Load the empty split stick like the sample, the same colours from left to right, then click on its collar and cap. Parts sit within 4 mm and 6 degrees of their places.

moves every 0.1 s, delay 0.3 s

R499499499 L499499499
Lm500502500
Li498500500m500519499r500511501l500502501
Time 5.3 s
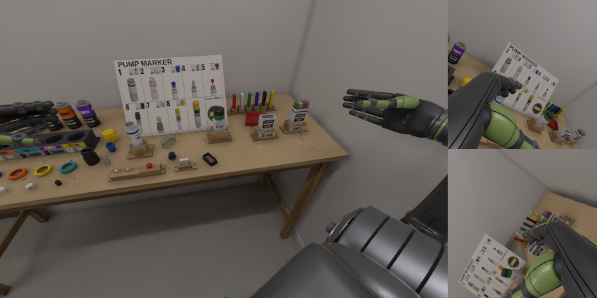C542 R575548345409502541540525588096t515488623i521606624m504606625r487607622l472604602e592613283 L416546321588519544544504410096t515512623i521394624m504394625r487393622l472396602e398603237 E466542

Li496500500m500544485r500542494l502524507
Li495500500m502555462r502563467l506554496
Lm502540456r503550448l507561468
Li498500500r502523457l505538455
Ll501511465
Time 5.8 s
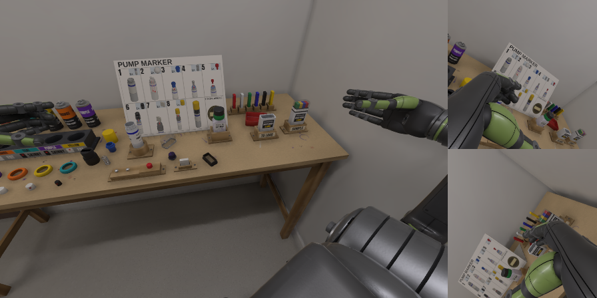C542 R575548345409502541540525588096t515488623i521606624m504606625r487607622l472604602e592613283 L415546321588519544544504410086t515512623i518395624m504428617r487423620l473411608e398603237 E466542

Lm500501494l500500486
Lt500499500i500501500m500500495r500499495l500499494
R497498490498499501500 L493500496499498501500t500488501i500511501
R493498476496496504500 L484502492496494502500t500486501i500512501
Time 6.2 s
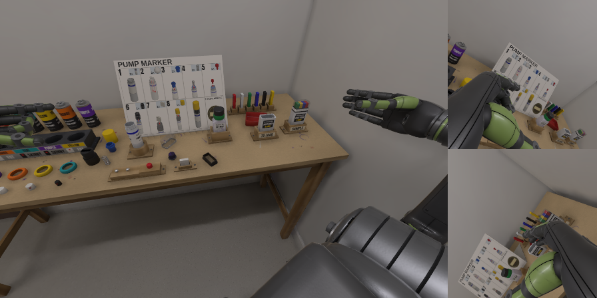C542 R575548345409502541540525588096t515488623i521606624m504606625r487607622l472604602e592613283 L415546321588519544544504410071t515512623i515395624m506457579r490461570l478462564e398603237 E466542

R488499464493494506500e502502487 L475503487493490504500t500485501i500515501
R485501458491493506500e507500473 L468504484491488505500t500487500i500514500
R484503456490493505500e511497460 L465504483490487506500t500487500i500513500
R484505456489494504500e510497459 L465504483489487506500t500487500i500512500
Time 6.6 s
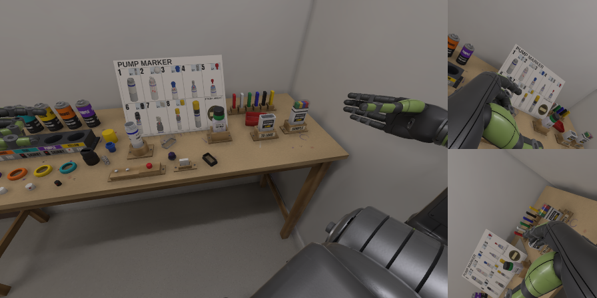C542 R573548338407500538536530588096t515488623i521606624m504606625r487607622l472604602e592613282 L411547319584523549550502413054t515500624i516406625m506456574r490460566l478461560e396602235 E466542

R485505460489495502500e508495461 L465504484489486506500t500489500i500507500
R486506466490495501500e506493462 L465505485490486506500t501486498i501515498m500500499r500500499l501500498
R490504477493496500500e503495474 L465505485490486506500t500499500i500504500m501500500r501500500l501500500
R495502490e501498490 L465506485489487506500t500499500i500503500r501500500
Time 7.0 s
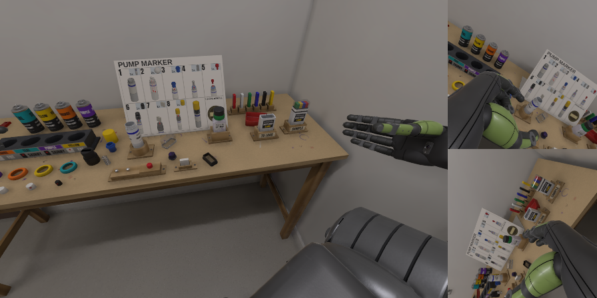C542 R566550320405499530527546585096t515488623i521606624m504606625r487607622l472604602e595613268 L396550313571538559566494425030t515484624i516423625m506456574r490460566l478461560e388597228 E466542

L465505486489487506500t501480495i502520495m500500498r500500498l500499499
L466505486490486506500t500499500i500501500m499500500r499500500l500499500
L466504486490486506500t500505501i499493501
L466505486490486506500m500500502l500500501
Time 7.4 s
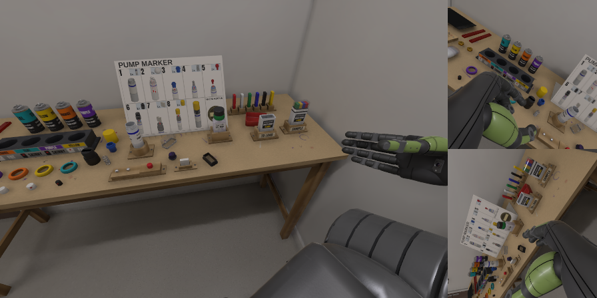C542 R563552312404502527524553582096t515488623i521606624m504606625r487607622l472604602e597611257 L380553306554553565580490441020t515478624i516430625m507457574r491460566l479461560e382591221 E466542

L466505486489487506500
L466505486489487505500
L466505487490486506500
L466506487490486506500
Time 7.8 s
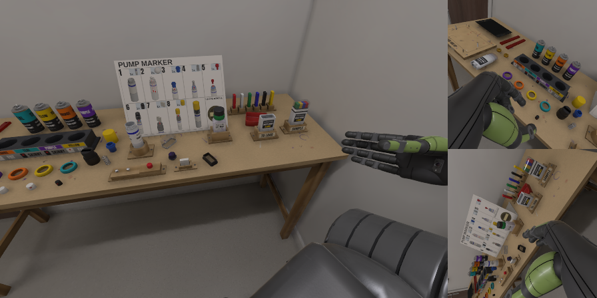C542 R563552312404502526523553582096t515488623i521606624m504606625r487607622l472604602e597611257 L364556300535567565591491461020t515478624i516429625m506457574r490460566l479460560e378585216 E466542

L466506487490486506500
L466505487490486506500
L471504489491488505500
L477503491493491504500
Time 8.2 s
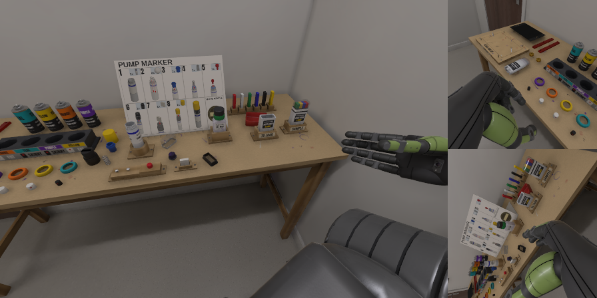C542 R563552312404502526523552582096t515488623i521606624m504606625r487607622l472604602e597611257 L349559294516579559598494481022t515479624i515428625m506457575r490460566l479460560e376579213 E466542

L486502495495495503500
L494501498
hold
hold
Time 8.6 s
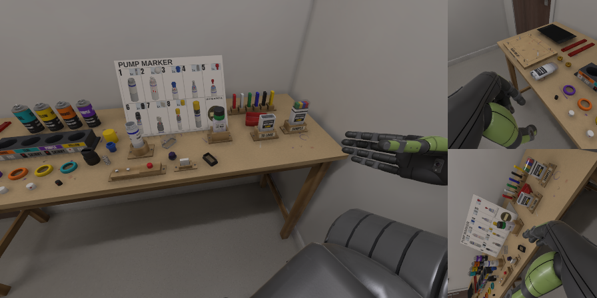C542 R563552312404502526523552582096t515488623i521606624m504606625r487607622l472604602e597611257 L337561289502586550600499497022t515479624i515428625m506457575r490460566l479460560e375575212 E466542

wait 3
L501499502
hold
hold
L499500500500499500500
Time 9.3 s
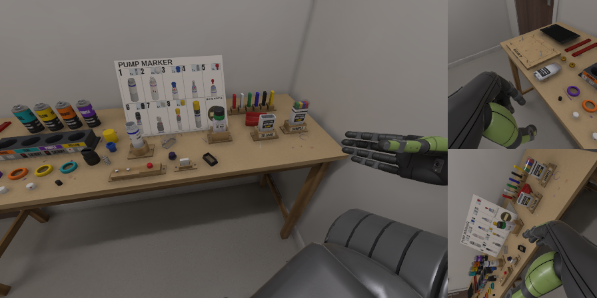C542 R563552312404502526523552582096t515488623i521606624m504606625r487607622l472604602e597611257 L336561289501587549600500498022t515479624i515428625m506457575r490460566l479460560e374574212 E466542

Le498495494
L500500500500500500500e495486485
L500498500e494480481
R500499500 Le495479481
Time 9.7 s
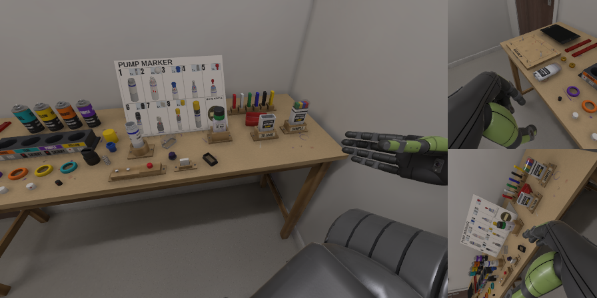C542 R563552312404502526523552582096t515488623i521606624m504606625r487607622l472604602e597611257 L336561289501587549600500499022t515479624i515428625m506457575r490460566l479460560e374574213 E466542

Le497482482
L500500500e498482483
Le498480486
Le499482486
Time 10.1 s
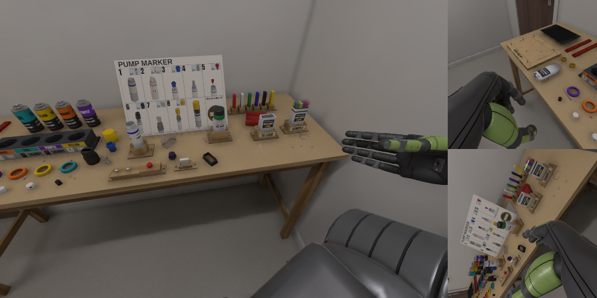C542 R563551312404502526523552582096t515488623i521606624m504606625r487607622l472604602e597610257 L336561289500587549600500499022t515479624i515428625m506457575r490460566l479460560e372567206 E466542

Le499482489
Le500482490
Re498499499 Le501484491
Re500499499 L500499501e501483491
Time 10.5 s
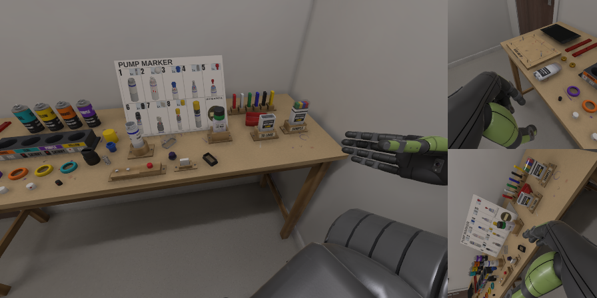C542 R563552312404502526523552582096t515488623i521606624m504606625r487607622l472604602e597611257 L336561289501587549600500498022t515479624i515428625m506457575r490460566l479460560e372559199 E466542

Le501488494
hold
hold
hold
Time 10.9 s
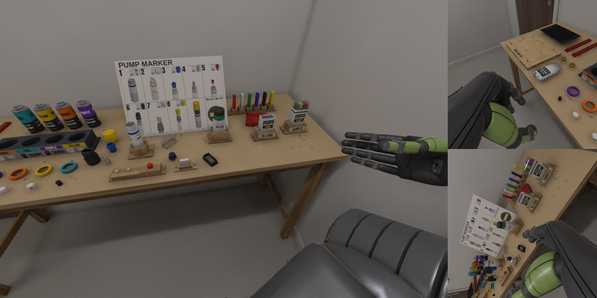C542 R563552312404502526523553582096t515488623i521606624m504606625r487607622l472604602e597611257 L336561289501587549600500498022t515479624i515428625m506457575r490460566l479460560e372551195 E466542

hold
B500500498
B501500493
B503499486
B505498478
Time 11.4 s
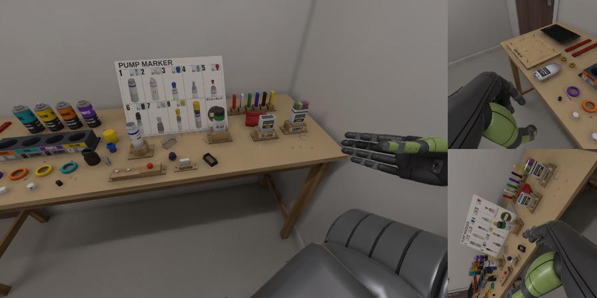C542 R563552312404502526523552582096t515488623i521606624m504606625r487607622l472604602e597611257 L336562289501587549600500498022t515479624i515428625m506457575r490460566l479460560e372551195 E466542

B506498470
B507497462
B508497456
B510496450
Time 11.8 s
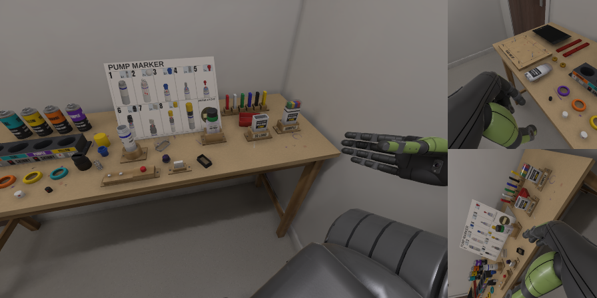C542 R563552312404502526523552582096t515488623i521606624m504606625r487607622l472604602e596611258 L336561289501587550600500498022t515479624i515428625m506457575r490460566l479460560e372551193 E466542

B511496444
B512495438
B512495433
B513495429
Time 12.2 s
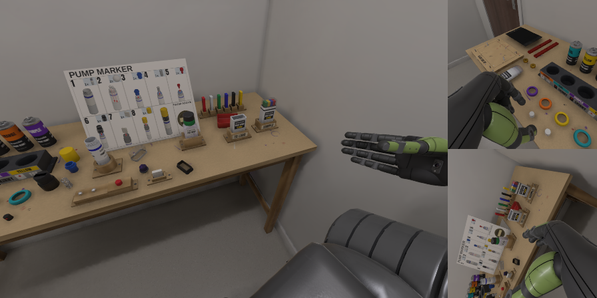C542 R563552312404502526523552582096t515488623i521606624m504606625r487607622l472604602e596611258 L336561289501587549600500498022t515479624i515428625m506457575r490460566l479460560e373551192 E466542

B514495425
B515494422
B515493419
B516493418
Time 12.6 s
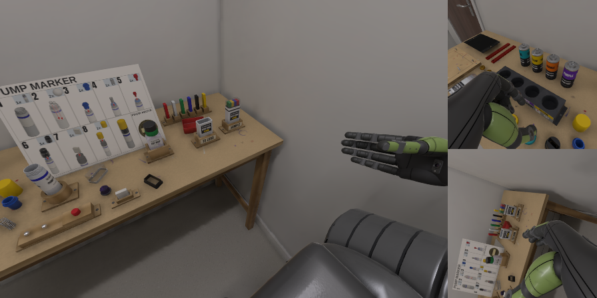C542 R563552312404502526523552582096t515488623i521606624m504606625r487607622l472604602e596611259 L336562289501587549600500498022t515479624i515428625m506457575r490460566l479460560e373551190 E466542

B516494417
B516494417
B515493417
B515493418
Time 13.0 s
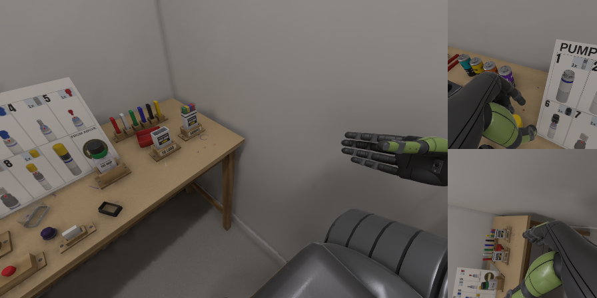C542 R563552312404502526523552582096t515488623i521606624m504606625r487607622l472604602e596611259 L336562289501587549600500498022t515479624i515428625m506457575r490460566l479460560e373551190 E466542

B515494420
B515494423
B514494427
B513495430
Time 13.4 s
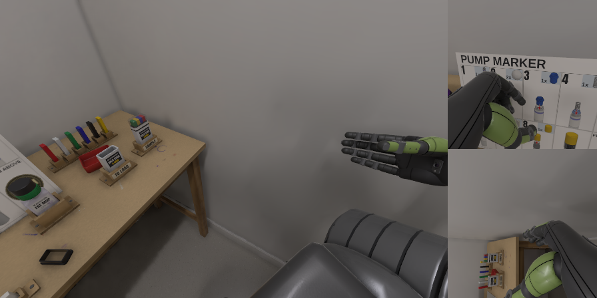C542 R563552312404502526523552582096t515488623i521606624m504606625r487607622l472604602e597611257 L336562289501587549600500498022t515479624i515428625m506457575r490460566l479460560e372551195 E466542

B512495435
B511496440
B510496446
B509497451
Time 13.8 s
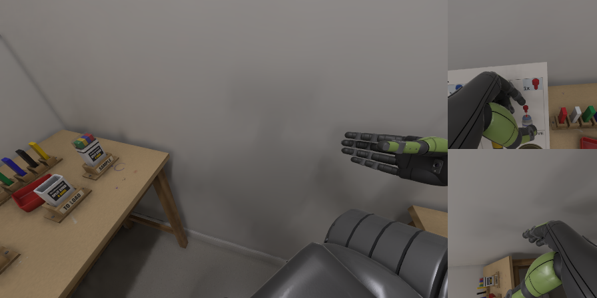C542 R563552312404502526523553582096t515488623i521606624m504606625r487607622l472604602e596611258 L336562289501587549600500498022t515479624i515428625m506457575r490460566l479460560e373551191 E466542

B508497458
B507497465
B506498473
B504499480
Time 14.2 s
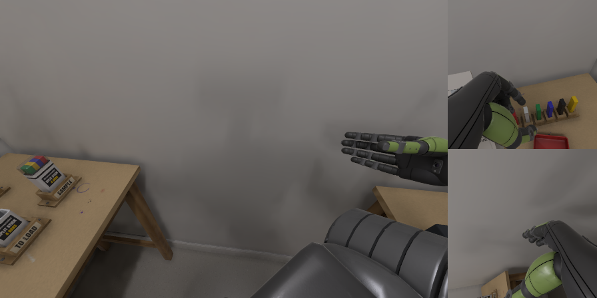C542 R563552312404502526523553582096t515488623i521606624m504606625r487607622l472604602e596611258 L336562289501587549600500498022t515479624i515428625m506457575r490460566l479460560e373551192 E466542

B502499487
hold
hold
hold
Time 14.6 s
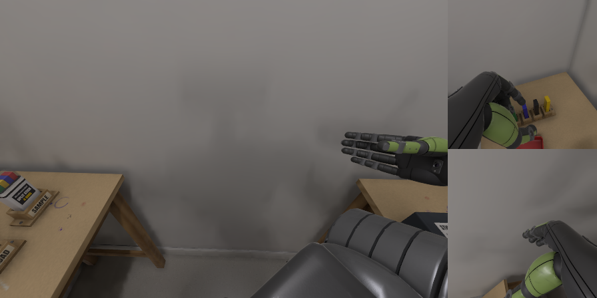C542 R563552312404502526523553582096t515488623i521606624m504606625r487607622l472604602e597611257 L336562289501587549600500498022t515479624i515428625m506457575r490460566l479460560e372551194 E466542

hold
hold
E502500
E515498
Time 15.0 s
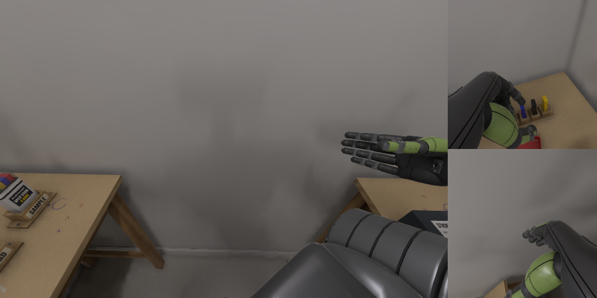C542 R563552312404502526523552582096t515488623i521606624m504606625r487607622l472604602e597611257 L336561289501587549600500498022t515479624i515428625m506457575r490460566l479460560e372551195 E466542

E541496
E574493
E606490
E631487
E646485
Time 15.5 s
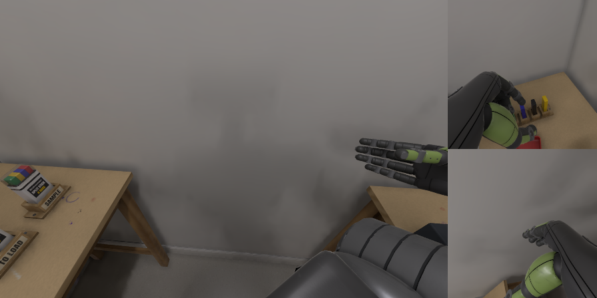C542 R570552305407502536531552579096t515488623i521606624m504606625r487607622l472604602e599611247 L343562304505587549599500489022t515479624i515428625m506457575r490460566l479460560e369551207 E471542

E649485
E641486
E623488
E594491
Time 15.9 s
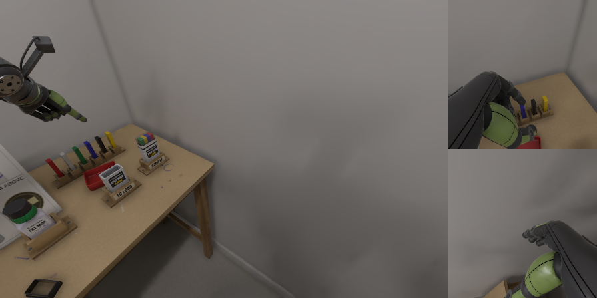C539 R600554256440502580568552551096t515488623i521606624m504606625r487607622l472604602e593612191 L406563375531587539578500438022t515479624i515428625m506457575r490460566l479460560e377552278 E503538

E559494
hold
hold
hold
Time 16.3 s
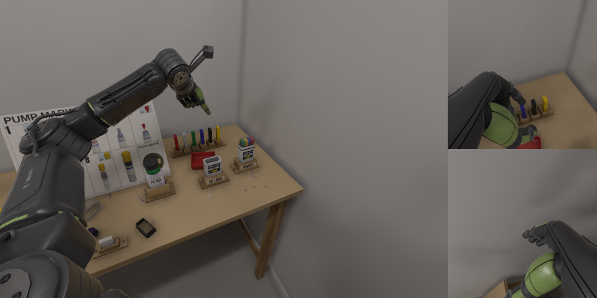C536 R600555202486502599584552511096t515488623i521606624m504606625r487607622l472604602e562613149 L489564402546587519538500407022t515479624i515428625m506457575r490460566l479460560e417553332 E533536

hold
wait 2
L494511508
L488522515
L482531521500501500500
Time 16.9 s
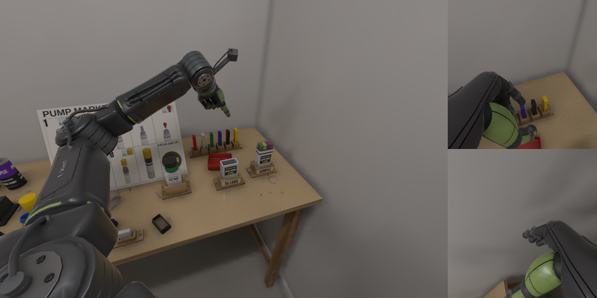C535 R598555196493502600585552505096t515488623i521606624m504606625r487607622l472604602e557614145 L501564402547587516532500405022t515479624i515428625m506457575r490460566l479460560e424553337 E536535

L480534523
L479536524
L481535523500501500500
L483530520
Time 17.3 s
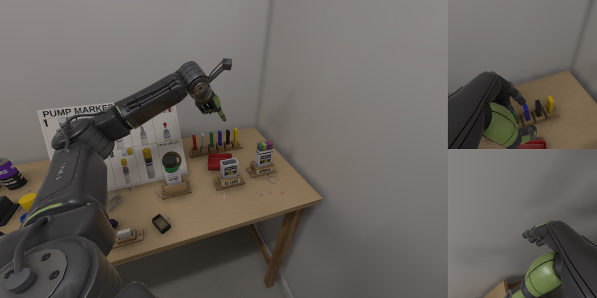C535 R598555196493502600585552505096t515488623i521606624m504606625r487607622l472604602e557614145 L496572407547587515531500405022t515479624i515428625m506457575r490460566l479460560e421556335 E536535

L487523516
L493512509
hold
L501500500
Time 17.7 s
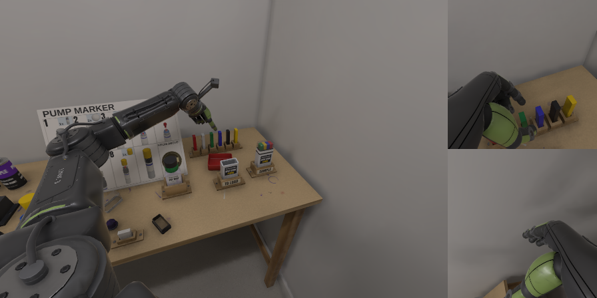C535 R598555196493502600585552505096t515488623i521606624m504606625r487607622l472604602e557614145 L488587417547587515530500405022t515479624i515428625m506457575r490460566l479460560e418560333 E536535

hold
L501501500
L501508499
L502515499t500494500i500504500
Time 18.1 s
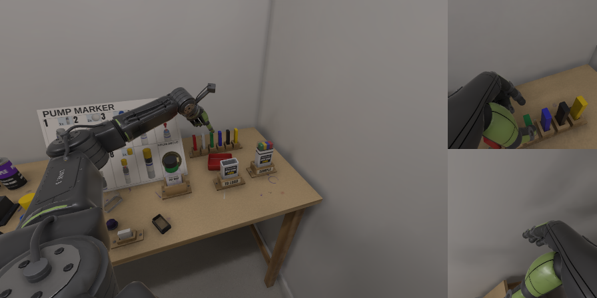C535 R598555196493502600585552505096t515488623i521606624m504606625r487607622l472604602e557614145 L486591419547587515530500405022t515479624i515428625m506457575r490460566l479460560e418561333 E536535

L502517500
L501514500i499504500
L501509500t499496500i499504500
L500504500t500496500i500504500
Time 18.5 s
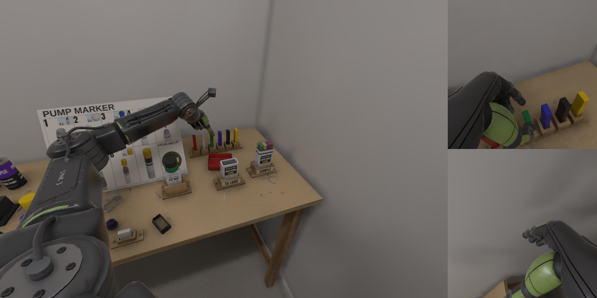C535 R598555196493502600585552505096t515488623i521606624m504606625r487607622l472604602e557614145 L486596419547587515530500405016t516475624i516430625m506457575r490460566l479460560e417562333 E536535

Lt499496500i500505500
Lt500496500i500505500
Lt500496500i500505500
Lt501497499i501504499
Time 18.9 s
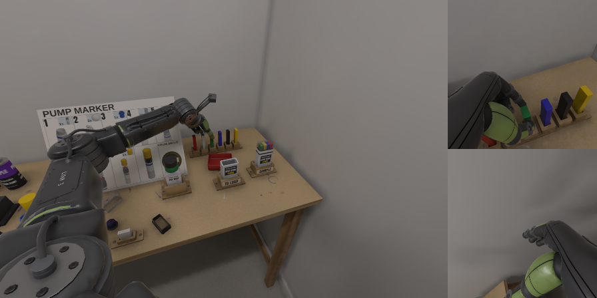C535 R598555196493502600585552505096t515488623i521606624m504606625r487607622l472604602e557614145 L486599419547587515530500405010t515471624i515434625m506457574r490460566l479460560e417563333 E536535

Lt501490497i502510497m500500497r500500498l500500498
Lt502483494i503516494r500500497
L501497500t502481494i503517494m500500497l501500497
L501487500i502518494m500500497r500500497
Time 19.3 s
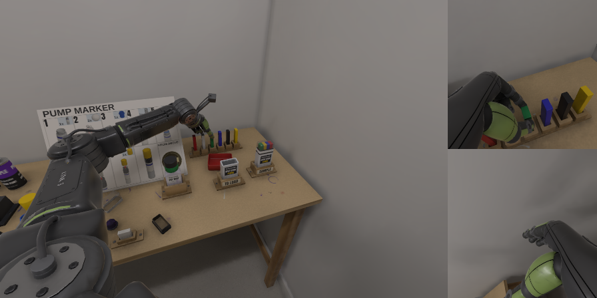C535 R598555196493502600585552505096t515488623i521606624m504606625r487607622l472604602e557614145 L486599419547587515530500405008t515469625i515437626m506457574r490460566l479460560e417563333 E536535

L502476500m500500497r500500497l501499498e501492501
L502468497m500500497l501499498e500488501
L503466491m500500497r500500497l500500498
L508473475m500500497l500500498
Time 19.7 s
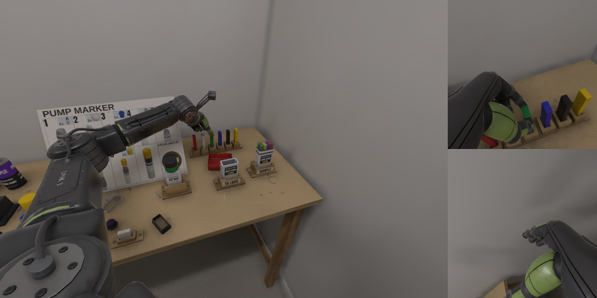C535 R598555196493502600585552505096t515488623i521606624m504606625r487607622l472604602e557614145 L486595419547587515530500405006t515468624i515438625m506456570r490460562l479460557e417563333 E536535

L513480460m500500497r500499497l500500498
L514485453500499500500
L515485453m500500497r500499498l500499498
L515485453
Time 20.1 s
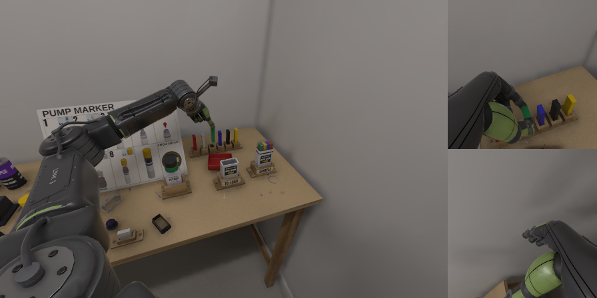C535 R598555196493502600585552505096t515488623i521606624m504606625r487607622l472604602e557613145 L488583412547587515530500405006t515468624i515438625m506456567r490460559l478460554e416558332 E536535

L515486453
L515486453499500500500m500499499r500499499l500499499
L515485454
L514488460
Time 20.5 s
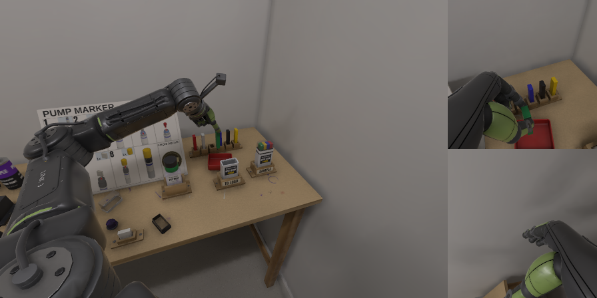C535 R598555196493502600585552505096t515488623i521606624m504606625r487607622l472604602e557613145 L494576391547587516531501405006t515468624i515438625m507456563r490459557l478459552e412557330 E536535

L511491469499500500500t501481494r500499499
L506495483
L503498495
hold
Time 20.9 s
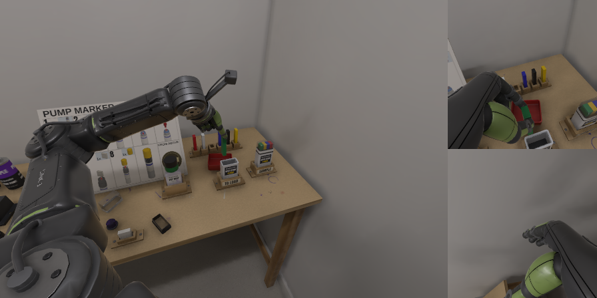C535 R598555196493502600585552505096t515488623i521606624m504606625r487607622l472604602e557613145 L499571373547587516531500405007t515468624i515438625m507455563r490458556l478458551e413556331 E536535

hold
hold
hold
L500506499501500500500
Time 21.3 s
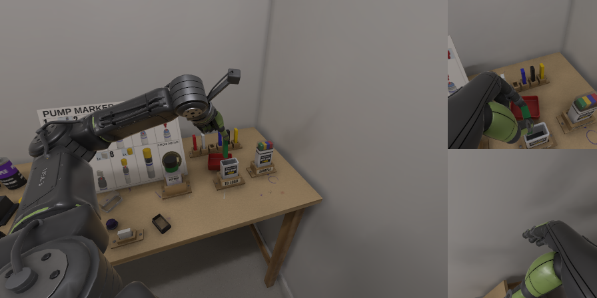C535 R598555196493502600585552505096t515488623i521606624m504606625r487607622l472604602e557613145 L500570370547587515531500405006t515468624i515438625m507455563r490457555l478458551e414555331 E536535

L500513497502500500500
L500516498
L500516500
L500520500
L500524500
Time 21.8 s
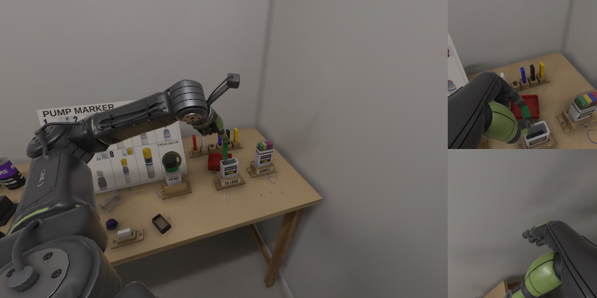C535 R598555196493502600585552505096t515488623i521606624m504606625r487607622l472604602e557613145 L500573369547587517531501405006t515468624i515438625m507455563r490457555l478458551e413556331 E536535

L499525500e494502496
L499523500e496500496
L500518501
L501514501
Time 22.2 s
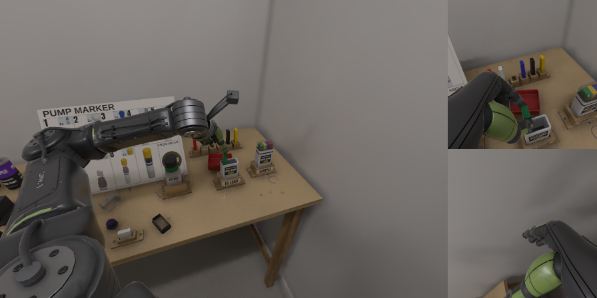C535 R598555196493502600585552505096t515488623i521606624m504606625r487607622l472604602e557613145 L500582369547587517531501405006t515468624i515438625m507455563r490457555l478458551e411558329 E536535

L501507501
L501502500
hold
L501501501500500501500
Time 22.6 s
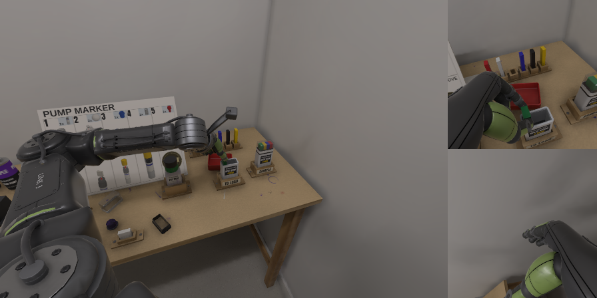C535 R598555196493502600585552505096t515488623i521606624m504606625r487607622l472604602e557614145 L500590369547587517531501405006t515468624i515438625m507455563r490457555l478458551e409559328 E536535

hold
hold
Lt502486496i502514496
L501500500t501495499i501505499
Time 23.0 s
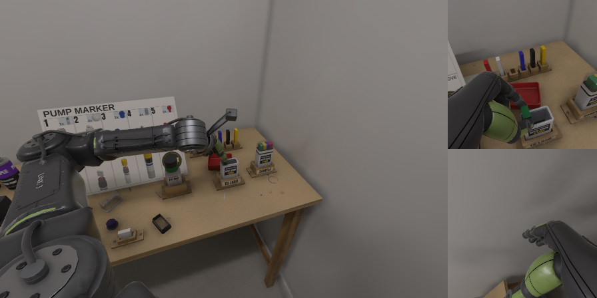C535 R598555196493502600585552505096t515488623i521606624m504606625r487607622l472604602e557614146 L500590369547586517531502405006t515468624i515438625m507455563r490457555l478458551e409559328 E536535

L501499500t500501500i500499500
L501496501t500503500i500497500
L501485501t500505500i500495500
L501475504t500511499i500491499m500501505r500500503l501502503
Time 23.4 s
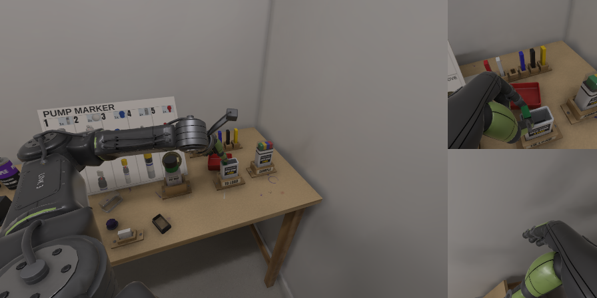C535 R598555196493502600585552505096t515488623i521606624m504606625r487607622l472604602e557614146 L500590369547587517531502405007t515468624i515437626m507455563r490457555l478458551e409559328 E536535

L505477520t500508500i500493500m500501506r500501504l500501503
L509486538i500496500m500500506r500502507l500501504
L512493548499500499500m500500506r500501504l500501502
L512497551i500501500m500500505r500500504l501502504
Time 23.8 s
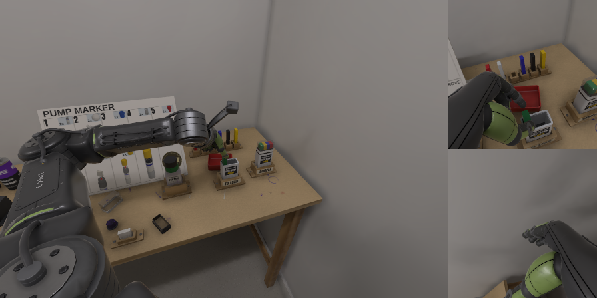C535 R598555196493502600585552505096t515488623i521606624m504606625r487607622l472604602e557614145 L500584369547587517531502405016t515474624i515431626m507456564r490457556l478458551e410558329 E536535

L511499552m500500504r500500502
L511499551501501500500r500500502l501501503e523498513
L512502551r500500502
L512506550500500499500l500500502
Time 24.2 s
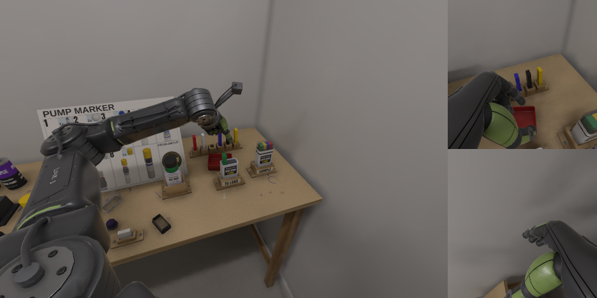C535 R598555196493502600585552505096t515488623i521606624m504606625r487607622l472604602e557614145 L505580390547587516531500405022t515479624i515427626m507456573r490459563l478461557e420559335 E536535

L511514549r500501501
L510518547r500501501
L509521540501500500500
L507521530
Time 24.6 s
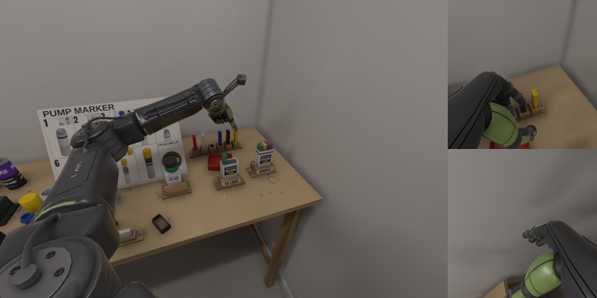C535 R598555196493502600585552505096t515488623i521606624m504606625r487607622l472604602e557614145 L509581409548586515530500405022t515479624i515428626m507456574r490459565l479461559e429558339 E536535

L504513517
hold
hold
hold
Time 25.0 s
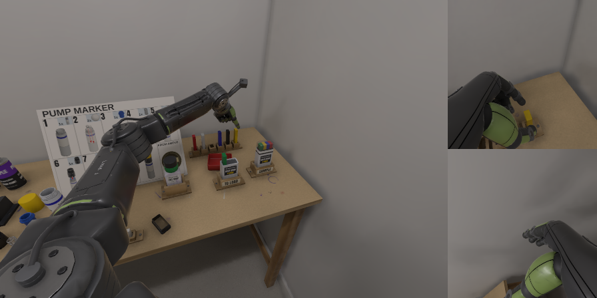C535 R598555196493502600585553505096t515488623i521606624m504606625r487607622l472604602e557614145 L513590426548586514530499404022t515479624i515428626m507456574r490460566l479461560e442561343 E536535

L500500500
hold
L500505500
L500512500
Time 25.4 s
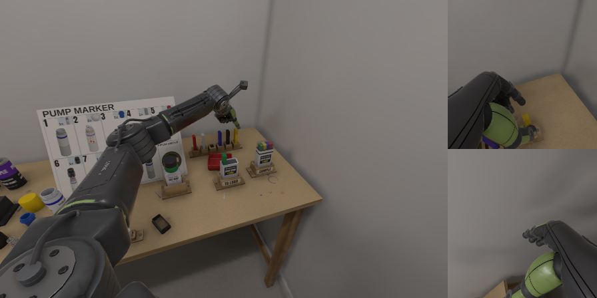C535 R598555196493502600585552505096t515488623i521606624m504606625r487607622l472604602e557614145 L513591428548586515530500405022t515479624i515428626m507456574r490460566l479461560e443562343 E536535

L499516501t500495500i500506500
L499516501
L500512500t500495500i500506500
L500506500t500495500i500506500
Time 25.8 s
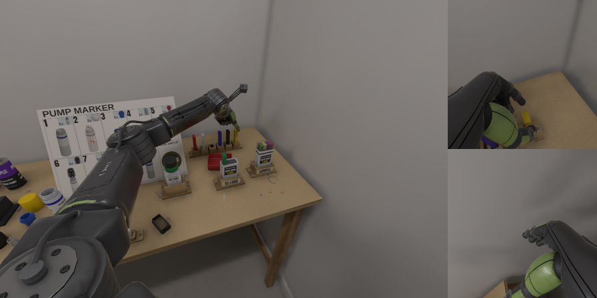C535 R598555196493502600585552505096t515488623i521606624m504606625r487607622l472604602e557614145 L513594428548586515530500405022t515479624i515428626m507456574r490460566l479461560e443563343 E536535

Lt500496500i500506500
Lt500496500i500506500
Lt500495500
Lt500494498i501507497r500500499l500500499
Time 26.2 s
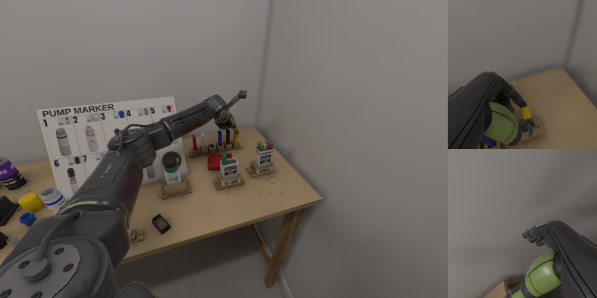C535 R598555196493502600585552505096t515488623i521606624m504606625r487607622l472604602e557614145 L513599428548586515530500405011t515472624i515436626m507456574r490460566l479461560e443565343 E536535

Lt501487496i502514495m500500497r500500497l501500497
Lt502481493i504519492
Li503518494m500500497r500500497l501499497
L501493499i503518493m500500497r500500497l501500497
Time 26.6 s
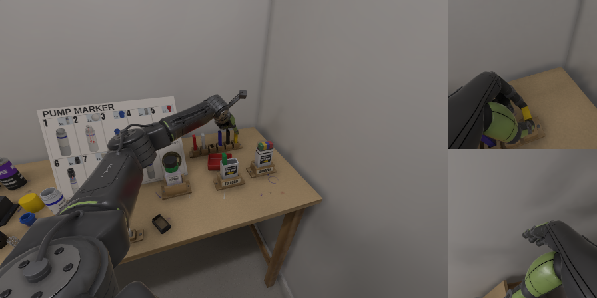C535 R598555196493502600585552505096t515488623i521606624m504606625r487607622l472604602e557614145 L513599428548586515530500405008t515471625i515439625m507456574r490460565l478461559e443565343 E536535

L501482499m500500497l501500498e500490501
L500472499t502483495i503519493m500500497r500500497l500500498
L499467497
L498470486m500500497r499500497l500500498
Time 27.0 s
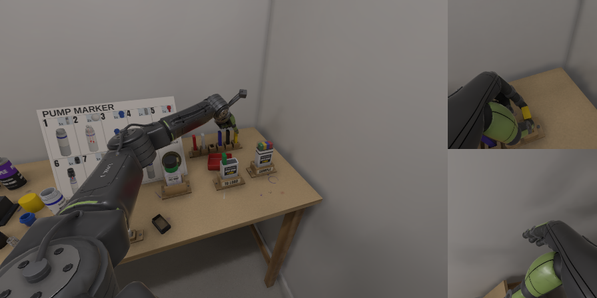C535 R598555196493502600585552505096t515488623i521606624m504606625r487607622l472604602e557614145 L513597428548586515530500405007t515469624i516439625m507456570r491460561l479461555e443565342 E536535

L496477469
L493484457t502482494m500500497r500499498l500499498
L492487453
L493487453m500499498e471493490
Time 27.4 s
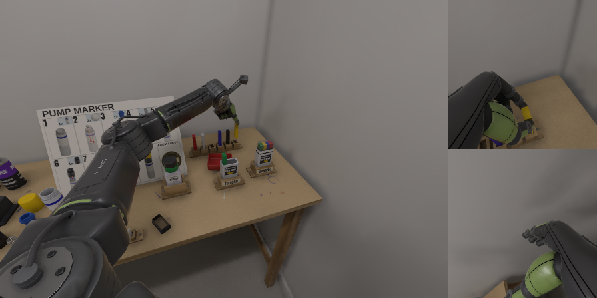C535 R598555196493502600585553505096t515488623i521606624m504606625r487607622l472604602e557613145 L512584424548586515530500405007t515470624i516440625m507456566r490460558l479461553e441560343 E536535

L494487453499499500500m500499498r499499499l500499499
L494487453
L494488453
L493488453r500498499l500499500
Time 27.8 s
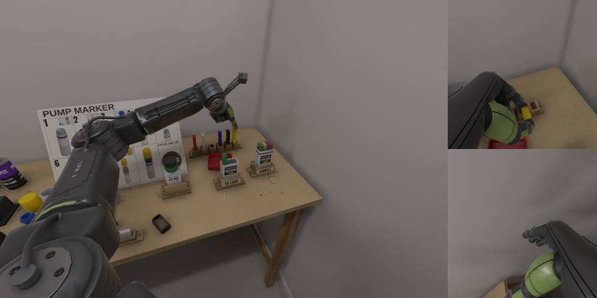C535 R598555196493502600585552505096t515488623i521606624m504606625r487607622l472604602e557614145 L509579404548586516530501405007t515470624i516440625m507455564r491459557l479460552e428558339 E536535

L494488453
L494489457
L496490465
L498494477499500500500
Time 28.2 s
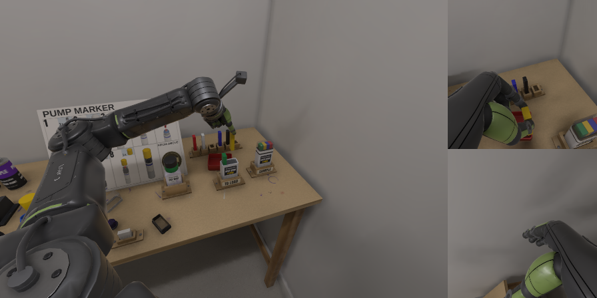C535 R598555196493502600585552505096t515488623i521606624m504606625r487607622l472604602e557614145 L506574383548586516531500405008t515470624i516440625m507455563r490458556l478458551e420556335 E536535

hold
L500500499
hold
hold
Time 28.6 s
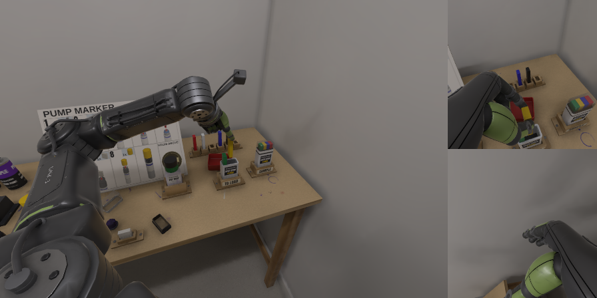C535 R598555196493502600585552505096t515488623i521606624m504606625r487607622l472604602e557614146 L504570370548586516531500405008t515470624i516440625m507455562r490457556l478458551e417555333 E536535

L499504501501500505500
L498510501502499510500
L499513501502499508500
L500515501501500505500t503482494
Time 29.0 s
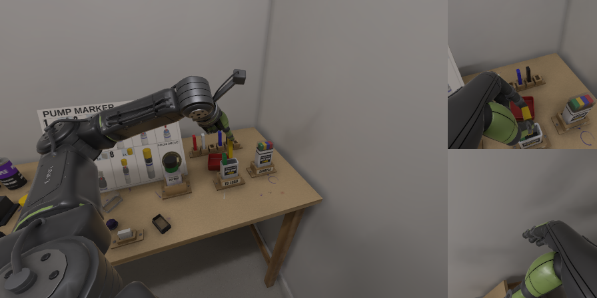C535 R598555196493502600585552505096t515488623i521606624m504606625r487607622l472604602e557614145 L504570370548586516531500405008t515470624i516440625m507455562r490457556l478458551e416555333 E536535

L499519500
L499523500
L499529500
L500530501e494504497
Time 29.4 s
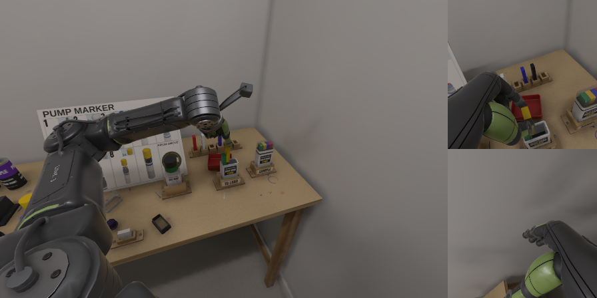C535 R598555196493502600585552505096t515488623i521606624m504606625r487607622l472604602e557614145 L503577370538591518532506405008t516470624i516440625m507455562r490457556l478458551e418556334 E536535

L500527501
L500520502
L500512501
hold
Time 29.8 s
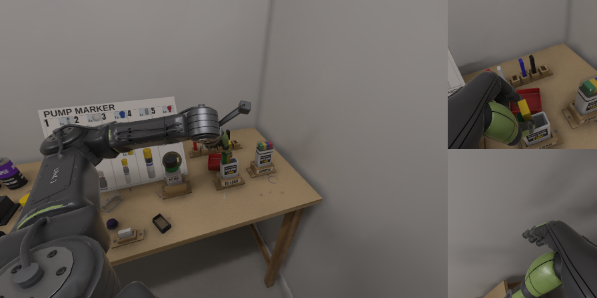C535 R598555196493501600585552505096t515488623i521606624m504606625r487607622l472604602e557614146 L502586370538590519532506405008t517471624i516440625m507455562r490457556l478458551e417558333 E536535

hold
hold
hold
Lt500482495
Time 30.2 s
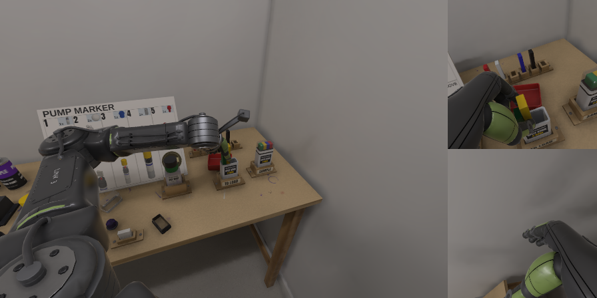C535 R598555196493502600585552505096t515488623i521606624m504606625r487607622l472604602e557614145 L502590370538591518532506405008t517470624i516439625m507455562r490457556l478458551e416559332 E536535

L501500502
hold
L500500502
hold
L500500501501499500500
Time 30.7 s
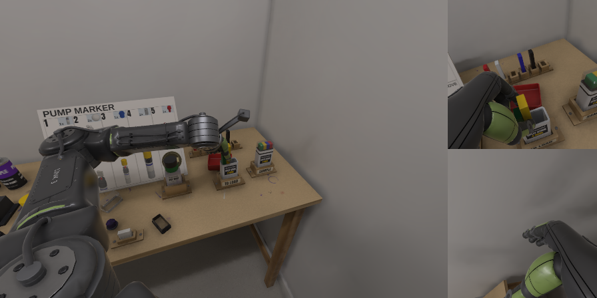C535 R598555196493502600585552505096t515488623i521606624m504606625r487607622l472604602e557614145 L502590370538591518532506405008t517470624i516439626m507455562r490457556l478458551e416559333 E536535

hold
L501500501500500500500t499491498i501510497
Lt500501500i500501500
L500499501t500502500i500498500
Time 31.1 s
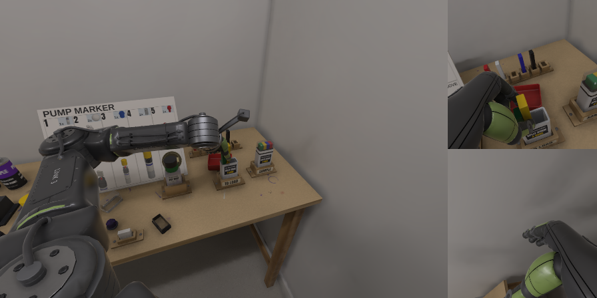C535 R598555196493502600585552505096t515488623i521606624m504606625r487607622l472604602e557614145 L502590370538590519532506406007t517470624i516439626m507455562r490457556l478458551e416559333 E536535

L500498501t500504500i500496500
L501490501t500509500i500489500m500500502r500501502l500501501
L501477501t499509500i499490500m500503504r500503503l501502505
L499473513t499504500m500502507r500502506l500501503
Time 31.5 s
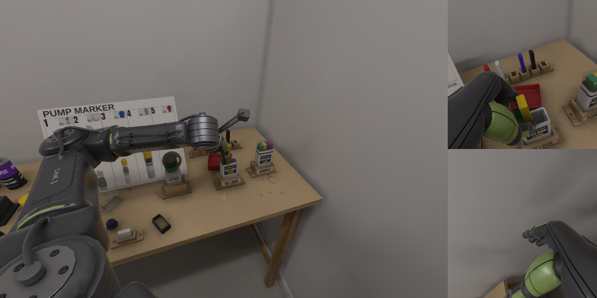C535 R598555196493502600585552505096t515488623i521606624m504606625r487607622l472604602e557614145 L502590370538591519532506405011t517472624i516437626m507455562r490457556l478458551e416559332 E536535

L496482533499501498500i500499499m499502508r500501504l501502503
L494491548499501497500m499500506l501502503
L492497554499501497500m500499504r500500502
L492500555499501497500m500499502r500500502l500500502
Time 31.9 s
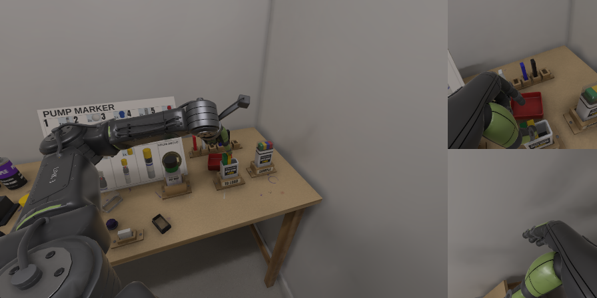C535 R598555196493502600585552505096t515488623i521606624m504606625r487607622l472604602e557614146 L502582375539590518532506405023t516480624i515427626m507457568r490460560l478460555e417558333 E536535

L492503555500500497500m500499502r500500502l500500502
L493508553500500497500r500500502
L493516551500501497500r500500502l500500501e512502507
L493521547500500497500r500500502l500499501
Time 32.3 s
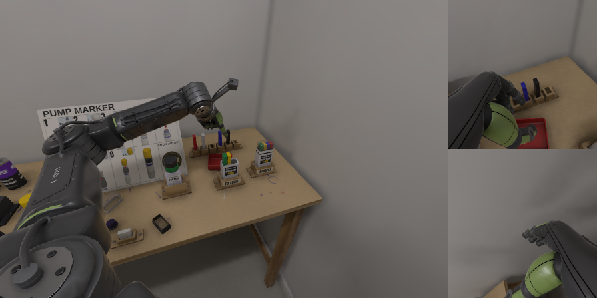C535 R598555196493502600585552505096t515488623i521606624m504606625r487607622l472604602e557614145 L498580397543589516531502405022t516479624i515428625m506457573r490460563l479462558e417558333 E536535

L494522540
L497518526501500499500
L499509511
L500502502
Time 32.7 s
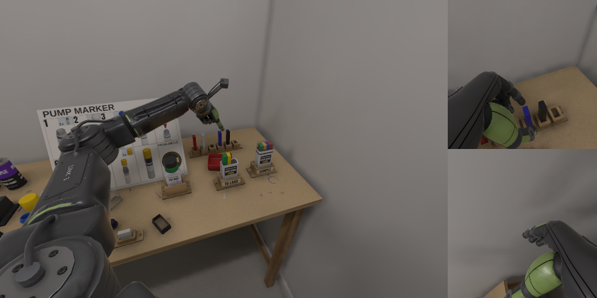C535 R598555196493502600585552505096t515488623i521606624m504606625r487607622l472604602e557614145 L496587418547587514530500405022t516479624i515428625m506456574r490460566l478461559e423559336 E536535

hold
hold
hold
hold
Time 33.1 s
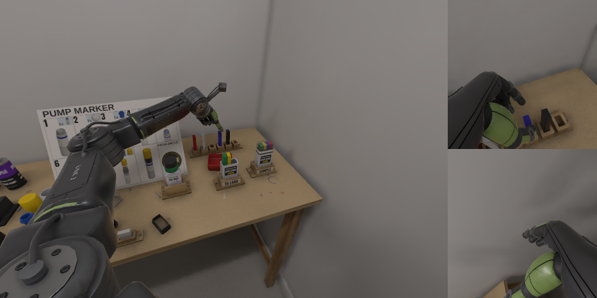C535 R598555196493502600585552505096t515488623i521606624m504606625r487607622l472604602e557614145 L495591423548587515530500405022t516479624i515428625m506456574r490460566l478461560e425561337 E536535

L501500500
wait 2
L501508498
L501516498t499495500i499503500
L501517499
L501514499t500495500i500503500
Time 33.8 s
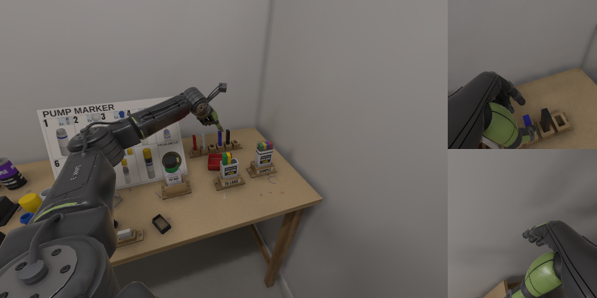C535 R598555196493502600585552505096t515488623i521606624m504606625r487607622l472604602e557614145 L495591423548587515530500405022t516479624i515428625m506456574r490460566l478461560e425562337 E536535

L501509499t500496500i500504500
L501504500t500496500
Lt500496500i500504500
Lt500496500i500504500
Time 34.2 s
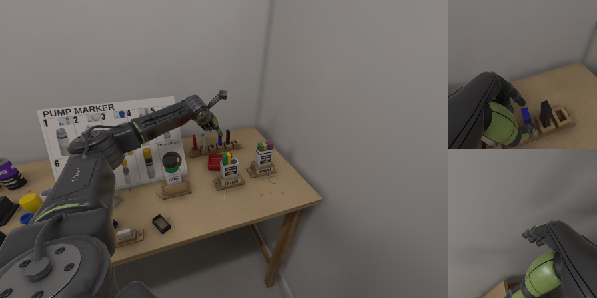C535 R598555196493502600585552505096t515488623i521606624m504606625r487607622l472604602e557614145 L495598422547587515530500405016t515474624i515430625m506456574r490460566l478461560e425563337 E536535

Lt500496500i500504500
Lt500496500i500504500
Lt500497499i500503499
Lt501490497i502510497m500500498r500500498l501500498
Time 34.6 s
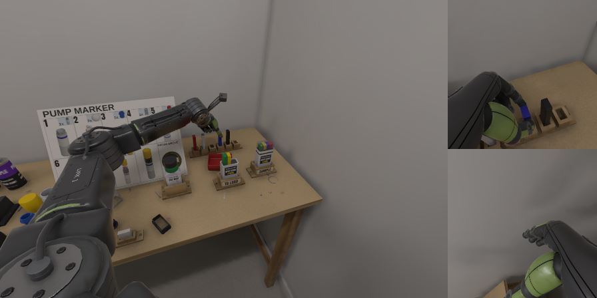C535 R598555196493502600585552505096t515488623i521606624m504606625r487607622l472604602e557614145 L495599422548587515530500405009t515470624i515434625m506456574r490460566l478461560e425564337 E536535

L500497500t502483494i503516494m500500497r500500497
L500487500t502482494i503517494m500500497l501500497
L501475499m500500497r500500497
L504467496m500500497r500500497l501500497
L508466490m500500497r500500497
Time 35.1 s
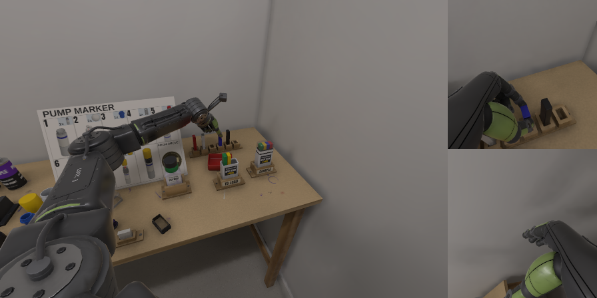C535 R598555196493502600585552505096t515488623i521606624m504606625r487607622l472604602e557614145 L495599422547587515530500405006t515467624i516437625m506456573r490460564l479461558e425564337 E536535

L517473477m500500497r500500497l500500498e500489501
L524481464m500500497r500500497l500500498
L526485457
L524485455499499500500m500500497r500499498l500499498
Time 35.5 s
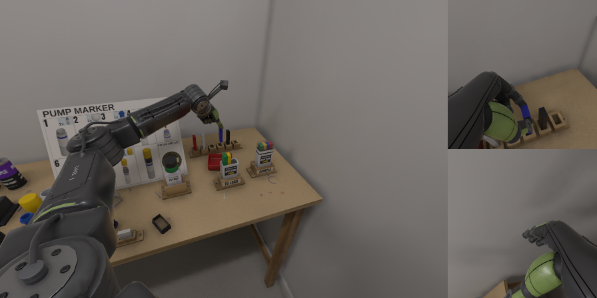C535 R598555196493502600585552505096t515488623i521606624m504606625r487607622l472604602e557614145 L497586420548587515530500405006t515467624i516437625m506456569r490460561l479461555e425560337 E536535

L517485453
L510485451
L503485450500500500500m500499498r499499499l500499499
L498486451
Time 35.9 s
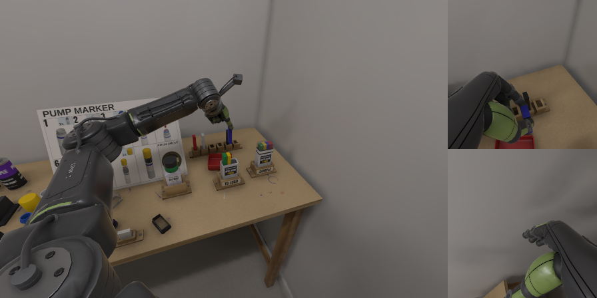C535 R598555196493502600585552505096t515488623i521606624m504606625r487607622l472604602e557614145 L507579402547587516531500405006t515467624i516437625m506456566r491460558l479460553e425558337 E536535

L495488456
L495490464499500500500r500498499l500499499e491493495
L497495480
hold
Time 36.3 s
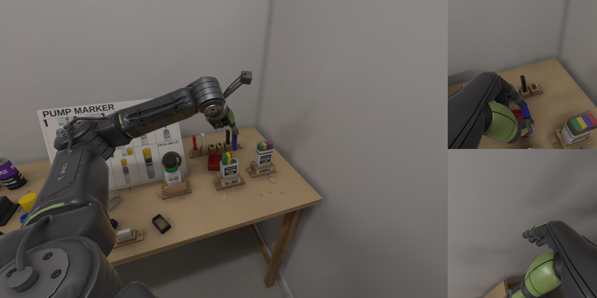C535 R598555196493502600585552505096t515488623i521606624m504606625r487607622l472604602e557614145 L508573381547587517531501405006t515467624i516437625m506455563r490459557l478459551e421556336 E536535

L501500501
hold
hold
hold
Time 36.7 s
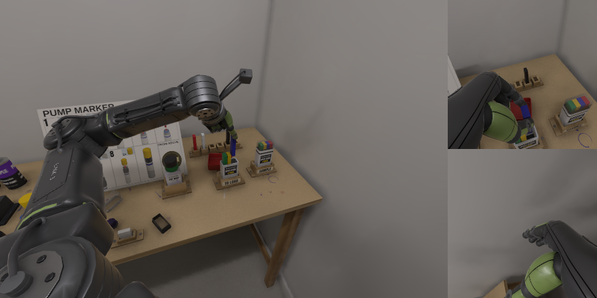C535 R598554196493502600585552505096t515488623i521606624m504606625r487607622l472604602e557613145 L507570371547587516532501405006t515467624i516437625m506455563r490457556l478458550e419554335 E536535

L499506498
L498513497
L498516499
L499516500501500501500
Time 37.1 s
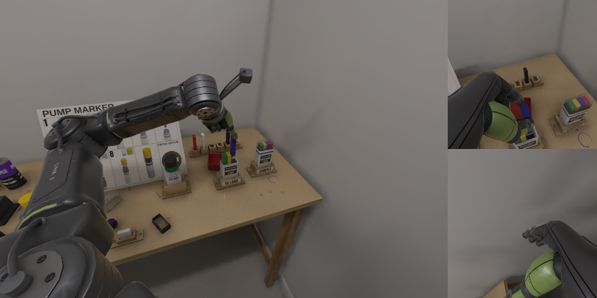C535 R598554196493502600585552505096t515488623i521606624m504606625r487607622l472604602e557613145 L507570371547587516531500405006t515467624i516437625m506455563r490457556l478458550e419554335 E536535

L500520500
L500523500
L500525500
L500523501
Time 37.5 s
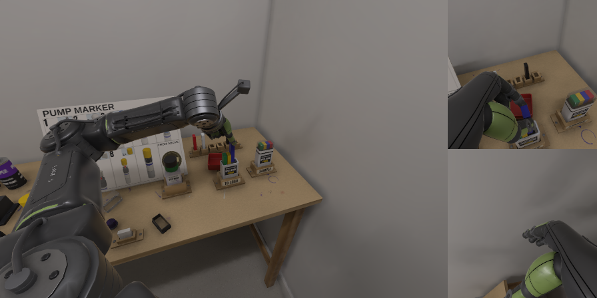C535 R598554196493502600585552505096t515488623i521606624m504606625r487607622l472604602e557613145 L506576370547587516531501405006t515467624i516437625m506455563r490457556l478458550e417556333 E536535

L500518501
L500514500
hold
L501502501
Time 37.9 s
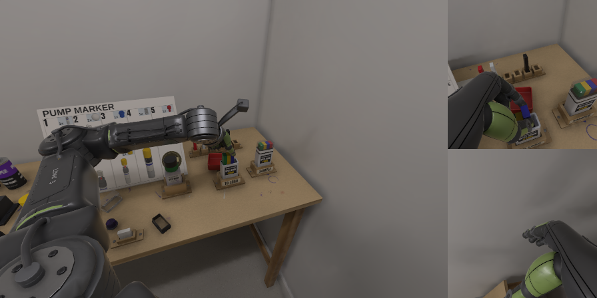C535 R598554196493502600585552505096t515488623i521606624m504606625r487607622l472604602e557613145 L506587370547587517531501405006t515467624i516437625m506455563r490457556l478458550e416559332 E536535

hold
hold
L500500500t501487496i501513496
Lt500496499i500504499
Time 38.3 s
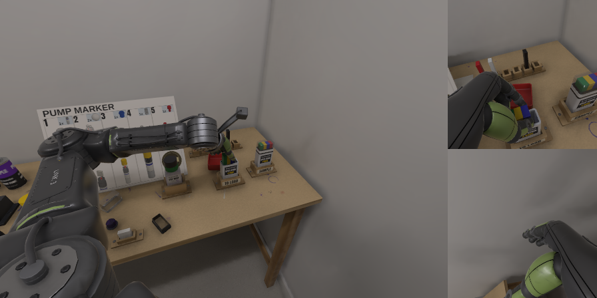C535 R598554196493502600585552505096t515488623i521606624m504606625r487607622l472604602e557613145 L506590370547587517531501405006t516467624i516437625m506455563r490457556l478458550e415560332 E536535

L501499501t500501500i500499500
L501496501t500503500i501497500
L501484501t500505500i501495500
L500473503t500511500i500491500m500501505r500502504l500502504
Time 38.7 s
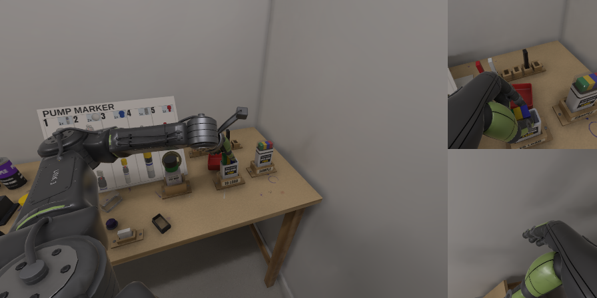C535 R598554196493502600585552505096t515488623i521606624m504606625r487607622l472604602e557613145 L505590370547587517531501405007t516467624i515436625m506455563r490457556l478458550e415560332 E536535

L496473515498500505500t499509500i499494500m500501506r500501504l500501503
L491481529496500510500t500505500i499498500m500500506r500502507l501502505e511491508
Re498499501 L488494540495500513500t500501500m500500506r500500504l501501502e513491508
L485505545495500516500m500500505r500500503l500500502
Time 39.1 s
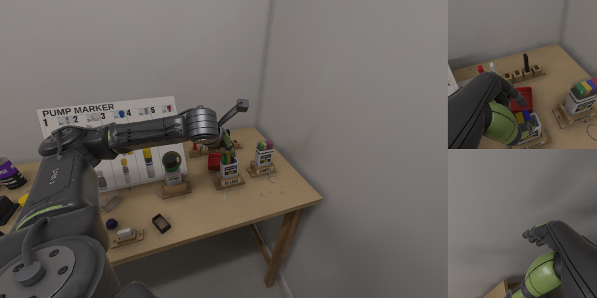C535 R598554196493502600585552505096t515488623i521606624m504606625r487607622l472604602e557613145 L505584370547587517531501405016t516474624i516430625m506455564r490458557l478459551e416558333 E536535

L481510546494500517500m500501504r500500502l500500502
L477510544494500517500m500500502r500500502
L471511540495501516500r500500502
L466512536496501516500r500500502l500500502
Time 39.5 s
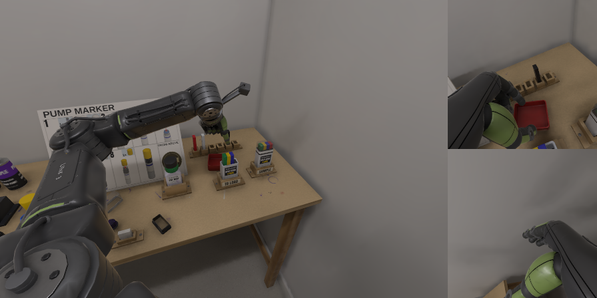C535 R598555196493502600585553505096t515488623i521606624m504606625r487607622l472604602e557614145 L500581386529595510531501405022t515479624i515428625m506456572r490459563l478460556e422556336 E536535

L462512532496500515500r500501501
L461511527496500514500r500501501
L463510523496500513500l501500501e502497500
L470508519497500511500
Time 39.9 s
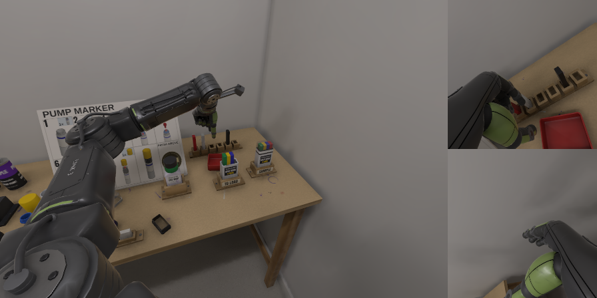C535 R598555196493502600585553505096t515488623i521606624m504606625r487607622l472604602e557614145 L486586403506600502530500405022t515479624i515428625m507456574r490459565l478460558e427556338 E536535

L484503511499500506500
L495501503
hold
hold
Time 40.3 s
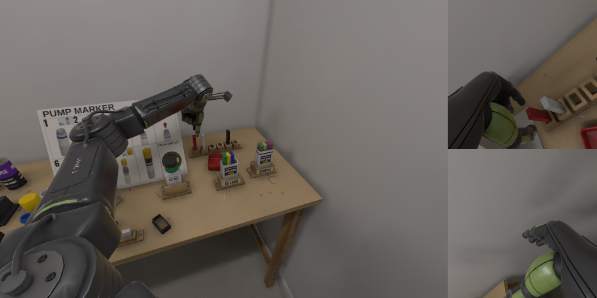C535 R598555196493502600585552505096t515488623i521606624m504606625r487607622l472604602e557614145 L470590413487599495530499405022t515479624i515428625m507456574r490460566l479460559e429555339 E536535

hold
L501499500
hold
L501498500
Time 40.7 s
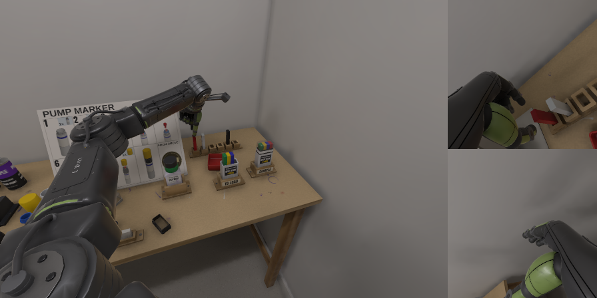C535 R598555196493502600585552505096t515488623i521606624m504606625r487607622l472604602e557614145 L469591414485599495530500405022t515479624i515428625m507456574r490460566l479460559e429555339 E536535

hold
L501499500
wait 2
L502508500
L502516501t500495500i500504500
L502517501
L501514500t500495500i500504500
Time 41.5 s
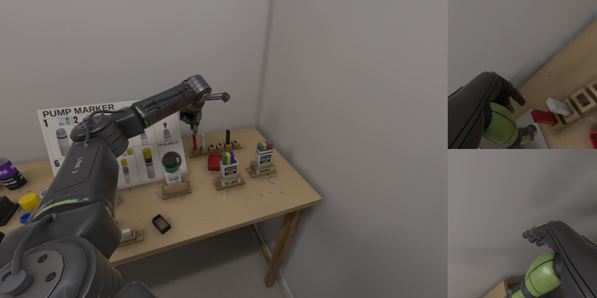C535 R598555196493502600585552505096t515488623i521606624m504606625r487607622l472604602e557614145 L469590414485599495530500405022t515479624i515428625m507456574r490460566l479460559e429555339 E536535

L501509500t500496500i500504500
L500504500t500496500
Lt500496500i500504500
Lt500496500i500504500
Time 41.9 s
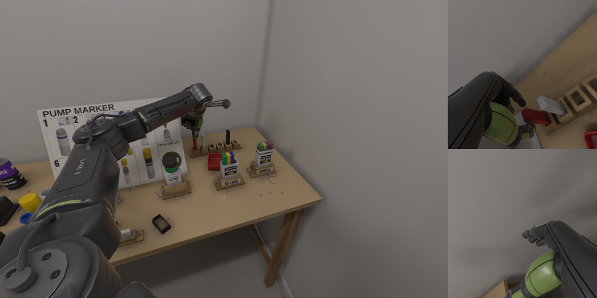C535 R598555196493502600585552505096t515488623i521606624m504606625r487607622l472604602e557614145 L469597414485599495530500405015t515474624i515432625m507456574r490460566l479460559e429557339 E536535

L501499500t500496500i500504500
Lt500499500i500501500
Lt500493498i501507498m500500499r500500499l500500499
Lt501486495i502514495m500500497r500500497l500500497
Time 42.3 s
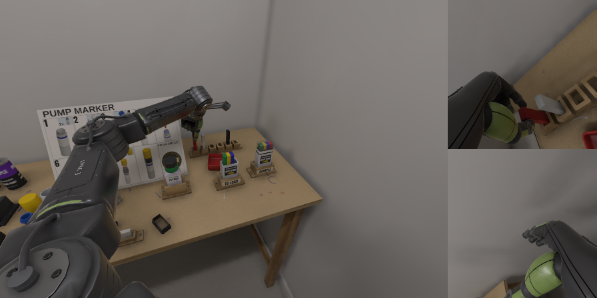C535 R598555196493502600585552505096t515488623i521606624m504606625r487607622l472604602e557614145 L469599414485599495530500405009t515470624i515435625m507456574r490460566l479460559e429558339 E536535

L501497500t502482494i503517494
L501487500m500500497r500500497l501500497
L501474499t501483494i502517494m500500497r500500497
L504466496i502517494m500500497r500500497l501499498
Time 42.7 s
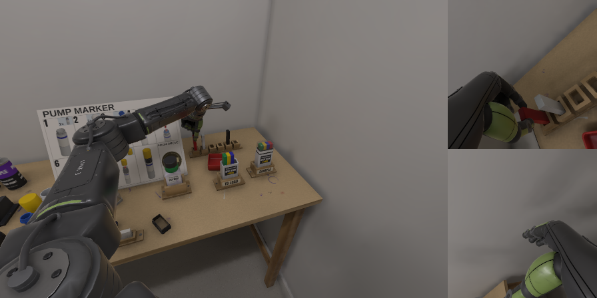C535 R598555196493502600585552505096t515488623i521606624m504606625r487607622l472604602e557614145 L469598414485599495530500405006t515468624i515437625m507456572r490460564l479460558e429558339 E536535

L509464492m500500497r500500497l500500498
L520469481e508487503
L530475471m500500497r500499497l500500498e508488502
L535478466
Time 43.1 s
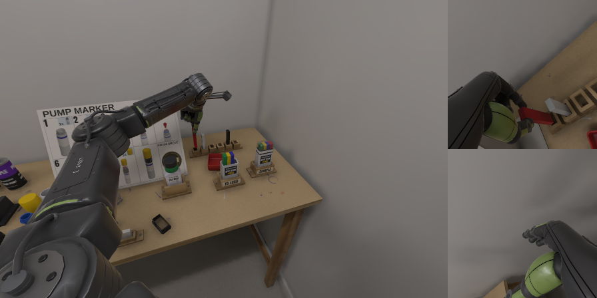C535 R598555196493502600585552505096t515488623i521606624m504606625r487607622l472604602e557614145 L471587413486599496530500405006t515468624i515437625m507456568r490460561l479460555e430555339 E536535

L536478465m500500497l500499498
L535477465499499500500r499499498
L535478465e520480503
L536478466m500499499r500499499l500499499e520470500
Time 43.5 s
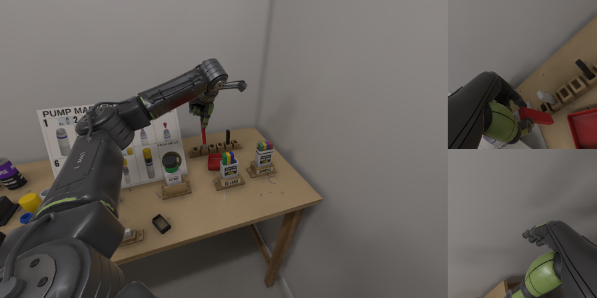C535 R598555196493502600585552505096t515488623i521606624m504606625r487607622l472604602e557614145 L483576401485599496530501405006t515468624i515437625m507456565r491459558l479460553e433550340 E536535

L535478466e521467498
L535481465r500498499e523468496
L534488466500499500500e522469494
L525507476e515479495
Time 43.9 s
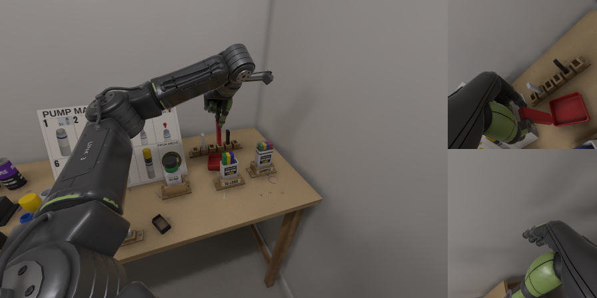C535 R598555196493502600585553505096t515488623i521606624m504606625r487607622l472604602e557614145 L498567385485599495531500405006t515468624i515437625m507455563r490458556l478459551e441542341 E536535

L514523487e506491498
L505521495e502499500
hold
hold
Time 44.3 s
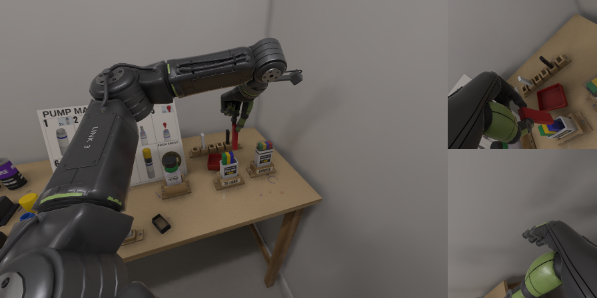C535 R598555196493502600585553505096t515488623i521606624m504606625r487607622l472604602e556613145 L510566373485599496532501405006t515468624i515437625m507455563r490457556l478458551e449530340 E536535

hold
hold
hold
L499500501
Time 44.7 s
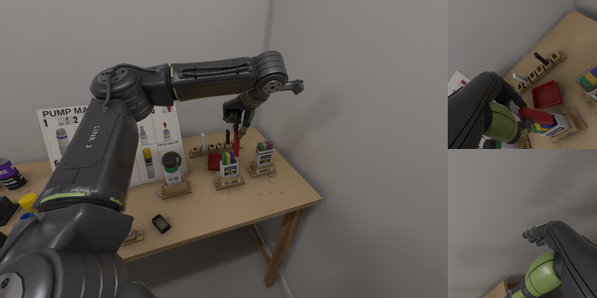C535 R598555196493502600585553505096t515488623i521606624m504606625r487607622l472604602e557614145 L511570372485599495532500405006t515468624i515437625m507455563r490457556l478458551e450530339 E536535

hold
L499500501
hold
hold
hold
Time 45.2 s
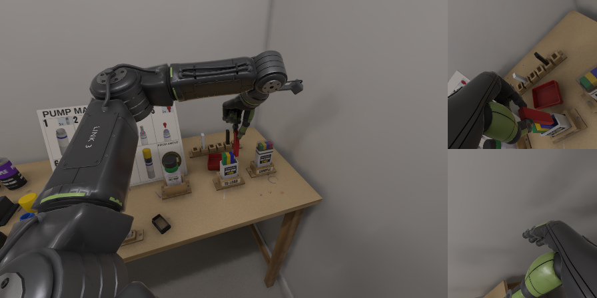C535 R598555196493502600585553505096t515488623i521606624m504606625r487607622l472604602e557614145 L510570372485599495532500405006t515468624i515437625m507455563r490457556l478458551e450530339 E536535

L499506500500501501500e499495498
L498513499501501501500e498495498
L498515499501501501500e498497499
L499515500e499498499
L500517501e500499499
L500520500e500503501
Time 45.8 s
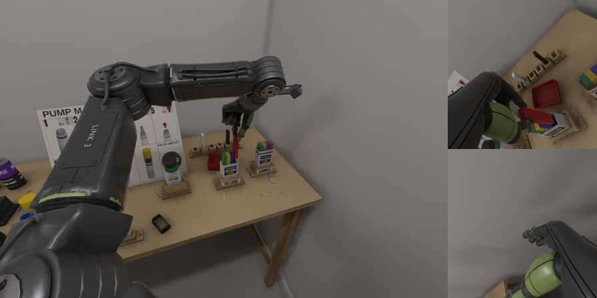C535 R598555196493502600585553505096t515488623i521606624m504606625r487607622l472604602e556614145 L510573372484599496531501405006t515468624i515437625m507455563r490457556l478458551e449529339 E536535

L499523500e500507503
L499524501
L499520501
L500514500
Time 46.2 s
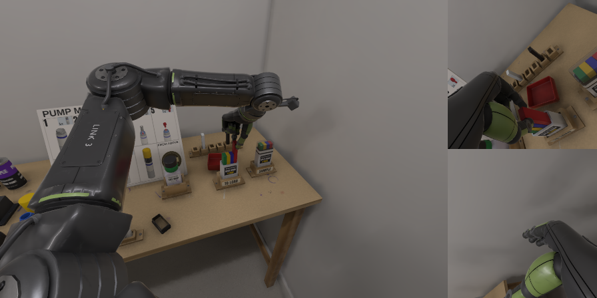C535 R598555196493502600585553505096t515488623i521606624m504606625r487607622l472604602e557613145 L510581372483599496530501405006t515468624i515437625m507455563r490457556l478458551e449529339 E536535

L500507500
hold
hold
Lt501491498i501509498
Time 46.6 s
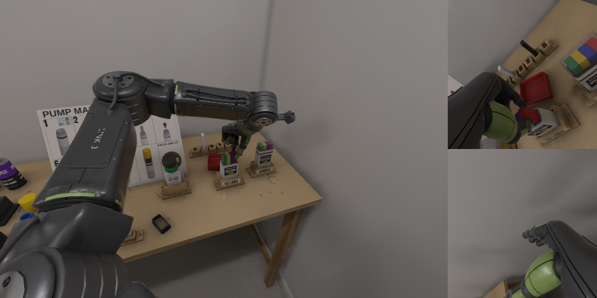C535 R598555196493502600585553505096t515488623i521606624m504606625r487607622l472604602e556614145 L509590372483599496530501405006t515468624i515437625m507455563r490457556l478458551e449532340 E536535

L500498501t499500500i500501500
Lt500502500i500498500
L500495500t500500499i500500499
L500483500t500501500i500499500
L498472499t500503500i500497500
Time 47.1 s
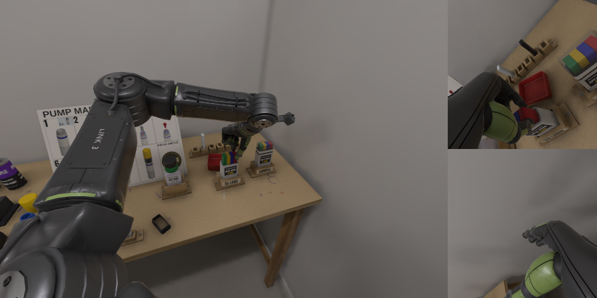C535 R598555196493502600585553505096t515488623i521606624m504606625r487607622l472604602e556614145 L509590372483599496530501405008t515468624i515436625m507455563r490457556l478458551e449533340 E536535

L490474492499505497500t500515500i500486500m500502503r500502504l500502504
L480484484499511495500t500513500i500489500m500500506l500501503e460497491
L471497480498514493500t500509500m499500506r500502507l501502506
L468507478498515492500m499500506r500500504
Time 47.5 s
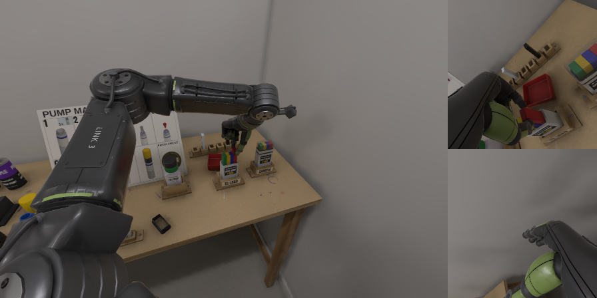C535 R598555196493502600585553505096t515488623i521606624m504606625r487607622l472604602e556614145 L509583372484599496530501405011t515471624i515434625m507455563r490457556l478458551e448530339 E536535

L468511477498515491500m500501505r500500502l500500503
L469512476497516492500m500501504r500500502l500500502
L469512476497516492500l500500502
L469512477497516492500r500500502
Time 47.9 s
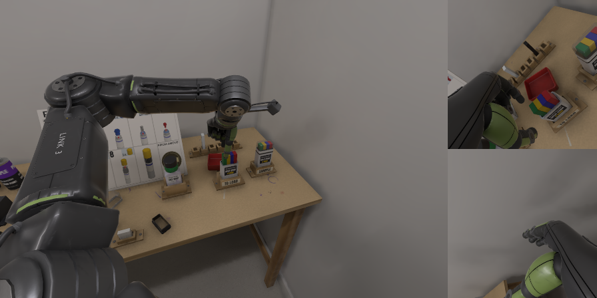C535 R598555196493502600585552505096t515488623i521606624m504606625r487607622l472604602e557614145 L499581364493600497511497401028t515483624i515423625m506456570r490459562l479461557e428533335 E536535

L469512477498516492500r500500502
L470512477498516492500
L470513477497515492500r500501501
L470515477497515492500e472552444
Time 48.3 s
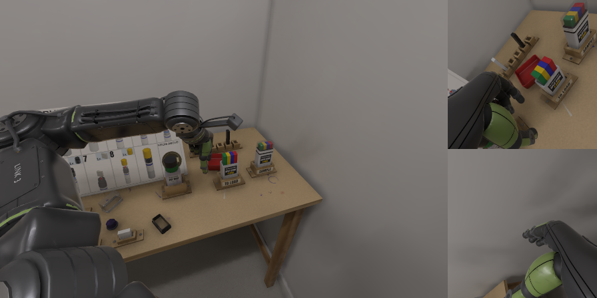C535 R598555196493502600585552505096t515488623i521606624m504606625r487607622l472604602e557613145 L485586353504600494487494401028t515483624i515423625m506457574r490459564l478461559e404549323 E536535

L470519477498516492500
L470523477498517492500
L469528477497516492500e494542432
L470532478497515492500e502536436
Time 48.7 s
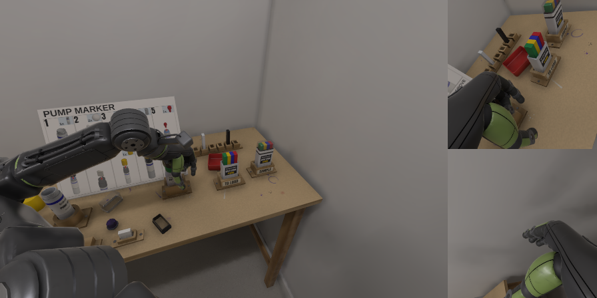C535 R598555196493502600585552505096t515488623i521606624m504606625r487607622l472604602e557614145 L472592343514598489463495407028t515483624i515423625m506457574r490460566l478461559e388569301 E536535

L475533481498514493500e506527446
L480529485499511495500e504512458
L489517492499506498500e501501477
hold
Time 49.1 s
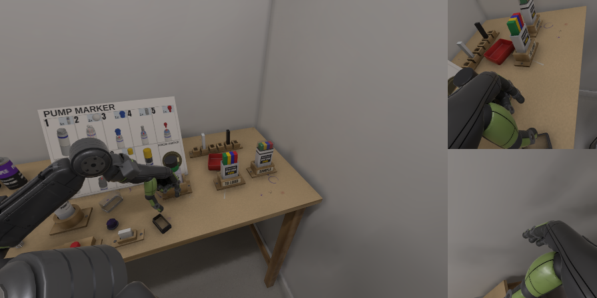C535 R598555196493502600585552505096t515488623i521606624m504606625r487607622l472604602e557614146 L460603332523595481442498419028t515483624i515423625m506457574r490460566l478461559e386588273 E536535

hold
L501500501
L500501501500501500500
L500508502500502500500e497494498
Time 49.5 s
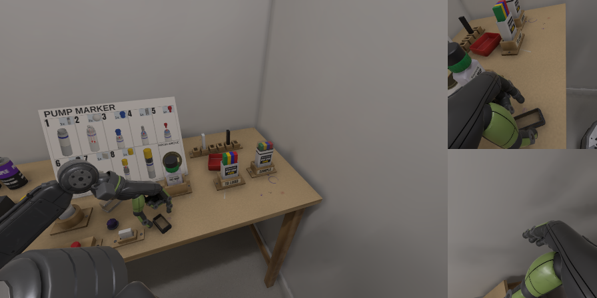C535 R598555196493502600585552505096t515488623i521606624m504606625r487607622l472604602e557614146 L454612328526594477434500425028t515483624i515423625m506457574r490460566l478461559e387591262 E536535

L500515504500503500500t500495500i500504500e494487498
L500517503e493483497
L500515502i500504500e494485496
L501509501t500496500i500504500
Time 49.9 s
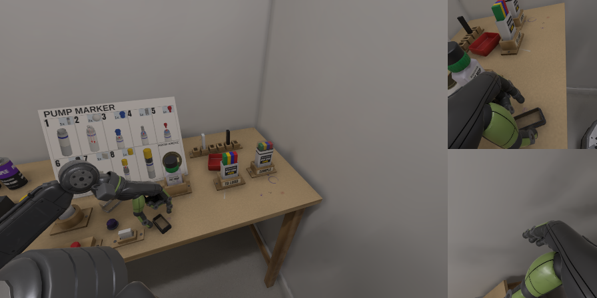C535 R598555196493502600585552505096t515488623i521606624m504606625r487607622l472604602e557614146 L454613328525594477433500426028t515483624i515423625m506457574r490460566l478461559e386590262 E536535

L501504501i500504500
Li500504500
Lt500496500i500504500
Lt500495500i500505500
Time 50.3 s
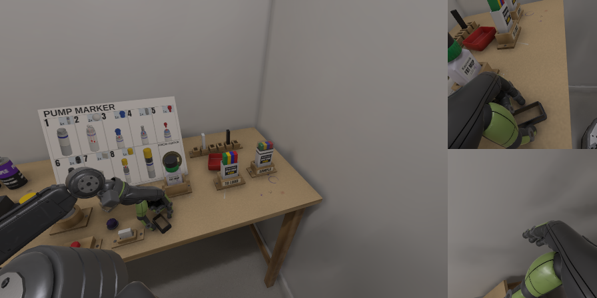C535 R598555196493502600585552505096t515488623i521606624m504606625r487607622l472604602e557613146 L454619329525594476431500427022t515479624i515427625m506457574r490460566l478461559e384584262 E536535

hold
Lt500499500i500506500
Li500506500
L500501499i500507500
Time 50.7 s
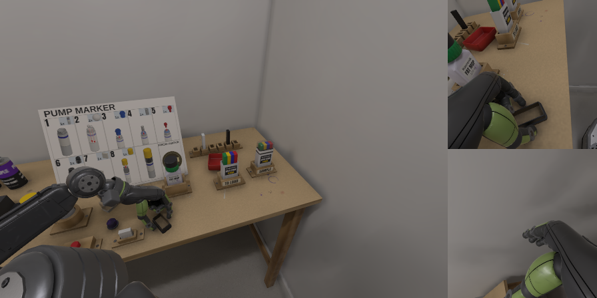C535 R598555196493502600585552505096t515488623i521606624m504606625r487607622l472604602e557613146 L454618330525594477432500427020t516479625i515430626m506457574r490460566l478461559e383583263 E536535

L500489498i500508499
L501473500i500509499
L507461506500496500500i500507500e498493514
L514460511500491500500e499493522
L521467517500487500500i501506500e498489528
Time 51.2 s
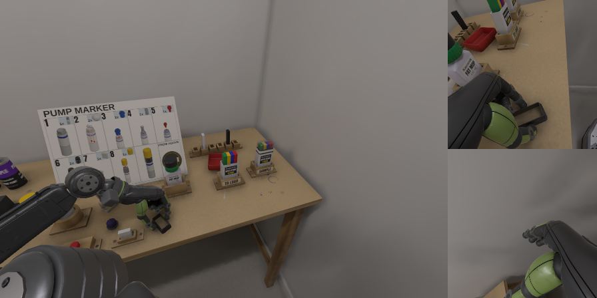C535 R598555196493502600585552505096t515488623i521606624m504606625r487607622l472604602e557613146 L454617329525594477432500427017t516479625i515436626m506457574r490460566l478461559e383583262 E536535

L524475520500484500500i501507500e498486530
L525480521500483500500t500494499i501505498e501485534
L525480521500482500500t500485497i502512495m500500498r500499498l501500498e503484537
L526480521500483500500t499493500i500501500m500500501r500499500l501500500e505483540
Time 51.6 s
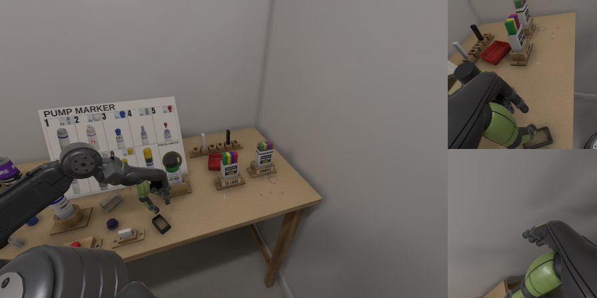C535 R598555196493502600585552505096t515488623i521606624m504606625r487607622l472604602e557613146 L460600335528594481443500418013t516479625i516445626m506457574r490460566l478461559e382577275 E536535

L526480521500483500500t499497501r500500501l500500501e510481543
L526480521500482500500t500498501
L526480521500482500500t500495500
L526481520500483500500t500494500
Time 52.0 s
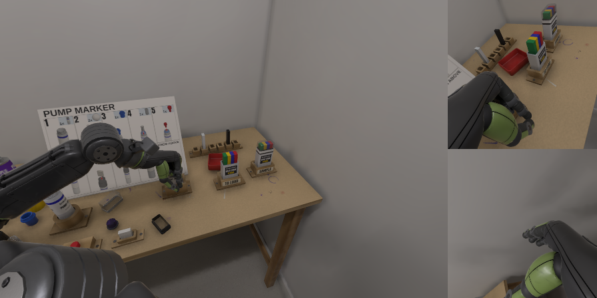C535 R598555196493502600585552505096t515488623i521606624m504606625r487607622l472604602e557613145 L470592342531594487463500407000t515469623i518456623m506457573r490459565l479461558e383571288 E536535

L526481520500483499500t500494500
L527483522500483499500t500495500
L529487524500483500500t500495500
L532493525500483500500t500494500
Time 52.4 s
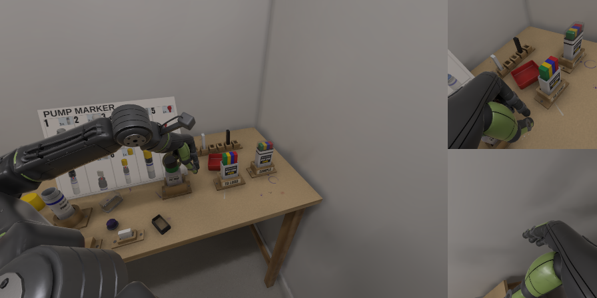C535 R598555196493502600585552505096t515488623i521606624m504606625r487607622l472604602e557614146 L481584351533594496487500401000t515466624i517450625m506457575r490460566l478461560e391561307 E536535

L534498527500483500500t500496499i500503499
L532505526501485500500t501495498i501505498m500500497r500500497l501500498
L527508522501488500500e535486521
L516506513t500496499i500501500m500500497l500500498
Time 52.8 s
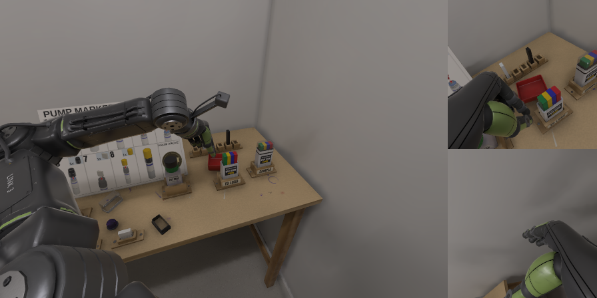C535 R598555196493502600585552505096t515488623i521606624m504606625r487607622l472604602e557614146 L493579361534594504513500401000t515461625i517449625m506457575r490460566l478461560e405550324 E536535

L506501505500498500500m500500499
hold
L499500500i501502499m500500501
Lt501495498i501503499m500500499
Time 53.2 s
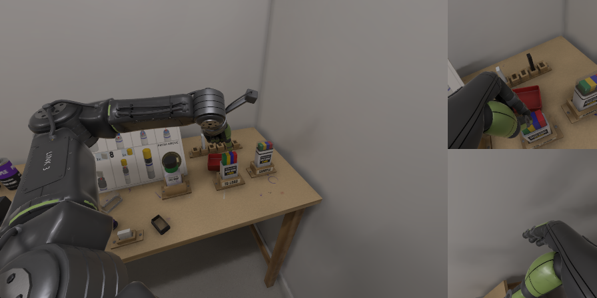C535 R598555196493502600585553505096t515488623i521606624m504606625r487607622l472604602e556614145 L504581370533594510529500404000t515462625i517452625m506457572r490460564l479461558e419544333 E536535

Lt500496499i500501500r500499499
Lt501497499i500499500m500499500r500499500
Lt501495499i500501500m500500501r500500501l501500501
Lt501494498i501504498m500500499r499500500l501500499
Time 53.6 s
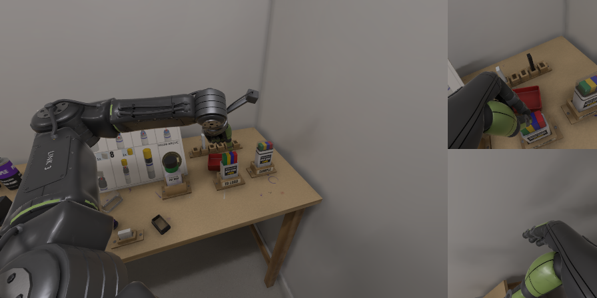C535 R598555196493502600585552505096t515488623i521606624m504606625r487607622l472604602e557614145 L504581370533594510530500405000t514462625i517451625m506457572r490460564l478461557e420544334 E536535

L495500496500503500500t500497499i500502499m500500499l500500499
L486501489500508500500t500508500i499491501m500500501r500500501l500500501
L478502482500512500500t500520500i498478501m500500503r500500502
L472502477500515500500t500523500i498476500m500500504
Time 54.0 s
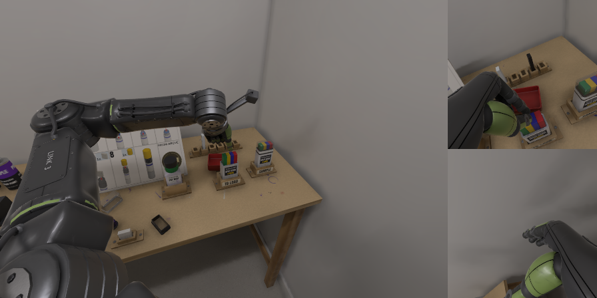C535 R598555196493502600585552505096t515488623i521606624m504606625r487607622l472604602e557614145 L504581370533594510530500405000t515460624i517449626m506456571r490460564l479461558e420544334 E536535

L470503475500516500500m500500502r500500502l500500501
L470503474500516500500
L470503475499517500500
L470503475499517500500t501500500
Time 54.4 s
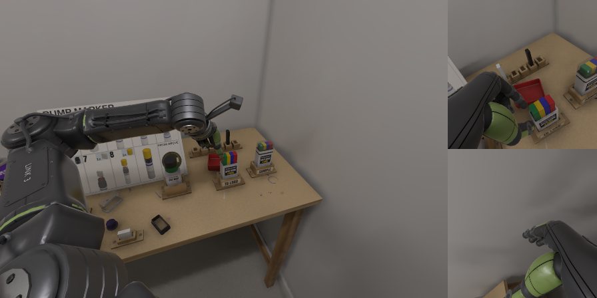C535 R598555196493502600585552505096t515488623i521606624m504606625r487607622l472604602e557614145 L495582363534594505514500401018t515476625i515430626m506456573r490460565l479461559e407550326 E536535

L471504475500517500500e474529455
L471504475500517500500e480530455
L472507476499517500500e483530454
L472511477499517501500e488526455
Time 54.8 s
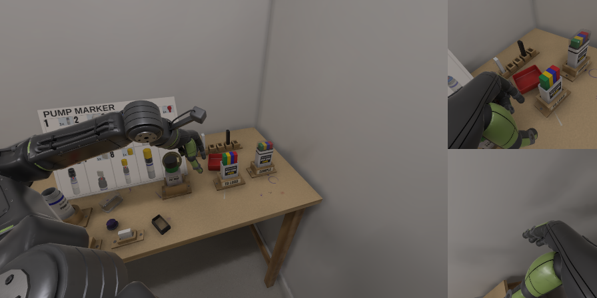C535 R598555196493502600585552505096t515488623i521606624m504606625r487607622l472604602e557614146 L482584352534594496489500401029t515484624i515423626m506456574r490460566l478461559e391560308 E536535

L474518478500517501500e492525454
L475525479500517501500e495523453
L477532480500517500500e499520454
L479537482500516500500e502517458
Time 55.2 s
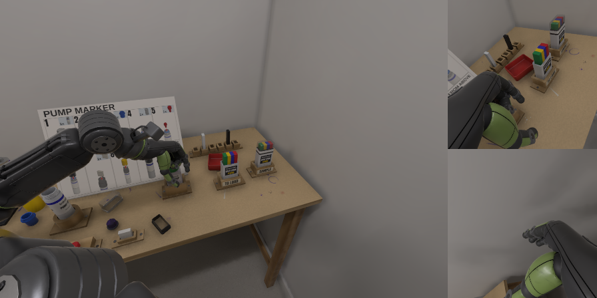C535 R598555196493502600585552505096t515488623i521606624m504606625r487607622l472604602e557614146 L469587341532594488465500406028t515483624i515423626m506456574r490460566l478461559e384572288 E536535

L483537485500515501500e503514466
L486533488500512501500e504511474
L491523492500508500500
L496511497500504500500
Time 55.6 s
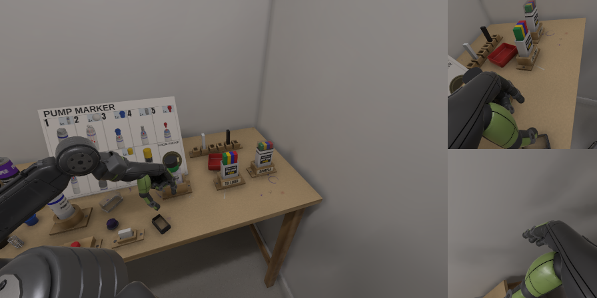C535 R598555196493502600585552505096t515488623i521606624m504606625r487607622l472604602e557613146 L458600332529594481443501418028t515483624i515423626m506456574r490460566l478461559e383581269 E536535

hold
hold
hold
hold
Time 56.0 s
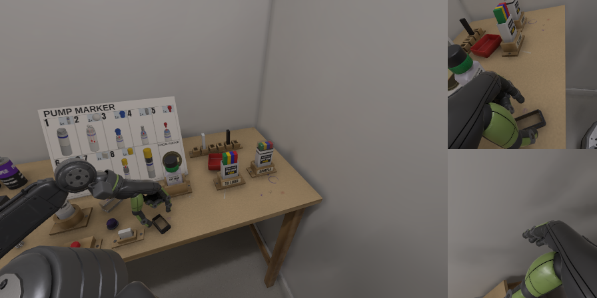C535 R598555196493502600585552505096t515488623i521606624m504606625r487607622l472604602e557613146 L454610328526594478433501426028t515483624i515423626m506456574r490460566l478461559e384585261 E536535

L499507502499501501500
L498516502t500495500i500505500
L499518502500501500500e500498495
L500515501i500506500e498492495
L500509501t500496500i500506500e497491497
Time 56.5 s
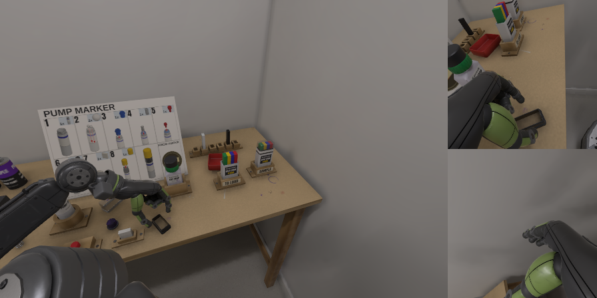C535 R598555196493502600585552505096t515488623i521606624m504606625r487607622l472604602e557613146 L453612328525594477433500426028t515483624i515423626m506456574r490460566l478461559e384584262 E536535

L501504501i500506500
Lt500496500i500506500
Lt499496500i500506500
Lt499496500i500506500
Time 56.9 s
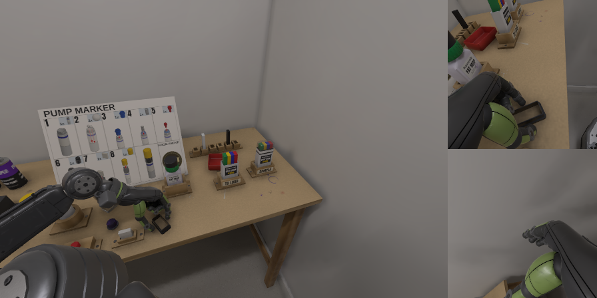C535 R598555196493502600585552505096t515488623i521606624m504606625r487607622l472604602e557613146 L453618328525594477432500427020t515478624i515429626m506457574r490460566l478461559e383582260 E536535

Li500505499
Lt501493498i501508497m500500498r500500498l501500499
Lm500500497r500500497l501500498
Lt501490498i501509498m500500497
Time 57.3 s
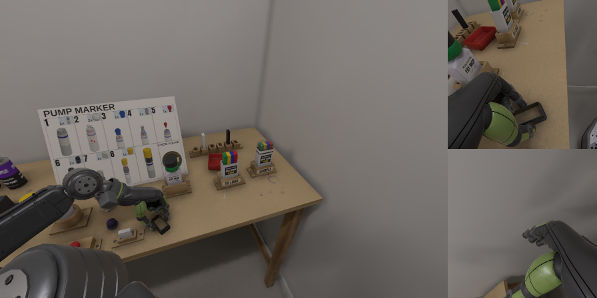C535 R598555196493502600585552505096t515488623i521606624m504606625r487607622l472604602e557613146 L453618328525594477432500427014t515475625i515436626m506457574r490460566l478461559e383582261 E536535

Lt501489498i502509498m500500497r500500497l500500498
L501491501t501488498i502511498m500500497l500500498
L501477501t501487497i502512497m500500497r500500497
L504466503500498500500t501486497i502513496m500500497l500499498e498495507
L510461508500493500500t501490498i501510497m500500497r500500497l501499498e498494515
L518465514500489500500m500500497l501499498e497491523
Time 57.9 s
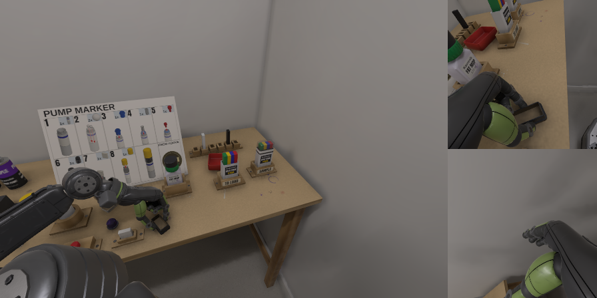C535 R598555196493502600585552505096t515488623i521606624m504606625r487607622l472604602e557613146 L453617328525594477432500427012t515474624i516437626m506456570r490460562l479461556e383581261 E536535

L523474519500486500500m500500497r500499497l500499498e498488530
L525481522500484500500t501489497l500500498e499488532
L526483522500483500500m500499498l500499498
L526483521500483500500r500499499
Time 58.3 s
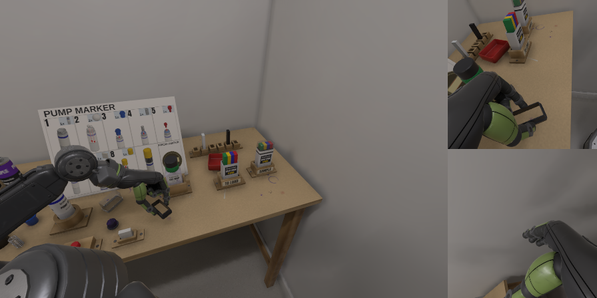C535 R598555196493502600585552505096t515488623i521606624m504606625r487607622l472604602e557614146 L458601333528594480441500419012t515474625i516437626m506456565r490460559l479460553e382577272 E536535

L526484521500482500500l500499499
L526483521500482500500
L526483521500483500500r499499499
L526483521500483499500
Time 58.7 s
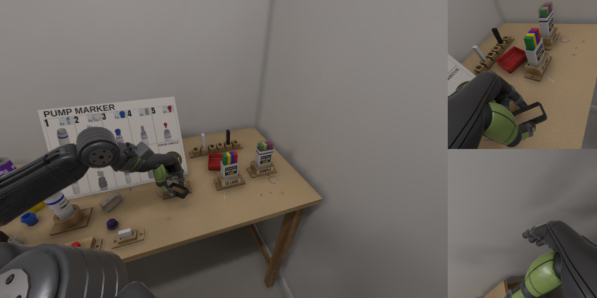C535 R598555196493502600585552505096t515488623i521606624m504606625r487607622l472604602e557614146 L468594341531594486460500408013t515474624i515437626m506455563r490459557l479459551e382571284 E536535

L526483521500483499500
L526484522500483500500
L528486523500483500500
L531489525500483500500
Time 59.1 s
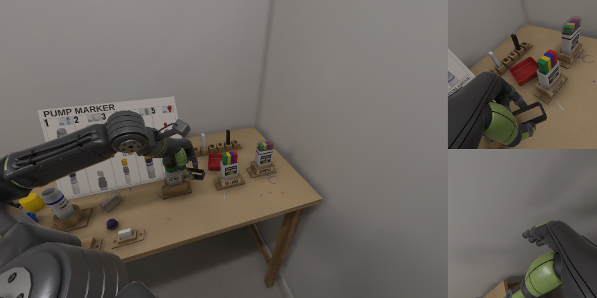C535 R598555196493502600585552505096t515488623i521606624m504606625r487607622l472604602e557614146 L479587350534594495485500401013t515474624i515437626m506455563r490458556l478458551e389562303 E536535

L534493527500483500500e544476539
L534497527500484500500
L531500526501487500500
L523503519501491500500
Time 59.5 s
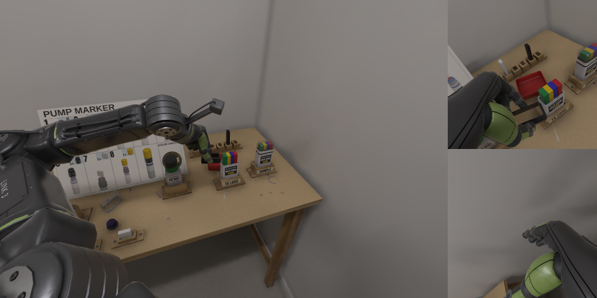C535 R598555196493502600585552505096t515488623i521606624m504606625r487607622l472604602e557614145 L493581361534594504513499401013t515474624i515437626m506455563r490458556l478458551e407550326 E536535

L511502509
L502500502500499500500
hold
hold
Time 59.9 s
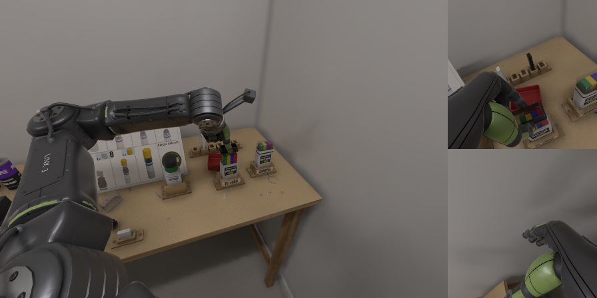C535 R598555196493502600585553505096t515488623i521606624m504606625r487607622l472604602e557613145 L503581370533594510529500404013t515474624i515437626m506455563r490458556l478458551e419546333 E536535

L499504500
L498509500500500499500
L498512500
L499513500
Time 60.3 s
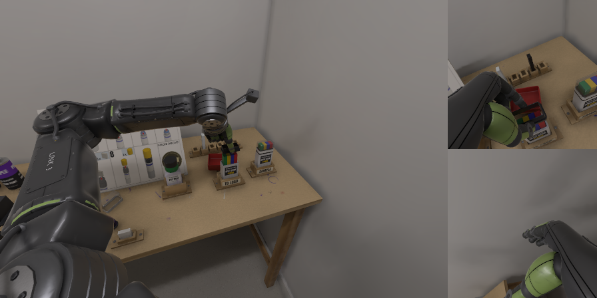C535 R598555196493502600585552505096t515488623i521606624m504606625r487607622l472604602e557613145 L504581371533594510530500405013t515474624i515437626m506455563r490458556l478458551e420545334 E536535

L500516501
L500519501
L500518501
L501514500
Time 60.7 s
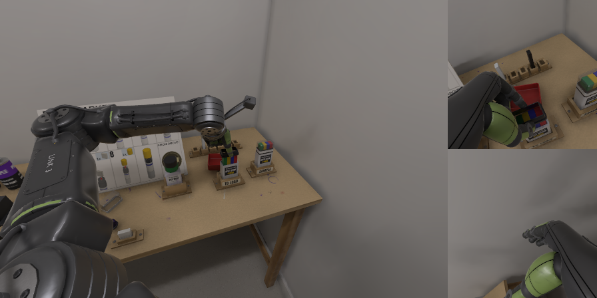C535 R598555196493502600585552505096t515488623i521606624m504606625r487607622l472604602e557613145 L503587370534594510530500405013t515474624i515437626m506455563r490458556l478458551e418548333 E536535

L501507500
hold
L500501500500501500500t501488498i501511497
Lt501489498i501510497
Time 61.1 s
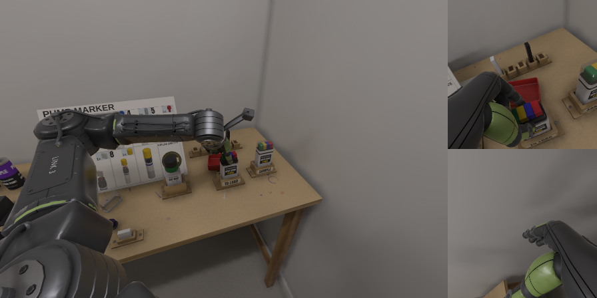C535 R598555196493502600585552505096t515488623i521606624m504606625r487607622l472604602e557613145 L503593370534594510530500405013t516474624i515437626m506455563r490458556l478458551e418550333 E536535

Li501511497
L500502501t502484496i503515496
L500507501t503477493i504521492
L500512500t502474491i504524490e500500500
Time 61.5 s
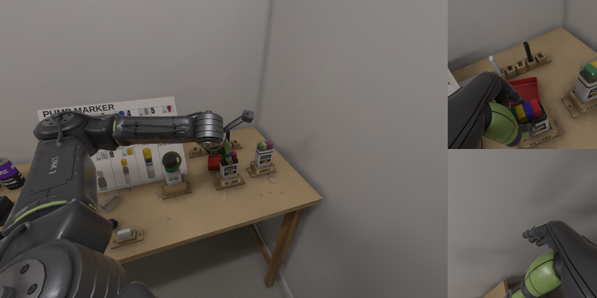C535 R598555196493502600585552505096t515488623i521606624m504606625r487607622l472604602e557614145 L503594370534593510529500404013t516474625i515437626m506455563r490458556l478458551e418550333 E536535

L501518500t502471490i504526489
L501522501t502470489i505527488
L500522500t501471489i505528488
L500521501
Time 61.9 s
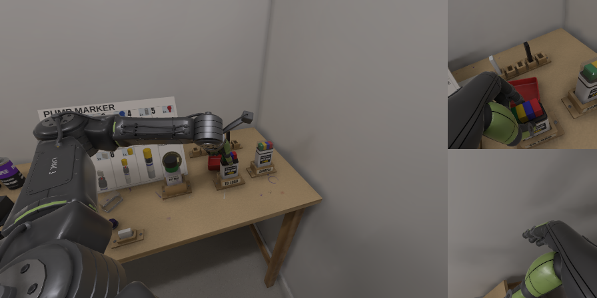C535 R598555196493501600585552505096t515488623i521606624m504606625r487607622l472604602e557614146 L503594371535593511529501404012t517473624i516438625m506455563r490458556l478458551e418550334 E536535

L500511501
L500501501
L501494501
L501489500
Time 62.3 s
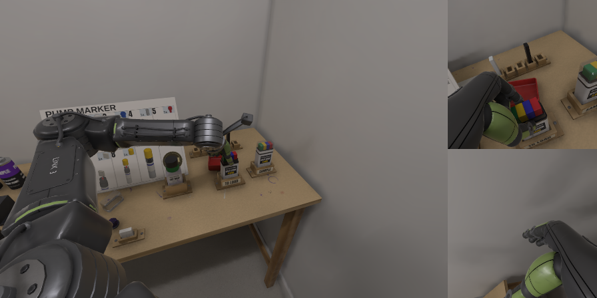C535 R598555196493501600585552505096t515488623i521606624m504606625r487607622l472604602e557614147 L504595372535593513529502404010t518473624i517439625m507455563r490458556l478458551e418551335 E536535

L500489499t502475491i503525489
Lt502472490i503528488
Lt502475492i503524490r500499499
Lt502483495i503516494m500500499
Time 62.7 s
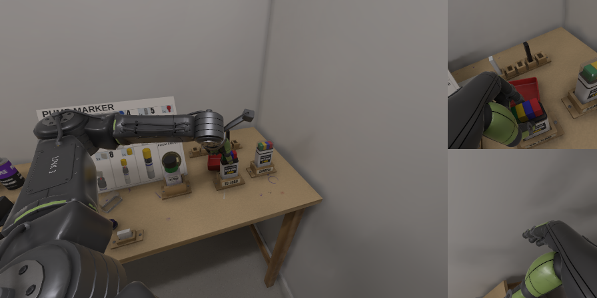C535 R598555196493502600585552505096t515488623i521606624m504606625r487607622l472604602e557613145 L503592370534594510529500404011t516472624i517438625m506455563r490458556l478458551e418549333 E536535

L501499501t501481495i499519493
Lt500477493i498522491
Lt501480494i501519493
Lt503485496i502513496
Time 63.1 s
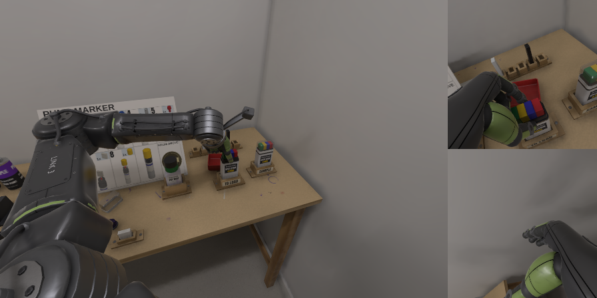C535 R598555196493502600585552505096t515488623i521606624m504606625r487607622l472604602e557614145 L503592370534594510529500404012t518474625i520438626m507455562r490457556l478458551e418549333 E536535

hold
hold
L501502500t502484496i502515495m500500501
L501506500t503481495i503518494
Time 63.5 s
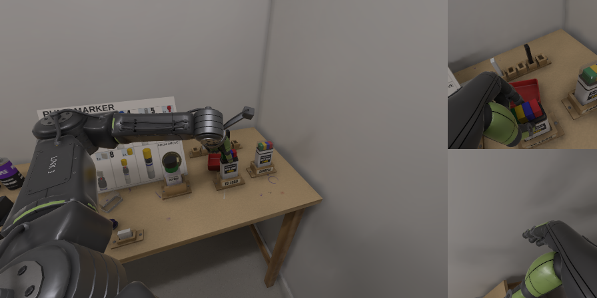C535 R598555196493502600585552505096t515488623i521606624m504606625r487607622l472604602e557614145 L503591370534594510529500404012t516474625i515438625m507455562r490457556l478458551e418549333 E536535

L501508500t503478493i504521492
L500507500t503482495i503517494
Lt500494499i500506499
Lt500501500i499499500
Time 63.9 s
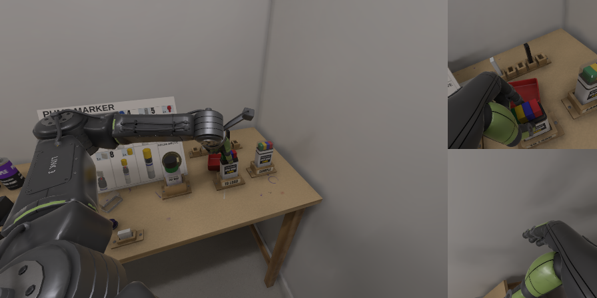C535 R598555196493502600585552505096t515488623i521606624m504606625r487607622l472604602e557614145 L503593370534594510529500404012t516474625i515438625m507455562r490457556l478458551e418550333 E536535

L500501501t499503500i499497500
L500498501t500501500i500500499
L500488500t500502500i500498500
L500475500t500508500i500490500m500500502r500501502l500501501
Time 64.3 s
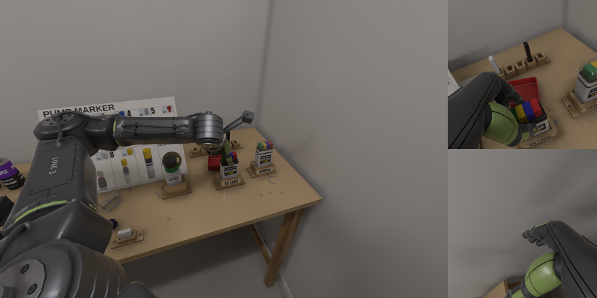C535 R598555196493502600585552505096t515488623i521606624m504606625r487607622l472604602e557614145 L503594371534593511529500404014t516475625i515436626m507455563r490457556l478458551e418550333 E536535

L499465500500499500500t500509500i500486500r500502504l500502504e502487499
L494463499500498500500t499506500m500502507r500503505l501503504e499487497
L477475494499494501500i500495500m500502508r500501506l501501505e487495491
L460491489498490502500m500501507
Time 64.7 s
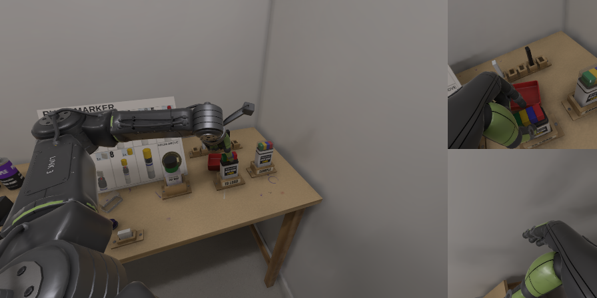C535 R598555196493502600585552505096t515488623i521606624m504606625r487607622l472604602e557614145 L503587370534594510529500404023t516480625i515430626m507455564r490458557l478459551e418549333 E536535

L452499487498487502500m500499504r500499503l500500503
L450502487499487502500m500499502r500500502
L451502487499487502500r500500502l500500502
L452502487498487502500m500500501
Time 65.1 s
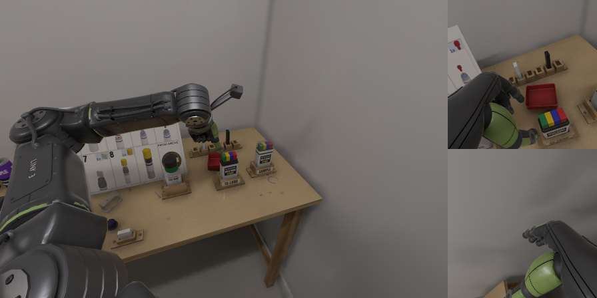C535 R598555196493502600585552505096t515488623i521606624m504606625r487607622l472604602e557614145 L491578367531594512540499408030t515484625i515422625m507457572r490459563l479461557e412547329 E536535

L452502487498487502500r500501501
L452502488498487502500
L452503488498488502500
L452502487498488502500e479522468
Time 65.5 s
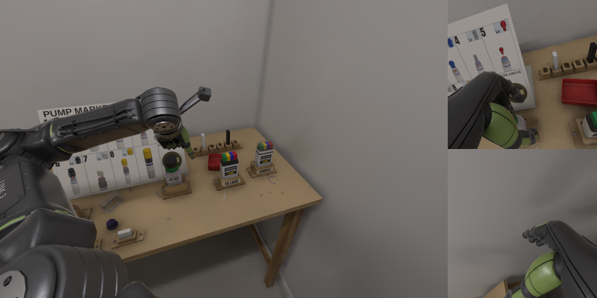C535 R598555196493502600585552505096t515488623i521606624m504606625r487607622l472604602e557614145 L469579361526595517557499418030t515484625i515422625m507456574r490459565l478461559e400553319 E536535

L452502487498487502500e483521469
L452503487498487502500e484513465
L453506488498487503500e482502459
L454510488499487503500e483495454
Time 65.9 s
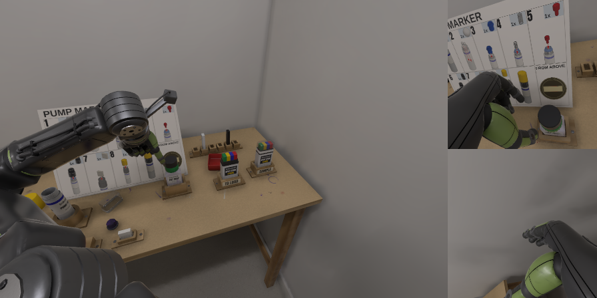C535 R598555196493502600585552505096t515488623i521606624m504606625r487607622l472604602e557614146 L447580356521596519571498430030t515484625i515422625m507456574r490460566l478461559e390561306 E536535

L458519489499488502500e485491451
L462528490499489502500e488483451
L467534491499490502500e492476458
L473538493499491502500e496481469
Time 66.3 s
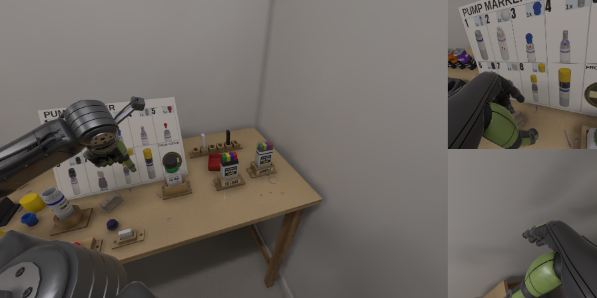C535 R598555196493502600585552505096t515488623i521606624m504606625r487607622l472604602e557614146 L426584351515597520583499445030t515484625i515422625m507456574r490460566l478461559e383564289 E536535

L478536495499492501500
L483531496499494501500
L491518497500497501500
L498505499
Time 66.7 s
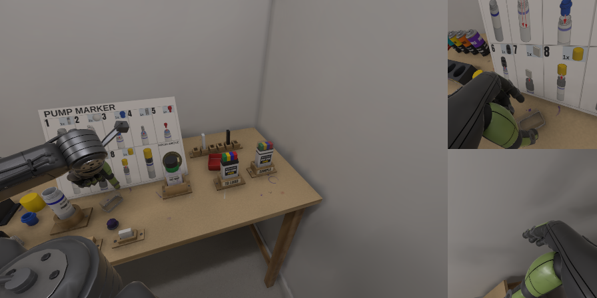C535 R598555196493502600585552505096t515488623i521606624m504606625r487607622l472604602e557614146 L412600347510598520591500458030t515484625i515422625m507456574r490460566l478461559e379556272 E536535

hold
hold
hold
hold
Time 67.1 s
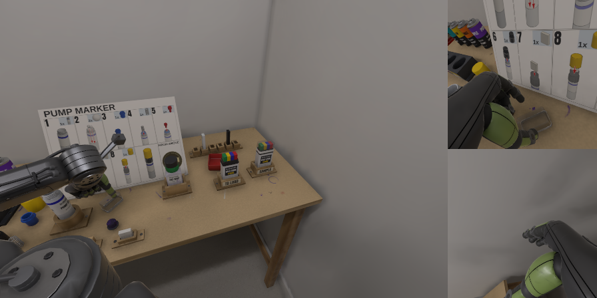C535 R598555196493502600585552505096t515488623i521606624m504606625r487607622l472604602e557614146 L409606346508598520592500461030t515484625i515422625m507456574r490460566l478461559e379555268 E536535

L502499501
hold
L502499501
hold
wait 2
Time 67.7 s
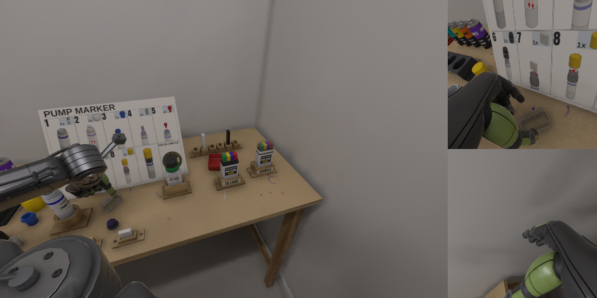C535 R598555196493502600585552505096t515488623i521606624m504606625r487607622l472604602e557614146 L409606346508598520592500461030t515484625i515422625m507456574r490460566l478461559e379555268 E536535

L502508499502501499500
L503516498504502498500t500494500i500505500
L502518498
L501516499i500505500
L501511500t500495500i500505500
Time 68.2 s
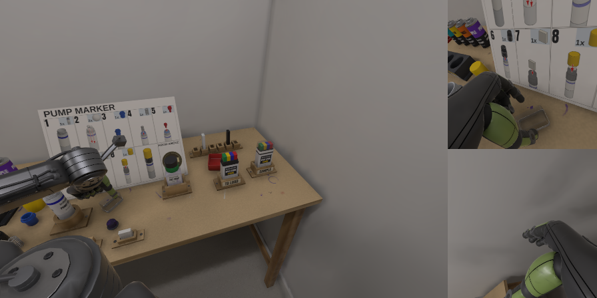C535 R598555196493502600585552505096t515488623i521606624m504606625r487607622l472604602e557614146 L409609346509597522592500460030t515484625i515422625m507456574r490460566l478461559e379555268 E536535

L501505501t500495500i500505500
Lt500495500i500505500
Lt500494500i500505500
Lt500496499i500504499
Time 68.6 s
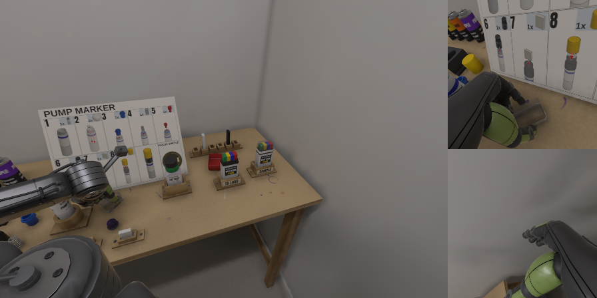C535 R598555196493502600585552505096t515488623i521606624m504606625r487607622l472604602e557614146 L410615345510597523591500460018t515476625i515430626m507456574r490460566l478461559e379556267 E536535

Lt500488497i501511497m500500498r500499498l501500499
Lt502481494i503519494m500500497r500500497l501500497
Lt502478493i503521493m500500497r500500497
L501497500t502478493i503522493m500500497r500500497l501500497
L501484500m500500497r500500497e500501493
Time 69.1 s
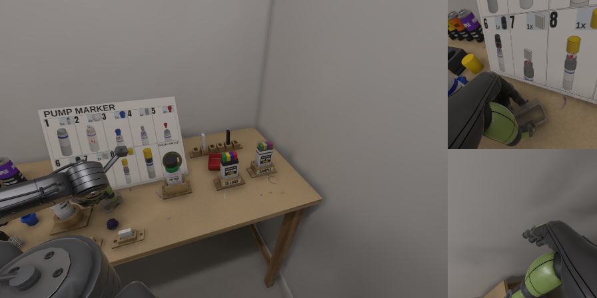C535 R598555196493502600585552505096t515488623i521606624m504606625r487607622l472604602e557614146 L410615345510597523591500460015t515474625i515432625m507456573r490460565l479461559e379556267 E536535

Re500500500 L501468501m500500497r500500497l500500498e500502492
Re500499500 L501456501m500500497r500500497l500500498e500501494
Re499500500 L503450501e500499499
L510450503500502500500m500500497r500499498l500499498e501499508
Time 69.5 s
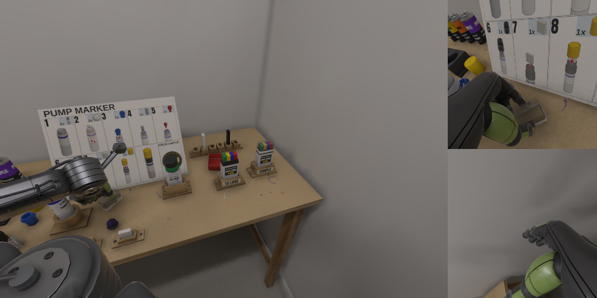C535 R598555196493502600585552505096t515488623i521606624m504606625r487607622l472604602e557613146 L410610345510597523591500460014t515473624i515432625m507456569r490460561l479461555e379555266 E536535

L519453506500505500500e501492518
L530463510500508500500m500500497r500499498l500499498e503478525
L540474512500511500500e505472528
L547482513500513500500e508483537
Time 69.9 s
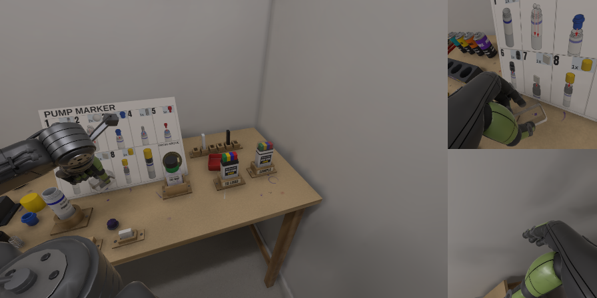C535 R598555196493502600585552505096t515488623i521606624m504606625r487607622l472604602e557614146 L412590346511596524591500458014t515473624i515432625m507456566r490460558l479460553e379556267 E536535

L550487515500514500500m500499499r499499499l500499499e510498546
L550491515500514500500e513508550
L549491515500513500500e518511552
L549490515500513500500r500498500
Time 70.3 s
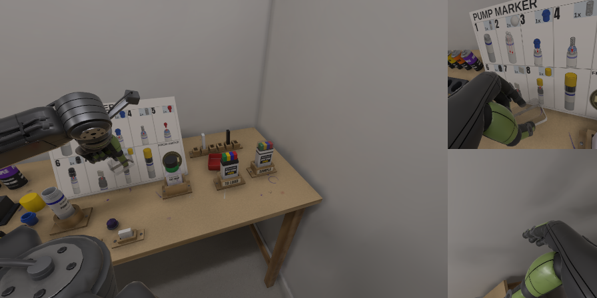C535 R598555196493502600585552505096t515488623i521606624m504606625r487607622l472604602e557613146 L430578351514597521582500443014t515473624i515432625m507456563r490459557l478459551e381547281 E536535

L549490514500513500500
L543491512500512499500
L536493510500510499500
Re500501500 L533493509500509500500e523504527
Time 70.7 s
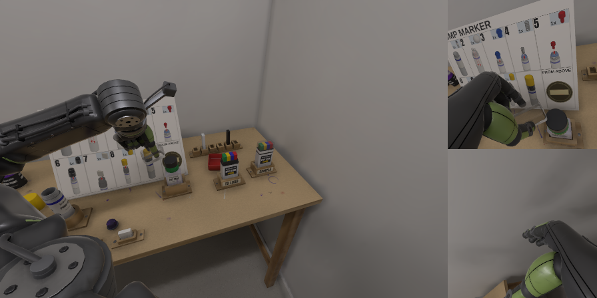C535 R598555196493502600585552505096t515488623i521606624m504606625r487607622l472604602e557614145 L451575356518597518569500428014t515473624i515432625m507455563r490457556l478458551e389551304 E536535

L538492511500510500500e527499527
L546490514501512500500e533497530
L551494515500513500500e536498529
L551499515500513500500
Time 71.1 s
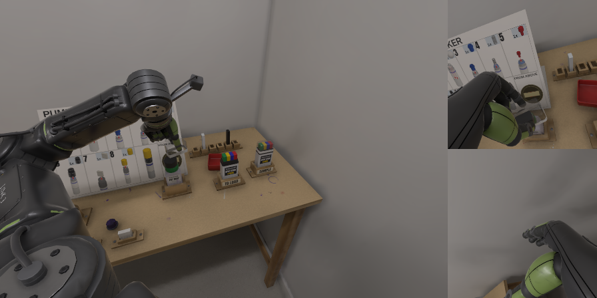C535 R598555196493502600585552505096t515488623i521606624m504606625r487607622l472604602e557614145 L467571360521597514557500418014t515473624i515432625m507455563r490457556l478458551e401555320 E536535

L549507514500512499500
L546514513500510499500
L540519512501508500500
L532520510501506500500
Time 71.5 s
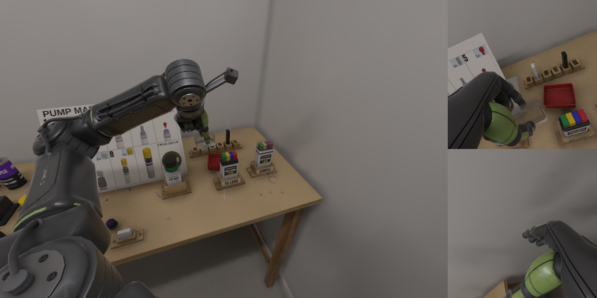C535 R598555196493502600585552505096t515488623i521606624m504606625r487607622l472604602e557613145 L488570366523597510540500409014t515473624i515432625m507455563r490457556l478458551e415554332 E536535

L518514506
L506505502
hold
hold
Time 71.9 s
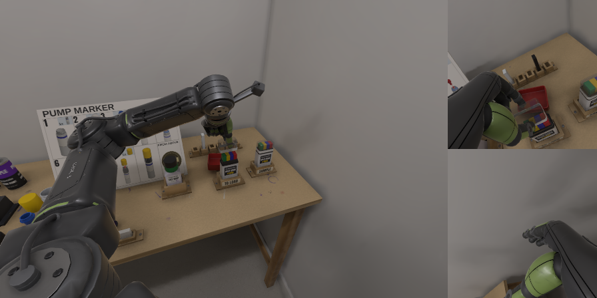C535 R598555196493502600585553505096t515488623i521606624m504606625r487607622l472604602e557613145 L504577370524597508530500405014t515473624i515432625m507455563r490457556l478458551e427557338 E536535

hold
hold
hold
L499500500
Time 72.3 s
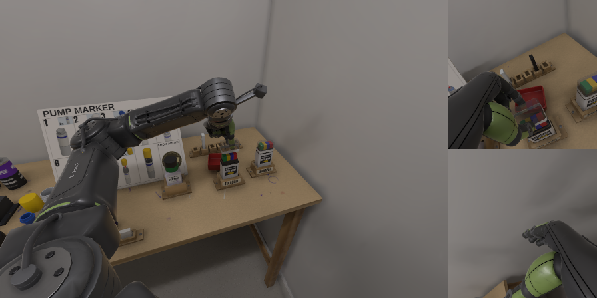C535 R598555196493502600585552505096t515488623i521606624m504606625r487607622l472604602e557613145 L504578370525597508530500405014t515473624i515432625m507455563r490457556l478458551e428557339 E536535

hold
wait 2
L502505500
L502511499500498501500
L501516499
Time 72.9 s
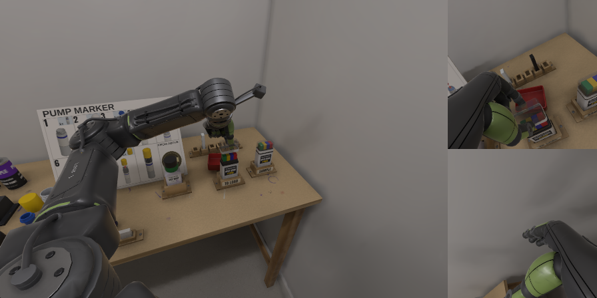C535 R598555196493502600585552505096t515488623i521606624m504606625r487607622l472604602e557613145 L504578370525597508530500405014t515473624i515432625m507455563r490457556l478458551e427558339 E536535

L501518500
L500518501
L500516500
L500509500
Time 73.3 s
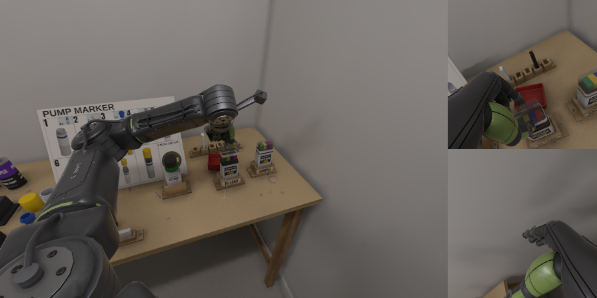C535 R598555196493502600585552505096t515488623i521606624m504606625r487607622l472604602e557613145 L504582370524597509532501405014t515473624i515432625m507455563r490457556l478458551e428559339 E536535

hold
hold
hold
L501506501t502470489i505531488
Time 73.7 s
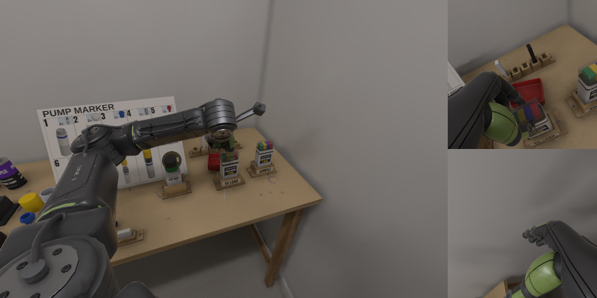C535 R598555196493502600585552505096t515488623i521606624m504606625r487607622l472604602e557613145 L504589370524597509532501405014t515473624i515432625m507455563r490457556l478458551e427561338 E536535

L501511501t503465486i506535485
L500516500t503465485i506535484
L501520501
L500520501t504465485
L500517501
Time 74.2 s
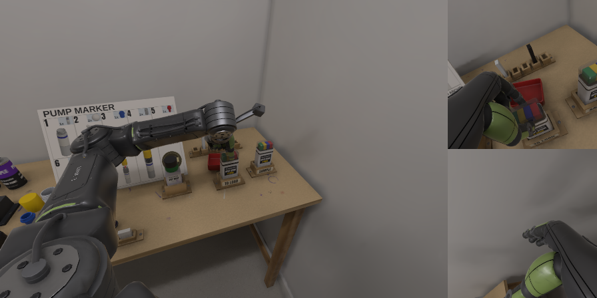C535 R598555196493501600585552505096t515488623i521606624m504606625r487607622l472604602e557613146 L504589370524597509532501405013t515472624i516432625m507455563r490457556l478458551e426562338 E536535

L500508501e499497500
L500499501
L500493501498500501500
L500489500
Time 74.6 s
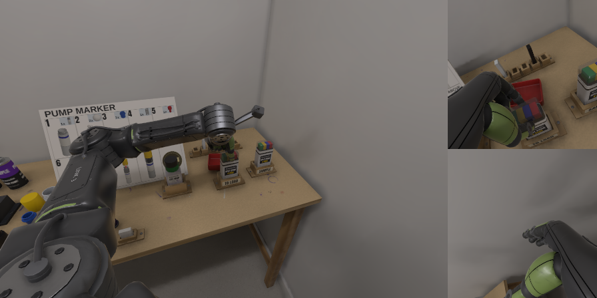C535 R598555196493501600585552505096t515488623i521606624m504606625r487607622l472604602e557614147 L505590371525596510532502405013t515472624i515433625m507455563r490457556l478458551e426562339 E536535

L500489499
hold
hold
hold
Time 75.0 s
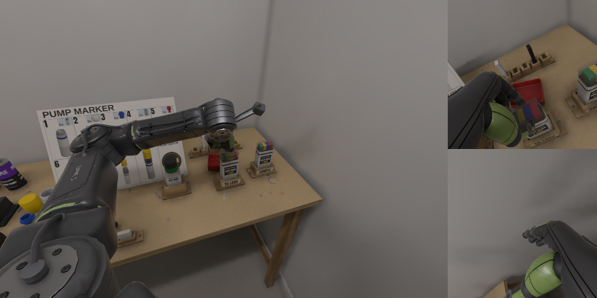C535 R598555196493502600585552505096t515488623i521606624m504606625r487607622l472604602e556614145 L504588370524597508532500405013t515473624i515433625m507455563r490457556l478458551e426561338 E536535

L501502501
L501506501
L500508500
L500507500t503472490i505526490
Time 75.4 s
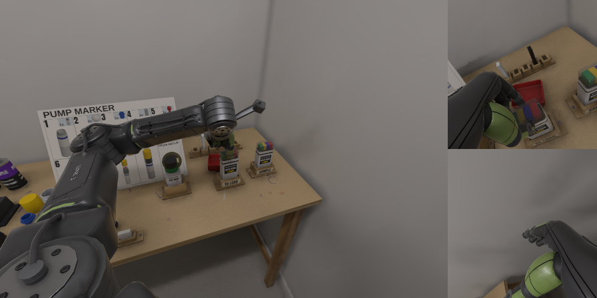C535 R598555196493502600585552505096t515488623i521606624m504606625r487607622l472604602e556614146 L504587370524597508532500405013t515473624i515433625m507455563r490457556l478458551e427561338 E536535

Lt501490498i502509498
Lt500501500i500499500
L500500500t500503500i498497500
L500497501t500501500i499500500
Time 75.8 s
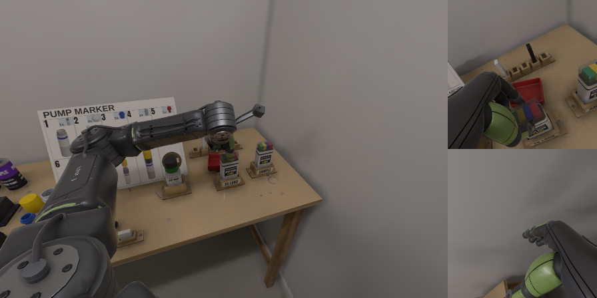C535 R598555196493502600585552505096t515488623i521606624m504606625r487607622l472604602e556614146 L504590370524597508532500405014t515473624i516432625m507455563r490457556l478458551e426562338 E536535

L500485501t500502500i499499500
L501473501t500510500i500491500m500501503r500501502l500501501
L502465504t500516500i500483500m500501506r500502506l501502505
L502462509t500513500i500488500r500501504l500501504
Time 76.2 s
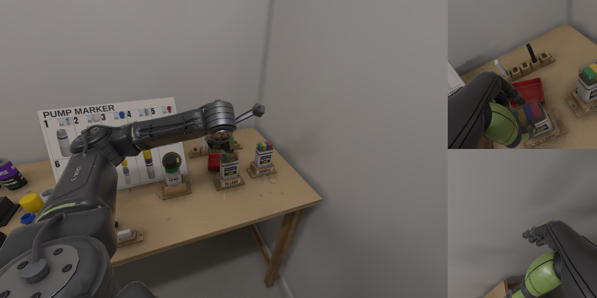C535 R598555196493502600585552505096t515488623i521606624m504606625r487607622l472604602e556614146 L504589370524597508532500405018t515475624i515430625m507455563r490457556l478458551e426562338 E536535

L502463513m500500506r500503504l501502504
L502468514m499500506r500501504l501501504e510485503
L502482509r500501505l501501504
L501494503r500500502
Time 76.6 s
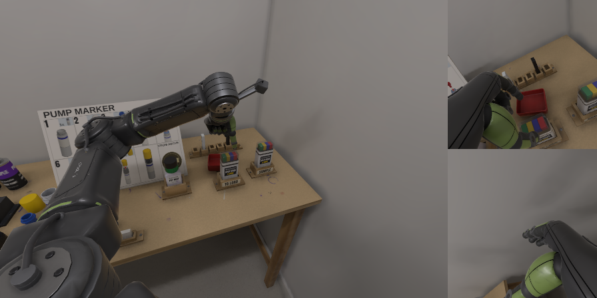C535 R598555196493502600585552505096t515488623i521606624m504606625r487607622l472604602e556614146 L505574372524597508532500405039t515490624i515416625m507456568r490458561l478460555e430557340 E536535

Lm500500501r500500502
Ll500500501
hold
hold
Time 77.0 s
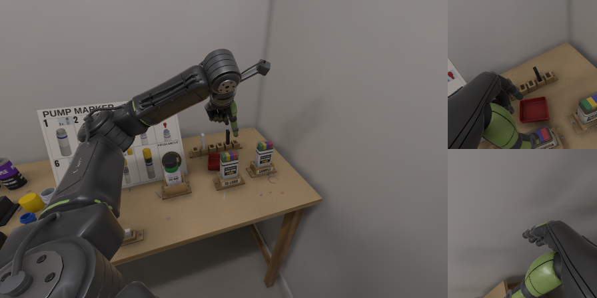C535 R598555196493502600585553505096t515488623i521606624m504606625r487607622l472604602e557614145 L505566375524597508532500405040t515491624i515416625m506456574r490460565l479461559e433553340 E536535

hold
hold
hold
hold
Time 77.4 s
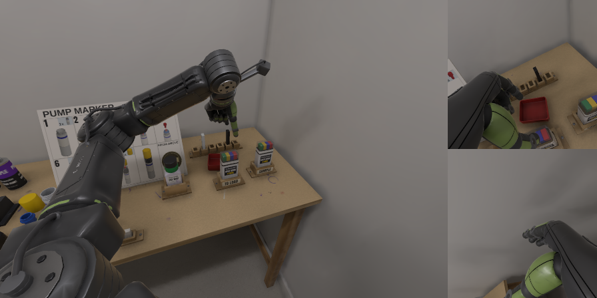C535 R598555196493502600585552505096t515488623i521606624m504606625r487607622l472604602e557614145 L505566375524597508532500405040t515491624i515416625m506457574r490460566l479461560e433553340 E536535

hold
hold
hold
hold
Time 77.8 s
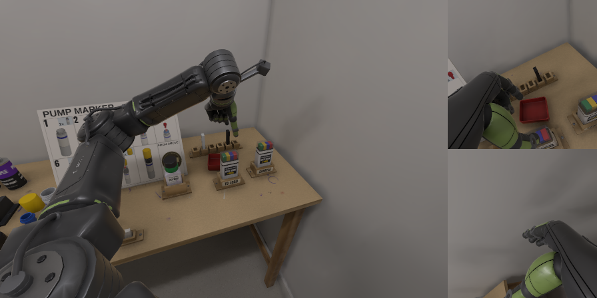C535 R598555196493502600585552505096t515488623i521606624m504606625r487607622l472604602e557614145 L505567375524597508532500405040t515491624i515416625m506457574r490460566l479461560e433553340 E536535

done
